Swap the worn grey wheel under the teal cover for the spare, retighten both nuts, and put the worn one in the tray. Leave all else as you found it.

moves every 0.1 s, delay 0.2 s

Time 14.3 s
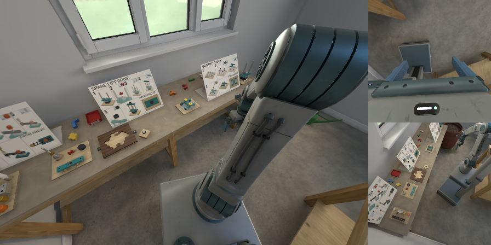C550 R572639352500600500598500520110e542523292

hold
B505500500
B518500500
B534500500
B545500500
B547500500
B541500500
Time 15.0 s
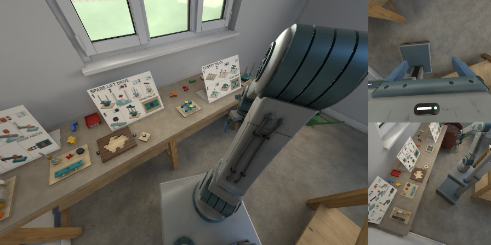C550 R572639352500600500598500520110e542523290

B529500500
hold
hold
hold
hold
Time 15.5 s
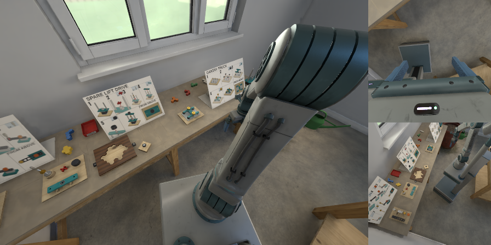C550 R572639352500600499598500520110e542523291

hold
hold
hold
hold
R496501505500507500460
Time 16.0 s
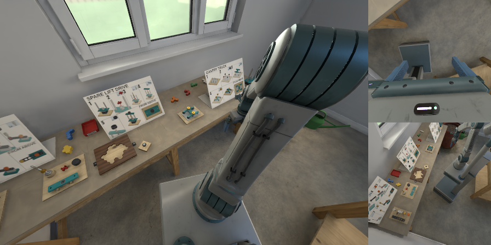C550 R572639352500600500598500520110e542523292

R490502510500515500460
R482503519500526500460
R476504526500537500470
R471505531500544500500
R469506533501547500500
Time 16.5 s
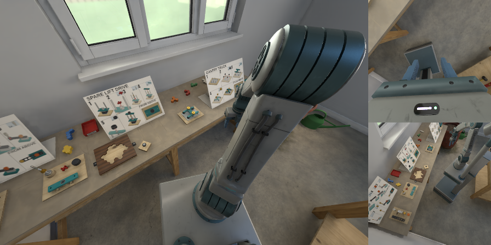C550 R566640358500600500600500491041e542524295

R468506533501549501500
R468506534500549501500
R468506534500549500500
R468506534500550500500
R468505533501550500500
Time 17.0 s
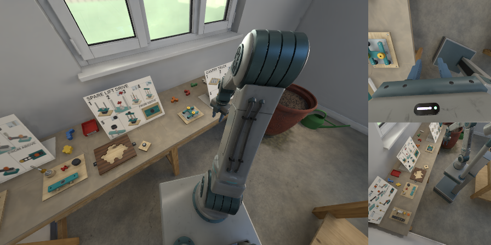C550 R552643374500600500563500423040e538528308

R469505534501549500500
R468506534500549501500
R468506534500549501500
R468506534501548500500
R468506533501547500500
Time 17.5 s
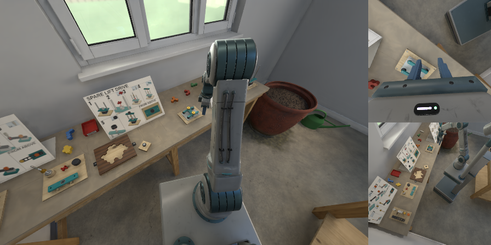C550 R533646395500600499468499405040e527535322

R471508530500544500500
R477510525500539500500
R486509515500529500500
R495506506501519500500
R499502502501509500500
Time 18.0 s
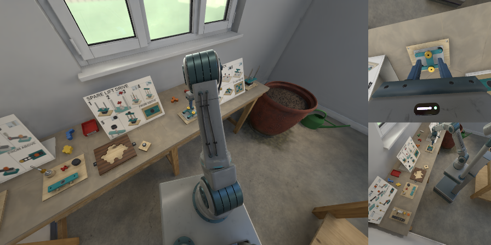C550 R518651410500600500410500457040e513545334

R500501500
R500500500500500500500
hold
R501500500
R504505500
R506511501e506504506
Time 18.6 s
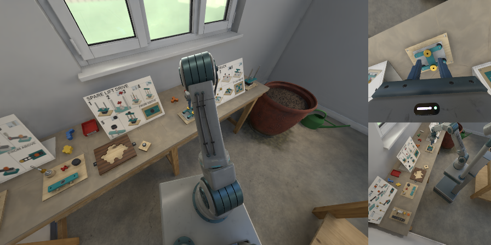C550 R518651411500600500405500468040e510547336

R505518501
R503523501
R500526500
R500526500
R500521500
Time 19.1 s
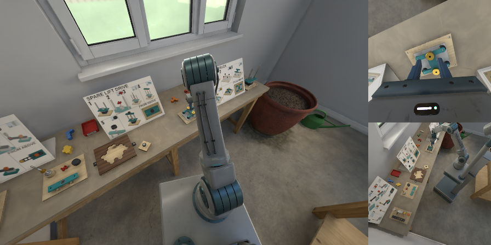C550 R520659412500600500405500468040e512550339

R500515500
R500508500
hold
R500500500
R500500500500500500476
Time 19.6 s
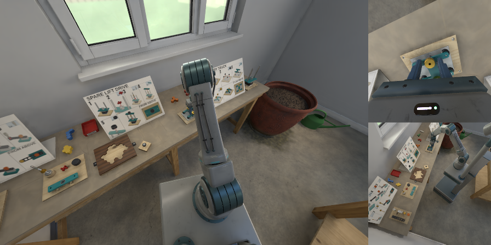C550 R520668411500600500405500468040e511555343

hold
hold
hold
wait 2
R500499500500479500500
R501499500500457500500
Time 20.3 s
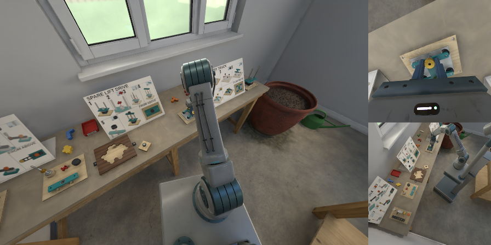C550 R520669412500600500405500468025e511555343

R501499500500448500500
R501499500500447500500
R501499500501447500500e521497501
R501499500501447500500
R501499500500447500500
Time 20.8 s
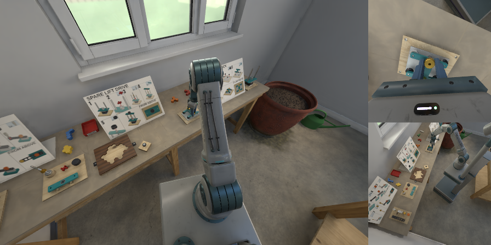C550 R520669411500600500457500410025e518554343

R501499500500448500500
R501499500500448500500
R501499500500448500500
R501499500500447500500e522502501
R501499500500447500500
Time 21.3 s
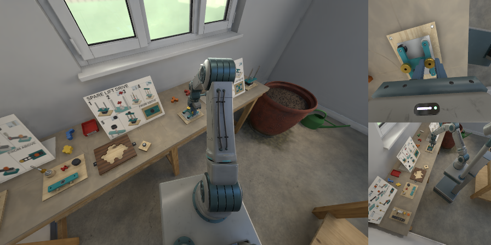C550 R519669411500600500551500414025e528553344

R501499500500448500500
R502499500500448500500
R502499500500448500500
R502499500500448500500
R502499500500447500500e521506502
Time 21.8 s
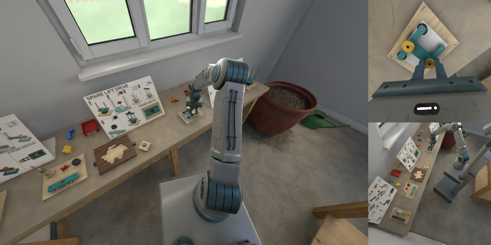C550 R519668411500600500600500495025e538555345

R502499500500447500500
R502499500500448500500
R502499500500448500500
R502499500500447500500
R502499500500447500500
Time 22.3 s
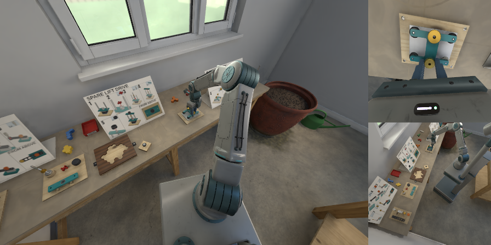C550 R519669411500600500559500580025e548558346

R502499500500448500500e520510501
R503499500500448500500
R503499500500448500500
R503499500500448500500
R503499500500448500500
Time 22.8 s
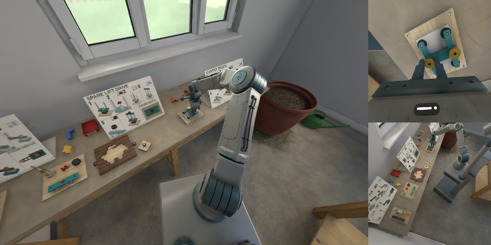C550 R519669411500600500475500597025e557564347

R503499500500450500510e516512501
R503499500500464500500
R502499500500483500500
R499500500500513500500
R499500499500539500500
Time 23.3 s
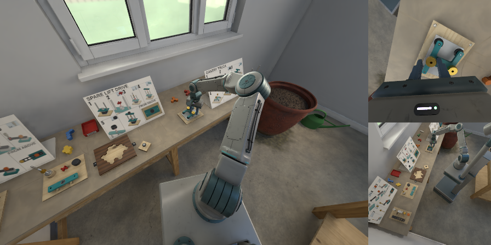C550 R520668412500600500408500540036e564569348

R498500499500552500500e486489498
R498500499500554500500
R499500500500554500500
R500500500500553500500
R500500500500553500500
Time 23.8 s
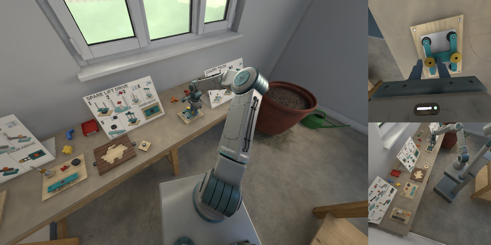C550 R519668411500600500453500588035e559565347

R501499500500554500500e485491498
R500500500500554500500
R500500500500554500500
R499500500500554500500
R500499499500553500500
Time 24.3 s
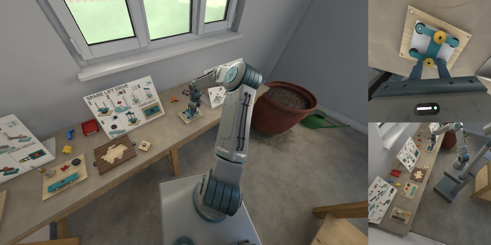C550 R520668412500600500549500587035e550559346

R500500500500553500500
R500500500500554500500e485495499
R500500500500554501500
R501500500500553501500
R499500500500553500500
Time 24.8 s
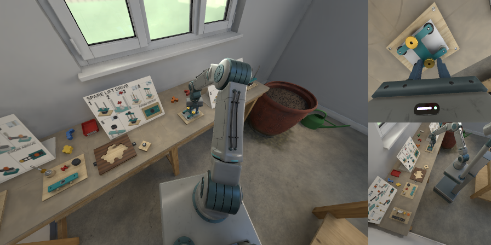C550 R520668412500600500600500495035e540555345

R499499500500553500500
R500499500500554500500
R501500499500554500500
R499500500500553500500
R499500500500553500500
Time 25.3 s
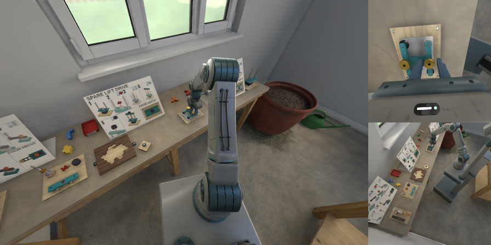C550 R520668412500600500549500413035e530553344

R500500500500553500500e485500499
R500500500500553500500
R501500500500554500500
R500500500500554500500
R499500499500553500500
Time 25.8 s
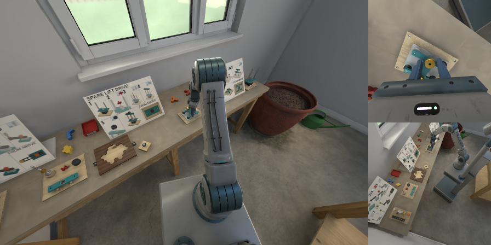C550 R520668412500600500454500411035e520553343

R500500500500549500500
R500500500500531500500
R500500500500512500500
hold
hold
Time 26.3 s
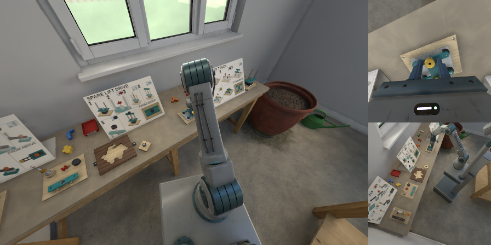C550 R520668412500600500405500470035e511555343

R500501500500494500485
R500501500500485500500
R500500500500469500500
R501500501500453500500
R501500501500446500500e523497502
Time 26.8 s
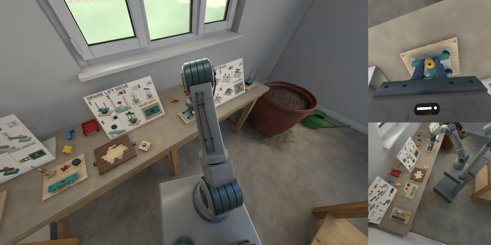C550 R520669412500600500410500456026e512555343

R501500500500444500500
R501500500500444500500
R501500500500444500500
R501500500500444500500
R501500500500444500500
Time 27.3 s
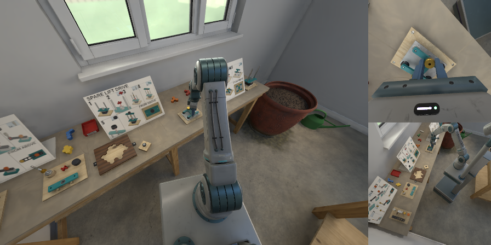C550 R520669412500600500490500400026e522553344

R501499500500445500500
R501499500500445500500e523503502
R501499500500444500500
R501499500500444500500
R501499500500445500500
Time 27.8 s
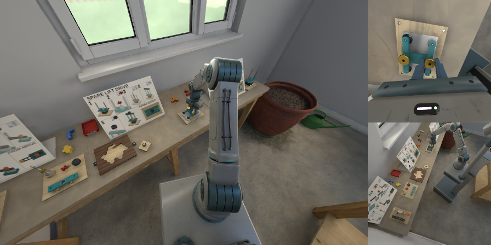C550 R519668412500600500581500441026e532554344

R501499500500445500500
R502499500500444500500
R502499500500444500500
R502499500500444500500e522508502
R502499500500445500500
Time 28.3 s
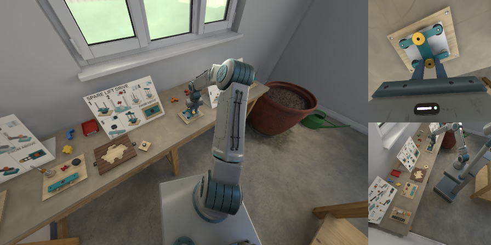C550 R519668412500600500591500541026e542556345

R502499500500445500500
R502499500500444499500
R502499500500444499500
R502499500500445500500e520512502
R502499500500445500500
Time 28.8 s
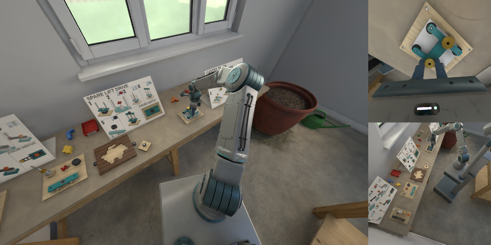C550 R519668411500600499511501599026e553561347

R502499500500444500500
R503499500500444500500
R503499500500447500510
R503499500500462500500e512510501
R502500500501483500500
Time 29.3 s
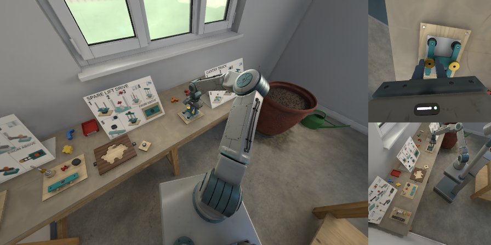C550 R519668411500600499420500560026e562567348

R499501500500513500500
R498500500500539500500
R499500500500552500500
R499500499500554500500e486489498
R499500499500554500500
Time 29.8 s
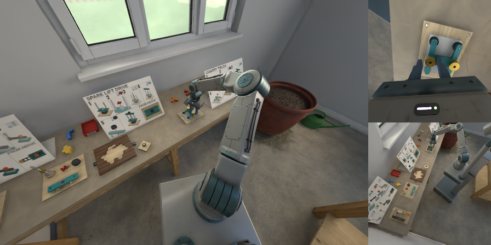C550 R520668412500600500428500570036e562567348

R499500499500554500500
R500499500500554500500
R501499500500553500500
R501500500500553500500
R500500500500554500500e485493499
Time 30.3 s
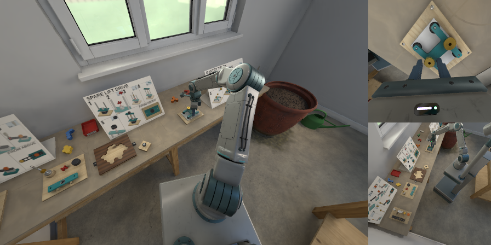C550 R520668412500600500521500598036e554561347

R499500500500554500500
R500500500500553500500
R499500500500553501500
R500499500500554501500
R500499500500554500500
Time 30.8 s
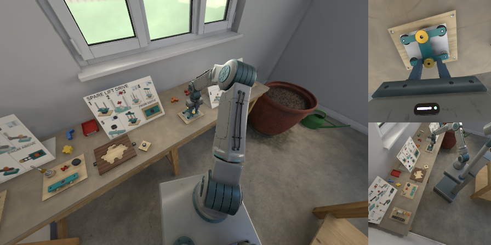C550 R520668412500600500594500535036e544557346

R500500500500553500500
R499500500500553500500e484497499
R500500500500554500500
R500500500500554500500
R499500500500553500500
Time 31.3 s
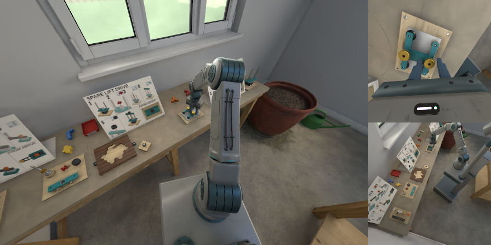C550 R519668412500600500580500440036e534554345

R500500500500553500500
R500500500500553500500
R500500500500553500500
R500500499500554500500
R500500499500554500500e485501499
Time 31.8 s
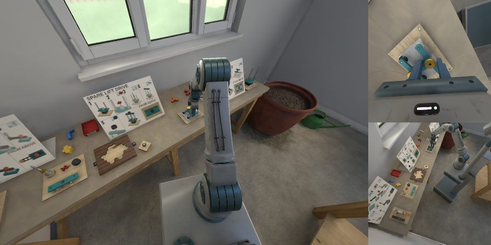C550 R520668412500600500492500400036e524553344

R500500500500553500500
R500500500500553500500
R499500500500550500500
R500500500500531500500
R501500500500511500500
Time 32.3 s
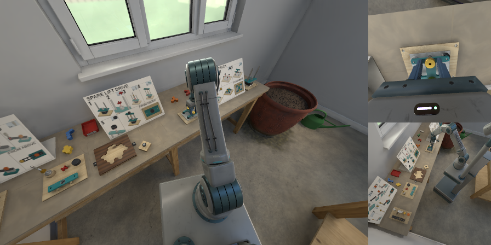C550 R520668412500600500412500453036e514554343

hold
hold
R499500500500494500484
R499500500500486500500
R500500500500469500500
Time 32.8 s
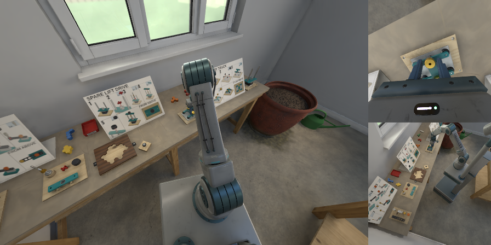C550 R520668412500600500405500469036e512554343

R500499500500453500500
R500499500501446500500
R500499500501444500500
R500499500500444500500e523499502
R500499500500444500500
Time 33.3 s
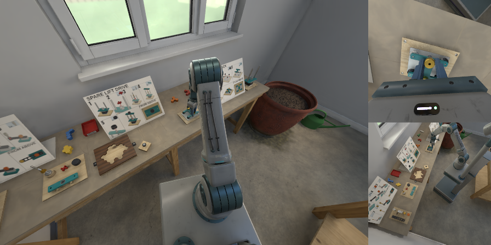C550 R519668412500600500450500413026e517553343

R500499500500444500500
R500499500500445500500
R500499500500445500500
R501499500500444500500
R501499500500444500500e522503502
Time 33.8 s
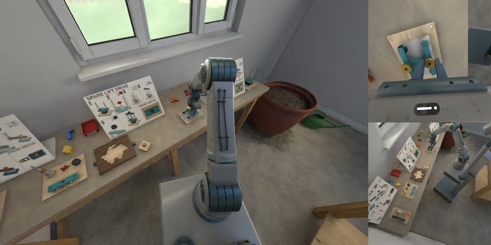C550 R519668411500600500550500413026e528553344

R501499500500445500500
R501499500500445500500
R501499500500444500500
R501499500500444500500
R501499500500445500500e521507502
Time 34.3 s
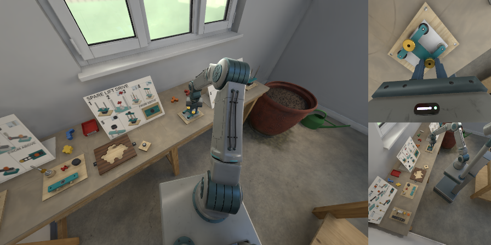C550 R519668411500600500600500500026e539555345

R501499500500445500500
R501499500500444500500
R501499500500444500500
R501499500500444499500e519510502
R501499500500444499500
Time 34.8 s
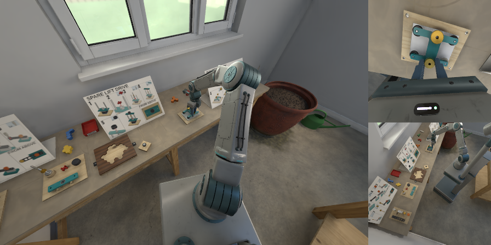C550 R519668411500600500550501586026e549559346

R502499500500445500500
R502499500500445500500
R502499500500444500500
R502499500500444500500e518514502
R501499500500447500510
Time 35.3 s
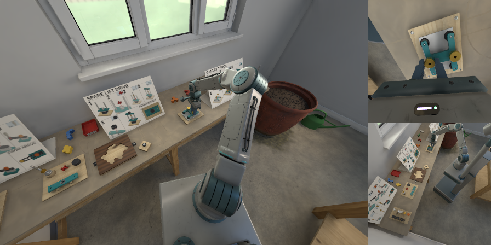C550 R519668411500600500460500592026e558564347

R501499500500462500509
R501499500500483500500
R501499499500513500500
R501499499500540500500
R501499499500552500500
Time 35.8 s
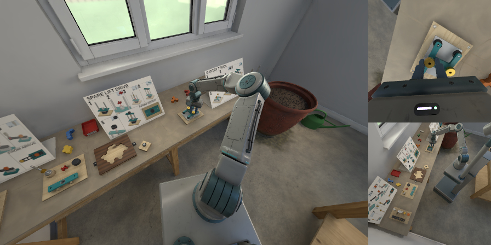C550 R519668412500600500409500541026e565570348

R500500500500554500500e486489498
R499500500500554500500
R499500500500554500500
R499500499500554500500
R499500500500554500500
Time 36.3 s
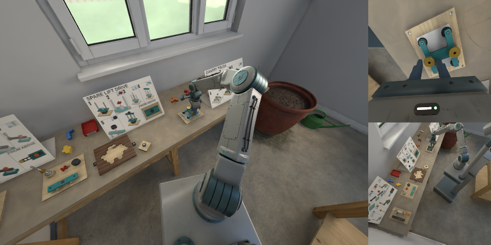C550 R519668412500600500481500598035e558564347

R500500500500554500500e485492498
R500499500500554500500
R500500499500553500500
R499499500500553500500
R500500500500554500500
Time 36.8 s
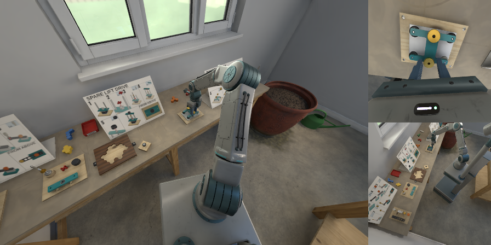C550 R519668412500600500573500569035e548558346

R500500500500554500500
R500500500500553501500
R500500500500553500500e486496499
R500500500500553500500
R499500500500553500500
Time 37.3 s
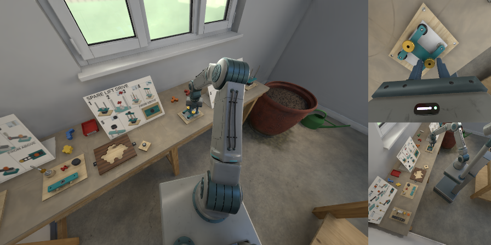C550 R519668412500600500599500486035e538555345

R499500500500554500500
R500500500500554500500
R500500500500553500500
R500499499500553500500
R500499500500554500500
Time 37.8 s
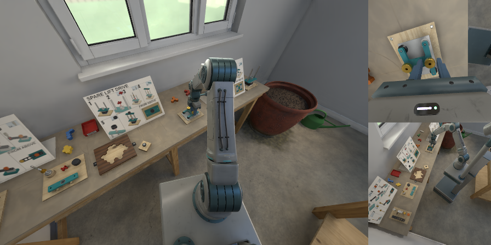C550 R519668412500600500532500405035e528553344

R500500500500554500500
R500501500500553500500e485501499
R500500500500553500500
R500500500500553500500
R499500500500550500500
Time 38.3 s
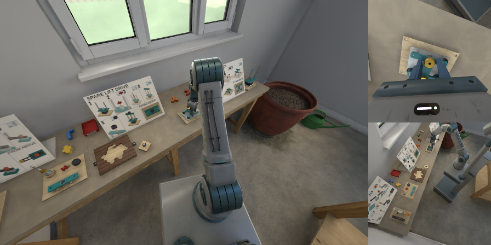C550 R519668412500600500437500422035e519553343

R500500500500531500500
R501500500500511500500
hold
hold
R499500499500494500485
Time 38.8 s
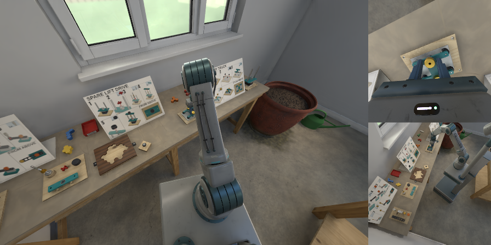C550 R519668412500600500405500470035e512554343

R500500499500486500500
R500500500500469500500
R500500500500453500500
R500500500500446500500
R500500500501444500500e522498501
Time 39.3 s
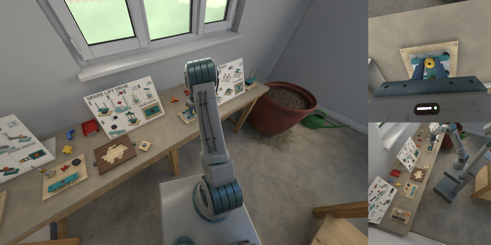C550 R519668412500600500420500440026e514554343

R500500500501444500500
R501500500500445500500
R501500500500445500500
R501500500500444500500
R501500500500444500500e522501502
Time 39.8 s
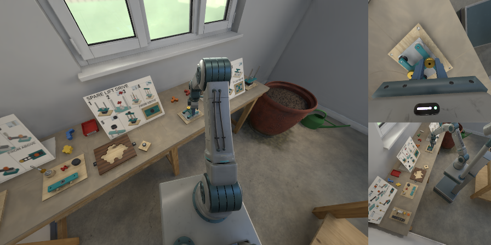C550 R519668412500600500511500401026e524553344

R501500500500444500500
R501500500500444500500
R501500500500445500500
R501500500500445500500
R501499501500444500500e521506502
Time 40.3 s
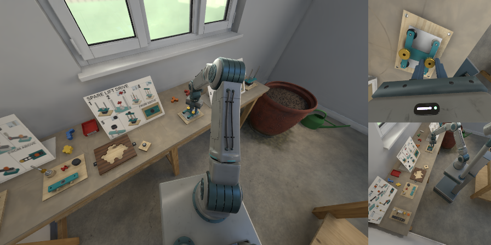C550 R519668411500600500587500451026e535554345

R501499501500444500500
R501499501501445500500
R501499501501445500500
R501499500500444500500
R501499500500444500500e521510502
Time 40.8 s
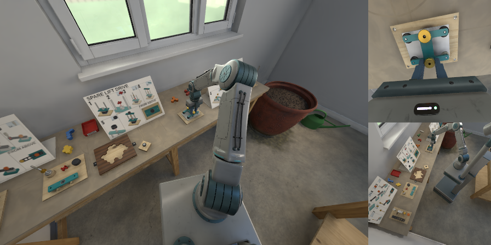C550 R519668411500600500581500558026e545557346

R501499500500445500500
R501499500500445500500
R501499500500444500500
R501499500500444500500
R501499500500444500500e518513502
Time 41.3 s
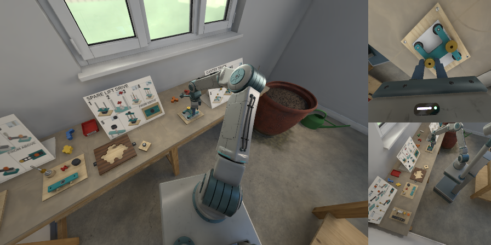C550 R519668411500600500501500600026e555562347

R501499500500444500500
R502499500500447500510
R502499500500462500509
R500500499500483500500
R498501500500513500500
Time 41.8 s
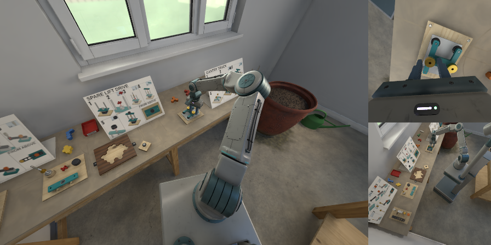C550 R520667412500600500411500546036e564568348

R499501500500540500500e491492499
R499500500500553500500
R500500499500555500500
R499499500500554500500
R500499500500554500500e486490498
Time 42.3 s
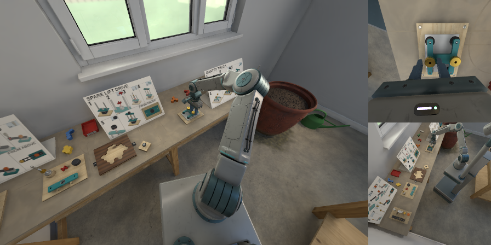C550 R519668412500600500445500583035e561566348

R500500500500554500500
R500500500500554500500
R499500500500554500500
R500499500500554500500
R500500499500554500500
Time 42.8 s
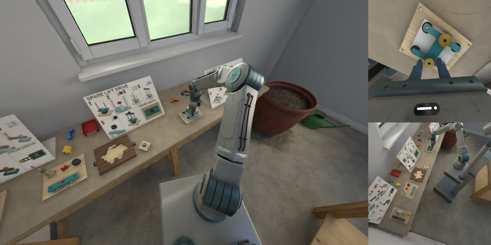C550 R519668412500600500532500595035e552560346

R500500500500554500500e484493498
R499500500500554500500
R500500500500554500500
R500499500500554500500
R500500500500554500500
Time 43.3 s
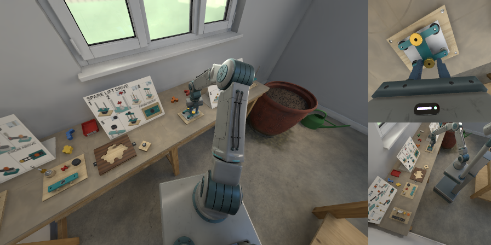C550 R519668412500600500599500513035e542556345

R500500500500554500500
R500500500500554500500e485497498
R500500500500554501500
R500500500500554500500
R499500499500554500500
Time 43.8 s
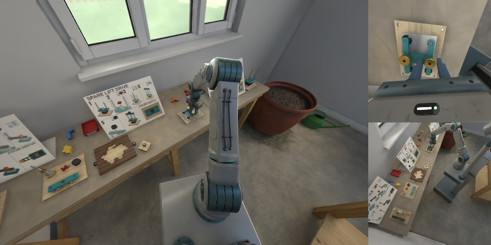C550 R519668412500600500563500423035e532554344

R499500500500554500500
R501500500500554500500
R500500500500550500500
R499499500500532500500
hold
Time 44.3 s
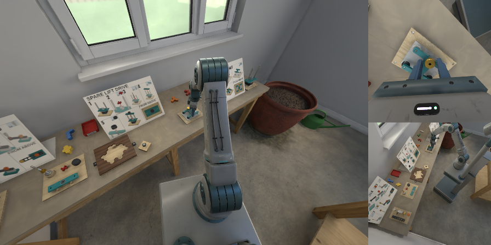C550 R519668412500600500469500405035e522553343

R501500500
hold
R500500499500499500485
R500501500500494500500
R500501500500487500500
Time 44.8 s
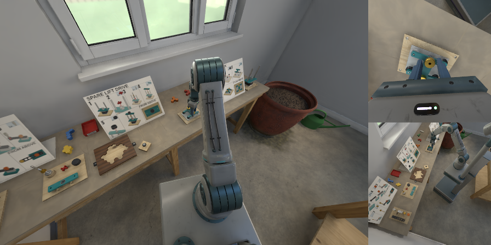C550 R519668412500600500451500413035e519553343

R500501500500471500500e513500501
R500501500500456500500
R500501500500449500500
R500501500500447500500
R500501500500447500500
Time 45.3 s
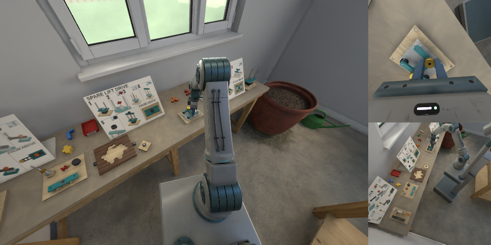C550 R519667412500600500499500400026e524553343

R500501500500448500500
R500501500500448500500e522503502
R501501500500447500500
R501501500500447500500
R501501500500448500500
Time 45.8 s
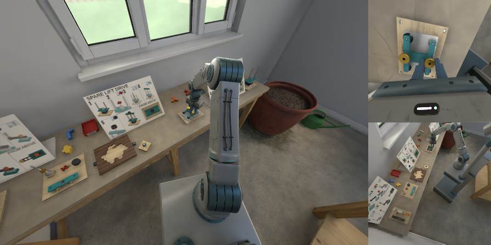C550 R519667412500600500582500443026e533554344

R501501500500448500500
R501501500500448500500
R501501500500448500500
R501501500500448500500e521508503
R501501500500448500500
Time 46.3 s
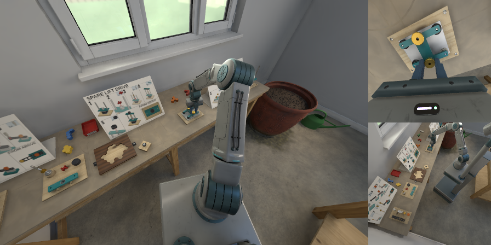C550 R519667412500600500593500536026e543556345

R501501500500448500500
R501501500500448500500
R501501500500448500500
R502501500500448499500e518512502
R502501500500448499500
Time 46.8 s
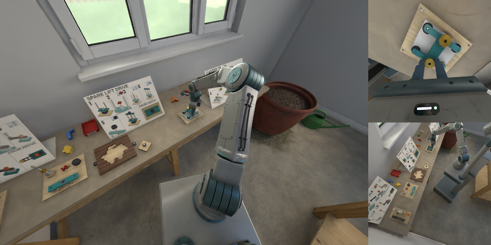C550 R519668412500600500522500598026e552560346

R502501500500448500500
R502501500500448500500
R501501500500448500500
R501500500500451500500
R502499500500464500500e511510501
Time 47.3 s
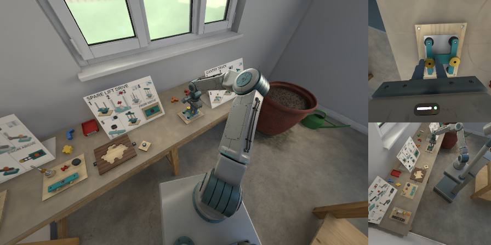C550 R519667412500600500439500579026e561566347

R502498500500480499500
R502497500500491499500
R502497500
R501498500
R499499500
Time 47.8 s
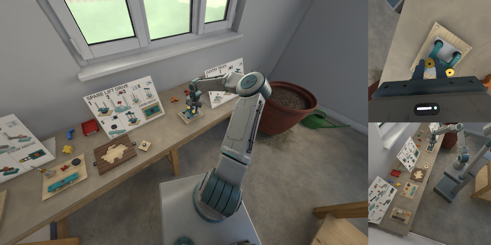C550 R520666412500600500406500534026e565569348

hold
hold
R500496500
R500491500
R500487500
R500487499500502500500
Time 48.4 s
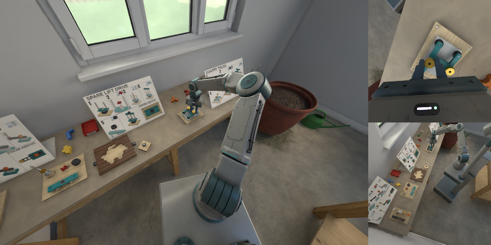C550 R519666411500600500406501534026e565569347

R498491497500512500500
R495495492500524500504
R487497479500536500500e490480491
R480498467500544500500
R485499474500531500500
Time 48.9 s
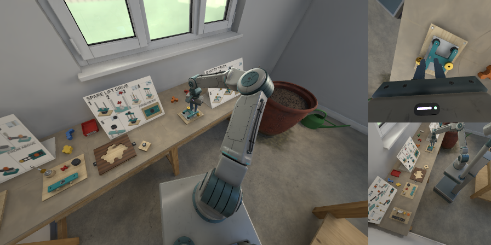C550 R518660410500600500414500551020e563564345

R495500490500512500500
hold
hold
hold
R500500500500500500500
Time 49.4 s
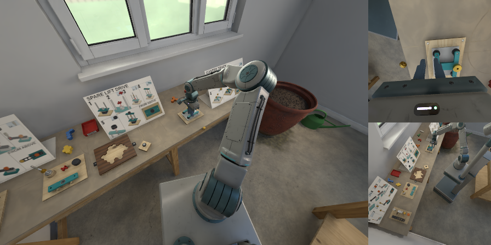C550 R513660401500600500443500582020e559556341

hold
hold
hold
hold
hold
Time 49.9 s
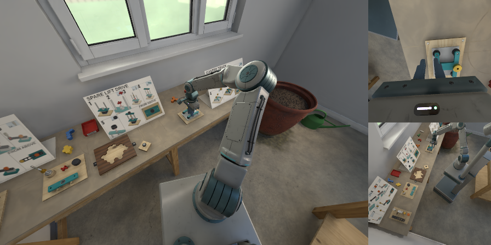C550 R513660401500600500443500582020e559557341

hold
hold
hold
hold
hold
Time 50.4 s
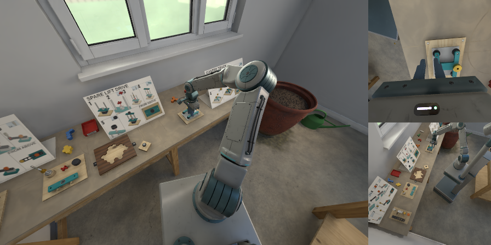C550 R513660401500600500443500582020e559557341

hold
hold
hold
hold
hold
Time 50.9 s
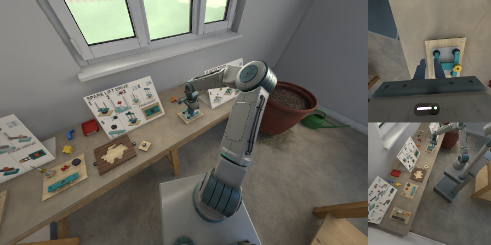C550 R513660401500600500443500582020e559557341

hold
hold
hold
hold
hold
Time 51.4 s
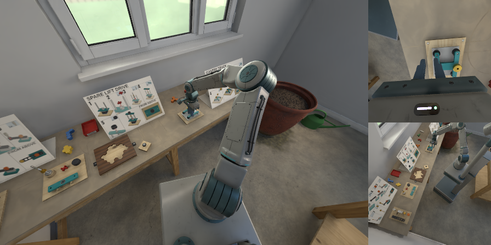C550 R513660401500600500443500582020e559557341

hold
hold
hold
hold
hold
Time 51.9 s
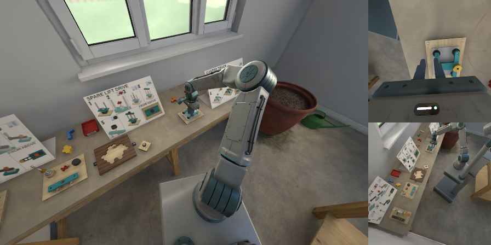C550 R513660401500600500443500582020e559557341

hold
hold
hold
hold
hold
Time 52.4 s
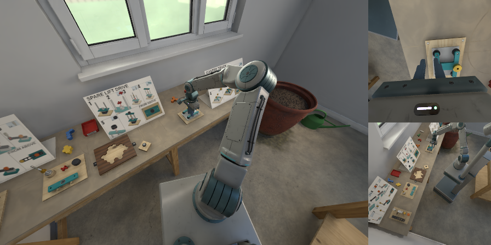C550 R513660401500600500443500582020e559557341

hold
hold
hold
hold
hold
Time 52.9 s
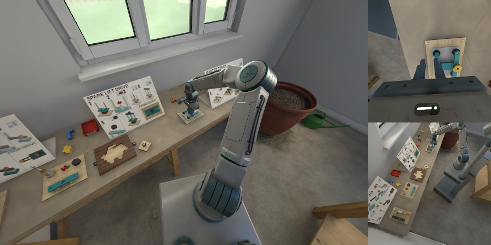C550 R513660401500600500443500582020e559557341

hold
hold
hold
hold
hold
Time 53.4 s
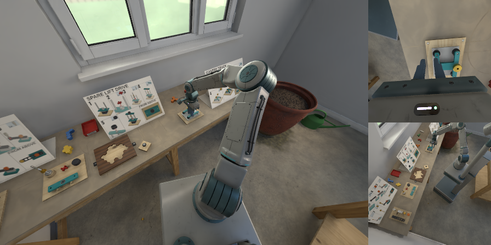C550 R513660401500600500443500582020e559557341

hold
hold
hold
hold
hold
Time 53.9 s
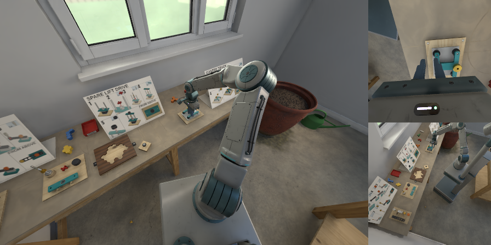C550 R513660401500600500443500582020e559557341

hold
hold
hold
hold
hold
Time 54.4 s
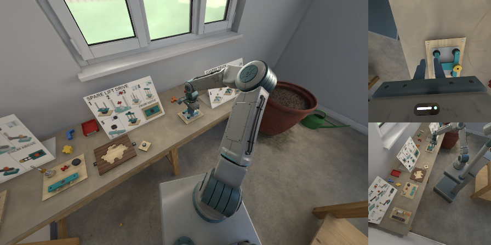C550 R513660401500600500443500582020e559557341

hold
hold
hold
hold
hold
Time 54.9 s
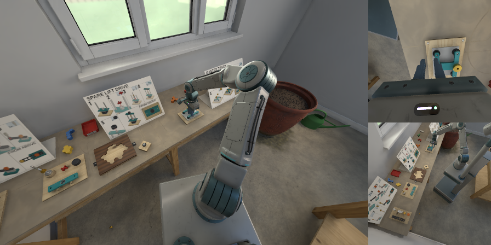C550 R513660401500600500443500582020e559557341

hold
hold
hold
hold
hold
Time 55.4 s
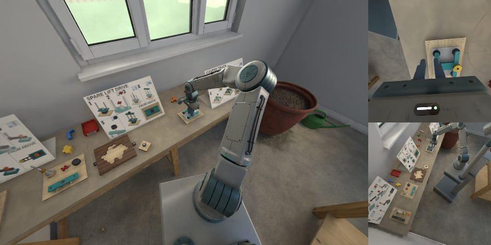C550 R513660401500600500443500582020e559557341

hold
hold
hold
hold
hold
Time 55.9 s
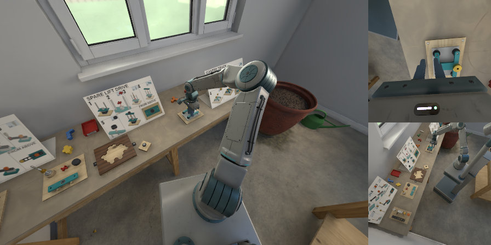C550 R513660401500600500443500582020e559557341

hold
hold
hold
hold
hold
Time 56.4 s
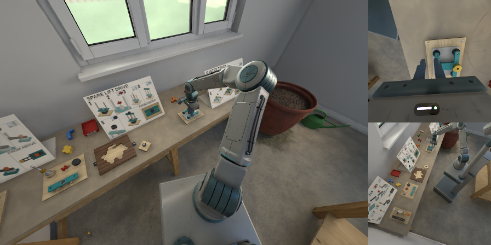C550 R513660401500600500443500582020e559557341

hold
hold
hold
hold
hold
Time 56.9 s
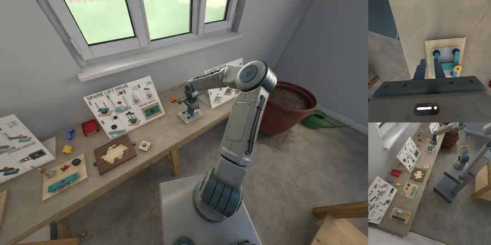C550 R513660401500600500443500582020e559557341

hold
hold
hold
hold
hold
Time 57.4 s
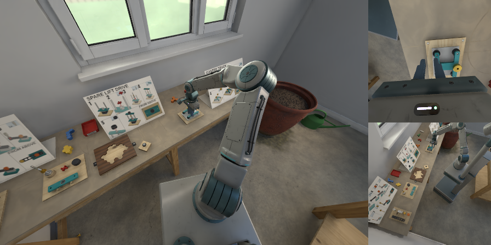C550 R513660401500600500443500582020e559557341

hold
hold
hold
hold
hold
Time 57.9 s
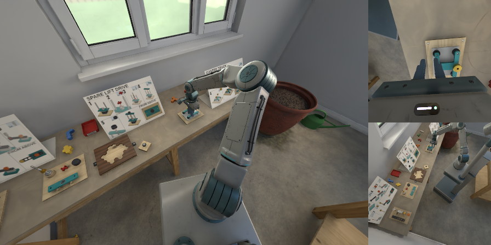C550 R513660401500600500443500582020e559557341

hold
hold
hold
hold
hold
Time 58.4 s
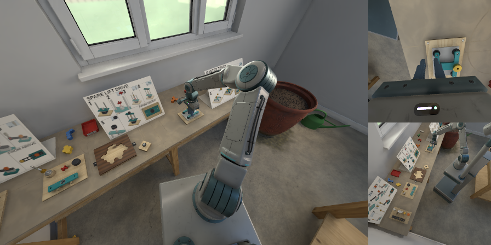C550 R513660401500600500443500582020e559557341

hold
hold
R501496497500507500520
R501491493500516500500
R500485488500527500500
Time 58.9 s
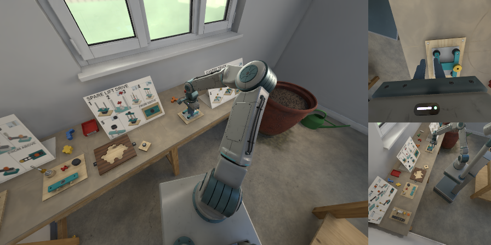C550 R513660401500600500443500582020e559557341

R498481483500537500500
R494482478500545500500
R491485474500548500500
R487490472500550500500
R483494470500550501500e477479478
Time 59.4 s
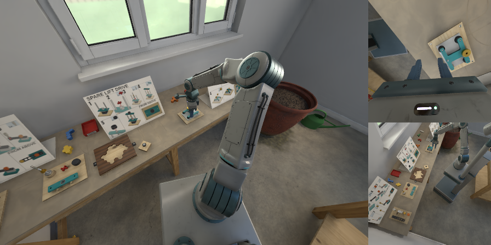C550 R512653393500600500495500600040e553546333

R481497469500550501500e477482479
R481498468500550500500e475483480
R480499468499550500500e474485479
R480499468499549500500e475487479
R482498470500546500500e479488480
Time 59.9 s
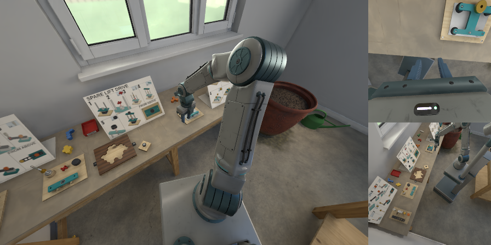C550 R503650377500600501578500563040e540534320

R484498474500542500500e483490482
R488499480500531501500
R492500488500520501500
R497500494499510500500
hold
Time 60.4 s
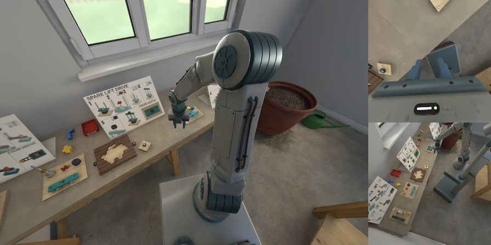C550 R495649364500600500600500494040e529528310

R500500500500500500500
hold
hold
hold
B500500504
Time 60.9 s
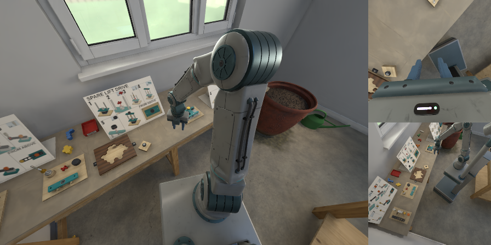C550 R493649361500600500598500481040e528528309

B500500510
B500500517
B500500524
R499500500 B500500531
B500500538
B500500543
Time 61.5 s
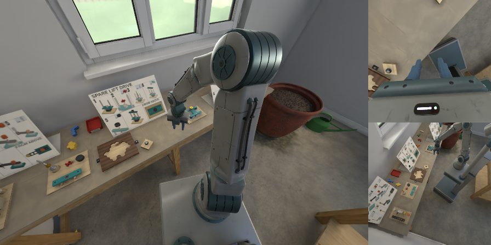C550 R493649361500600500598500481040e528528309

B500500549
R500500499 B500500554
B500500560
B500500564
B500500569
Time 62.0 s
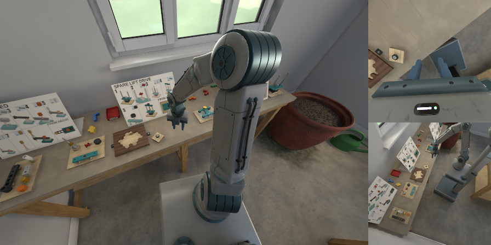C550 R493649361500600500598500481040e527528309

B500500573
R499500500 B500500576
B500500579
B500500582
B500500585
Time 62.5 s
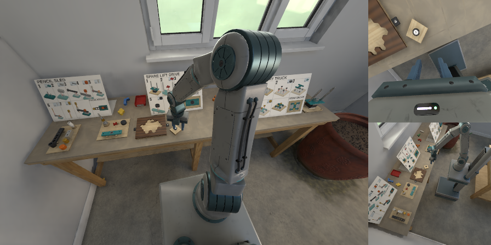C550 R493649361500600500598500481040e528528309

B500500586
R500499500500499500500 B500500587
B500500587
B500500586
B500500585
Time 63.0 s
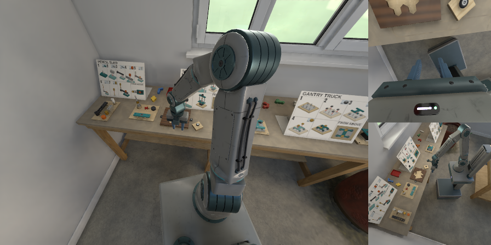C550 R493649361500600500598500481040e528528309

B500500584
B500500583
B500500580
B500500576
B500500573
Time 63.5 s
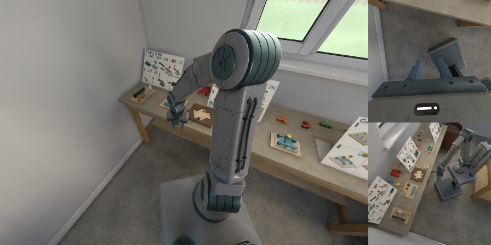C550 R493649361500600500598500482040e528528309

R501500500 B500500569
B500500564
B500500559
B500500554
B500500548
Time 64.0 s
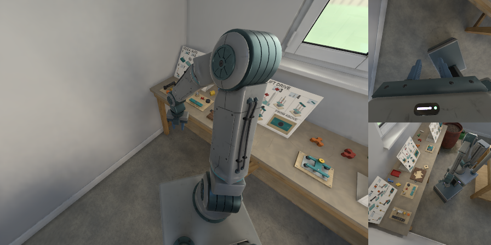C550 R493649361500600500598500482040e528528309

B500500541
B500500535
R501500500500501500500 B500500529
B500500523
B500500516
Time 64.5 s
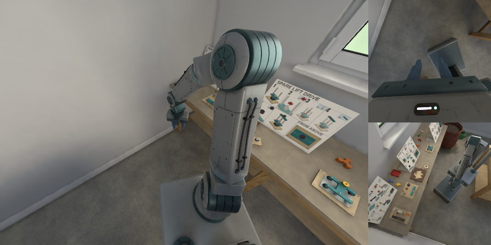C550 R493649361500600500598500482040e528528309

R501500501 B500500509
B502500503
B507500500
B517500499
B527500499
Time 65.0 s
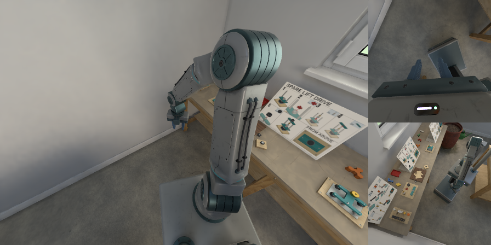C550 R493649361500600500598500481040e528528310

B537500499
B545500500
B553500500
B559500500
B563500500
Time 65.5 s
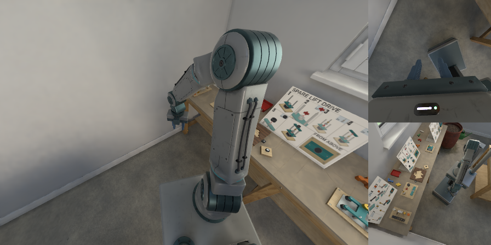C550 R493649361500600500598500481040e527528312

B566500500
B569500500
B569500499
B567500499
R500500499 B564500500
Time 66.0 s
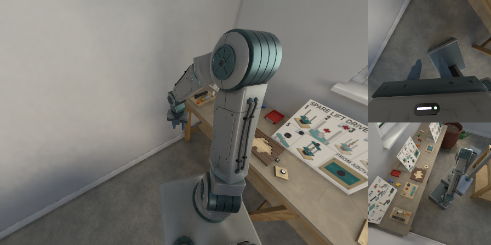C550 R493649361500600500598500481040e528528309

B560500500
B555500500
B548500500
B539500500
B530500500
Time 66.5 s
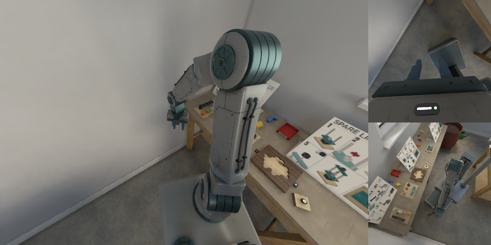C550 R493649361500600500598500481040e528528309

B521500500
B511500500
hold
hold
hold
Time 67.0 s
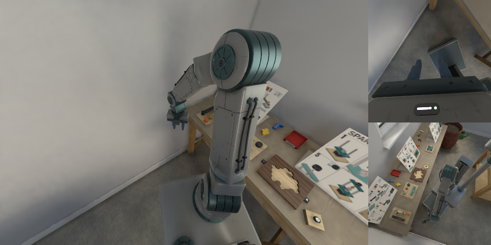C550 R493649361500600500598500481040e528528309

hold
hold
R500502500
R500505500e500505500
R500508500e500509499
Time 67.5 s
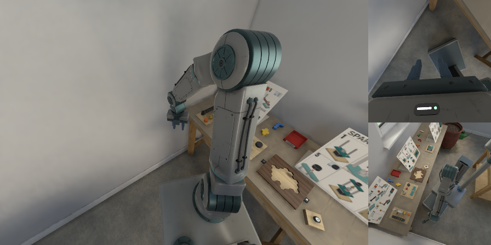C550 R493649361500600500598500481040e528528309

R500511500e500512499
R500514500e500515499
R500518500e500518499
R500521500e500520500
R500523500e500522502
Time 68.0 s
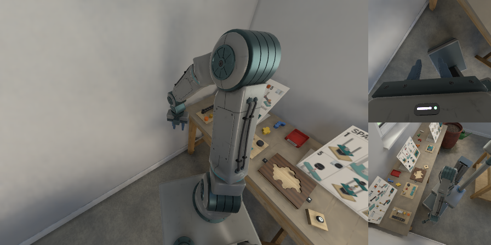C550 R493649361500600500598500481040e528528310

R501526500e500523504
R501524500e500522503
R500521500e500520500
R500521500e500521500
R500521500e500521500
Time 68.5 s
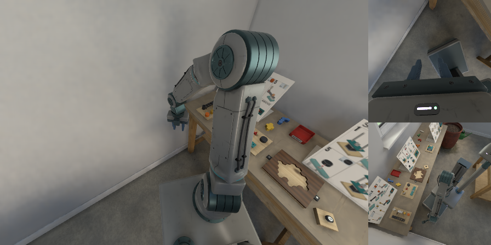C550 R494651361500600500598500481040e528529311

R500521500e500521500
R500521500e500521500
R500520500e500521499
R500520500e500521499
R500521500e500521500
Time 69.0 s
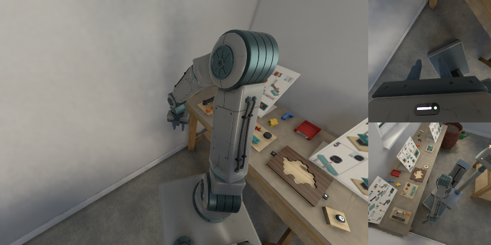C550 R493651361500600500598500481040e528530311

R500521500e500521500
R500522500e500521501
R500521500e500521500
R500520500e500521499
R500521500e500521500
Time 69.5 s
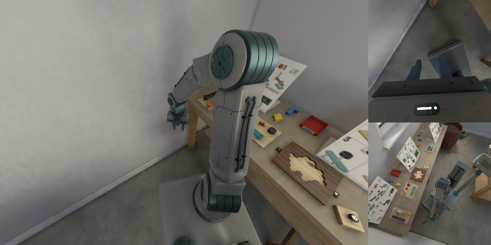C550 R493651361500600500598500481040e528528311

R500521500e500521500
R500521500e500521500
R500520500e500520499
R500519500e500520499
R500521500e500521500
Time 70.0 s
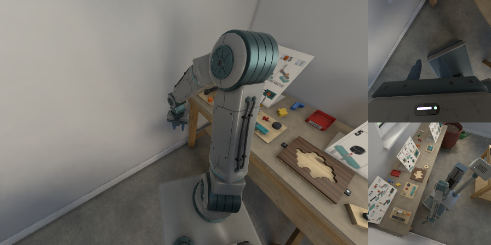C550 R493651361500600500598500481040e528528311

R500521500e500521500
R500520500e500521499
R500520500e500521499
R500522500e500522501
R500523500e500521501
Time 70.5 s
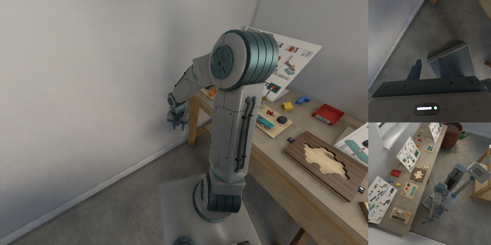C550 R493650361500600500598500481040e528528310

R501520500e500521500
R501520500e500520499
R500520500e500520499
R500521500e500521501
R500520500e500520500
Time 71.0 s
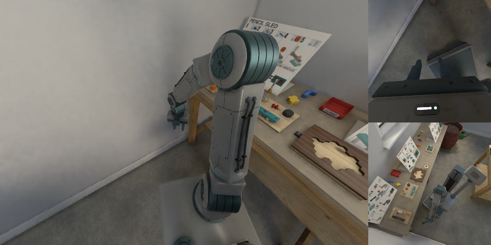C550 R494650361500600500598500481040e528528311

R500520500e500520500
R500520500e500520500
R500520500e500520500
R500519500e500520499
R500520500e500521500
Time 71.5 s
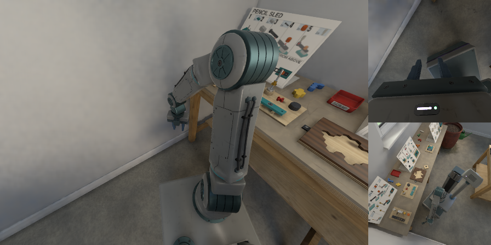C550 R493651361500600500598500481040e528529311

R500520500e500521500
R500518500e501520498
R500514500e501519495
R500511500e500514497
R500508500e500509499
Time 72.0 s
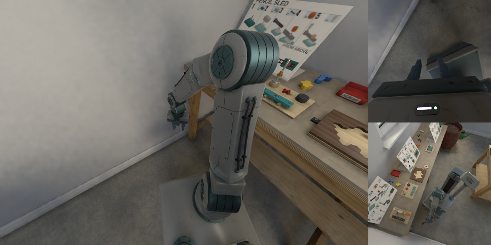C550 R493650361500600500598500481040e528528310

R500505500e500504501
hold
hold
hold
hold
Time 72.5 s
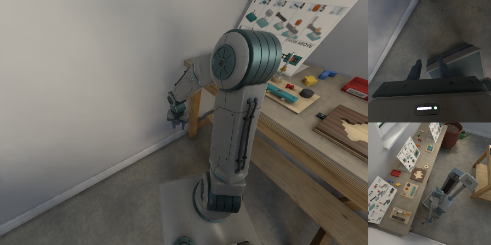C550 R493649361500600500598500481040e528528309

R500504500e500504500
R500511500e500511500
R500518500e500518500
R500524500e500522502
R500527500e499523504
R500524500e500522502
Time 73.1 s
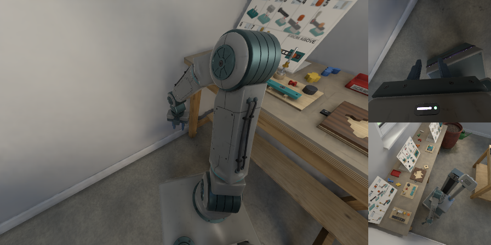C550 R493649361500600500598500481040e528527310

R500522500e500521500
R500521500e500521500
R500520500e500520499
R501516500e501519497
R500510500e501515495
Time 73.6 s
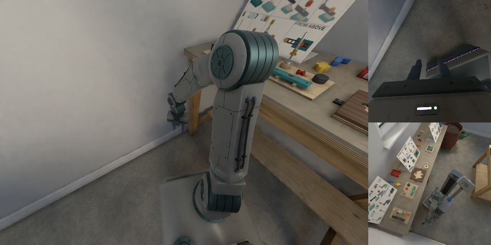C550 R493651361500600500598500481040e528527311

hold
hold
hold
hold
hold
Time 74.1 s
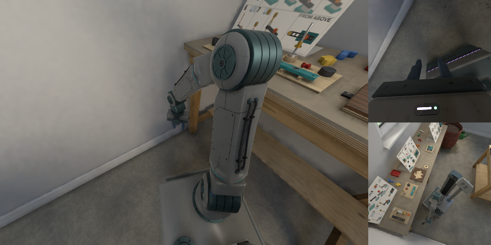C550 R493648361500600500598500481040e528528309

hold
R500502498499502501500
R500505496497504501500
R499509494494506502500e498503509
R498512491492509503500e497505512
R497515489490513504500e497507514
R496517487488515504500e497509516
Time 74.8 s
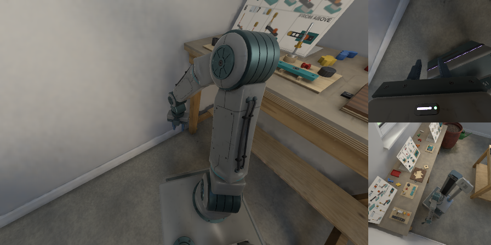C550 R493651360498600495597501476040e528529311

R495519486487517504500e495510519
R493520485486520504500e494512521
R492521485484523504500e493514523
R491522487483525504500e491516524
R490523489484527504500e488518525
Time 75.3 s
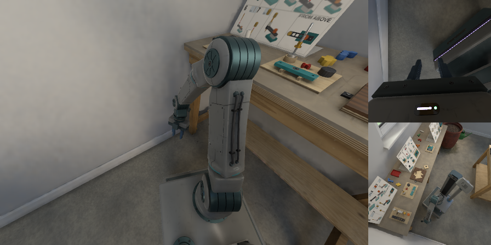C550 R491660352487596476585499448040e525534321

R489524492484529503500e487520525
R490526497485530501500e485522525
R492528503486531500500e483524524
R495529507488532499500e481525522
R499530513490533498500e480526520
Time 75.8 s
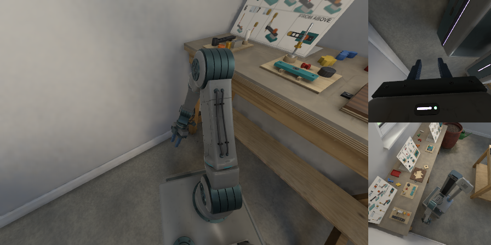C550 R485673347465585461549481415040e519544334

R503532518492533497500e478527519
R509533522495532496500e477528517
R514533526497531494500e477528514
R520532529500530493500e477528512
R524530531503528493500e477527510
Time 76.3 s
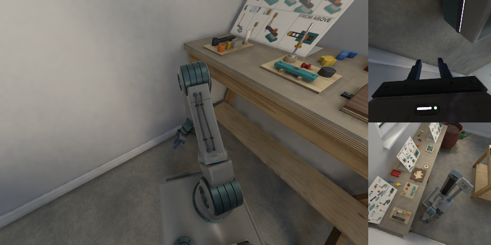C550 R486690355448581473492464407040e507558345

R529526532505526492500e477526507
R531522532506524491500e479526505
R532517531508521492500e480523503
R533513530509519492500e481522502
R531509528509516492500e483521501
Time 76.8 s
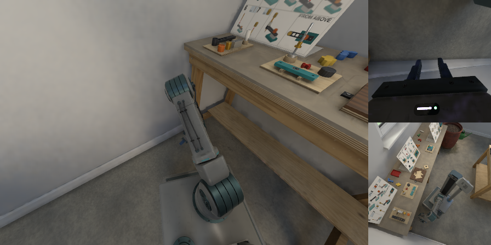C550 R500705371453588503443473422040e495573350

R528504526509513493500e485518500
R524501522508511494500e487514499
R520500518507509495500e489512499
R516499514506507496500e492510499
R510499510504504498500e494507499
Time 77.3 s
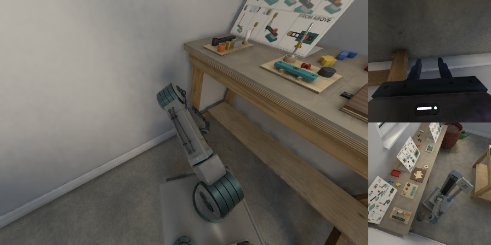C550 R516709385470591528421493439040e487583350

R506499505502502499500
R502500502501501499500
hold
hold
R501501500
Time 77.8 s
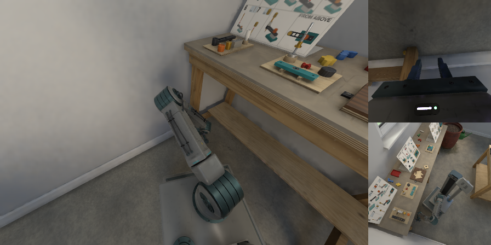C550 R521708390476590536417500445040e484586350

R504503503501500501500
R509508509503500502500
R516514516505500504500
R522520523507500505500
R526524528508500506500e529536522
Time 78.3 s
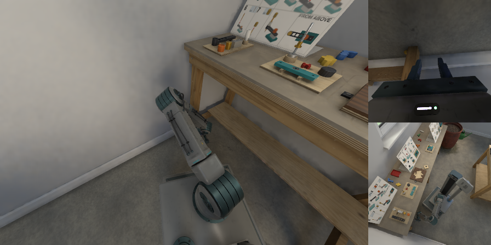C550 R523710392475589538417500445040e486588352

R527527531509500506500
R526528532510500506500
R523528531510500506500
R519527530510500506500
R516525529509501506500e530539506
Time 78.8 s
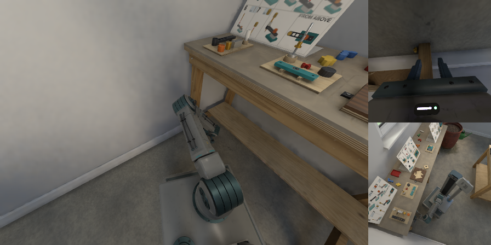C550 R536724407466579550417500444040e503607363

R512524528509501506500
R510523526509500506500
R508518521507500504500
R504512514504500503500
R501505507
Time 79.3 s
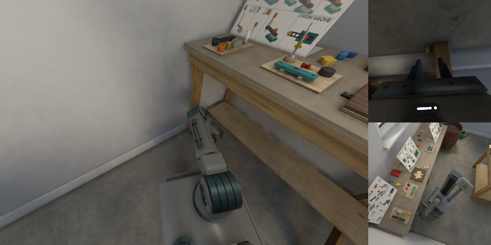C550 R544738422458566562417499444040e520628366

R501502502501501500500
hold
hold
R497501505500496500490
R494503512500493500500
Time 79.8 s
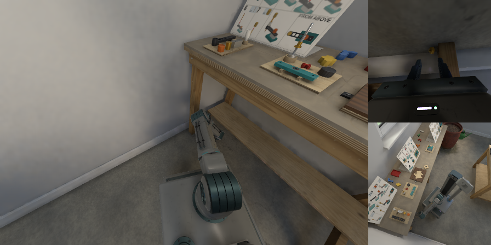C550 R546741426457562565417500445040e524632366

R491506518500490500500
R487507521500487500500e510522496
R487507521500490500500e507521495
R489507517500494500500
R490506515
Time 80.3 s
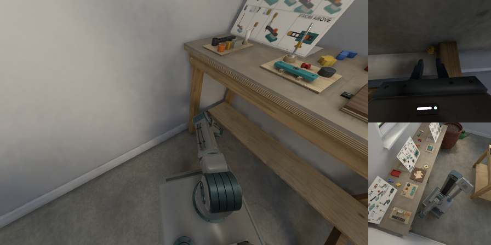C550 R542743433448562558426500433030e528638364

R490506513
R490505512
R491505509
R495503505
hold
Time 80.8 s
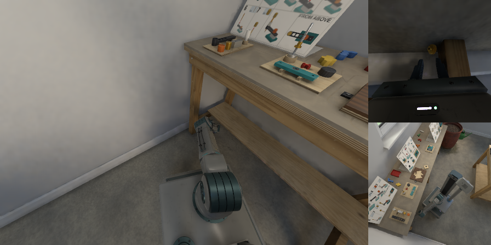C550 R536746440444562555429500429030e530645362

hold
hold
hold
R499501501498502502500
R497503501496504505500
R496504501495506506500
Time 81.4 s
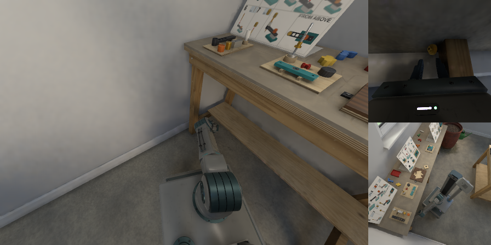C550 R535748442445562555429500429030e530646362

R497505501497504504500
R498505500
R499506499
R499504501
R500505500
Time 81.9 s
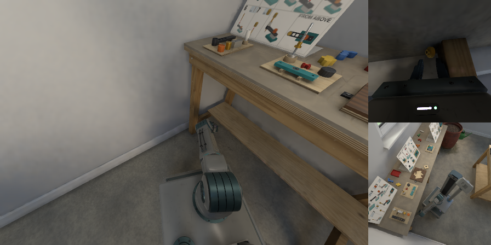C550 R533750443444561556425491434030e532649361

R500505500
R500505500
R500504500499501500500
R500504500
R500503500500500500500
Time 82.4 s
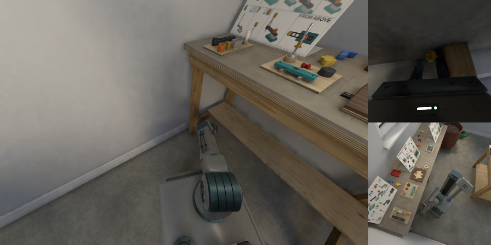C550 R533753443444561555425491435030e533652360

R500504500
R500503500
R500503500
hold
hold
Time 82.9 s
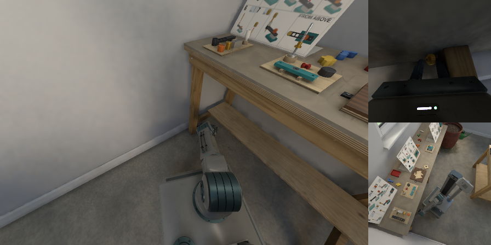C550 R533755443444562555425490435030e534654359

hold
hold
R501500501501502499500
R502500501502504498500
R502499501502504497500e489495503
R502499502502504497500
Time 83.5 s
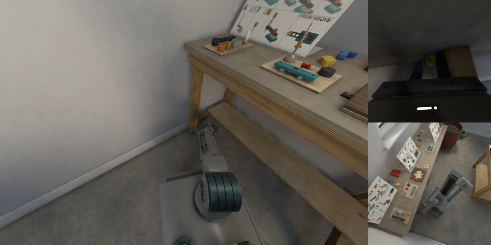C550 R533755443446562557423492436030e534654359

R502499502502504497500
R502500502502505498500e497491503
R503500502502505498500
R502500501501504497500
R501499501501502498500e499494502
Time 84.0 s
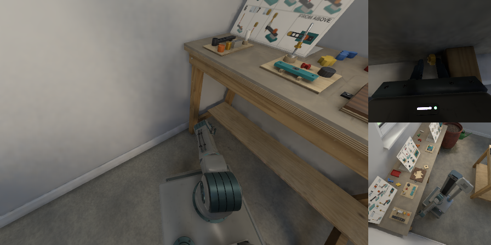C550 R534755444454562564418498443030e530650361

hold
hold
hold
R498500499500500500491
R497501498500500500478
hold
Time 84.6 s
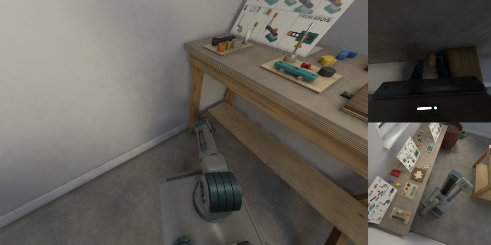C550 R535754444457562565417500445030e529648362

hold
hold
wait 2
R503496498
R506492495
R509487491
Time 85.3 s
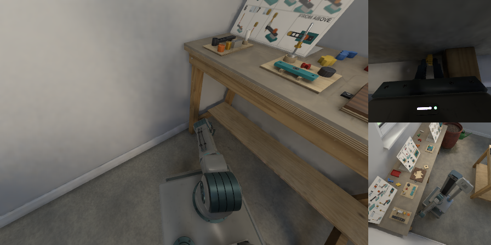C550 R534754444457562566417500445016e529648362

R511486485
R513484479
R515483474e496477505
R514481472e496478505
R511479471499499500500e497476505
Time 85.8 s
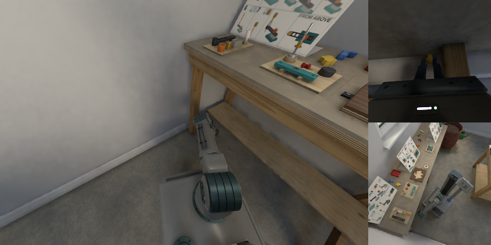C550 R540747435457562566417500445016e528639364

R506476469496499498500e488468504
R501473467492500495500e479462503
R493470466489500493500e469455500
R486469465487499492500
R480468466488499492500
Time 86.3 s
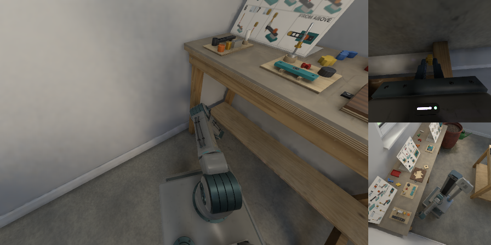C550 R544736420459567562417500445016e522622367

R476469467489500493500
R473471468491500494500e460458483
R471472469491500494500e462462480
R471474471492500495500e466463478
R474477475492500495500
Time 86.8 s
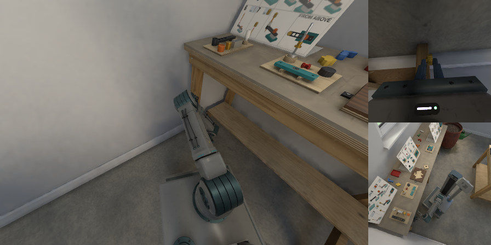C550 R532718400470584546417500445016e502598361

R481484482494500496500
R488489489496499497500
R494495494
R498498498499500500500
hold
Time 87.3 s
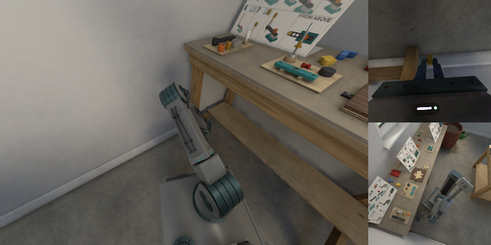C550 R521708390476590536417500444016e490582352

R500500501
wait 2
R499500499
R495500497500498500500
R489499492499495499500e497495496
R482498487498492499500e497490494
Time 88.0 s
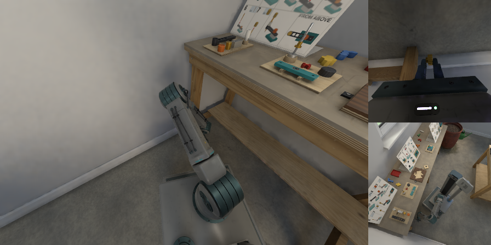C550 R521708390476590536417500445016e489582351

R477497483498489498500e498486492
R474495480498487498500e499482491
R472492479498486498500e502478490
R471490477497484498500e504474488
R471487476497482497500e508472487
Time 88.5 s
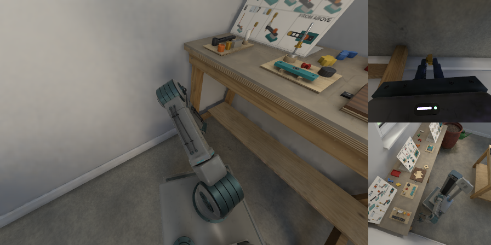C550 R511707383473592529427500432016e488576348

R472483475497480496500e512469485
R473479475497478496500e517467484
R476478475497477496500e521467484
R481477477498478496500e523470486
R486479481499480497500e520475487
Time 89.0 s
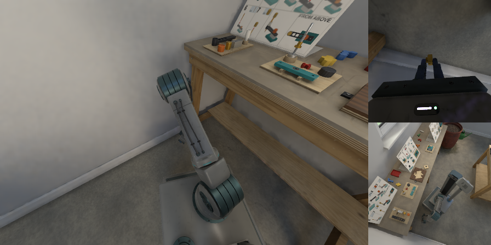C550 R496699370471595514455500411016e493560340

R489481484499482497500e516480488
R491483486499483497500e511484488
R494483488499484497500e507485487
R495484488500483497500e504487485
R496483488500482497500e503487484
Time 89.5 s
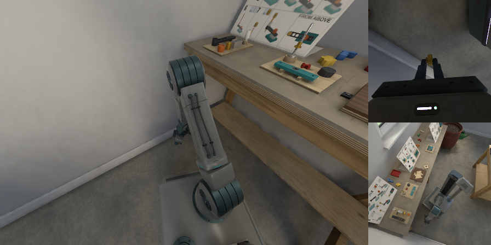C550 R488689360474597502490500400016e502548333

R498482489500481496500e503486483
R500481490500479496500e504486484
R501481491501478496500e506487484
R502480493501478496500e509487485
R504480495502477496500e512488486
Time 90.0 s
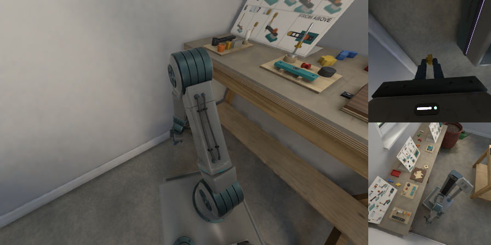C550 R486679354481598495525500403016e504540324

R506480497502476496500e515488487
R507479499502475496500e517489488
R508477503503474497500e519490489
R509477506504473497500e521490489
R508478508504475497500e520492491
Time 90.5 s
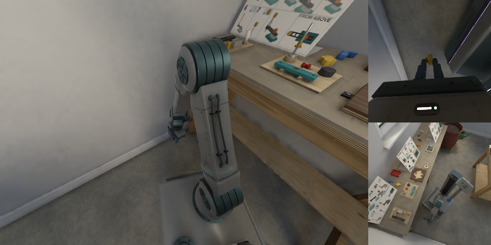C550 R488668352491599492564500423016e512533317

R507479510503478497500e518494492
R506481510503481498500e516495493
R505484510503483499500e514496494
R503485509502486499500e511497495
R502487508502488499500e509498496
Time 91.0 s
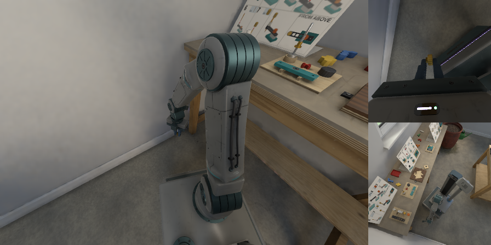C550 R492657356498600495589500455016e522529312

R502489507502490500500e508498496
R501491505501492500500e506498497
R501493504501495500500e504499498
R500495503501497500500e502499498
Re501500499
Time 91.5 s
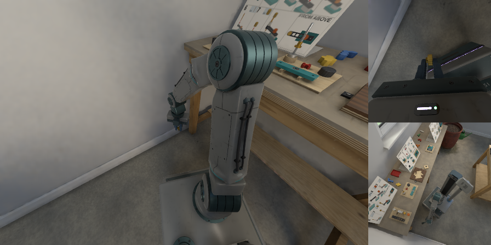C550 R493650360499600499597500477016e527528309

hold
hold
hold
R500498500
R500495500e500495500
R500491500e500490501
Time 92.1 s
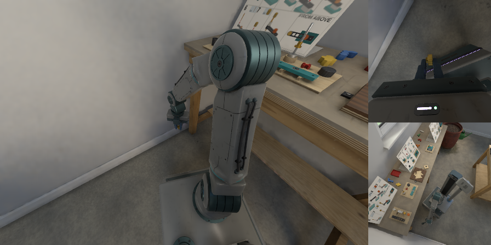C550 R493649361500600500598500480016e527528309

R500488500e500487501
R500486500e500485501
R500482500e500482500
R500479500e500480500
R500476500e500478498
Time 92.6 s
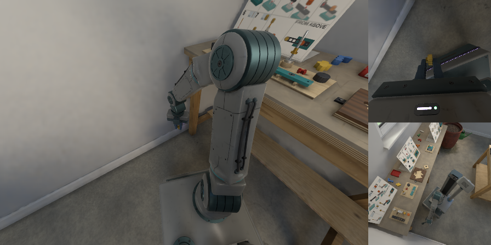C550 R493649361500600500598500480016e527528309

R500474500e500477496
R500475500e500478497
R500478500e500479499
R500480500e500480501
R500480500e500480501
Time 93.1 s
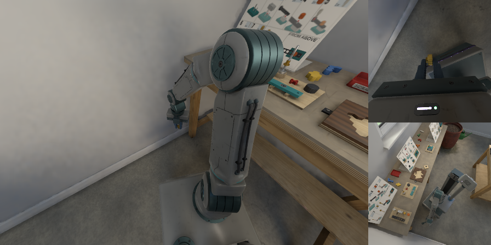C550 R493647361500600500598500480016e527527308

R500479500e500479500
R500478500e500479500
R500478500e500479500
R500480500e500479501
R500479500e500479500
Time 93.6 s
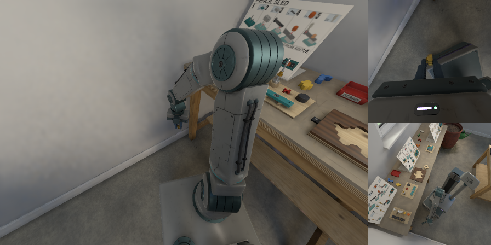C550 R493647361500600500598500480016e527528308

R500479500e500479500
R500478500e500479499
R500479500e500479500
R500480500e500479501
R500479500e500479500
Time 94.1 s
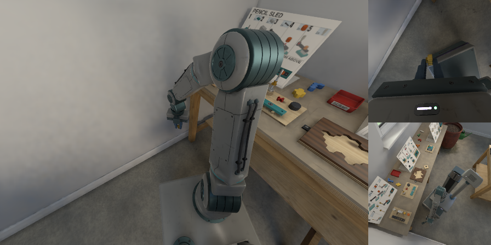C550 R493647361500600500598500480016e527528307

R500478500e500479499
R500479500e500479500
R500480500e500479501
R500479500e500479500
R500478500e500479499
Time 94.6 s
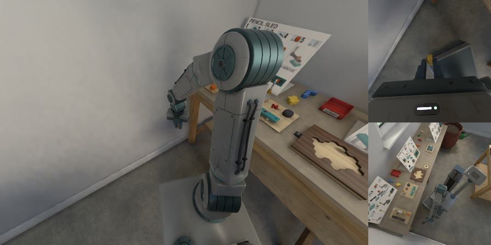C550 R493647361500600500598500480016e527528307

R500479500e500479500
R501479500e500479500
R501480500e500479500
R500480500e500480501
R500480500e500480501
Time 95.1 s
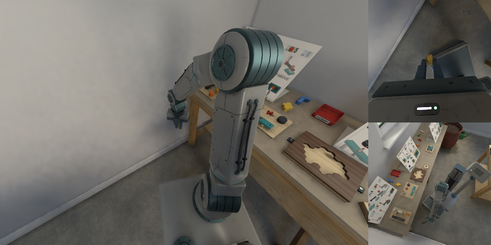C550 R493647361500600500598500480016e527527307

R500478500e500479500
R500478500e500479500
R500479500e500479500
R500480500e500480501
R500479500e500479500
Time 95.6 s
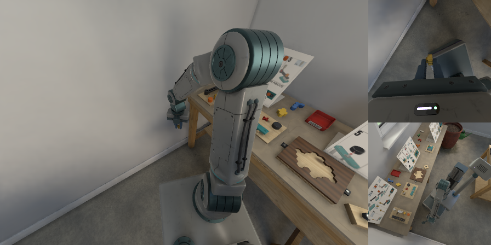C550 R493647361500600500598500480016e527528308

R500479500e499479500
R500478500e500479499
R500479500e500480500
R500479500e500480500
R500480500e500480501
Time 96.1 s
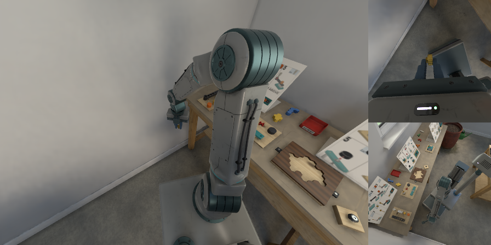C550 R493647361500600500598500480016e527527308

R500481500e500480501
R500483500e499481502
R500485500e499482504
R500488499e500485503
R500492500e500491501
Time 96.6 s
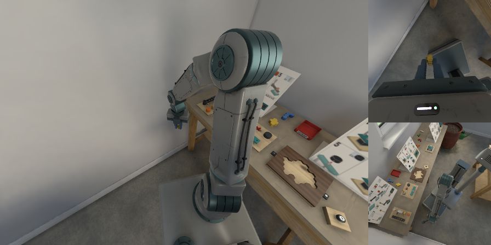C550 R493648361500600500598500481016e527528308

R500496500e500496500
hold
hold
hold
R500497500
R501491500e500493499
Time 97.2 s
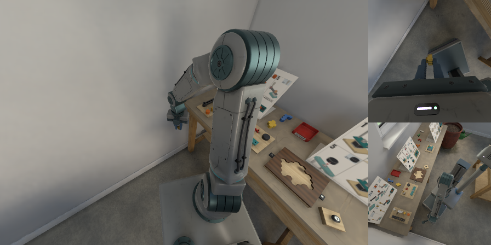C550 R493649361500600500598500480016e527528309

R501484500e500484500
R500477500e500478499
R500473500e500477497
R500474500e500477497
R500478500e500479500
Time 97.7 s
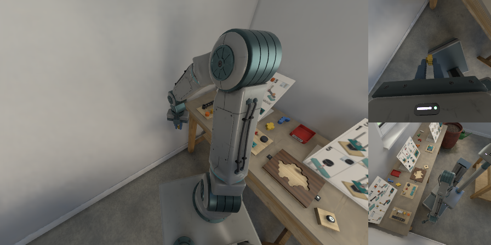C550 R493648361500600500598500480016e527529308

R500479500e500479500
R500479500e500479500
R500481500e500480502
R500487500e499483505
Re499491504
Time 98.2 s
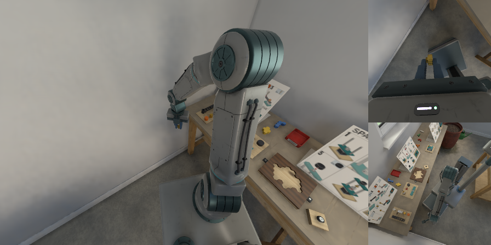C550 R493647361500600500598500480016e527528308

hold
hold
hold
R500499500
B498500500
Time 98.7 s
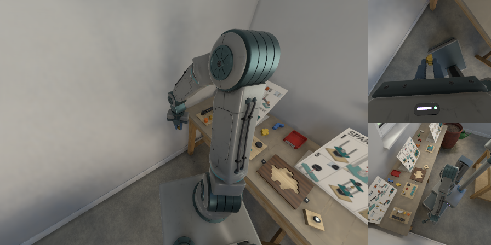C550 R493649361500600500598500481016e527528309

B491500500
B478500500
B463500500
B451500501
B443500501
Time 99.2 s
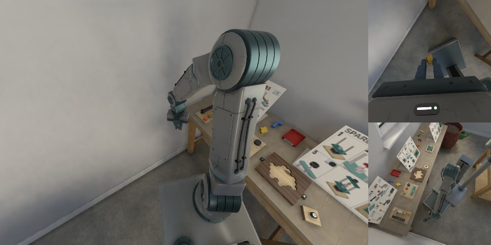C550 R493649361500600500598500480016e527528310

B439500501
B439500500
B442500500
B448500500
B458500501
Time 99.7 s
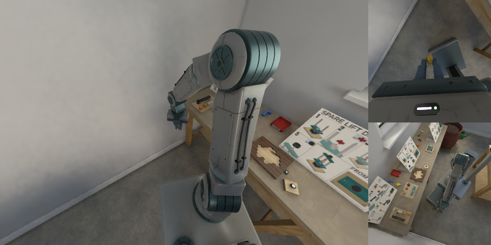C550 R493649361500600500598500480016e527528309

B471500501
B485500500
B496500498
B501500493
B502500485
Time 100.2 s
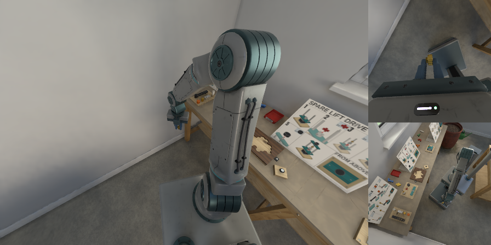C550 R493649361500600500598500480016e527528309

B502500477
B503500470
B503500464
B503500458
R501499500 B504500452
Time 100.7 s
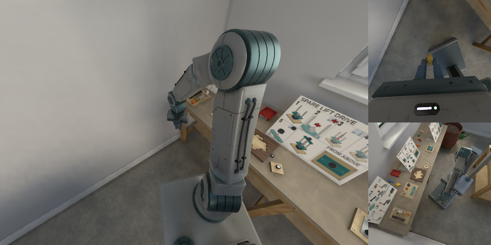C550 R493649361500600500598500480016e527528309

B505500446
R501500501 B505500440
B505500435
B506500431
B506499427
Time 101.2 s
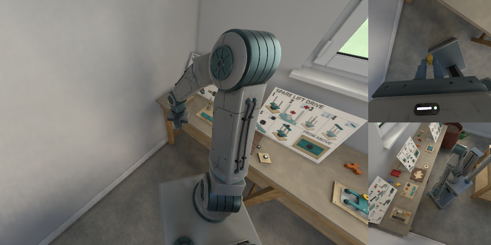C550 R494649361500600500598500480016e526528308

B506499423
B507499419
B507499417
B507499416
B507499415
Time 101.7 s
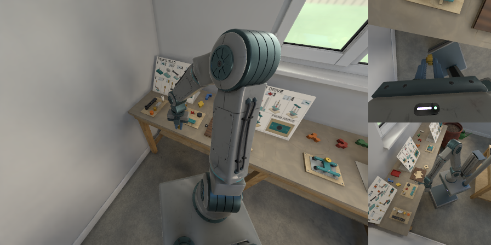C550 R494649361500600500598500480016e526528308

B507499414
B507499413
B507499414
B507499416
B507499419
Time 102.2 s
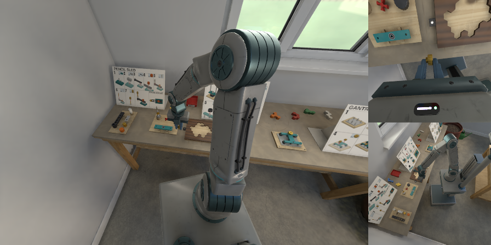C550 R494649361500600500598500480016e527528309

B507499421
B506499424
B506499427
B506499432
B505499437
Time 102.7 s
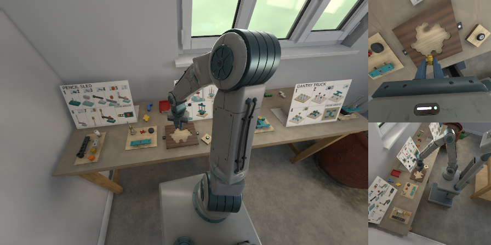C550 R494649361500600500598500480016e527528309

B504499442
B504499447
B504499452
B503499459
B503499466
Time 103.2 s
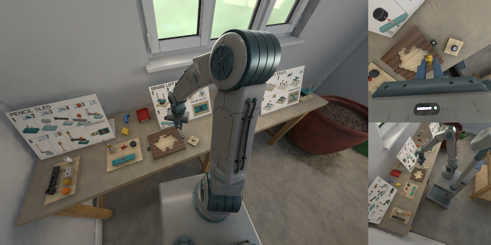C550 R494649361500600500598500480016e527528309

B502499473
R499500500 B502499479
B501500486
B500500493
hold
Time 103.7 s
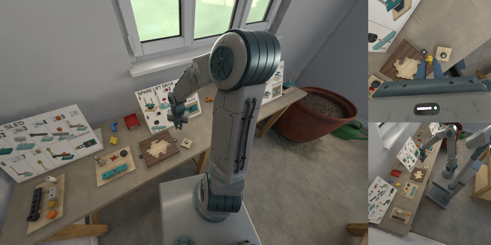C550 R493649361500600500598500480016e527528309

hold
hold
R507502503500494500500
R516504507500487500500
R528508513500477500500
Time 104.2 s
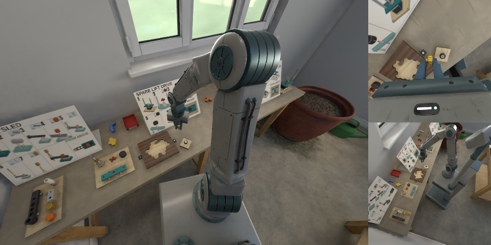C550 R493649361500600500598500480016e527528309

R538511517500469499500
R545514520500463499500
R548514521500460500500
R550515522500459500500
R550515522501459500500e539516515
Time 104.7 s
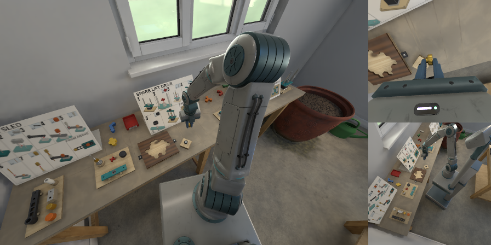C550 R512655370500600500594500534016e536530315

R549514522501459500500e542518514
R549514521500459499500e541520512
R547517520500459499500
R543520519500461500500
R532524514501472500500
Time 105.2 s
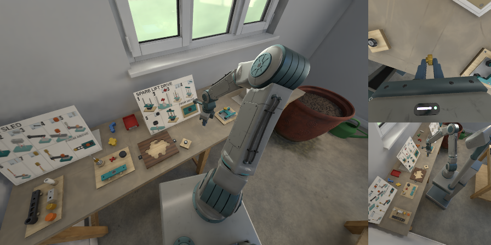C550 R539663381500600499544501590016e557539323

R521527509501484500500
R509524504
R504519501
R501510500500500499500
hold
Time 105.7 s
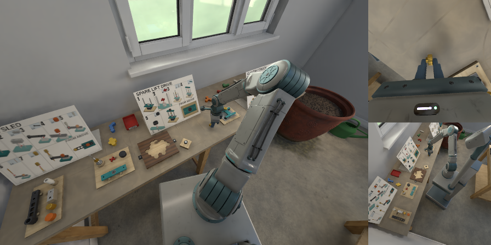C550 R551675386499600500509500600016e571551329

hold
hold
R499501500
R499502500
R500503500
R500503500
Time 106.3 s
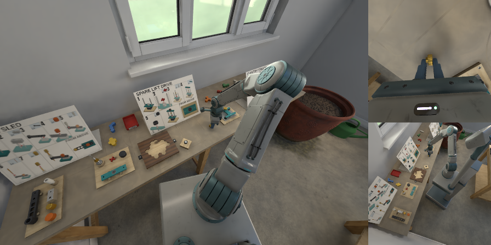C550 R551677386500600500509500600016e570553331

R500503500
R500500500
hold
hold
hold
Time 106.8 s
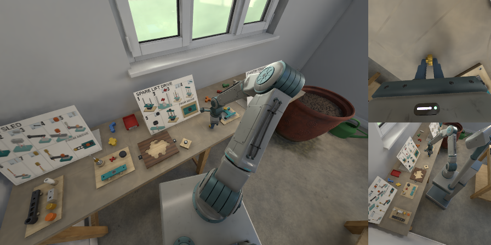C550 R551678386500600500509500600016e570553332

hold
hold
R500500500500500500524
hold
hold
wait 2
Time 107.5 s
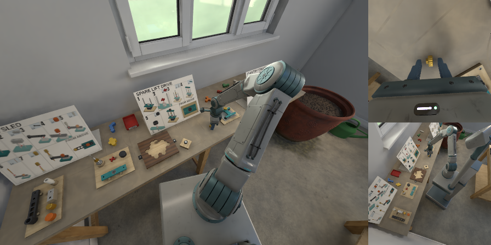C550 R551678386500600500509500600040e570553332

hold
hold
hold
hold
R500497500
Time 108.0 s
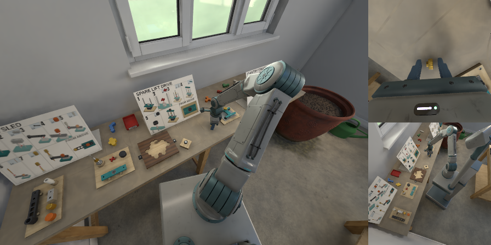C550 R551678386500600500509500600040e570553332

R500494500
R500488500
R500483500500501500500
R502483502500510496500
R504487503498520491500
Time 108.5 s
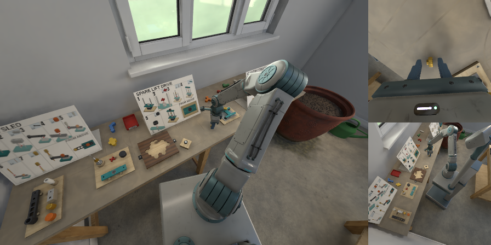C550 R551674386500600500510500600040e570552330

R503493503496528486500
R504498501493533484500
R504500500491535484500
R503501499489536485500
R502501498488536487500e487524527
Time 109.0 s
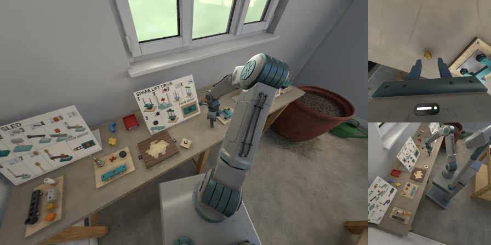C550 R554670387519597488553501585040e557548334

R501501498486536489500
R500501498484536491500
R498501499483535493500
R497501499484533496500
R498501500485530498500
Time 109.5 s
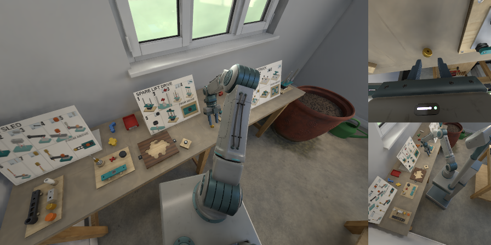C550 R554670386517585450594500533040e550562348

R498500500488522499500
R498500500492514500500
R499500500496507500500
hold
R500500500
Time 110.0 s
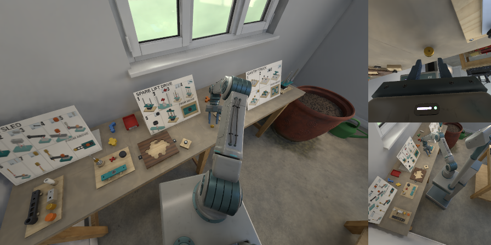C550 R553670387494571430600500491040e553577356

hold
R500501500
R500507500
R500513500501501500500
R499516500
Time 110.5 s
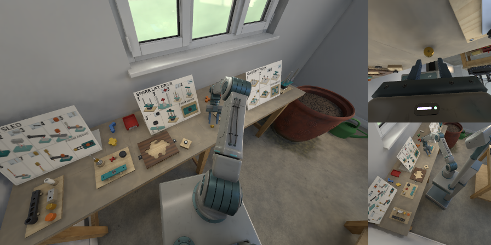C550 R553671387494571430600500491040e554578356

R500516499500501500500
R500510500
R500503500
hold
R500500499500500500476
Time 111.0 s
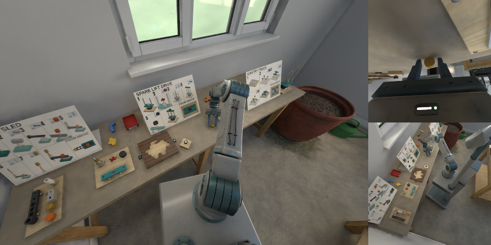C550 R553677386493571430599500489040e554582358

R500500500
hold
hold
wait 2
R500497500
R500495500
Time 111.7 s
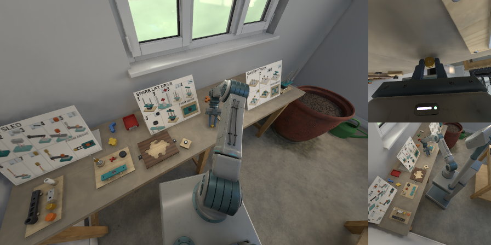C550 R553677386493571430599500489026e554582358

R500494500504500500500
R500494501508500500500e505481490
R501491502515500499500e506468483
R502490503520501498500
R505490501523501497500
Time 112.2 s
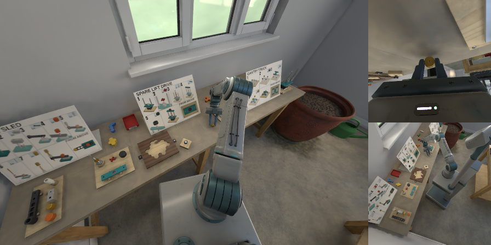C550 R553675387493577436599500489026e555577356

R508494498524500497500
R511498495525500498500
R513500494525500498500
R514500493525500497500
R514500493525500497500
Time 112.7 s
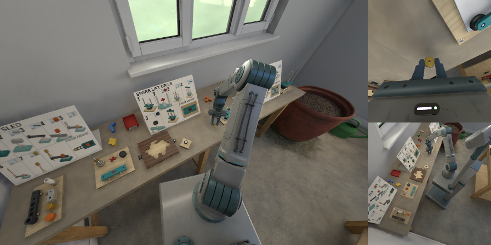C550 R556672386497597475599500489026e556555340

R514500493525500497500
R514499494525500497500
R513499494525500498500
R513499493525500498500
R512500495525500497500
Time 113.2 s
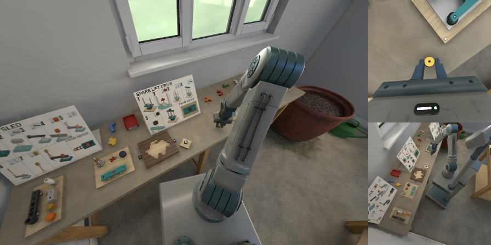C550 R564672382503598521599500489026e556541325

R509502497524500497500
R506506500523500498500
R505508502521500498500
R502507503516500498500
R500505502511500498500
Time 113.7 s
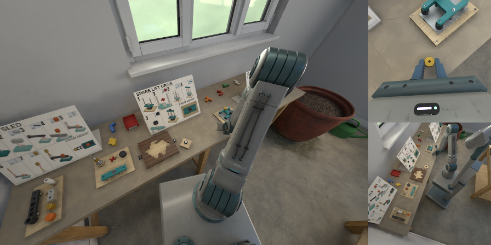C550 R569673380506582557599500489026e557540324

hold
R500500501502500500500
R500499501
hold
hold
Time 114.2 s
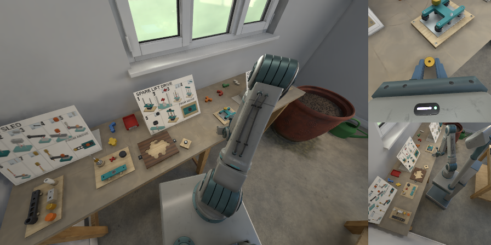C550 R569675381508570571599500489026e561546330

R500502500
R500504500
R500504500
R500503500
R500502500
R500502500
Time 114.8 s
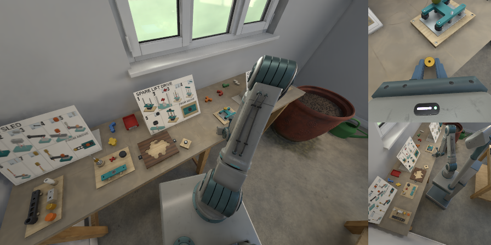C550 R569677381508570571599500489026e561548331

hold
R500501500
R500501500
hold
hold
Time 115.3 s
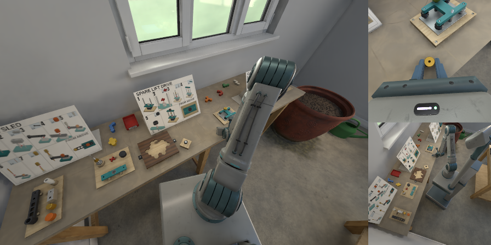C550 R569678381508570571599500489026e562548332

R500500499
hold
hold
hold
R500501500
hold
R500500500
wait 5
R500500500500500500514
hold
hold
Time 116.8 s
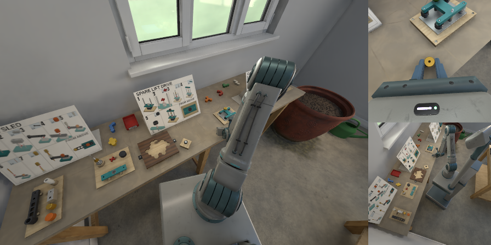C550 R569678380508570571599500489026e562549332

hold
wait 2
R500497500
R500494500499500500500
R500489500496500501500
R499485499492500501500
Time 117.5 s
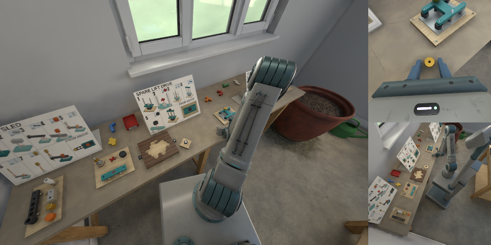C550 R569678380508570571599500489040e562548332

R499483499486500501500
R499484499480499502500
R500486500477500503500
R502487500475500502500
R502488500475500502500
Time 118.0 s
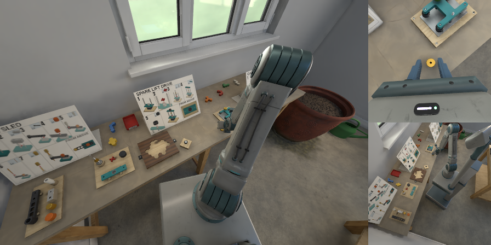C550 R569670380506583555599500489040e556538321

R501488500475501503500
R500490501475501503500
R500491504477504503500
R502492510485521503500
R504493515494539502500
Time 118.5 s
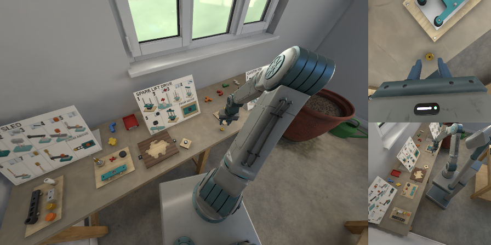C550 R569663381501600509599500488040e564538316

R505496520499548501500
R506499522500550500500
R507500524500550500500
R506499524501549500500
R506499523501549500500e491510516
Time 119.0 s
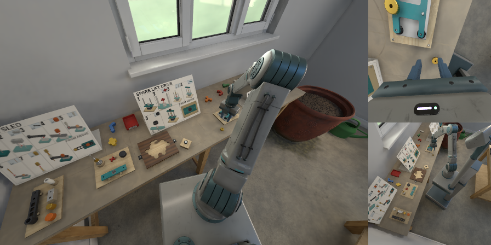C550 R572661391500600499563500422040e560543326

R507499524500550500500e491511516
R507499523500550500500e489512518
R506499524500549500500e488512518
R506499523500549500500e488514518
R507499524500550500500e488515518
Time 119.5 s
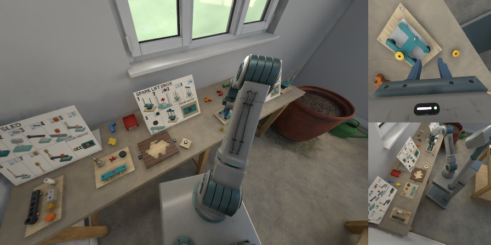C550 R576660403500600500476500403040e554548335

R507499524500550500500e489516517
R507499523500549499500e490517517
R506500522500546499500
R505499520501542500500
R504499514501531500500
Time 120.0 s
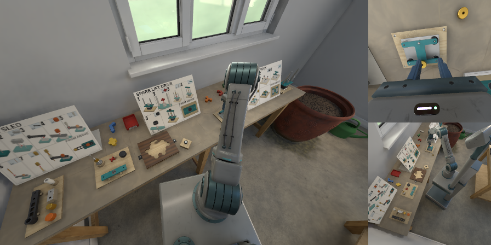C550 R579660416500600500408500461040e548557345

R503500509500520500500
R501500505500510500500
hold
hold
hold
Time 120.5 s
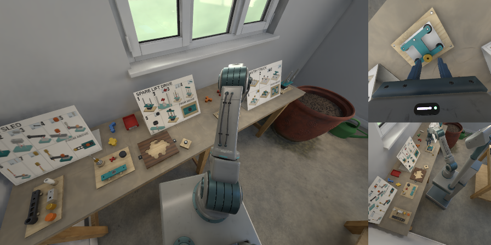C550 R581660422500600500400500502040e545563350

R503504500
R505509501
R504515501
R501518501
R500517500
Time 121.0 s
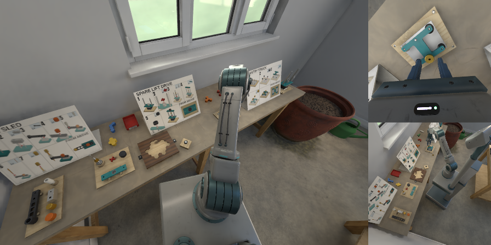C550 R582662422500600500400500502040e546564351

R500513500
hold
hold
R499500500500500500476
hold
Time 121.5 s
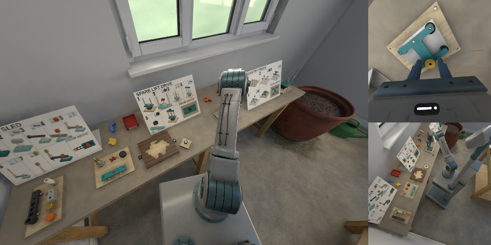C550 R583669422500600500400500502040e547568353

R500500500
hold
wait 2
R501500500500478500500
R501500500500456500500
R501500500500448500500
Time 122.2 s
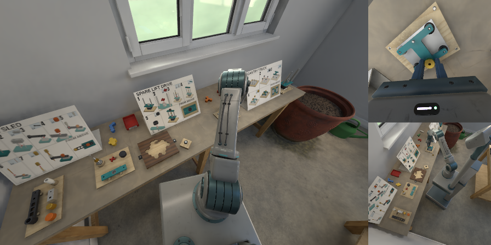C550 R582669422500600500400500502026e547568353

R501500500500447500500
R501500500501447500500e517498494
R501499500501447500500
R501499500501448500500
R501499500501448499500
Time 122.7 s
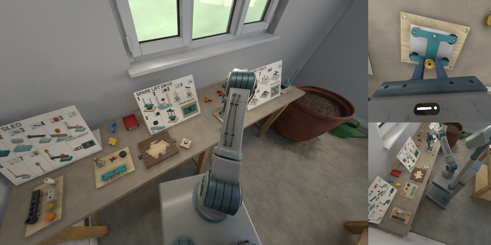C550 R582669422500600500437500422026e554567351

R501499500501447499500
R501499500500447500500e517501493
R501499499500447500500
R501499499500447500500
R502499499500448500500
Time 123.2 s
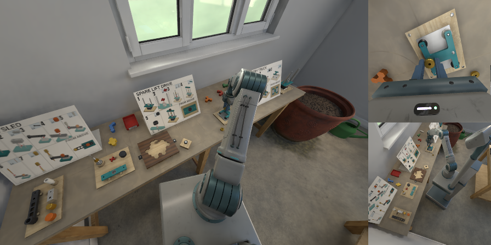C550 R582669422500600500521500402026e562567348

R502499499500448500500
R502499499500447500500
R502499499500447500500
R502499499500448500500e516505494
R502499499500448500500
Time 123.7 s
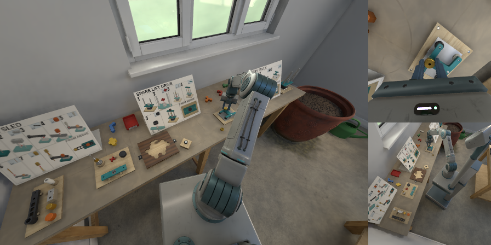C550 R582669422500600500593500463026e569569346

R502499499500447500500
R502499499500447500500
R503499499500448500500
R503499499500448500500e515508494
R503499499500447500500
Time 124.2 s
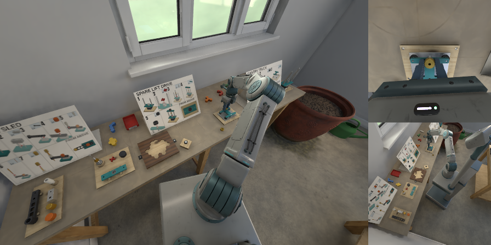C550 R582669422500600499576500565026e576572343

R503499499500447500500
R503499499500447499500
R503499499500448499500
R503499499500448500500
R503499499500450500510e512509495
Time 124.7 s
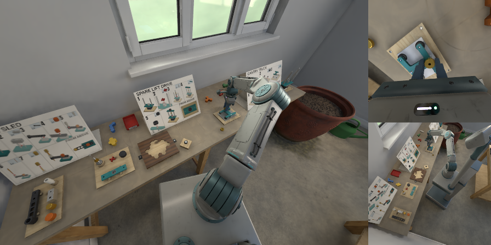C550 R582669422500600500488500599026e582576341

R503499499501463500509
R501500499500483500500
R499501500500513500500
R498501500500540500500
R498500500500552500500
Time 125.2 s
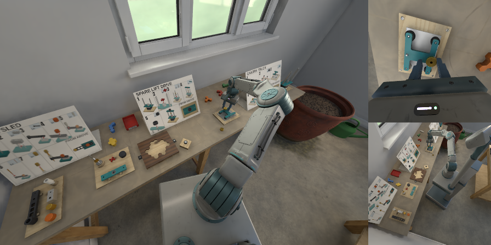C550 R583668422500600500425500566035e587580340

R499500500500554500500e490492503
R499500500500553500500
R500500500500554500500
R500499500500554500500
R500499499500554500500
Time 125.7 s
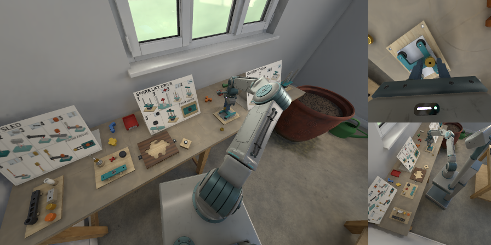C550 R582669422500600500503500600035e581575342

R501499500500553500500e490494503
R500500500500553501500
R500500500500554501500
R500500500500554500500
R499500500500553500500
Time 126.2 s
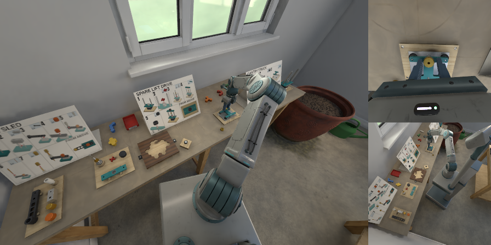C550 R582668422500600500586500551035e575571343

R499500500500553500500
R500499500500554500500
R500500500500554500500e489497504
R500500500500554501500
R500500500500553501500
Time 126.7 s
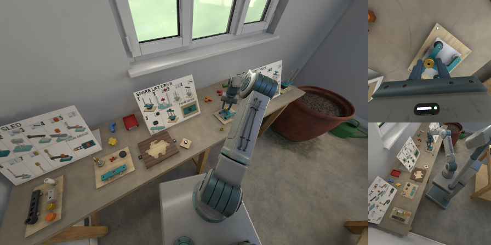C550 R582668422500600500589500455035e567568346

R499500500500553500500
R499500500500554500500
R500500500500554500500
R500499500500553500500
R500500500500553500500
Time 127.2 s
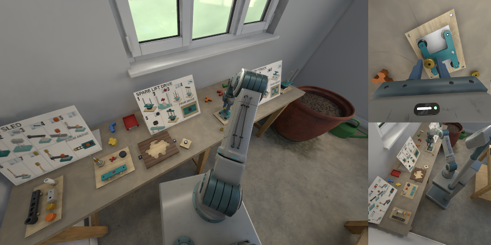C550 R582669422500600500510500400035e560567348

R500500500500554500500e489501504
R500500500500554500500
R500500500500553500500
R499500500500553500500
R500500500500550500500
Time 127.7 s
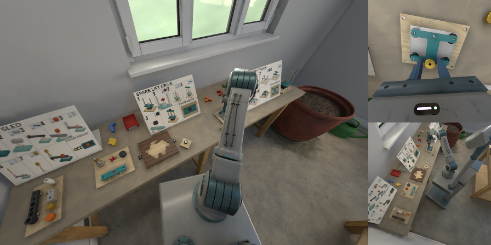C550 R582668422500600500428500431035e553567351

R500500500500531500500
R500500500500511500500
hold
hold
R500500500500494500485
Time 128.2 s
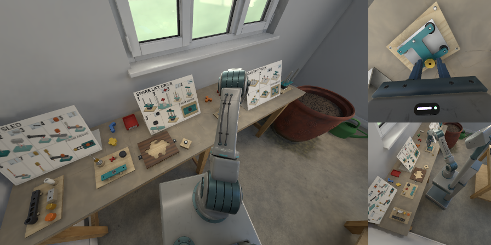C550 R582668422500600500400500502035e547568353

R499500500500486500500
R501500500500469500500
R501500500500453500500
R501500500500446500500
R501500500500444500500e518498494
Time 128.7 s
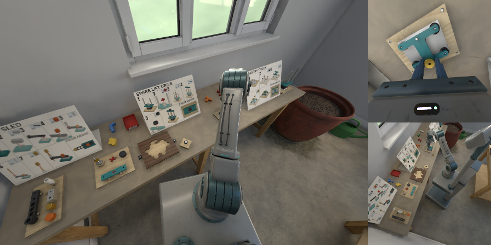C550 R582668422500600500402500478026e548568352

R501500500500444500500
R501500500501445500500
R501500500501445500500
R501500500500444500500
R501500500500444500500
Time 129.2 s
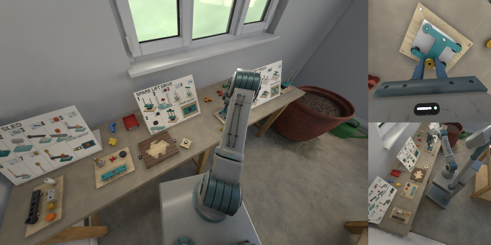C550 R582669422500600500459500409026e557567350

R501500500500444500500e517503494
R502500500500444500500
R502500500500444500500
R502499500501445500500
R502499500501445500500
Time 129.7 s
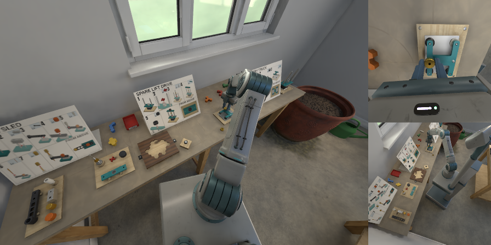C550 R582668422500600499566500425026e565568347

R502499500500444500500e517505493
R502499500500444500500
R502499500500444500500
R502499500500444500500
R502499499501445500500
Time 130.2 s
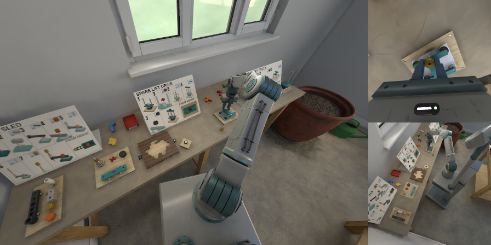C550 R582668422500600499598500519026e573571344

R502499499501445500500
R502499499500444499500e515509495
R502499499500444499500
R502499499500445500500
R502499499500445500500
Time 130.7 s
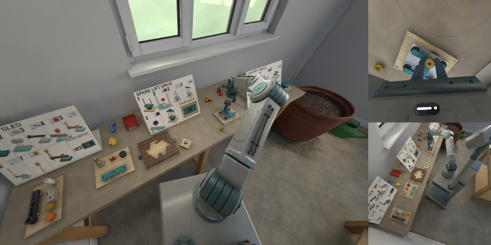C550 R582668422500600500533500595026e580574342

R503499499500444499500
R503499499500447499510
R503499499500462500509
R501500499500482500500
R498501500500513500500e500500500
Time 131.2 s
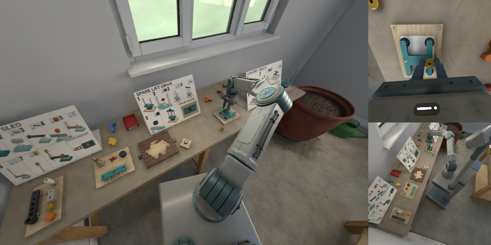C550 R582668422500600500436500577036e585578340

R498501500500540500500
R499500500500552500500
R499500501500553500500
R499499500500553500500
R500500500500554500500
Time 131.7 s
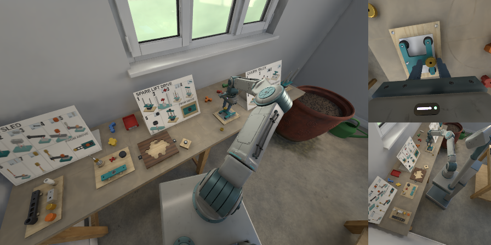C550 R582668422500600500464500593035e584577341

R500499500500554500500e491494503
R500500500500554500500
R500500500500554500500
R500500500500553500500
R500500500500553500500
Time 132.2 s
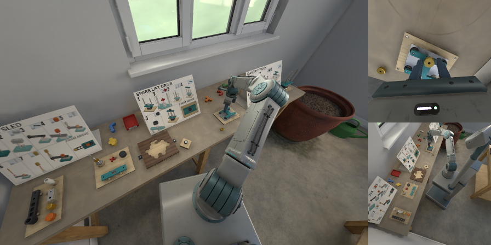C550 R582668422500600500559500581035e578573343

R500499500500554500500
R499499500500554500500
R499500500500553500500e489496503
R500500500500553501500
R500500499500554501500
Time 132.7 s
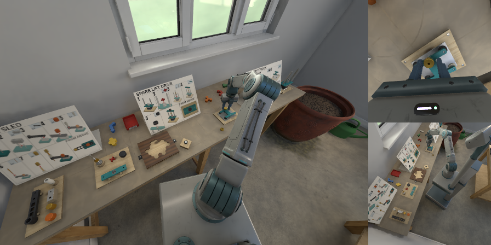C550 R582668422500600500600500493035e570569345

R499500500500554500500
R500500500500553500500
R500500500500553500500
R500500500500554500500
R499500500500554500500
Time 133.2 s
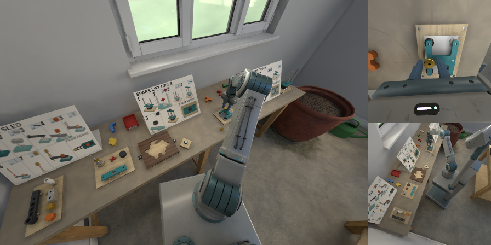C550 R582668422500600500548500412035e563567347

R500499500500553500500e488499504
R500499500500553500500
R500500500500554500500
R499501500500554500500
R500500500500553500500
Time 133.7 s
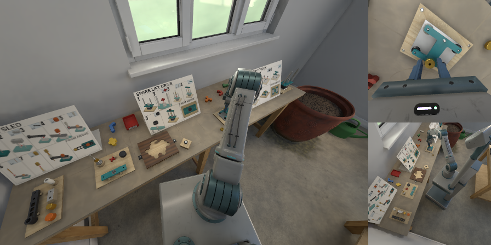C550 R582668422500600500452500412035e555567350

R500500500500553500500
R500500500500550500500
R500500500500531500500e495501502
R500500500500511500500
hold
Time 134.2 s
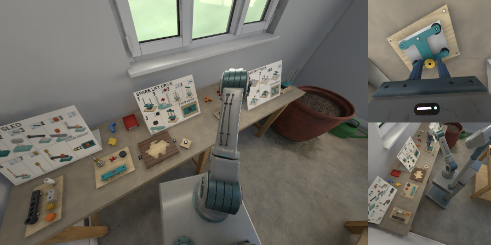C550 R582668422500600500400500492035e547568353

R500500500500500500500
R500500500500499500485
R500500500500494500500
R501500500500486500500
R501500500500470500500
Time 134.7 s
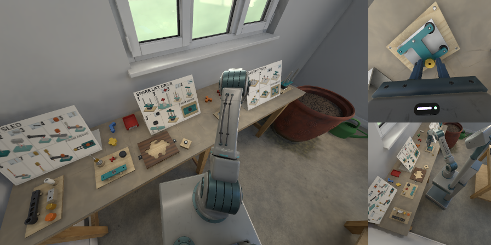C550 R582668422500600500400500501026e547568353

R501500500500454500500
R501500500500445500500
R501500500500444500500
R501500500500444500500
R501500500501444500500e518499494
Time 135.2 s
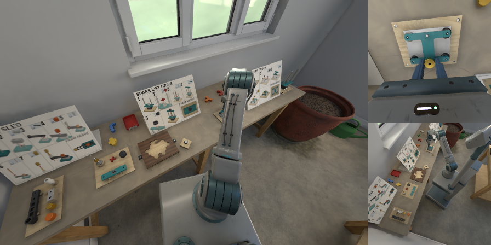C550 R582668422500600500419500441026e552567351

R501500500501444500500
R501500500500445500500
R501500500500445500500
R501500500500444500500
R501499500501444500500e517503494
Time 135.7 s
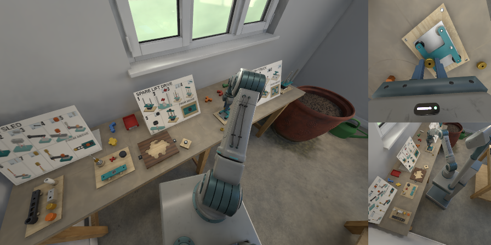C550 R582668422500600500510500400026e560567348

R502499500501444500500
R502499500500444500500
R502499500500444499500
R502499500500445499500
R502499500500445500500e517506494
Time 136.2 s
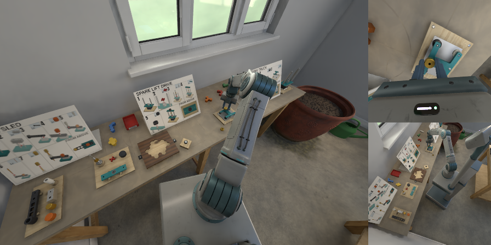C550 R582668422499600500591500458026e568569346

R502499500500444500500
R502499500501444500500
R502499500501444500500
R502499500500444500500
R502499500500444499500
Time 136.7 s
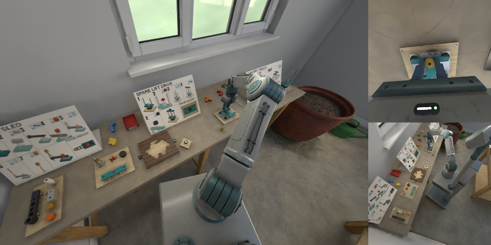C550 R582668422500600500582501557026e576572343

R502499500501445499500e514508495
R502499500500445499500
R502499499500444500500
R502499499500444500500
R503499499500447500510
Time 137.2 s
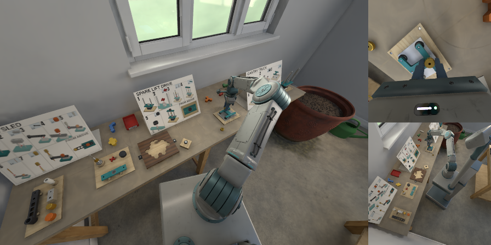C550 R582668422500600500492500600026e582576341

R503499499500462500500
R501500500500482500500
R498501500500513500500e500500500
R498501500500540500500
R499500500500552500500
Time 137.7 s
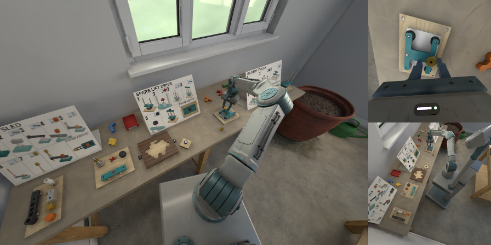C550 R583668422500600500425500566036e586579340

R499499500500553500500
R499499500500553500500
R500500500500554500500e490493503
R500500500500554500500
R500500499500554500500
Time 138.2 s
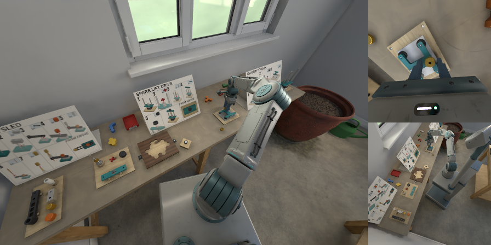C550 R582668422500600500503500600036e581575342

R500499500500554500500
R500500500500553500500
R500500500500553500500e490495504
R500499500500554500500
R500500500500554500500
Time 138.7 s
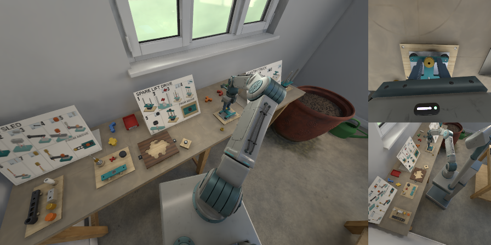C550 R582668422500600500586500551036e575571343

R499500500500554501500
R499500500500553501500
R500499500500553500500
R500500500500554500500
R500500500500554500500e488498504
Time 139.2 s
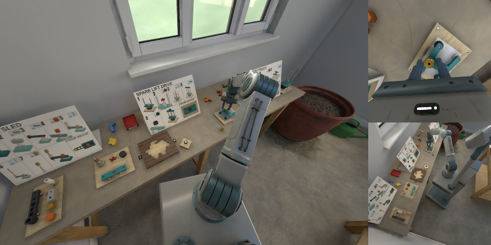C550 R582668422499600500593500464036e568568346

R500500500500553500500
R500500500500553500500
R499500500500554500500
R500500500500554500500
R500500500500553500500
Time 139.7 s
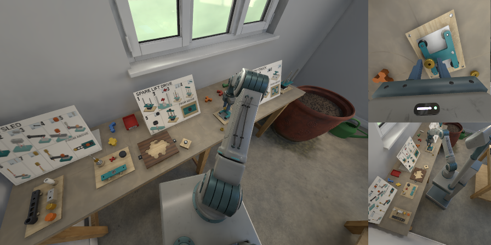C550 R582668422500600500510500401036e560567348

R500500500500553500500
R500500500500554501500e489501504
R500500500500554500500
R500500500500553500500
R499500500500549500500
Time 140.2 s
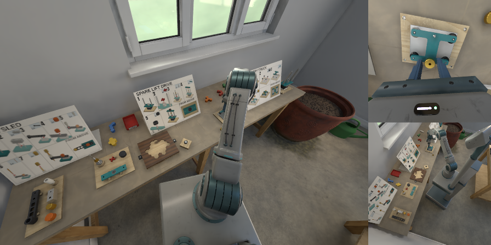C550 R582668422500600500421500438036e553567351

R500500500500531500500
R500500500500512500500
hold
hold
R500500500500493500484
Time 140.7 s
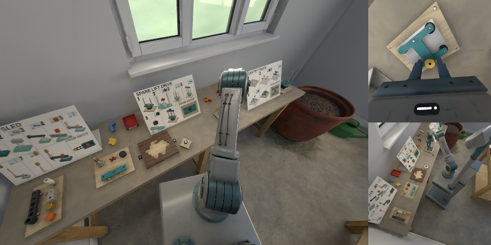C550 R582668422500600500400500502036e547568353

R500500500500485500500
R501500500500469500500
R501499500500454500500e516497494
R501499500500446500500
R501499500500444500500
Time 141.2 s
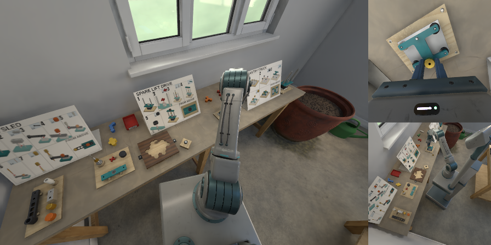C550 R582668422500600500402500478026e549567352

R501499500501444500500
R501499500501444500500
R501499500500444499500
R501499500500445499500
R501499500501445500500e518501494
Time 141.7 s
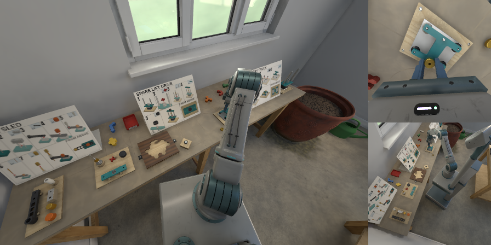C550 R582668422499600500459500409026e557567349

R501499500501444500500
R501499500500444500500
R501499500500444500500
R502499500501444500500
R502499500501445500500e517505494
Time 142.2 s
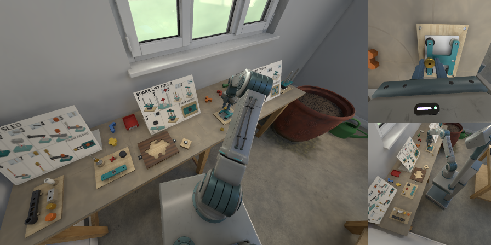C550 R582668422500600499566500425026e565568347

R502499500500445500500
R502499500500444500500
R502499500501444500500
R502499500501444500500
R502499500500444500500e515507495
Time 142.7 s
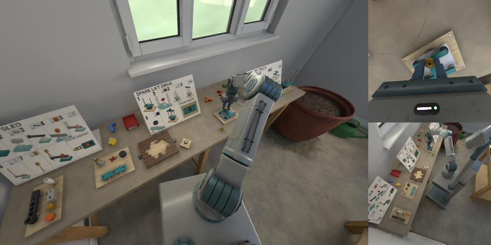C550 R582668422500600499598501519026e573570344

R502499500500445499500
R502499500500445499500
R502499500500444500500
R502499500500444500500e513509494
R502499499501444500500
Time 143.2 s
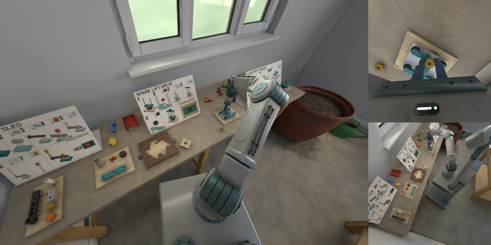C550 R582668422500600499543501590026e580574342

R502499499501444500500
R502499499500447499510
R502499499500462499500
R501500500500483500500
R499501500500513500500e500501500
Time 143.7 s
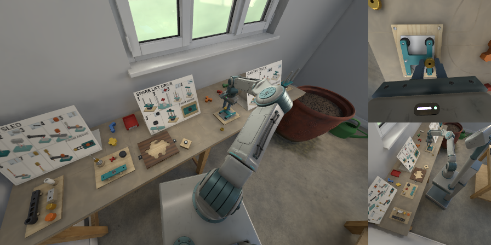C550 R582668422500600500436500577036e585579340

R499501500500540500500
R498500500500552500500
R498499500500554500500
R499499500500554500500
R500500500500554500500
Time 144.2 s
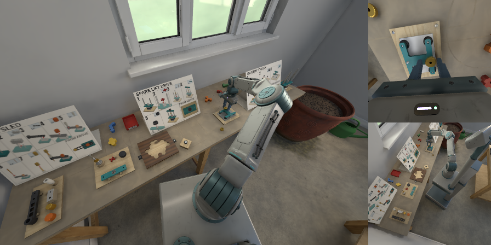C550 R582668422500600500464500593036e584577341

R501500500501554500500e491492502
R500500499500554500500
R500499500500554500500
R499500501500554500500
R500500500500554500500
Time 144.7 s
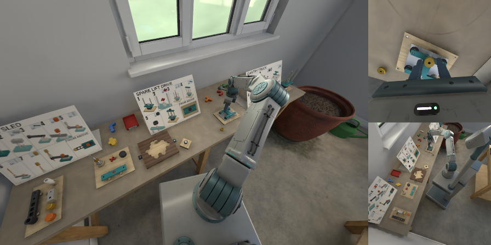C550 R582668422500600500560500580036e578573343

R500499500500554500500e490495503
R500500500500554500500
R500500500500554501500
R500500500500554501500
R499499500500554500500
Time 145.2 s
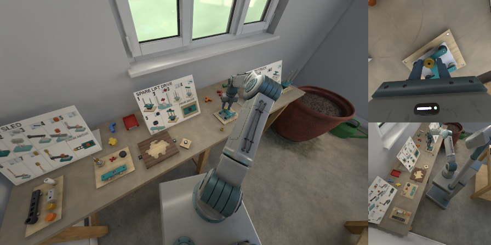C550 R582668422500600500600500492036e571570345

R499500500500554500500
R500500500500554500500
R500500500500554500500
R500500500500554500500e488498503
R500500500500554500500
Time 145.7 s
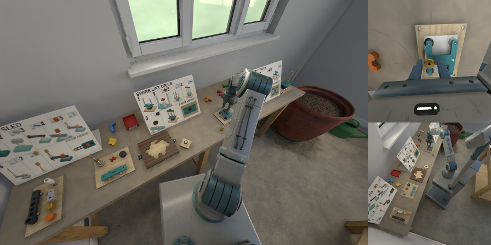C550 R582668422500600500546500411036e563567347

R500500500500554500500
R499499500500554500500
R499500499500550500500
R501500500500532500500
hold
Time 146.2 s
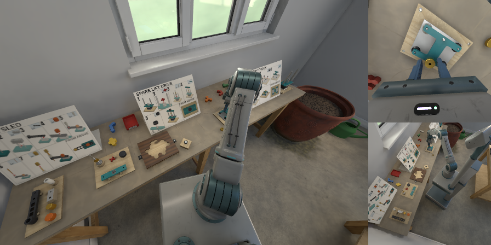C550 R582668423500600500458500409036e555566350

R500500500
hold
R499500500500499500485
R499500500500494500500
R499501500500487500500
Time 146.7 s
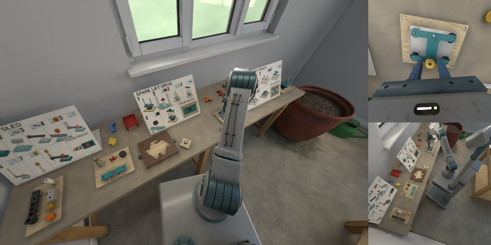C550 R582668422500600500427500432036e553566350

R500501500500471500500
R500501500500456500500e515500495
R500501500500449500494
R500501500500448500500
R500501500500448500500
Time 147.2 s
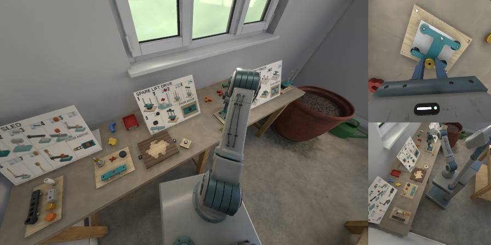C550 R582668422500600500452500412026e556566349

R500501500500448500500
R500501500500448500500
R500501500500449500500e517503494
R500501500500449500500
R500500499500448500500
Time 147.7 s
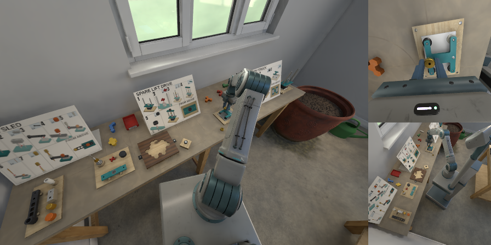C550 R582668422500600500553500415026e563567347

R500500499500448500500
R500500499500448500500
R501500499500448500500
R501500499500448500500
R501500499500448500500e514507495
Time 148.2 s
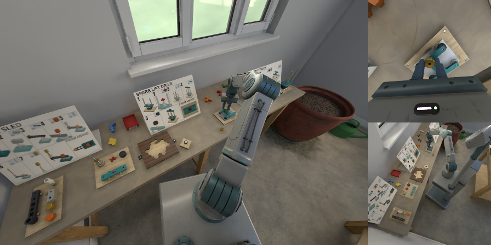C550 R582668422500600500600500496026e571569345

R501500499500448500500
R501500499500448500500
R501500499500449499500
R501500499500449499500e513508496
R501500499500448500500
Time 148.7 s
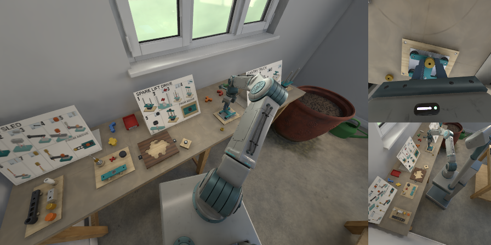C550 R582667422500600500560500580026e578573342

R501500499500448500500
R501500500500448500500
R501500500500448500500
R501500499500451500500
R501499499500465500500e508507497
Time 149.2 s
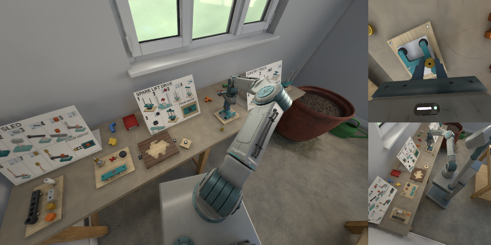C550 R582668422500600500468500595026e584577341

R501498499500480499500
R501497500500491499500
R501496500
hold
hold
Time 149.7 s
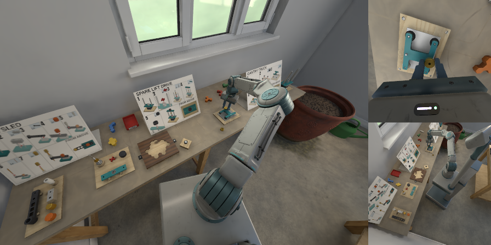C550 R582667422500600500422500563026e587579339

hold
hold
R500496499500500501490
R500492499
R500488500500500500500
R498487500500502500500
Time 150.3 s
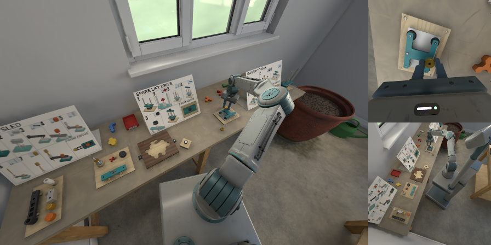C550 R582665422500600500422500563026e587579339

R491491498500512500500
R484497495500525500500
R475501492500538500500
R469503490500547500500e484481500
R466503489500551500500e481480501
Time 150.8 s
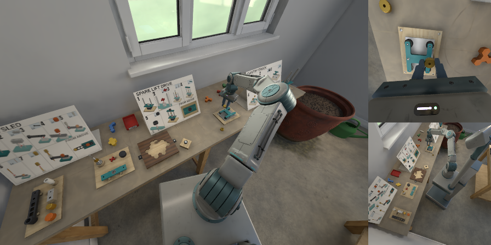C550 R577661421500600500441500581026e585574338

R466503489499552500500e477480502
R467503489499553500500e475481503
R469505490500553500500
R474509491500553500500
R478514493500553501500
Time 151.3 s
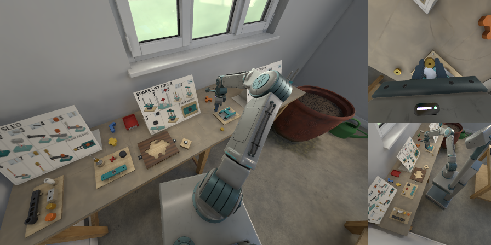C550 R561663416500600500523500597026e573564339

R484520496500553500500
R490524497500551500500
R494523498500542500500
R498519499500531500500
R500515500500518500500e498507506
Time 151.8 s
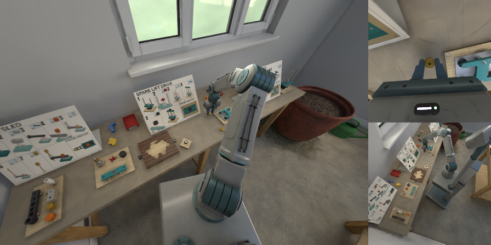C550 R551673412500600499596500528026e560560343

R500511500501507500515
R501506500
hold
hold
hold
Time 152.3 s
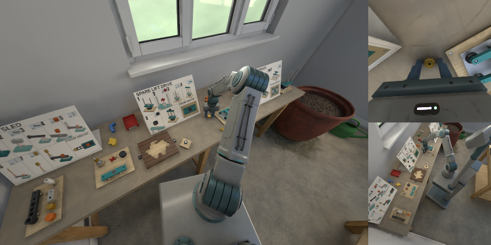C550 R550680412500600500600500505041e558563346

hold
R500498500
R500495500
R500490499
R500485499500499500500
R501478500499496500500
R504472501499492500500
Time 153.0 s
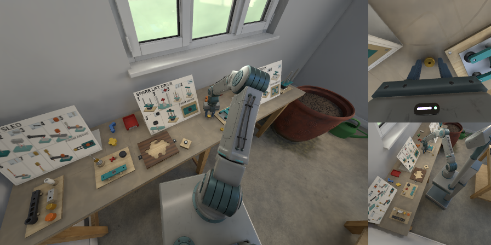C550 R550677412500600500600500506041e558562345

R518470502500487500500
R535471503500484500500
R548482504500484500500
R553494505500484500500
R553501505500487500500
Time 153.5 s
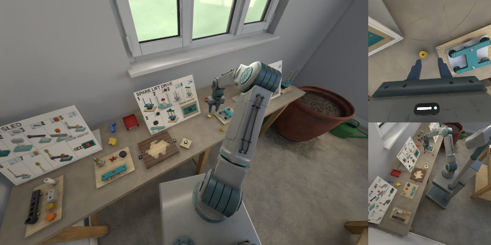C550 R558663413500600500597500524041e562557340

R548502505500489500500e527517497
R535503503500490500500
R522504502500492500500
R509503501500495500500
hold
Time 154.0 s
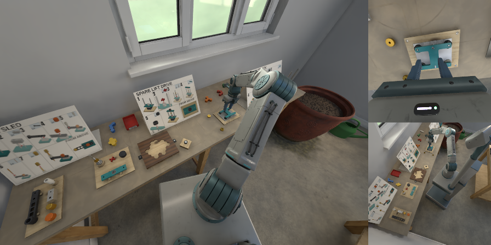C550 R583662415500600500589500546041e576564337

hold
R500500500
R500501501
R500504501
R500508500
R499513500
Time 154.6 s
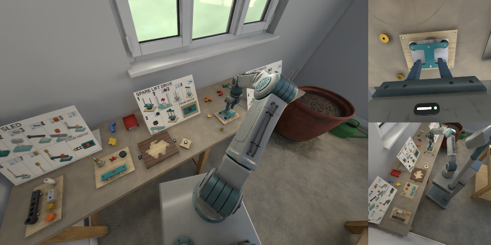C550 R586663416500600500587500550041e577565338

R499516501
R499515501
R500511500
hold
R500501500
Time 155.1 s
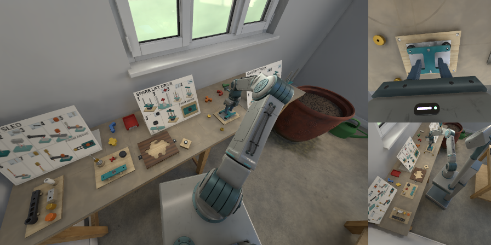C550 R586670416500600500587500550041e578568340

R500500500500500500479
hold
hold
hold
hold
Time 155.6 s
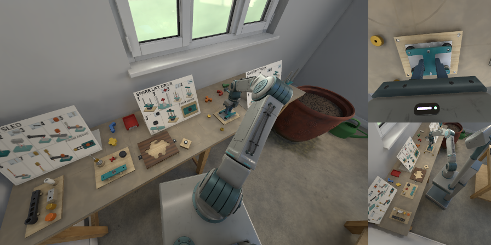C550 R586672416500600500587500550027e578569340

R500499500500500500492
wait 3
R500498500
R500496500
R500492500
R500489500
R500487500
R498487498
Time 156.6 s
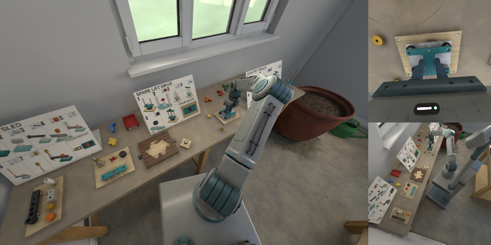C550 R586670416500600500587500550027e578568340

R489491493
R478496486
R467499478
R459499472
R455499469
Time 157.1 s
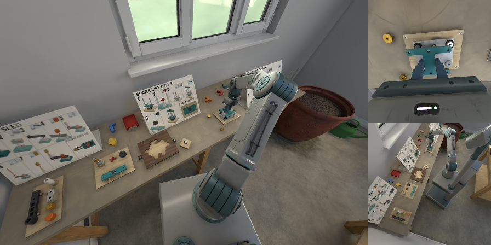C550 R581665413500600500587500550027e575562337

R454500469e482477488
R454500469e482479489
R456502469e480482491
R461513473e482491499
R469526479e486501508
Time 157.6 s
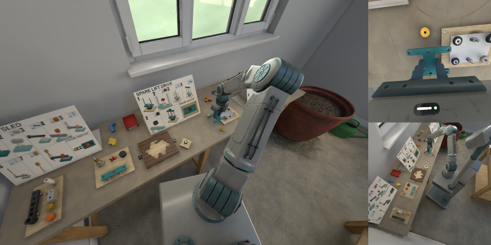C550 R557665397500600500587500550027e565549330

R482531488e492509514
R493528495e497512515
R498520499e499510512
R500513500500500500513e500507507
Re500503503
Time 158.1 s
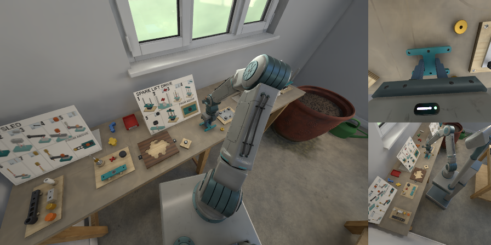C550 R544677388500600499587501550027e559550334

R500501500
hold
hold
hold
R500498500
R500495500
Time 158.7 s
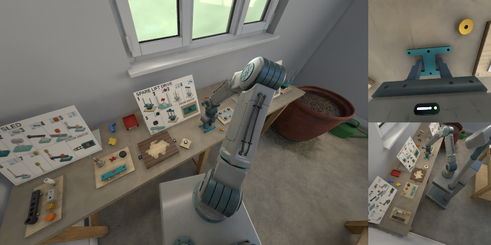C550 R544680388500600499587501550040e559552337

R500490500
R501485500500502500500
R502478500500510500500
R507473503500520500500
R521474510500532500500
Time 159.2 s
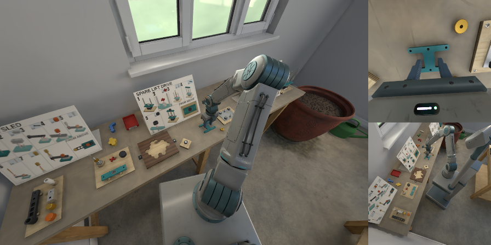C550 R544675388500600500588500547040e559549334

R536479518500540500500
R546488523500541500500e510506502
R549496524500538500500
R551500525500537500500
R551500525500537500500
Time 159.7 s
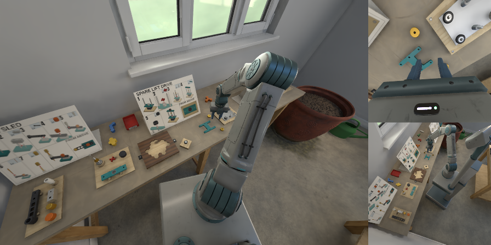C550 R560664396500600500599500485040e559546330

R551500525500537500500
R550500525500535500500
R548501524500531500500
R543502521501527499500
R529503515501523499500
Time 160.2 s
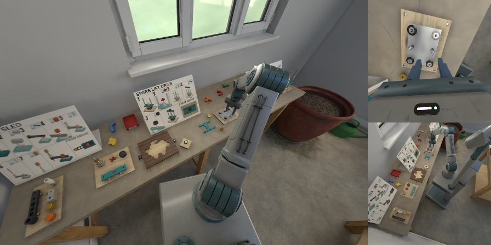C550 R585664408499600499572500430040e566556338

R515504508500518500500
R505503503500510500500
hold
hold
hold
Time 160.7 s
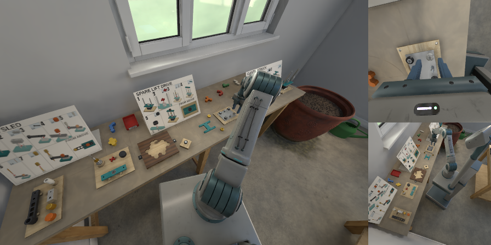C550 R599666415499600500540500409040e569566343

hold
R501508500
R501516499e506507501
R501519499
R500516500
R500510500
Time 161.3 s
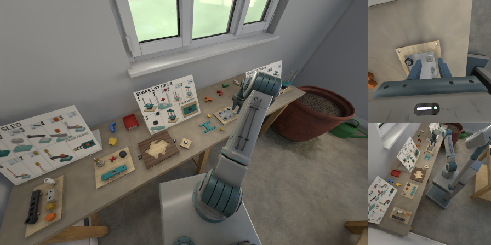C550 R599669414500600500541500409040e570567344

hold
hold
R500499499500500500477
R500500500
R500500500
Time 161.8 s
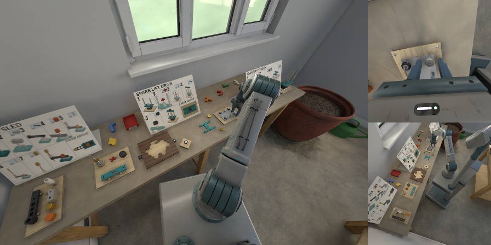C550 R599674414500600500541500409040e571569345

hold
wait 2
R500498500
R500495500
R500490500
R500487500
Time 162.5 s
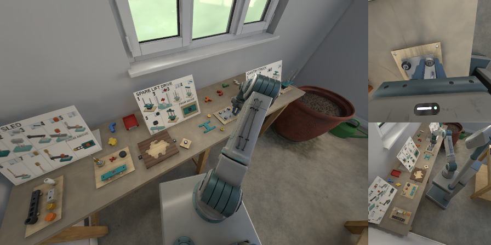C550 R599673414500600500541500409023e571569345

R500485500
R498484498500499500500
R491486492500494500500
R483491483500489500500
R474495475500486500500
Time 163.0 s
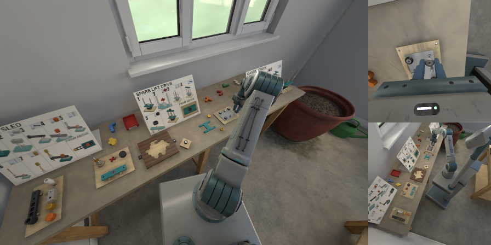C550 R598666414500600500542500409023e570565343

R467498468500486500500
R463499464500485500500
R462499463499483500500
R462500463499483500500
R462500463499483500500
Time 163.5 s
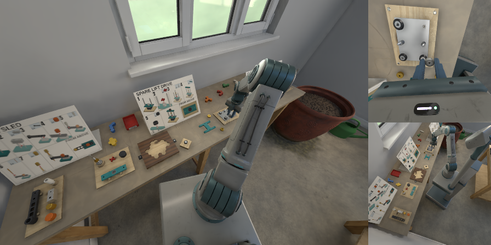C550 R582664398500600501565500424023e564551334

R462500463500483500500e489480479
R462500463500483500500
R463501463499483500500
R464504465499482501500
R469516470499481501500
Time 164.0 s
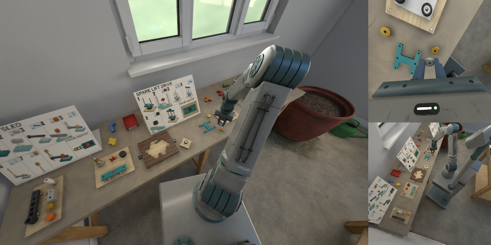C550 R564664380500600500584500446023e557539323

R477528477500481500500
R487531488500484500500
R495526496500489500500
R499518499
R500512499500499500517
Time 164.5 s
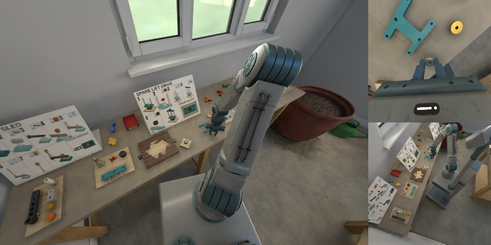C550 R549675366500600500598500478023e553538323

R500506500
hold
hold
hold
hold
R500497500
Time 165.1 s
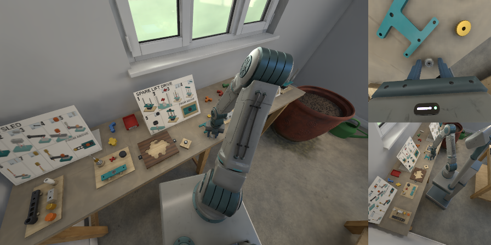C550 R549680366500600500598500481040e553542328

R500494500
R500490500
R500486499
R499479499500497500500
R495474498500493500500
R481471494500488500500
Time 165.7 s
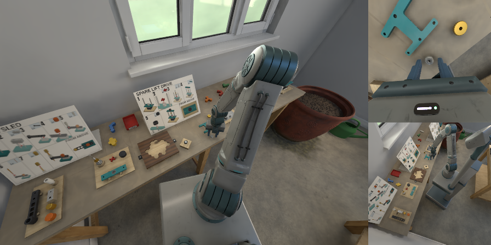C550 R549676366500600500598500481040e553539325

R467473489500485500500
R455484485500485500500
R450495483499486500500e481493494
R448500483499486500500e481496499
R448500482500487500500e480497500
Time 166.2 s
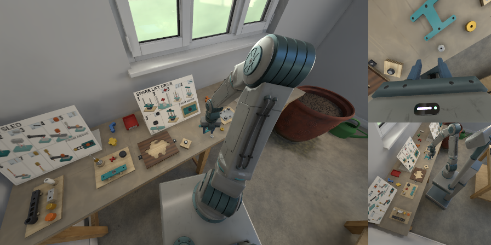C550 R536663362500600500600500502040e546531314

R450500483500489501500e479498501
R456502485500491501500e481500503
R468504490500492500500
R480504493500492500500
R491503497
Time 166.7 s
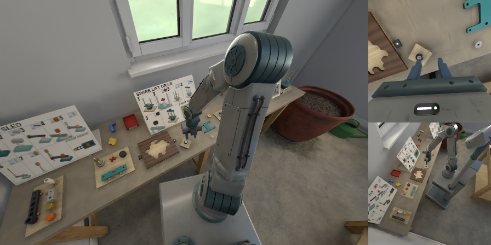C550 R510663353500600500597500524040e535530314

hold
hold
hold
R500505500
R500511500
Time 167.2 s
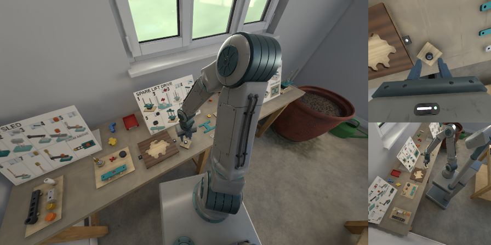C550 R504664352500600500595500531040e532531315

R500517500
R500520500
R500518500
R500512501
R500506500
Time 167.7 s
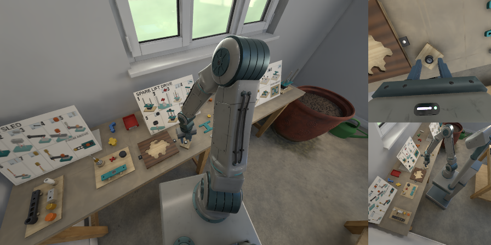C550 R504671352500600500595500531040e530534321

hold
hold
R500500500500500500478
hold
hold
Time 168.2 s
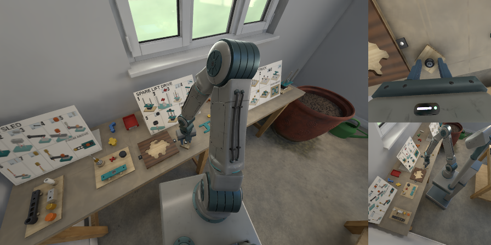C550 R504674352500600500595500531040e529536324

hold
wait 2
R500497500
R500494500
R500490500
R501486501500501500500
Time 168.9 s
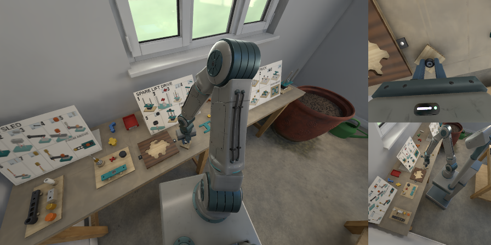C550 R504674352500600500595500531023e529535324

R507483504500506500500
R515482509500512500500
R529487520500517500500
R542493529500519500500
R551498534500520501500
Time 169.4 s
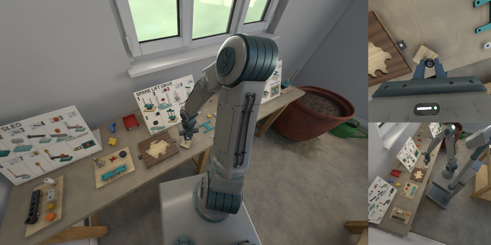C550 R509666355500600500598500519023e533532317

R554499536500521500500e528509510
R554500536500522500500
R554500537500523500500
R555500536500522499500
R554500536500522499500
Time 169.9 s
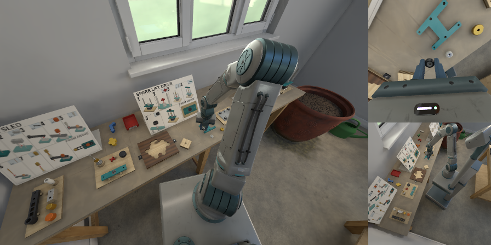C550 R536665373499600499598501479023e546535321

R554500536501522500500
R554500537501522500500
R554500536500522500500
R554500536500522500500e521525518
R554500536500523499500e521527518
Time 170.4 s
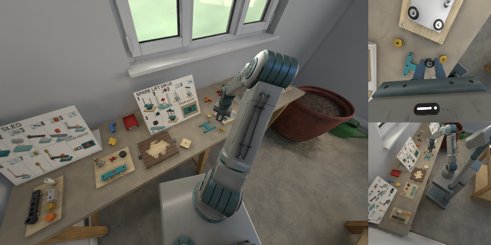C550 R566665393499600500581500441023e557544329

R553500536501522499500
R547502532501519500500
R540504527501516500500
R527508518500513499500
R514510510500511499500
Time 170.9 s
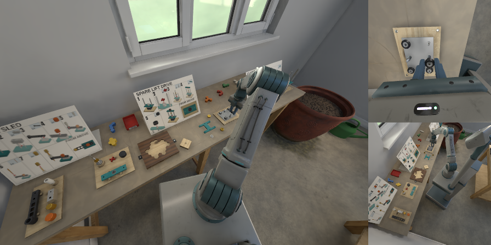C550 R593666410499600500553500415023e568559339

R504507504
R501502501501502500500
hold
hold
hold
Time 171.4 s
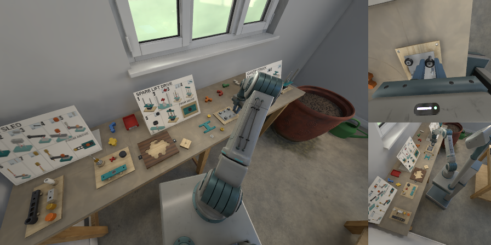C550 R599669415500600500541500409023e570567343

R500502499
R499503499
R500504499
R500505500
R500506500
R500506500
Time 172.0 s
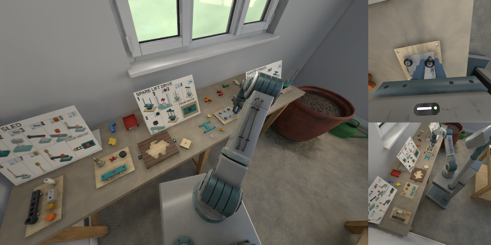C550 R599670414500600500541500409023e570567343

R499506499
R499505499
R499506500
R499506500
R499506499
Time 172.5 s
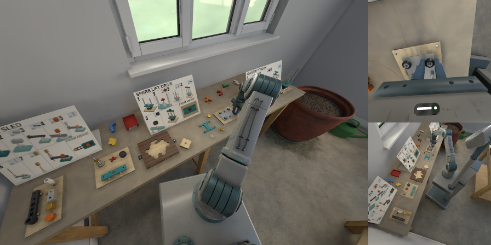C550 R599673414500600501541501409023e571568344

R500505499
R500504500
hold
hold
R500500500
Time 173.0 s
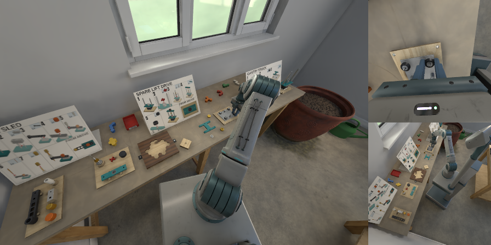C550 R599675414500600500541500409023e571570345

hold
hold
hold
R500500500500500500517
hold
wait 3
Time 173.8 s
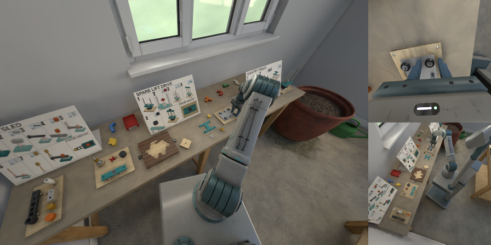C550 R599675414500600500541500409040e571570345

hold
R500498500
R499496500
R499491499
R499486499500498500500
R495482497500488500500
R487480494500478500500
R472484486500471500500
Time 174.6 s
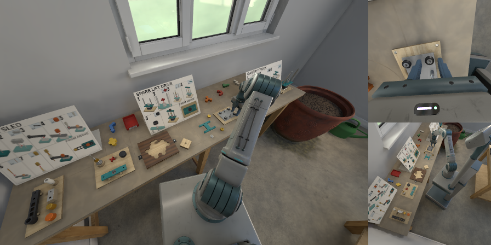C550 R599672414500600500542500409040e570567344

R459491479499467500500
R451496476499465500500
R450499476500464500500
R450500476500464500500e490480485
R450500475500464500500e491483487
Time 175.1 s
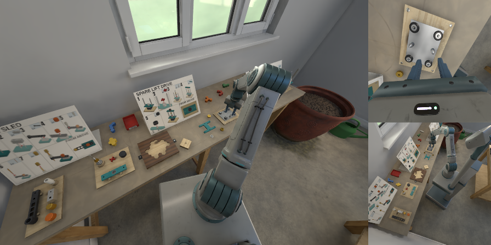C550 R582665406500600500583500444040e566555336

R450500475500464500500
R450501476500464500500
R454506478499465500500
R462512481499467500500
R476516488499473500500
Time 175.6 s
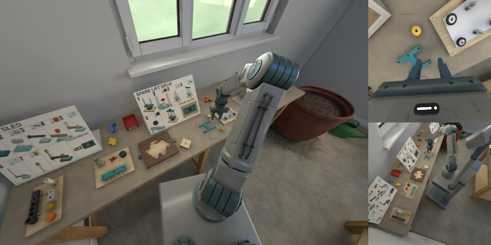C550 R555665393500600501600500509040e559545330

R489515495500481501500
R497510498500490501500
hold
R500500500
hold
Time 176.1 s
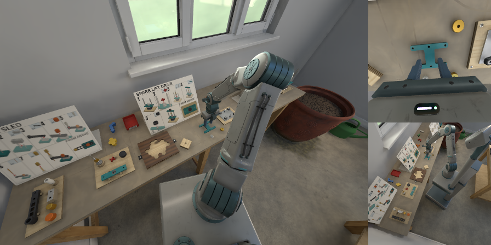C550 R544672387500600500587500550040e558547331

hold
hold
R500508500
R500515501
R501519501
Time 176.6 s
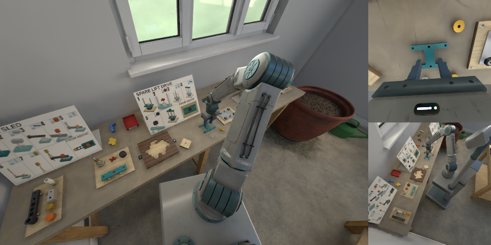C550 R544672387500600500587500550040e558547332

R501516501
R500510500
hold
hold
R500500499500500500479
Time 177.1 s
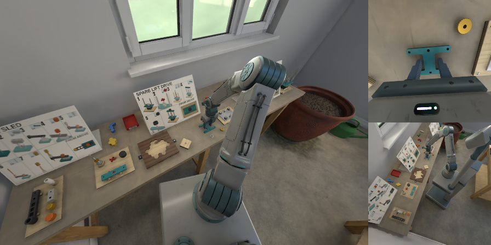C550 R544680388500600500587500550040e558551336

hold
R500500500
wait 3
R500497500
R500494500
R500490500
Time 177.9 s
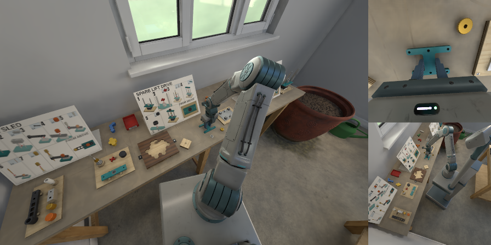C550 R544680388500600500587500550027e558551336

R500486500e503493492
R502478501e504490488
R507473504e504489486
R520474514e510496489
R534479523e517504495
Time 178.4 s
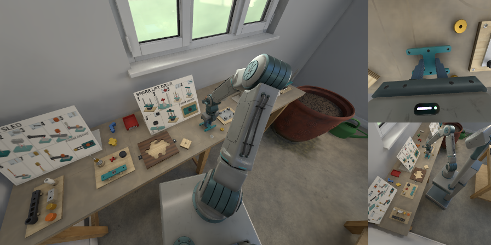C550 R544673388500600500587500550027e559548332

R543489529e521513503
R546496531e522519509
R547500532e521523511
R547500532e520525512
R544501530e517526512
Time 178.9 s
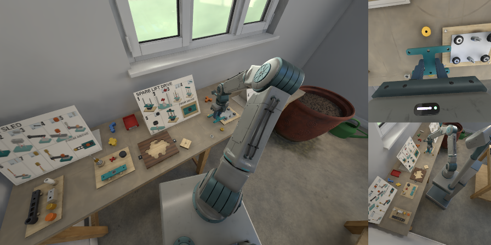C550 R562664400499600499587501550027e568551331

R540501527e515526512
R529504519
R517505512
R507504505
hold
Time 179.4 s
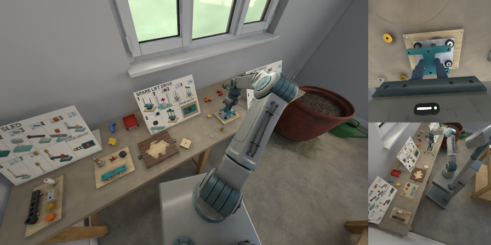C550 R584665414499600499587501550027e577565338

hold
hold
hold
R499501501
R499503501
R500504500
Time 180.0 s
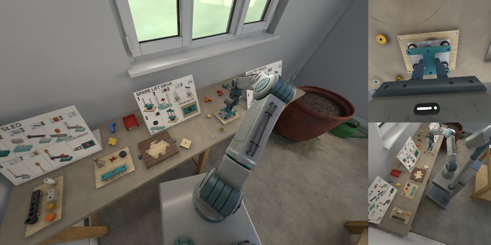C550 R586666416500600500587500550027e577566339

R500504500500501500500
R500505500
R500505500
R500506500
R500505500
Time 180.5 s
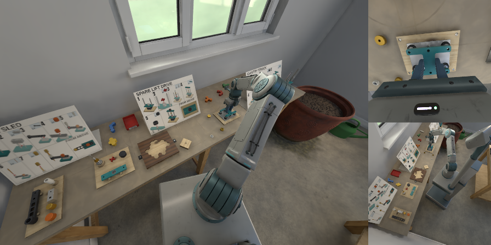C550 R586668416500600500587500549027e577567339

R499505500
R500504500
R500502500
hold
hold
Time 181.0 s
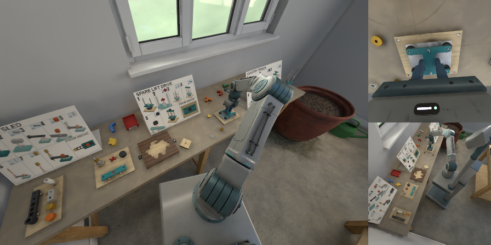C550 R585671416500600500587500549027e578569340

R500500500
hold
hold
hold
R500500500500500500513
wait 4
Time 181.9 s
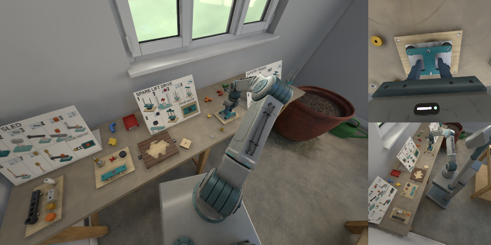C550 R586671416500600500587500549040e578569340

hold
R500498500
R500495500
R500491500
R498487500500498500500
R491487500500491500500
R482490498500483500500
R468494497500478500500
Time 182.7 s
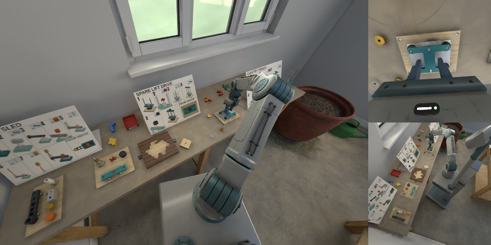C550 R585668416500600500587500550040e577567339

R456497496500477500500
R449499495500475500500
R449501495500474500500
R454507495500473500500e491499505
R462512496500474500500e494505507
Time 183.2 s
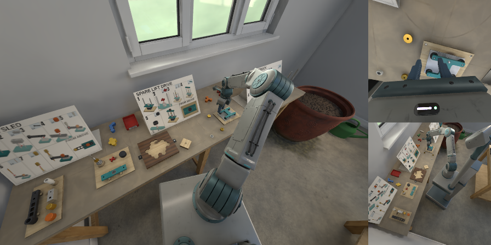C550 R570665414500600500565500576040e572562338

R477514498500479500500e498508507
R489514499500485500500
R497509500500492500500
hold
hold
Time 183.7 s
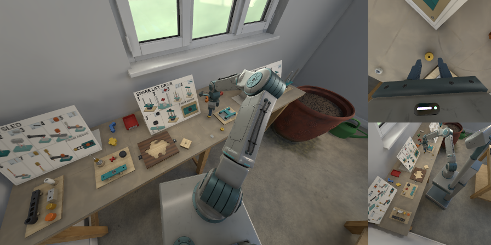C550 R550670413500600500523500597040e569563342

hold
R500504499
R500509499
R500514499
R501516500
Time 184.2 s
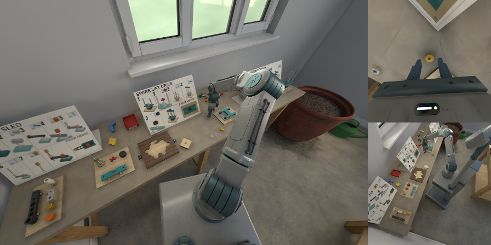C550 R550672413500600500521500598040e569564342

R500514500
R500510500
R500506499
hold
hold
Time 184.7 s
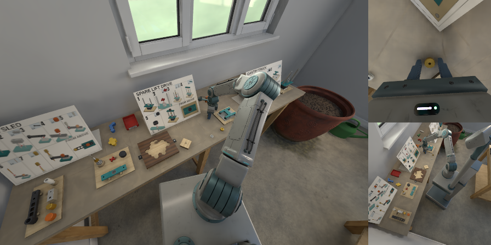C550 R550679412500600500521500598040e569568345

R500499500500500500478
hold
hold
hold
hold
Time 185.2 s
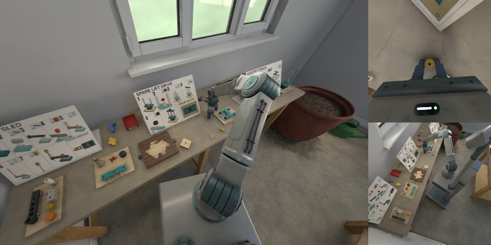C550 R550679412500600500521500598026e569568345

hold
R500497500
R500494500
R500490500
R500486500500498500500
R502479500500490500500
R507473502500480500500
R521473507500468500500
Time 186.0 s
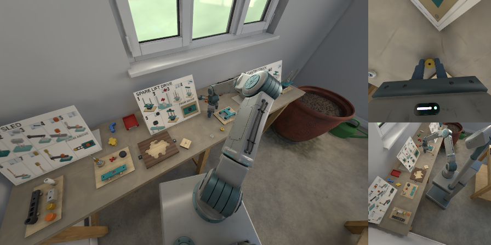C550 R550675412500600500520500598026e569566343

R535477511500459500500
R546487514499458500500e530520494
R551495516500461500500
R549502516500466500500
R542503514500471500500
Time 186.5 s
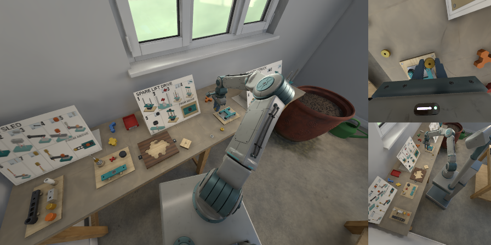C550 R564663417500600500461500592026e579568339

R526505509500479500500
R511506504501486500500
R502504501501493499500
R500501500
hold
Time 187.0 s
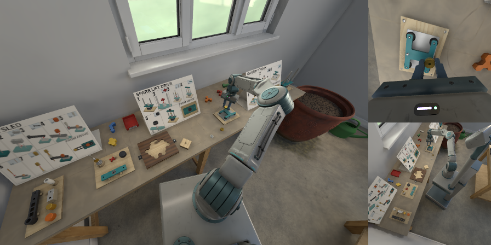C550 R582665422500600500424500565026e586579339

R500500500500500500500
hold
R500501500
R499503501
R499504501
R500504500
R500503500
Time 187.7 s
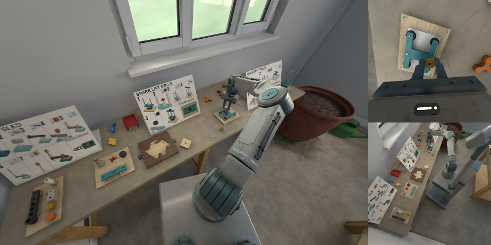C550 R582666422500600500422500563026e586579340

R500503500
R500502500
hold
hold
R500501500500522500500
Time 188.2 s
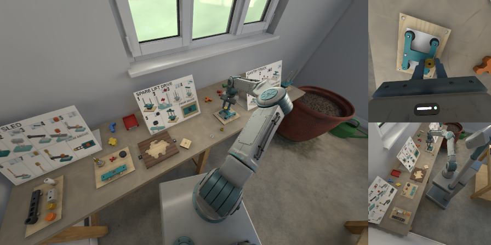C550 R582668423500600500422500563026e587580340

R500501500500543500500
R500501500500552500500e492493502
R500501500500553500500
R500501500500553500500
R500501500500552500500
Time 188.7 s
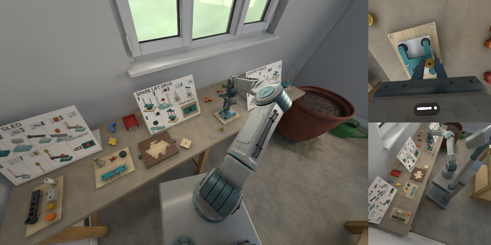C550 R582668423500600500463500593026e584577341

R499501500500552500500
R499501500500553500500e491494503
R499501501500553500500
R499501501500553500500
R500501501500553500500
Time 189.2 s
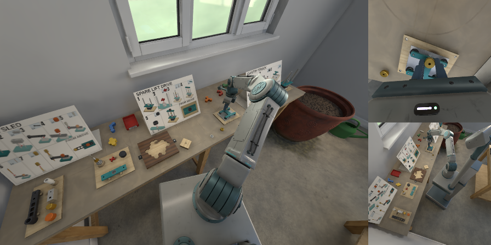C550 R582668423500600500565500576026e578573343

R500501501500552500500
R499501501500552500500
R499501501500553500500
R499501501500553500500
R499501501500553500500e490497503
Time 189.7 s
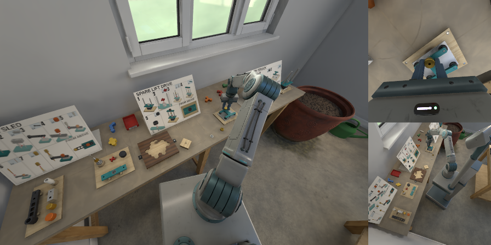C550 R582668423500600499599500488026e571570345

R499501501500553500500
R499501501501552500500
R499501501501552500500
R499501501500553500500
R499501501500553501500
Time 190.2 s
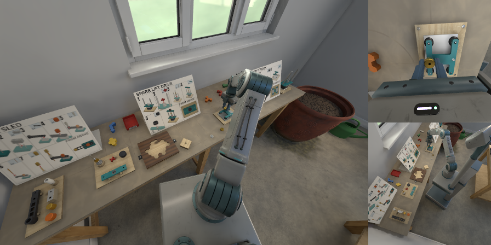C550 R582668422500600500545500411026e564568347

R499501501500552501500
R499501501500552500500
R499501501500553500500
R499501501500553500500e488501504
R499501501500553500500
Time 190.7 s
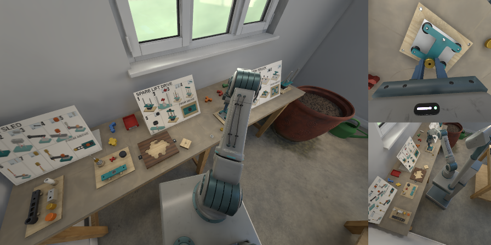C550 R582668423500600500450500413026e556567350

R499501501500553500500
R499502501500550500510
R498502501500536500509
R498501501500517500500
R500500499500487500500
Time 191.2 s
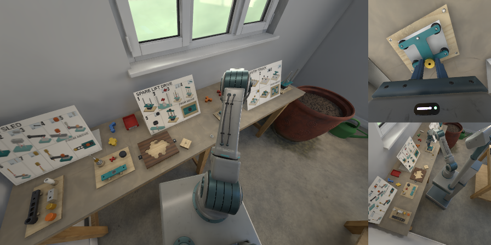C550 R582668423500600500401500490036e549567352

R501500499500460500500
R501500500500448500500
R500499500500446500500e518498494
R500499500500446500500
R501499500500446500500
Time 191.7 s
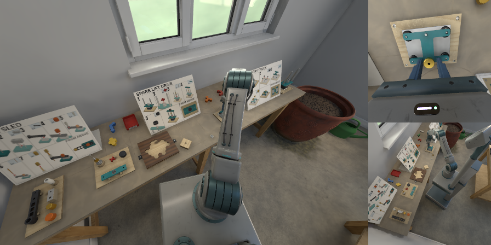C550 R582669423500600500418500443035e551567352

R500500500500446500500
R500500499500447500500
R500500499500447500500
R500500500500446500500
R501500500500446500500e518503495
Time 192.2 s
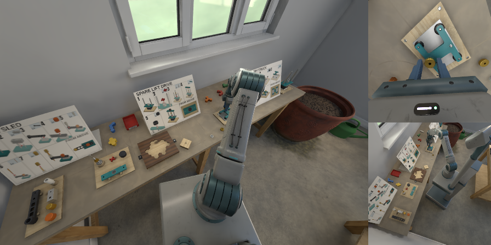C550 R582668423500600500494500400035e559567349

R501500500500447500500
R500500500500447500500
R499501500500446500500
R500500500500446500500
R501500499500447500500
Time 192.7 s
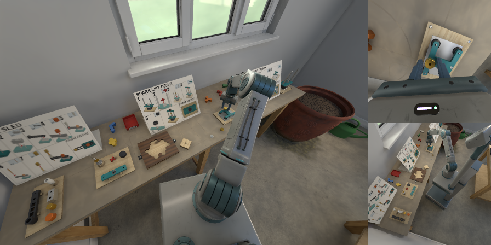C550 R582669423500600500586500450035e567569346

R500500500500447500500e515506495
R500500500500446500500
R501500500500446500500
R500500500500447500500
R499500500500447500500
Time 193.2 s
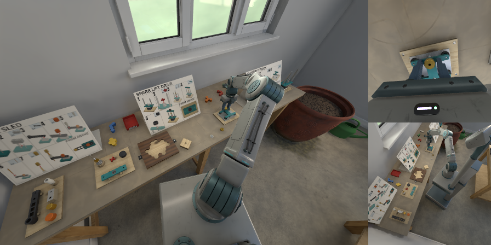C550 R582669423500600500589500546035e574572344

R500500499500446500500e514509495
R500500499500446500500
R501500500500447500500
R500500500500447500500
R500500500501446500500
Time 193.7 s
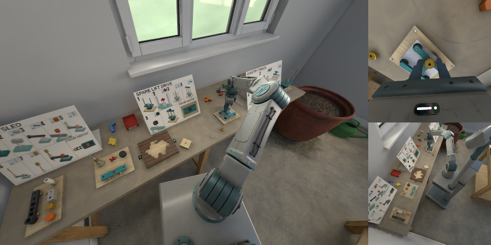C550 R582668422500600499509501600035e581575342

R500501500500446500500e512510495
R500500500500450500500
R501500500500469500500
R500500500500489500500
hold
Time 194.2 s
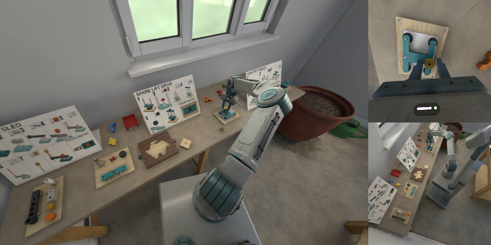C550 R582669422500600500425500566035e586580340

hold
R500499500500506500485
R500498500500514500500
R500499500500531500500
R500499500501547500500
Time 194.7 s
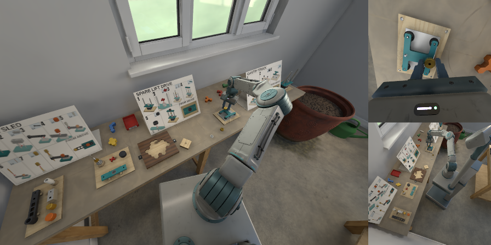C550 R582668423500600500426500567025e587580340

R499499500500554500500e491491502
R499499500500555500500
R499499500500556500500
R499499500500556500500
R499499500500556500500e489493503
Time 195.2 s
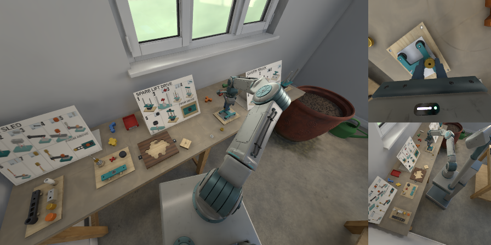C550 R582669423500600500506500600026e582576341

R499499501500556500500
R499499501500556500500
R499499501500555500500
R499499501500555500500
R499499501500556500500
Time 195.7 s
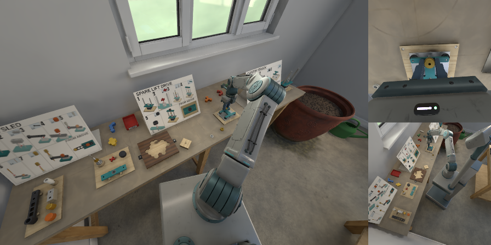C550 R582668422500600500589500545026e576572344

R499499501500556500500e489495504
R499499501500556500500
R499499501500556500500
R499499501500556500500
R499499501501555500500
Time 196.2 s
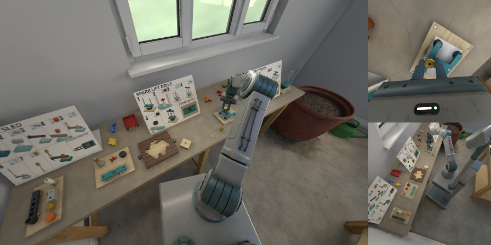C550 R582669422500600499584500445026e568569346

R499499501501555500500
R499499501500556501500
R499499501500556501500
R499499501500556500500e488499503
R499499501500556500500
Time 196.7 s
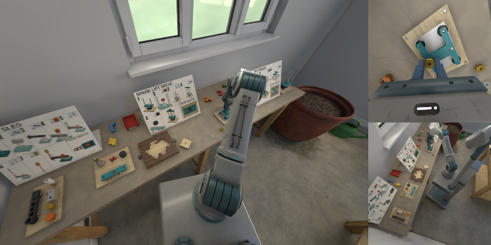C550 R582669422500600500506500400026e560567349

R499499501500556500500
R499499500500555500500
R499499500500555500500
R499499500500553500510
R499499500500538500500
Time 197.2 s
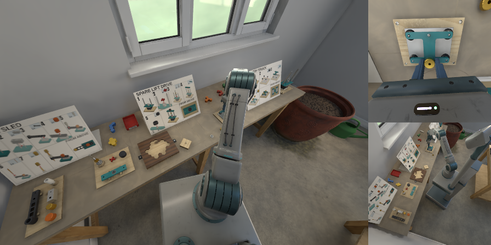C550 R582669422500600500411500454026e552567351

R500500499500518500500
R501501499500487500500
R500501500500460500500
R501500500500448500500e517499495
R501500500500446500500
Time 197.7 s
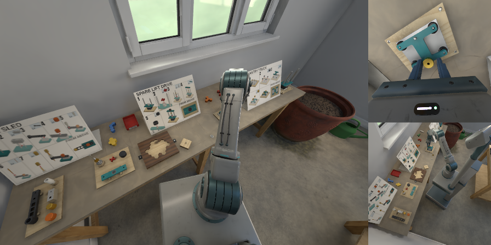C550 R582669423500600500402500479036e548568352

R501499500500447500500
R499499500500447500500
R500500499500446500500
R501500499500446500500e517500494
R500500500500446500500
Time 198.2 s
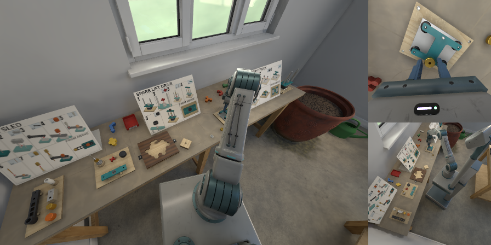C550 R582668423500600500464500407036e556567350

R500500500500447500500
R499500500500447500500
R500500500500446500500
R501500500500446500500e517505494
R500500500500447500500
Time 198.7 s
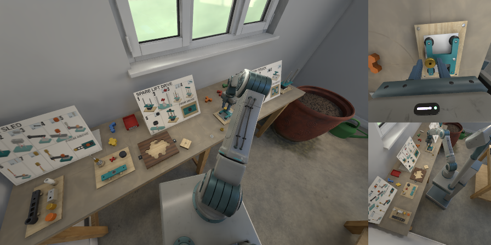C550 R582669423500600500551500414036e564568347

R501500499500447500500
R500500499500446500500
R500500500500446500500
R500500500500447500500
R500500500500447500500e515508496
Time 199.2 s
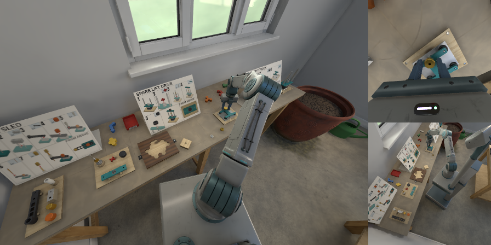C550 R582668422500600500600500508036e572570345

R500500500500446500500
R501500500500446500500
R500501500500447500500
R500500500500447500500
R500500500500446500500
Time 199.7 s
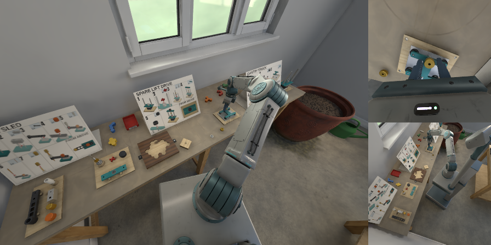C550 R582668423500600499547500588036e579574343

R500500500500446500500e513509495
R500500500500446500500
R500500499500447500500
R499500500500450500500
R500500500500469500500
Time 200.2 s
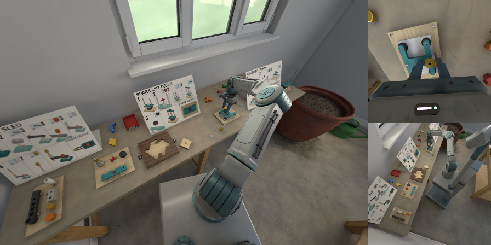C550 R582669423500600500451500587036e584579341

R501500500500489500500
hold
R499500500
hold
hold
R500500500500506500485
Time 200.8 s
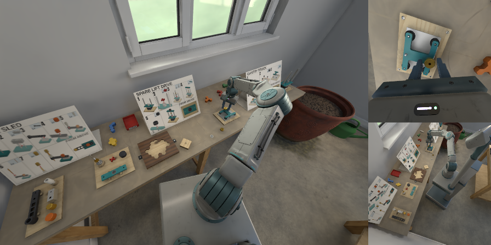C550 R582669423500600500422500563036e586580340

R500499500500514500500
R500499500501530500500e497496501
R500499500501546500500
R500499500500555500494
R500499500500556500500
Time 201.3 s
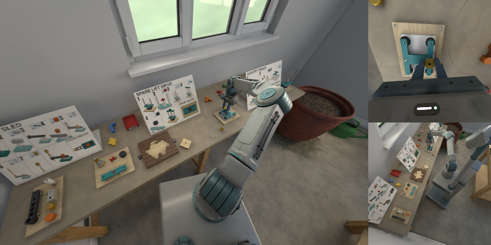C550 R582669423500600500439500579026e586579340

R500499500500556500500e491493503
R500499500500556500500
R499499500500556500500
R499499500500556500500
R499499501500556500500
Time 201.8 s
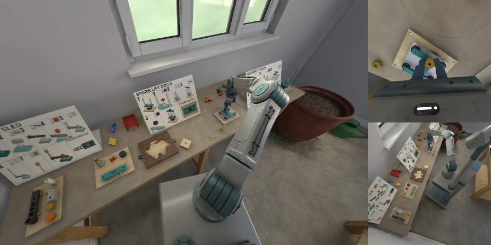C550 R582669422500600500546500589026e580575342

R499499501500555500500
R499499501500555500500
R500499501500556500500e489495503
R500499501500556500500
R499499501501556500500
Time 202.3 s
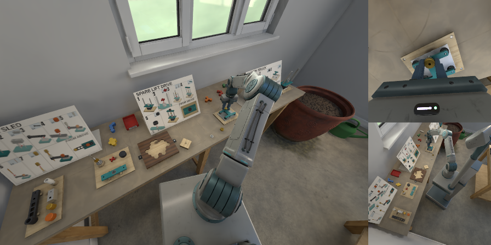C550 R582669422500600499600500505026e572571345

R499499501501556500500
R499500501500555500500
R499500501500555500500
R499500501500556500500
R499500501500556500500e488498503
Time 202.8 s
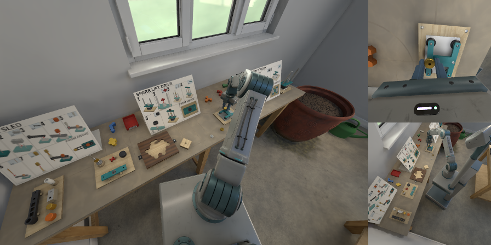C550 R582669423500600500555500416026e565568347

R499500501500556500500
R499500501500556500500
R499500501500556500500
R499500501500555500500
R499500501500555500500
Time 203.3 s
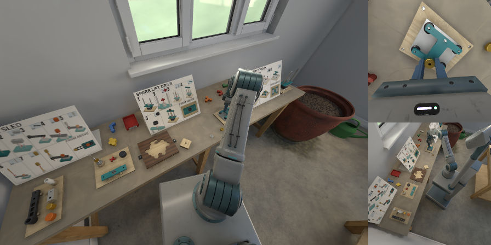C550 R582669423500600500455500411026e557567349

R499500501500556500500
R499500501500553500510
R498500501500538500500
R498500501500518500500
R498500501500487500500e507498497
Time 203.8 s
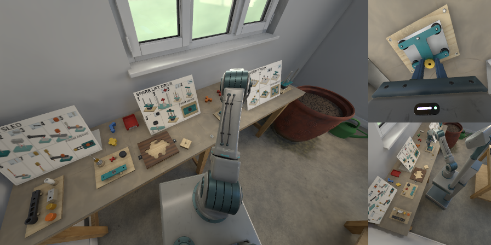C550 R582669422500600500401500489026e549568352

R499500501500460500500
R499500501500447500500
R500500499500445500500
R500500499500446500500
R501500499500446500500
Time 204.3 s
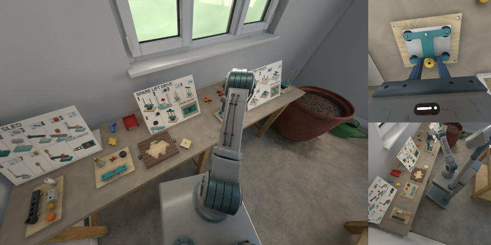C550 R582669423500600500418500443036e552567351

R500500500500446500500
R500500500500447500500
R500500500500447500500e518502494
R500500499500446500500
R501500499500446500500
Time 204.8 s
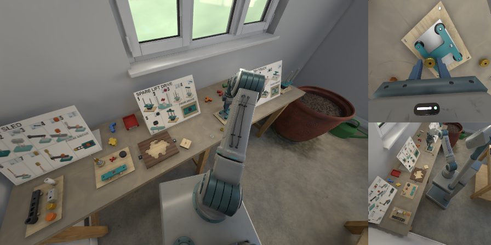C550 R582669423500600500504500400036e559567349

R500500500500447500500
R500500500500447500500
R500500500500446500500
R500500500500446500500
R500500500500447500500e515507496
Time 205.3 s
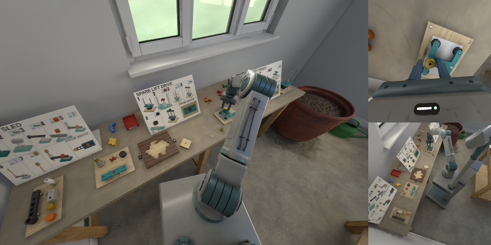C550 R582669423500600500586500450036e567568346

R501500499500447500500
R501500500500446499500
R499500500500446499500
R499500500500447500500e514508496
R500500500500447500500
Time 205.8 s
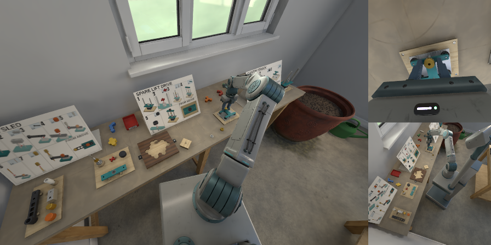C550 R582669423500600500589500546036e574571344

R501500500500446500500
R500500500500446500500
R500500500500447500500
R501500499500447499500e512509497
R500500500500446500500
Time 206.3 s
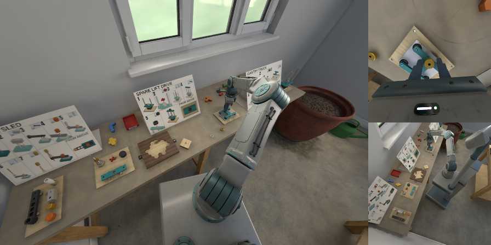C550 R582669423500600500509500600036e581575342

R500501500500446500500
R500500500500450500500
R500500499500469500500
R500500500500489500500
hold
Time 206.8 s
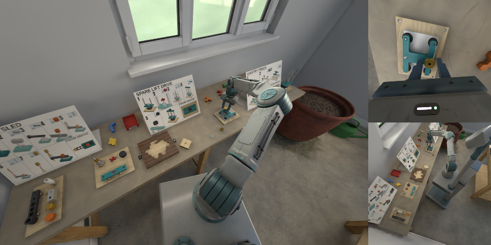C550 R582669422500600500425500566036e586580340

hold
R500499500500506500485
R500499500500514500500
R500499500500531500500e497496500
R500499500500547500500
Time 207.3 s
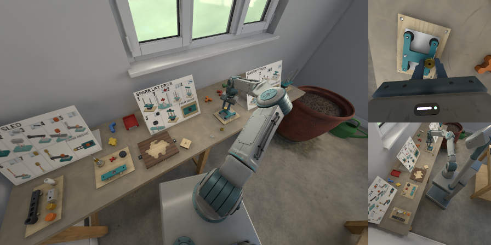C550 R582669423500600500426500567026e586580340

R500499500500554500494
R500499500500555500500
R499499500500556500500
R499499500500556500500e490492503
R499499500500556500500
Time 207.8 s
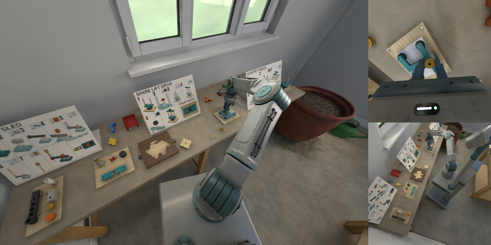C550 R582669423500600500506500600026e582577342

R499499500500556500500
R499499501500556500500
R499499501500556500500
R500499501500556500500e488495504
R500499501500555500500
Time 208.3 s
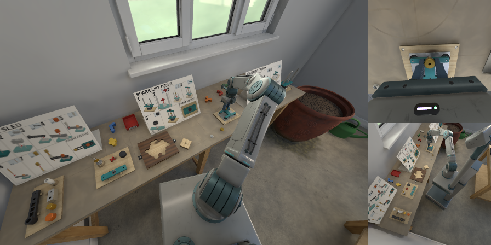C550 R582669422500600500584500554026e576572344

R500499501500555500500
R499499501500556500500
R499499501500556500500
R499499501500556500500
R499499501500556500500e488497504
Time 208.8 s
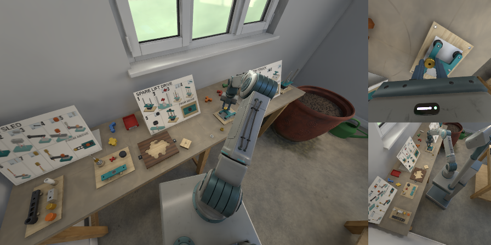C550 R582669422500600500584500445026e568569346

R499499501500555500500
R499499501500555500500
R499499501500556500500
R499499501500556500500
R499499501500556500500
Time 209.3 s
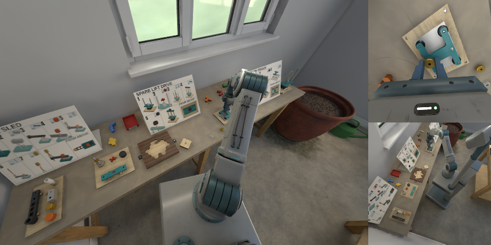C550 R582669422500600500495500400026e561567348

R499499501500556500500
R499499501500555500500e487500504
R499499501500555500500
R499499501500553500510
R499499500500539500509
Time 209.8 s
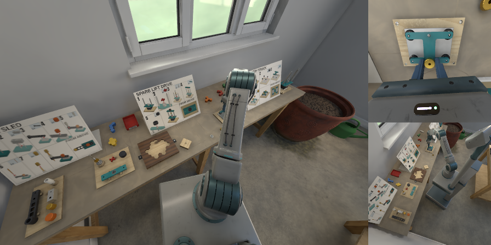C550 R582669422500600500411500454026e552567351

R500500499500518500500
R500501499500487500500
R500501500500461500500
R500500500500450500500
R501499500500448500500
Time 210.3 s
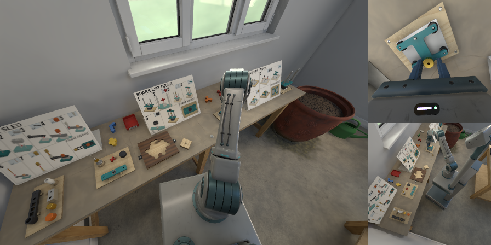C550 R582669423500600500402500480035e549568352

R500499500500448500500e517499494
R500500500500448500500
R501500499500448500500
R500500499500448500500
R500500500500448500500
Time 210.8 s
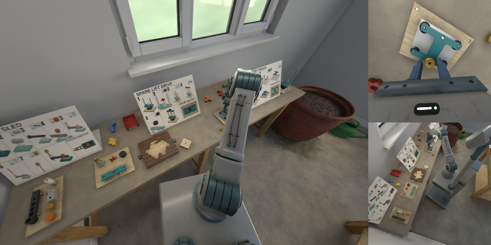C550 R582669423500600500461500408035e556567350

R500500500500448500500
R500500500500448500500e516503495
R500500499500448500500
R501500500500448500500
R500500500500448500500
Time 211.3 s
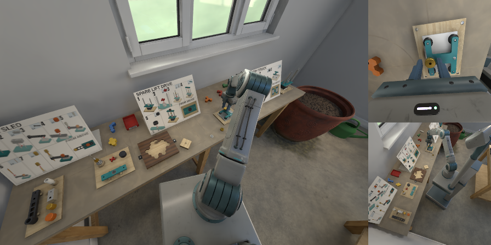C550 R582669423500600500555500416035e564568347

R500500500500448500500
R500500499500448500500e515506495
R500500500500448500500
R500500500500448500500
R500500500500448500500
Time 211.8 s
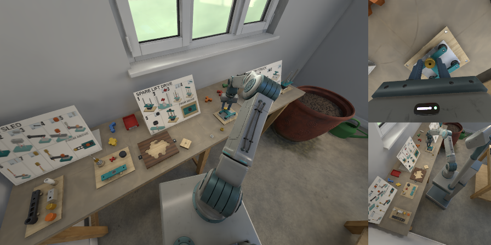C550 R582669423500600500600500498035e571570345

R500500499500448500500
R500500500500448500500e514508496
R500500500500449500500
R501500500500449500500
R500500500500448500500
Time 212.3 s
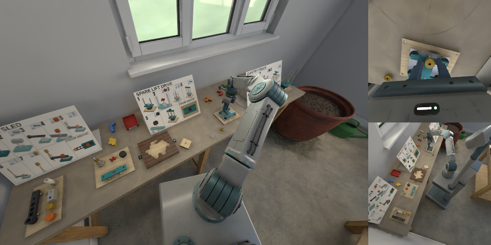C550 R582669423500600499558501582035e578574343

R500500500500448500500
R500500500501448500500
R499501500501448500500e512510496
R500500500500451500500
R500500500500469500500
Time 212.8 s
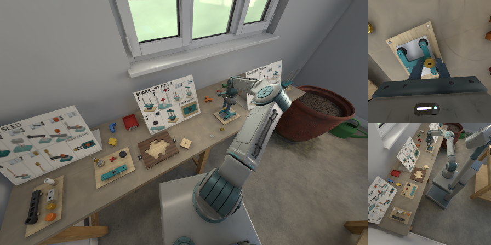C550 R582669423500600500465500594035e584577341

hold
hold
hold
R500499500500506500480
R500499500500514500500
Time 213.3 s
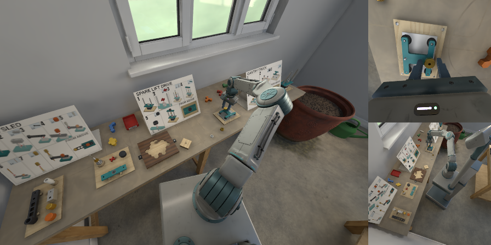C550 R582669423500600500434500575035e586580340

R500499500500530500500
R500499500500544500500
R500499500500551500500e492493503
R500500500500553500500
R500500500500553500500
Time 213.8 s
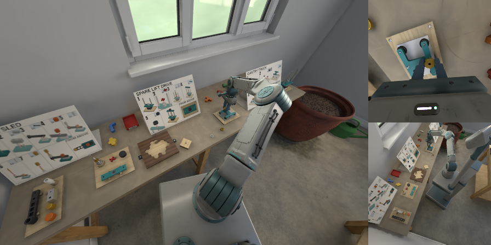C550 R582669423500600500479500598026e584577341

R500500500500553500500
R500500500500553500500
R500500500500553500500
R500500501500553500500e490495503
R499500501500553500500
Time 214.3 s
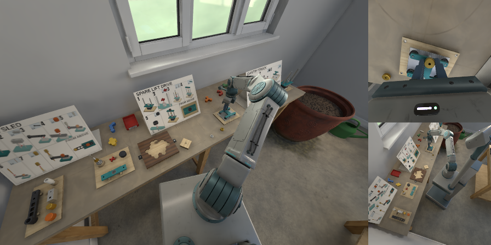C550 R582669423500600500570500571026e578573343

R499500501500552500500
R499500501500552500500
R500500501500553500500
R500500501500553500500
R499500501500553500500e489496503
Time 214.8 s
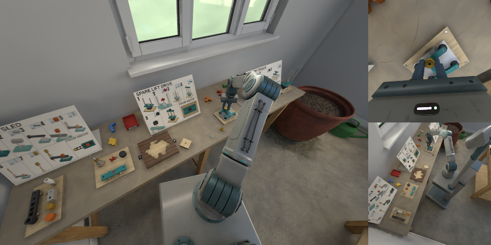C550 R582669423500600500600500491026e571570345

R499500501500553500500
R499500501500553500500
R499500501500551500500
R499500501500541500500
R499500501501531500500
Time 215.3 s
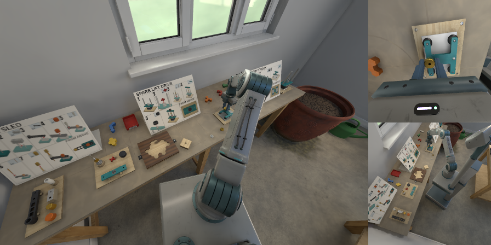C550 R582669423500600500547500412026e564568347

R499500501501526500500
R499500501500525500500
R499500501500525500500
R500500501500524500500
R500500501501519500500
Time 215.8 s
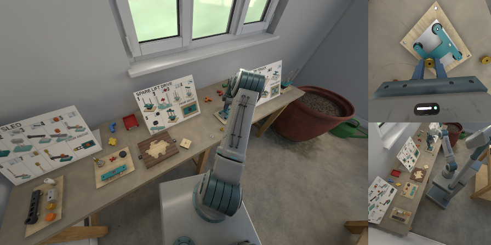C550 R582669423500600500483500402026e559567349

R500500500500497500500
hold
hold
hold
hold
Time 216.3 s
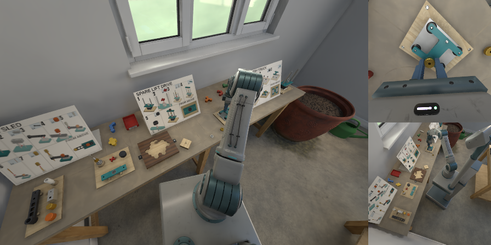C550 R582669422500600500471500404025e557567349

R500500500500510500500
R500500500500520500500
R500500500500516500500
hold
hold
R500500500500502500515
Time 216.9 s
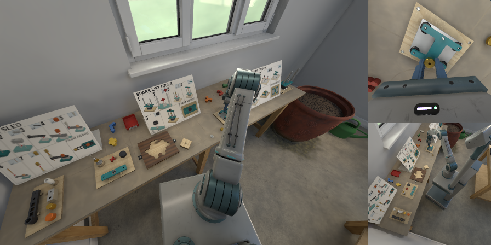C550 R582669422500600500455500411025e556567350

hold
hold
hold
hold
hold
R500497500
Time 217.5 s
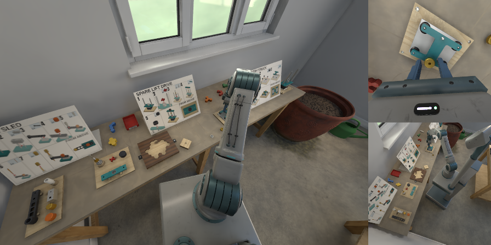C550 R582669423500600500454500411040e556567350

R500494500
R500490500
R500488499500498500500
R499488496500488500500
R497490491500476500500
R493492477500464500500
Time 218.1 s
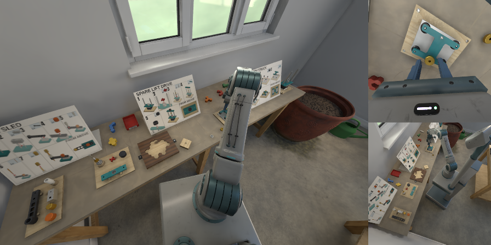C550 R582665422500600500455500411040e555565349

R489494462500455500500
R488496455500451500500e512469468
R487499455500449500500
R487501455499448500500
R487500455499448500500
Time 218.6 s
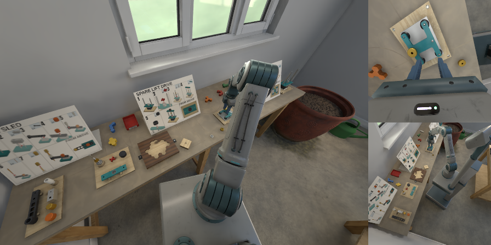C550 R578661408500600500521500402040e559553338

R488503458499448500500
R489508462499448500500
R492515471499450500500e516498487
R495520481500455500500
R498520491500467500500
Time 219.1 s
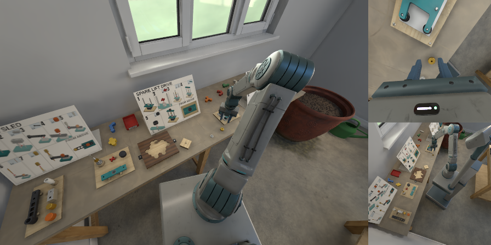C550 R570663385501600500593500463040e563542323

R499515497499479500500
R499508500499489500500
hold
hold
hold
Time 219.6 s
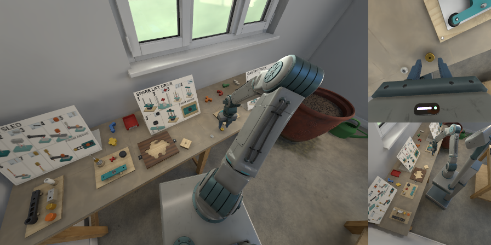C550 R569671380500600500599500517040e570545323

R501507500
R501515500
R500519501
R500517501
R500510500
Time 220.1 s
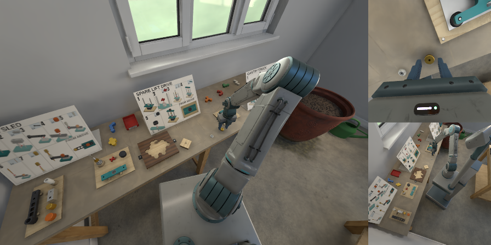C550 R569674380500600499599500517040e570547325

hold
hold
R500499500500500500478
hold
hold
hold
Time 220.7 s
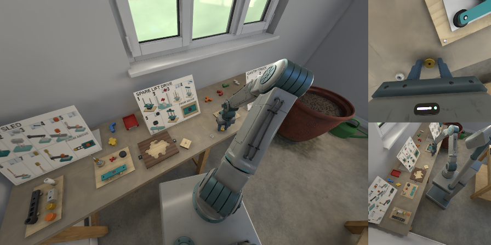C550 R569679380500600499599500517040e571550328

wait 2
R500498500500500500504
R500495500
R500490500
R500485500500498500500
R500481500500488500500
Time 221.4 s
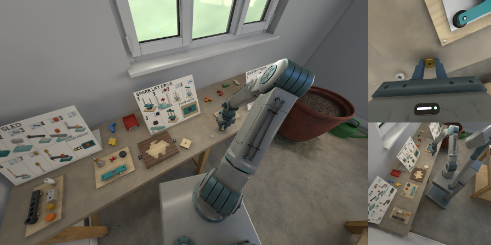C550 R569678380500600499599500517026e570549327

R501477500500475500500
R503473504500462500500
R507472510500453500500e520500483
R513477518500449500500
R518485525500447500500
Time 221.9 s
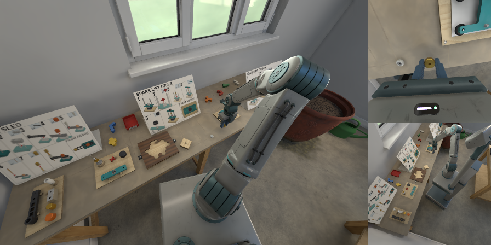C550 R570667381501600500587500549026e572545320

R522493531500447500500
R525498535500447500500
R527501538500448500500
R527503538500448500500e523541517
R522507531500451500500e518538515
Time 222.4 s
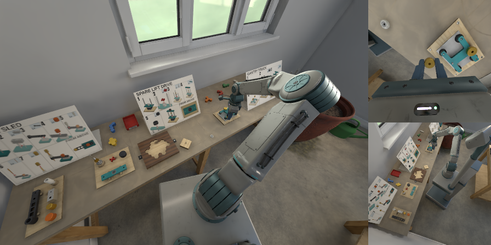C550 R578660393500600500518500598026e587556320

R516510521501456500500e513530511
R507510511501468499500e508519506
R502509504501481499500e504510503
R500505501500492500500
R499501500500498500500
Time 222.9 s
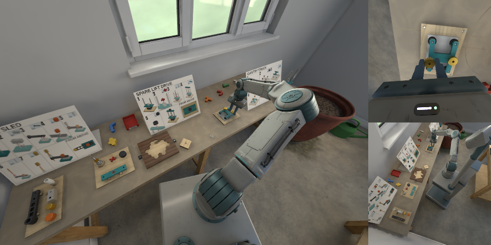C550 R590664409500600500432500574026e595573327

hold
R500500500
hold
R499502500
R498503501
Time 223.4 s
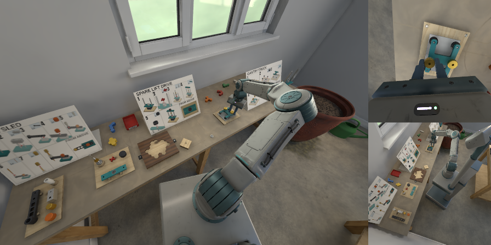C550 R590665409500600500427500568026e595574328

R499504501
R500504500
R500503499
R500503500
R500502500
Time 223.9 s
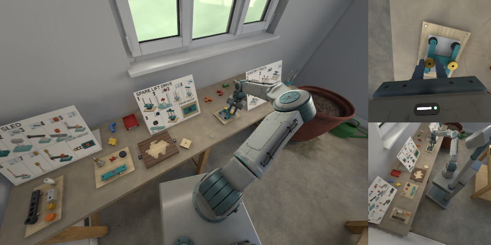C550 R589667409500600500427500569026e595575328

hold
hold
hold
R500501500
R500502500
hold
R500500500
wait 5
R500500500500522500500
R500500500500543500500
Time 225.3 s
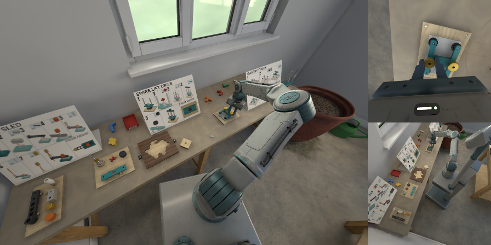C550 R589668409500600500427500569026e595575329

R500500500500552500500
R500500500500553500500e489490504
R500500501500553500500
R500500501500552500500
R500500501500552500500
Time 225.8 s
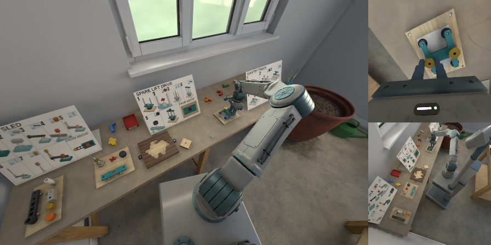C550 R589668409500600500490500599026e591571330

R500500501500553500500
R500500501500553500500e487492505
R500500501500553500500
R500500501500553500500
R500500501500552500500
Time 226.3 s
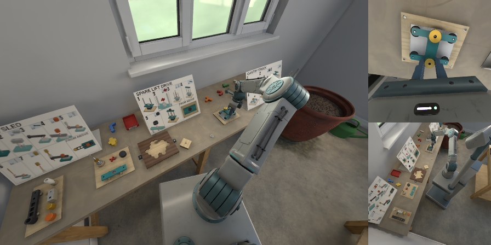C550 R590668409500600500577500564026e584565333

R500500501500552500500e486494506
R500500502500553500500
R500500502500553500500
R500500502500553500500
R500500502500553500500e486497506
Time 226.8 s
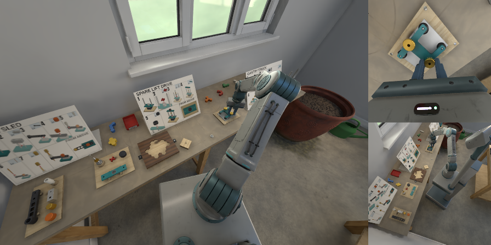C550 R589668409500600500598500481026e576562336

R500500502500553500500
R500500502501552500500
R500500501500552499500
R500500501500553499500
R500501501500553500500e486499506
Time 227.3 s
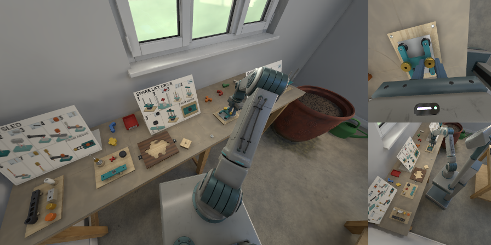C550 R589668409499600499538500407026e567560340

R500501501500553500500
R499501501500553500500
R499501501500552500500
R499501501500552500500
R499501501500553500500e486502506
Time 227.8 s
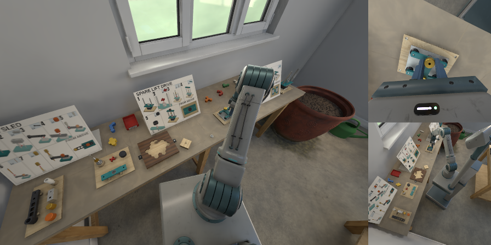C550 R590668409500600500436500423026e559559343

R499501501500550500510
R499501501500536500500
R499501501500517500500
R499501501500487500500
R499501501500460500500
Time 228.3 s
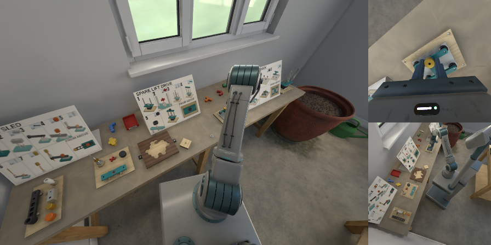C550 R590668409500600500400500501026e551560347

R500500500500448500500
R500499499500446500500
R500500499500446500500e519498492
R500500500500446500500
R501500500500447500500
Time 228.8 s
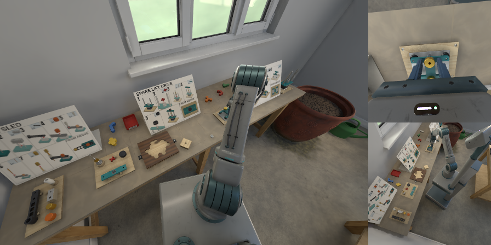C550 R589668409500600500419500441036e556559344

R500500500500447500500
R500500500500446500500
R500500499500446500500e518502492
R500500499500447500500
R501500500500447500500
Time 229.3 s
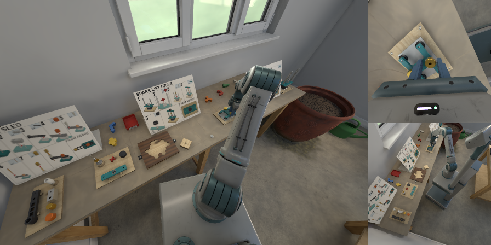C550 R589668409500600500506500400036e565559341

R500500500500446500500
R500500500500446500500
R500500500500447500500e518506493
R500500500500447500500
R501500500500447500500
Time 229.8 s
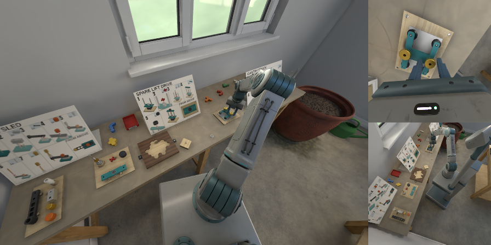C550 R589668409500600500588500452036e573561337

R500500500500446500500
R500500500500446500500
R500500500500447499500e516509493
R500500500500447499500
R500500499500446500500
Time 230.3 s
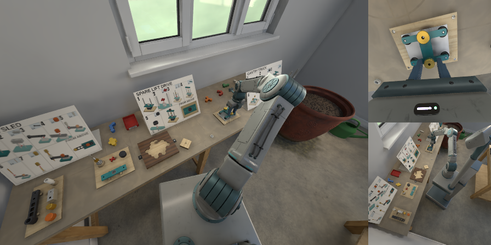C550 R589668409500600500588500548036e582565334

R500500500500446500500
R500501500500447500500
R500500500500447500500
R500500499500446500500e514512495
R500500500500446500500
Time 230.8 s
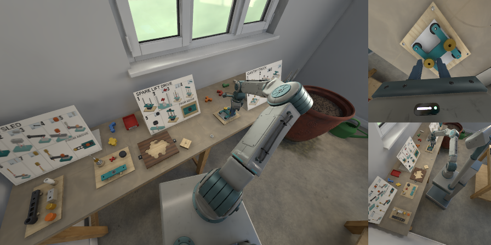C550 R589668409500600500507500600036e589570331

R500501500500450500500
R500500500500469500500
R500500500500489500500
hold
hold
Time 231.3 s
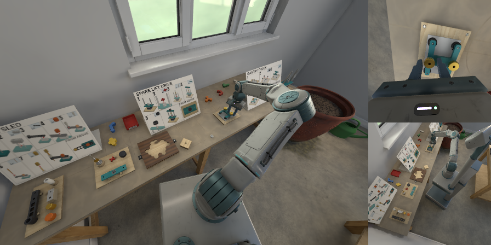C550 R589668409500600500428500570036e595575329

R500499500500506500485
R500499500500514500500
R499499500500531500500e496495501
R499499500500547500500
R499499500500554500500
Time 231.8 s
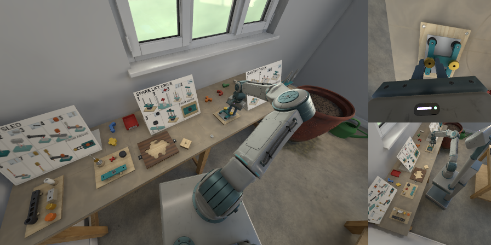C550 R589668409500600500434500575026e594574329

R499499500500555500494
R499500500500556500500
R499500501500556500500e486490505
R499500501500556500500
R499500501500556500500
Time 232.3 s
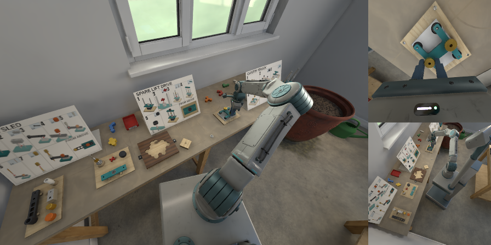C550 R589668409500600500524500597026e588569332

R499500502500556500500e486492505
R499500502501556500500
R499500502501555500500
R499500502500555500500
R499500502500556500500
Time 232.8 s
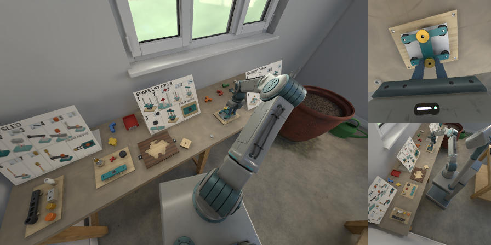C550 R589668409500600500596500528026e580564335

R500500502501556500500e486495506
R500500502501556500500
R500500502500556500500
R500500502500556500500
R500500502501555500500
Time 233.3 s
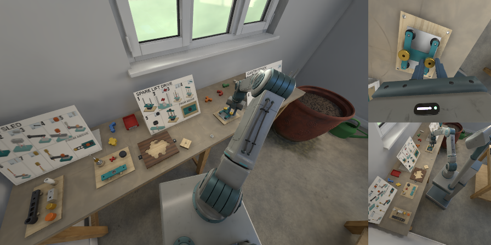C550 R589668409500600499573500431026e572561338

R500500502500555500500e485498506
R500500502500556500500
R500500501500556500500
R500500501500556499500
R500500501500556500500e484500506
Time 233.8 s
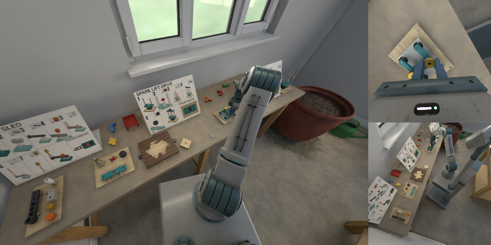C550 R589668409499600500477499403026e563559342

R499500501500556500500
R499500500500555500500
R499500500500552500510
R499500500500538500509
R500500500500518500500
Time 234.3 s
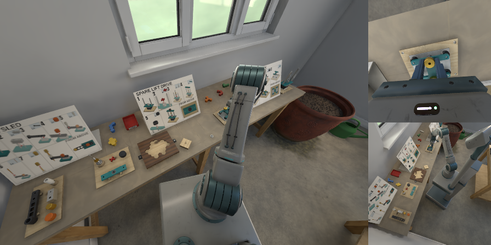C550 R589668409500600500404500470026e554559345

R500501499499487500500e507499497
R500500499499461500500
R501499500500448500500
R501500500501446500500
R500500500501446500500
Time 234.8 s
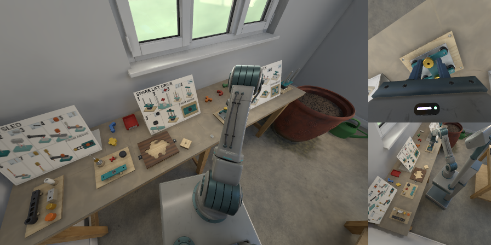C550 R589668409500600500402500478035e553560346

R500500500500446500500
R500500500500447500500e518501493
R500500500500447500500
R501500499500446500500
R500500500500446500500
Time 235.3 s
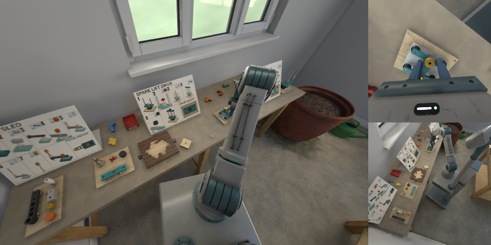C550 R589668409500600500458500409035e562559342

R500500500500447500500
R500499500500447500500e518504493
R500500500500447500500
R501500500500446500500
R500500500500446500500
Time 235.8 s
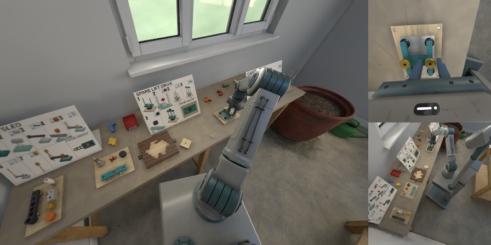C550 R589668409500600500562500421035e571561338

R500500499500447500500
R500500499500447500500e517506493
R500500500500446500500
R501500500500446500500
R500500500500447500500
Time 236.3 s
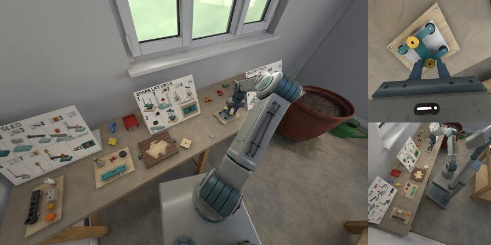C550 R589668409500600500600500500035e579563335

R500500500500447500500e515509493
R500500500500446500500
R500501500500446500500
R500500500501447500500
R500500500500447500500e515512493
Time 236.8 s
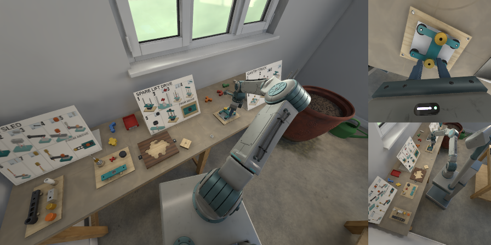C550 R589668409500600500545501589035e587568332

R500500500500446500500
R500501500500446500500
R500500500500450500500
R500500499500469500500
hold
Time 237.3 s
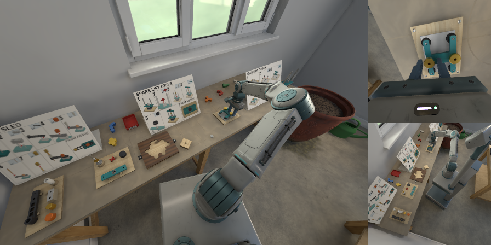C550 R589668409500600500449500586035e594574329

hold
R500500500500500500500
hold
hold
R500499500500506500485
R500499500500514500500
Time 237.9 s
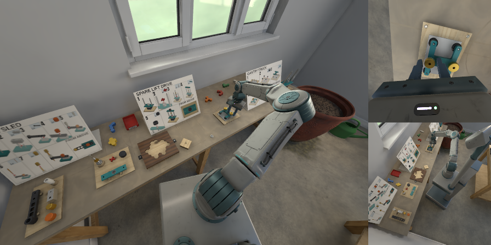C550 R589668409500600500427500569035e595575329

R500499500500531500500e495494501
R500499500500547500500
R500499500500554500500
R500499501500555500500e488489504
R500499501500556499500
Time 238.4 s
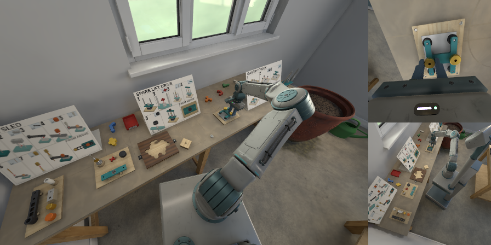C550 R589668409500600500463500593026e593573330

R500499501500556499500
R500499501500556500500
R500499501501556500500e487491505
R500499501500556500500
R500499501500556500500
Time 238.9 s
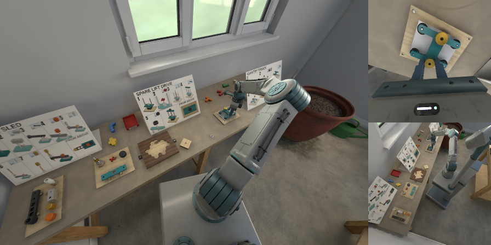C550 R589668409500600500561500579026e585567333

R500499501500555500500
R499499501500555500500
R499499501500556500500e485494506
R499499501500556499500
R500499501500556500500
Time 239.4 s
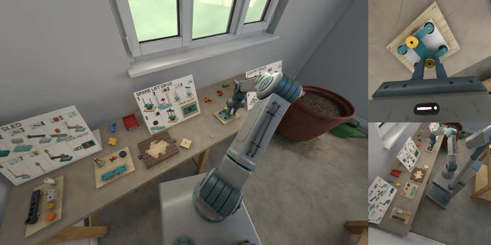C550 R589668409500600499599500487026e577563336

R500499501500556500500
R500499501500556500500e485497506
R499500501500555500500
R499500501500555500500
R499500501500556500500
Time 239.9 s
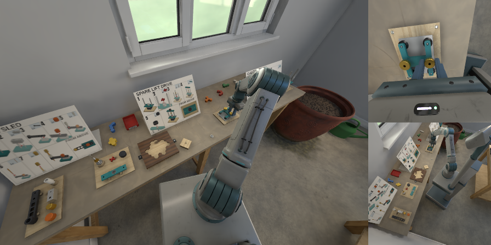C550 R589668409499600499548500412026e569560339

R499500501500556500500
R499500501500556500500e484499507
R499500501500556500500
R499500501500555500500
R499500501499555500500
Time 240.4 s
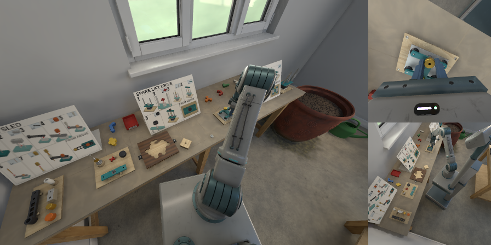C550 R590668409500600500440500420026e560559343

R499500501499553500510
R499500501500538500509e490502504
R499500500500518500500
R500500499500487500500
R500500500500460500500
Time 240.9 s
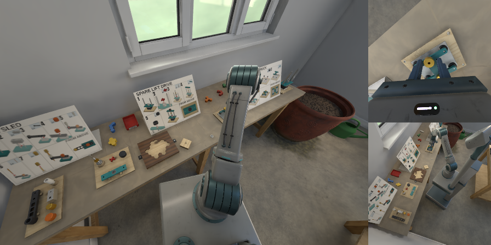C550 R589668409500600500400500497036e551560347

R500500499500448500500
R500500499500446500500
R500500500500446500500e519499492
R500500500500447500500
R501500500500447500500
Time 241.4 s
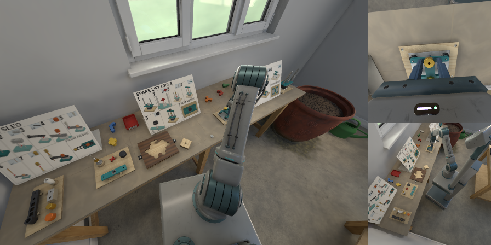C550 R589668409500600500419500441035e556559344

R500500500500446500500
R500500500500446500500
R500500500500447500500
R500500500500447500500e519503492
R500500500500446500500
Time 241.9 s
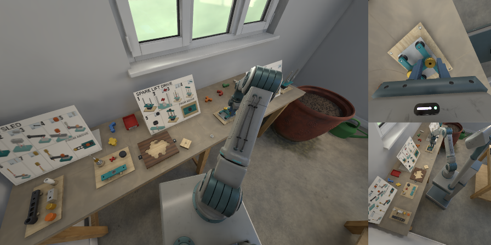C550 R589668409500600500497500400035e565560341

R501500499500446500500
R500500500500447500500
R500500500500447500500
R500500500500447500500
R500500499500446500500e517507493
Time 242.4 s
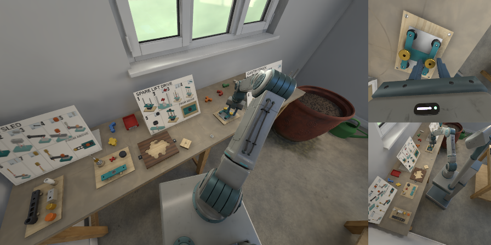C550 R589668409500600500588500452035e574562337

R500500500500446500500
R501500500500447500500
R500500500500447499500
R500500500500446499500e516510494
R500500500500446500500
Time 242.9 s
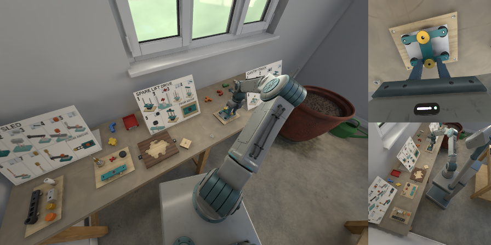C550 R589668409500600500588500548035e582565334

R501500500500447500500
R500500500500447500500
R499500500500446500500
R500500500500446500500e514512495
R500500500500447500500
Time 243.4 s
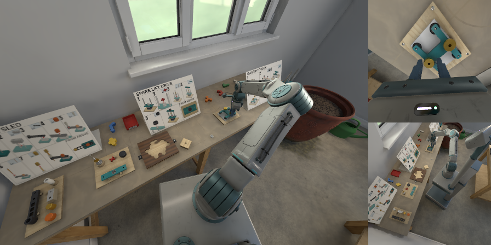C550 R589668409500600500517500599035e590570331

R500500499500450500500
R500500500500469500500
R500500500500489500500
hold
hold
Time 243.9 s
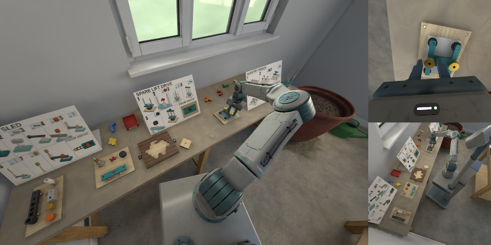C550 R589668409500600500430500571035e595575329

R500500500500506500485
R500500500500514500500
R499500500500531500500e495495502
R499500500500547500500
R499500500500554500500
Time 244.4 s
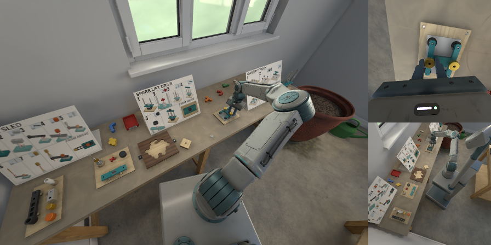C550 R589669409500600500432500573026e595575329

R499500500500555500500
R499500500500556500500e488490505
R499500500500556500500
R499500501500556500500
R499500501500556500500
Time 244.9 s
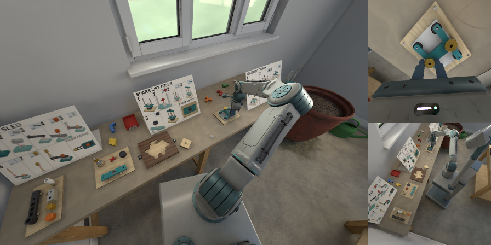C550 R589669409500600500524500597026e589569331

R499500501500556500500
R499500501500556500500e486493505
R499500501500555500500
R499500502500555500500
R499500502500556500500
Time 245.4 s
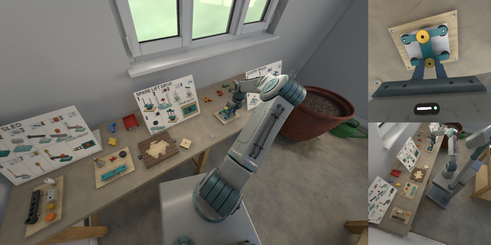C550 R589669409500600500593500537026e581564334

R499500502500556500500
R500500502501556500500e486495506
R500500502501556500500
R500500502500555500500
R499500502500555500500
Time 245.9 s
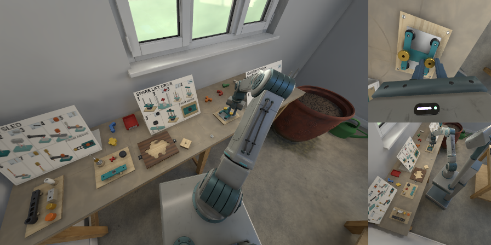C550 R589669409500600499579500439026e572561338

R499500501500556500500
R499500501500556500500e484498506
R499500501500556500500
R499500501500556500500
R499500501500555500500
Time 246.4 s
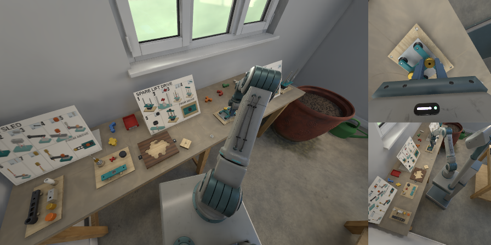C550 R589669409499600500487500401026e563560342

R499500501500555500500
R499500500500556500500e485501506
R499500500500553500510
R499500500500538500500
R499501500500518500500
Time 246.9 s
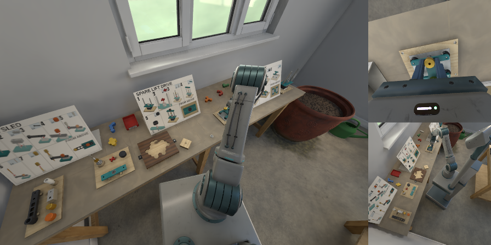C550 R590669409500600500404500471026e554560345

R500501500500488500500
R501500499500462500500
R501499499500450500500
R500500500500447500500
R500500501500447500500e518500493
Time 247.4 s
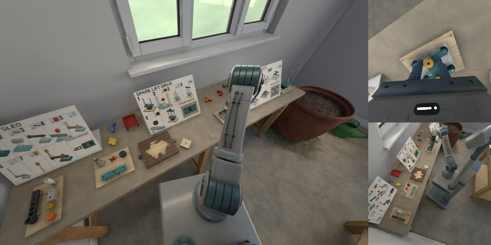C550 R589669409500600500402500479036e553560346

R501500500500448499500
R501499499500448500500
R499500500500448500500
R500500500500448500500e518502493
R500500500500448500500
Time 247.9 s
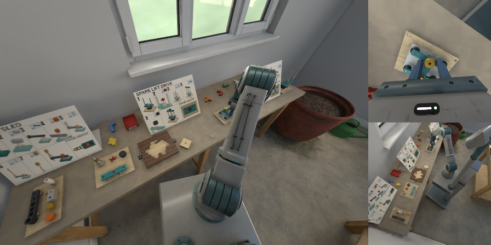C550 R589669409500600500463500407036e562559342

R501499500500449500500
R500500500500449500500
R500500499500448500500
R500501499500448500500e517505493
R500500500500448500500
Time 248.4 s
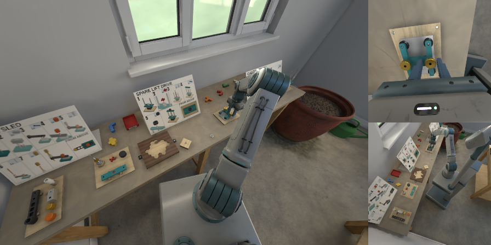C550 R589669409500600500556500417036e570561339

R501500500500448500500
R500500500500448500500
R500500500500448500500e516507494
R500500500500448499500
R501500500500448499500
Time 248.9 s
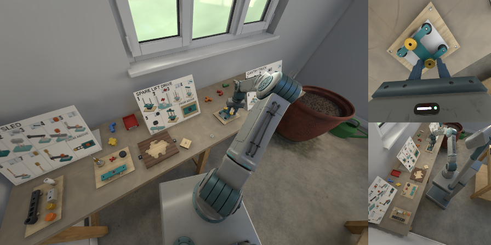C550 R589669409500600500600500500036e579563335

R500500500500448500500
R500500500500448500500e516510493
R500500499500449500500
R500500500500449500500
R500500500500448500500
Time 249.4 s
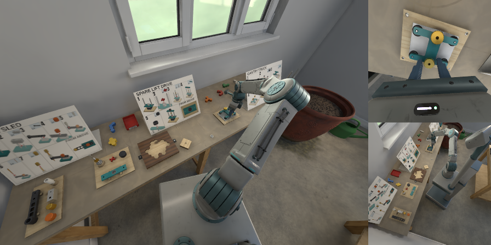C550 R589669409500600500556500583036e586568332

R500501500500448500500e513512495
R500500500500448500500
R500500500500451500500
R500500500500469500500
hold
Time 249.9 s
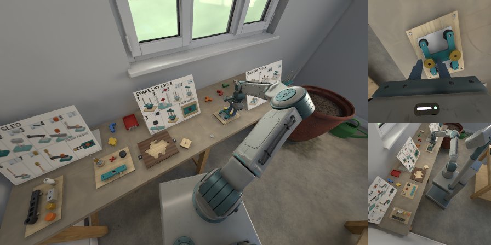C550 R589669409500600500464500593036e593573330

hold
hold
R500499500500506500480
R500498500500514500500
R500499500500529500500e496494501
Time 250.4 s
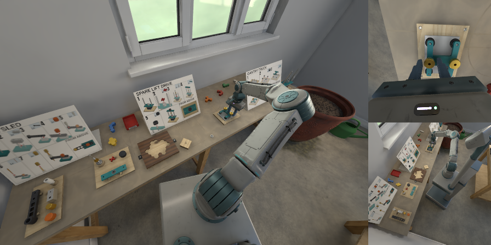C550 R589669409500600500440500580036e595575329

R500499500500544500500
R500499500500552500500
R499499500500553500500e488490504
R499499500500553500500
R499499501500553500500
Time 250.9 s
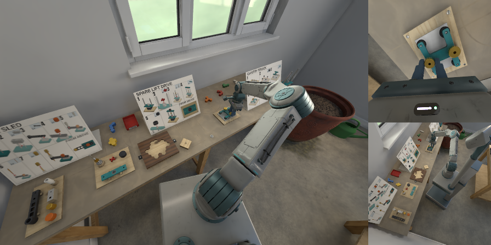C550 R589669409500600500497500600026e591571331

R499499501500553500500
R499499501500552500500e487491505
R500499501500552500500
R500499501500553500500
R499499501500553500500
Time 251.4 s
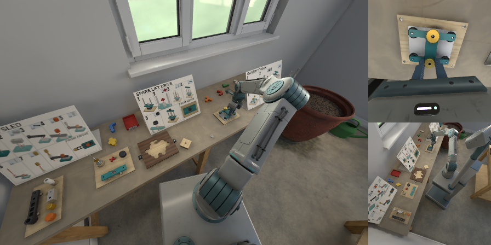C550 R589669409500600500576500565026e584566333

R499499501500553500500
R499499501500553500500e487495506
R499499501500552500500
R499499501500552500500
R499499501500553500500
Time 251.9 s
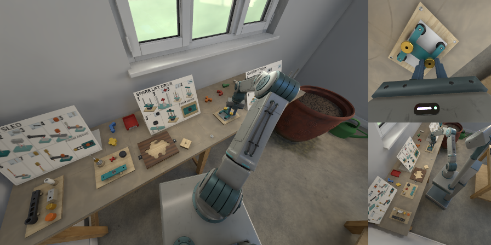C550 R589669409500600500593500463026e576562336

R499499501500553500500
R499499501500551500500
R499499501500541500500
R499499501500531500500e494500502
R499499501500526500500
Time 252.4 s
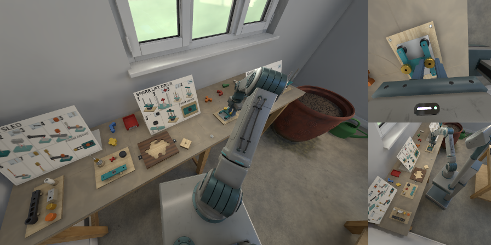C550 R589669409500600500522500402026e567560340

R499499501500525500500
R499499501500525500500
R499499501500525500500
R499499501500519500500
R500500500500491500500
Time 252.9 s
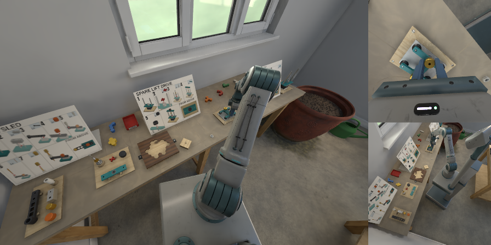C550 R589669409500600500471500404026e563560342

hold
hold
hold
hold
R500500500500510500500
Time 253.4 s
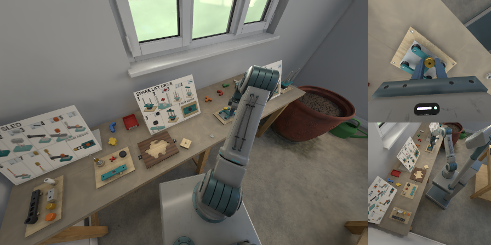C550 R589669409500600500470500405025e563559342

R500500500500520500500
R500500500500517500500
hold
hold
R500500500500502500515
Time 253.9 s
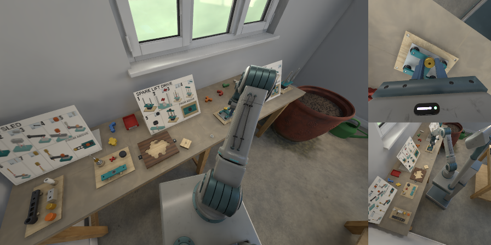C550 R589669409500600500453500412026e561559342

hold
hold
hold
hold
hold
R500497499
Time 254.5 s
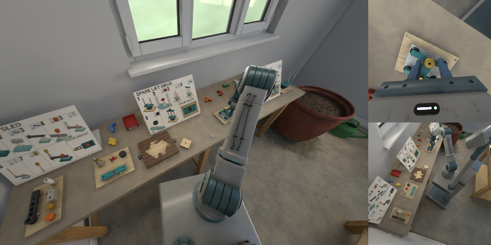C550 R589669409500600500452500413041e561559343

R500494499
R500490500
R499487499500498500500
R495486494500489500500
R488488487500479500500
R477492476500473500500
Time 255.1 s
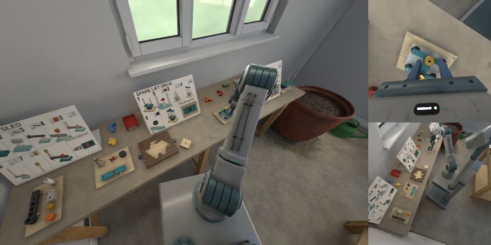C550 R589665409500600500452500412041e560557341

R468496466500471500500e495473475
R463498461500469500500
R463499459500467500500
R463500460500465500500
R463500460499465500500
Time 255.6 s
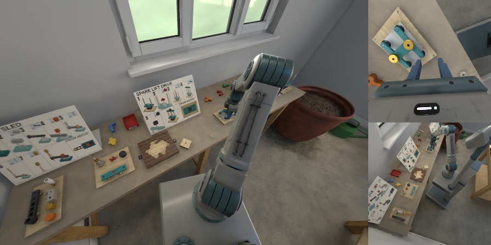C550 R576661395500600500499500400041e558545330

R463501460499465500500
R463504461499465500500
R469513466499464500500
R477523475499464500500e505503502
R487525486500473501500
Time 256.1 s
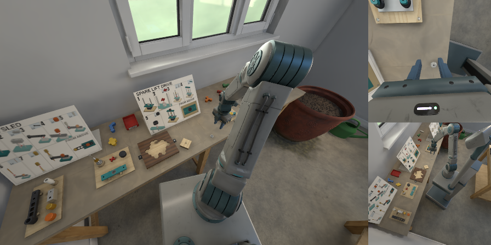C550 R556662374500600500561500421041e552535318

R495519495500484501500
R498510499500492500500
hold
hold
hold
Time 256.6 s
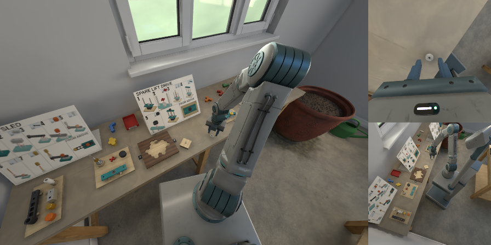C550 R549671366500600500588500452041e554537321

R500508500
R500515500
R500519500
R500517500
R500510500
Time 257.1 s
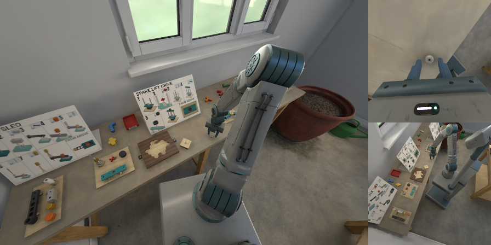C550 R549676366500600500588500453041e554539323

hold
hold
R501500500500500500477
hold
R500500500
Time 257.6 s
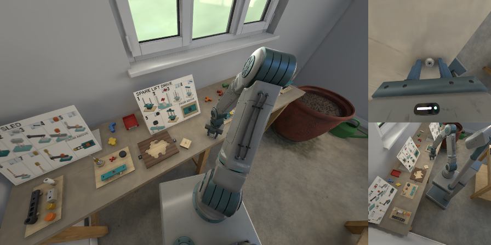C550 R549679367500600500588500453038e554542327

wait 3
R500497500
R500494500
R500490499
R500486499
R499479500
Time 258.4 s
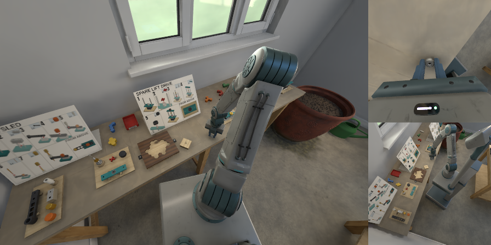C550 R549678367500600500588500453023e554541326

R497472499
R484467494
R469467488499501500500
R453479483
R443493479
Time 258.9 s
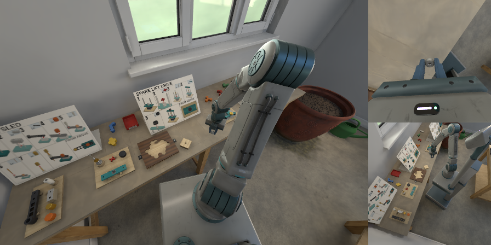C550 R546666365500600500588500453023e551534316

R439500477e474494495
R438500477500501501500e475495497
R439500477e473497498
R439500477e472499499
R438500477e472500500
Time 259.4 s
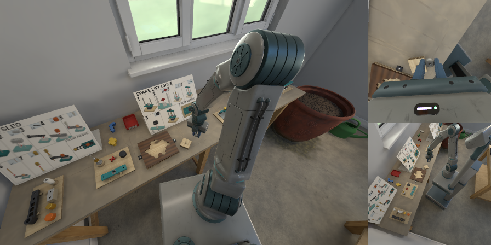C550 R517660355500600500588500452023e536528310

R438500477500501500500e472502501
R439500477e471504502
R439500477e471505503
R438500479500500501500e469506505
R437500481500501501500e468509506
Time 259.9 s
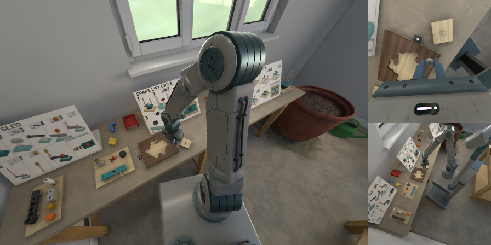C550 R484660343501600500587499451023e520529310

R436500488e467513509
R436500496e466516512
R439500508501500500500e466519515
R444500518502501500500
R452500529503501499500
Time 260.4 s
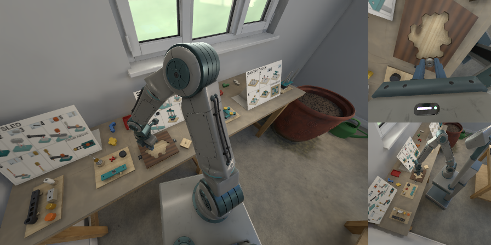C550 R450660335501600500586499450023e502535314

R460499538504500498500
R467499545505500498500
R473499549505500498500
R476500551504500499500
R478500552504500499500e485530520
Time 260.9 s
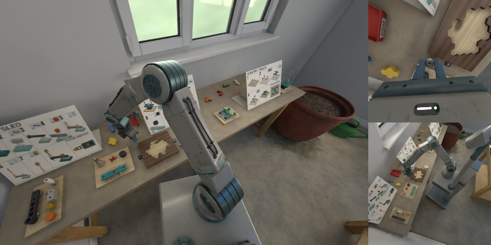C550 R426660349504600504586499449023e487547323

R480500553504500498500e484533520
R480500552504500498500e482536518
R481504548504500498500
R483508542504499499500
R489512528
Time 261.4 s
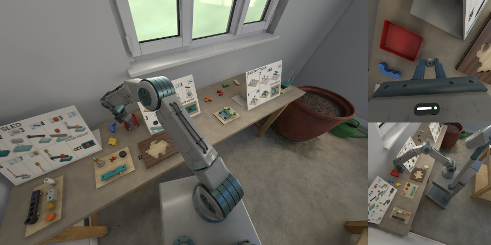C550 R413660380508599512586499449023e477565333

R495513514
R499509505501500500500
hold
hold
hold
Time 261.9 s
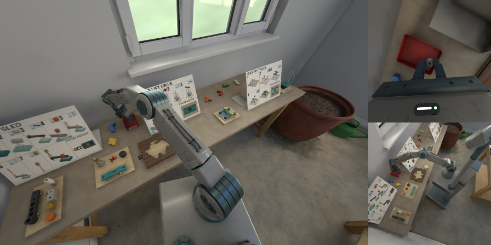C550 R408666393509598515586500449023e471579337

R497503502
R494507504
R492515506
R492520506
R495521504
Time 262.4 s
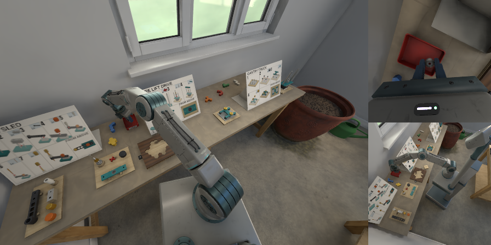C550 R407667393509598515586500449023e470581337

R499517502
R501512500
R500508500500500500512
R500505500
hold
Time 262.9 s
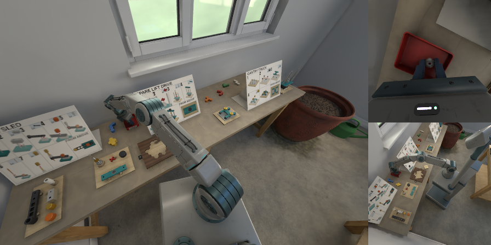C550 R404677395509598515586500449023e467589338

hold
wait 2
R500497500
R500494500
R500490500
R500486500
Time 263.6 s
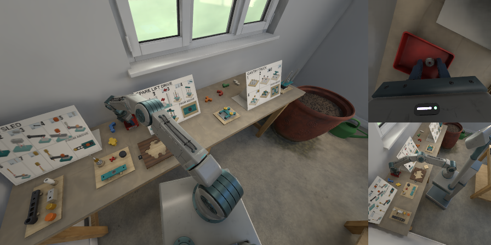C550 R404678395509598515586500449035e466590338

R501479499
R502474496
R507470485
R512468474e518455491
R517471465
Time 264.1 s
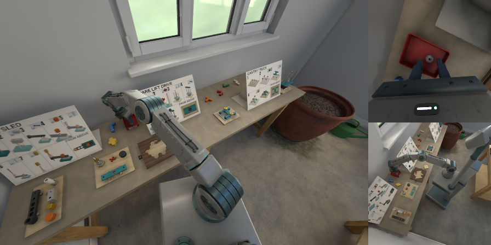C550 R405669394509598515586500449035e468584337

R520478459
R521482455
R521482455
R520483459
R517486464
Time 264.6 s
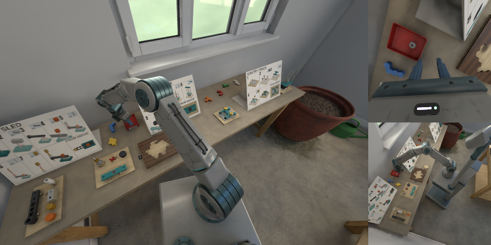C550 R413655376509598516586500449035e478559328

R512489473
R508493482
R504497492
R501499498
hold
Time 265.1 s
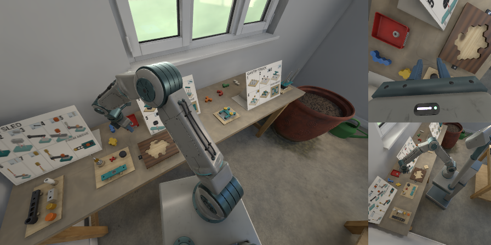C550 R421649360509598516586500449035e485546319

hold
hold
hold
hold
hold
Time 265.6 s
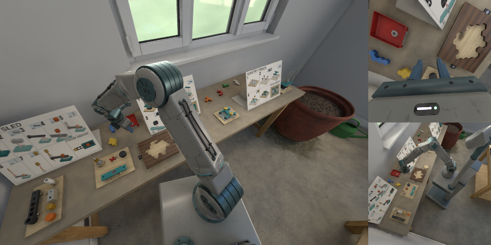C550 R422648358509598515586500449035e485545318

hold
hold
hold
hold
hold
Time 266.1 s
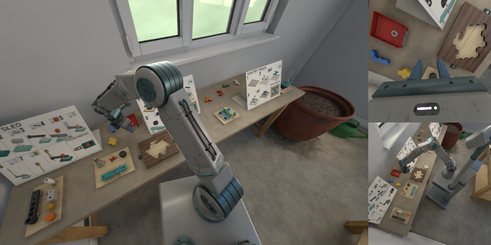C550 R422648358509598515586500449035e485545318

done
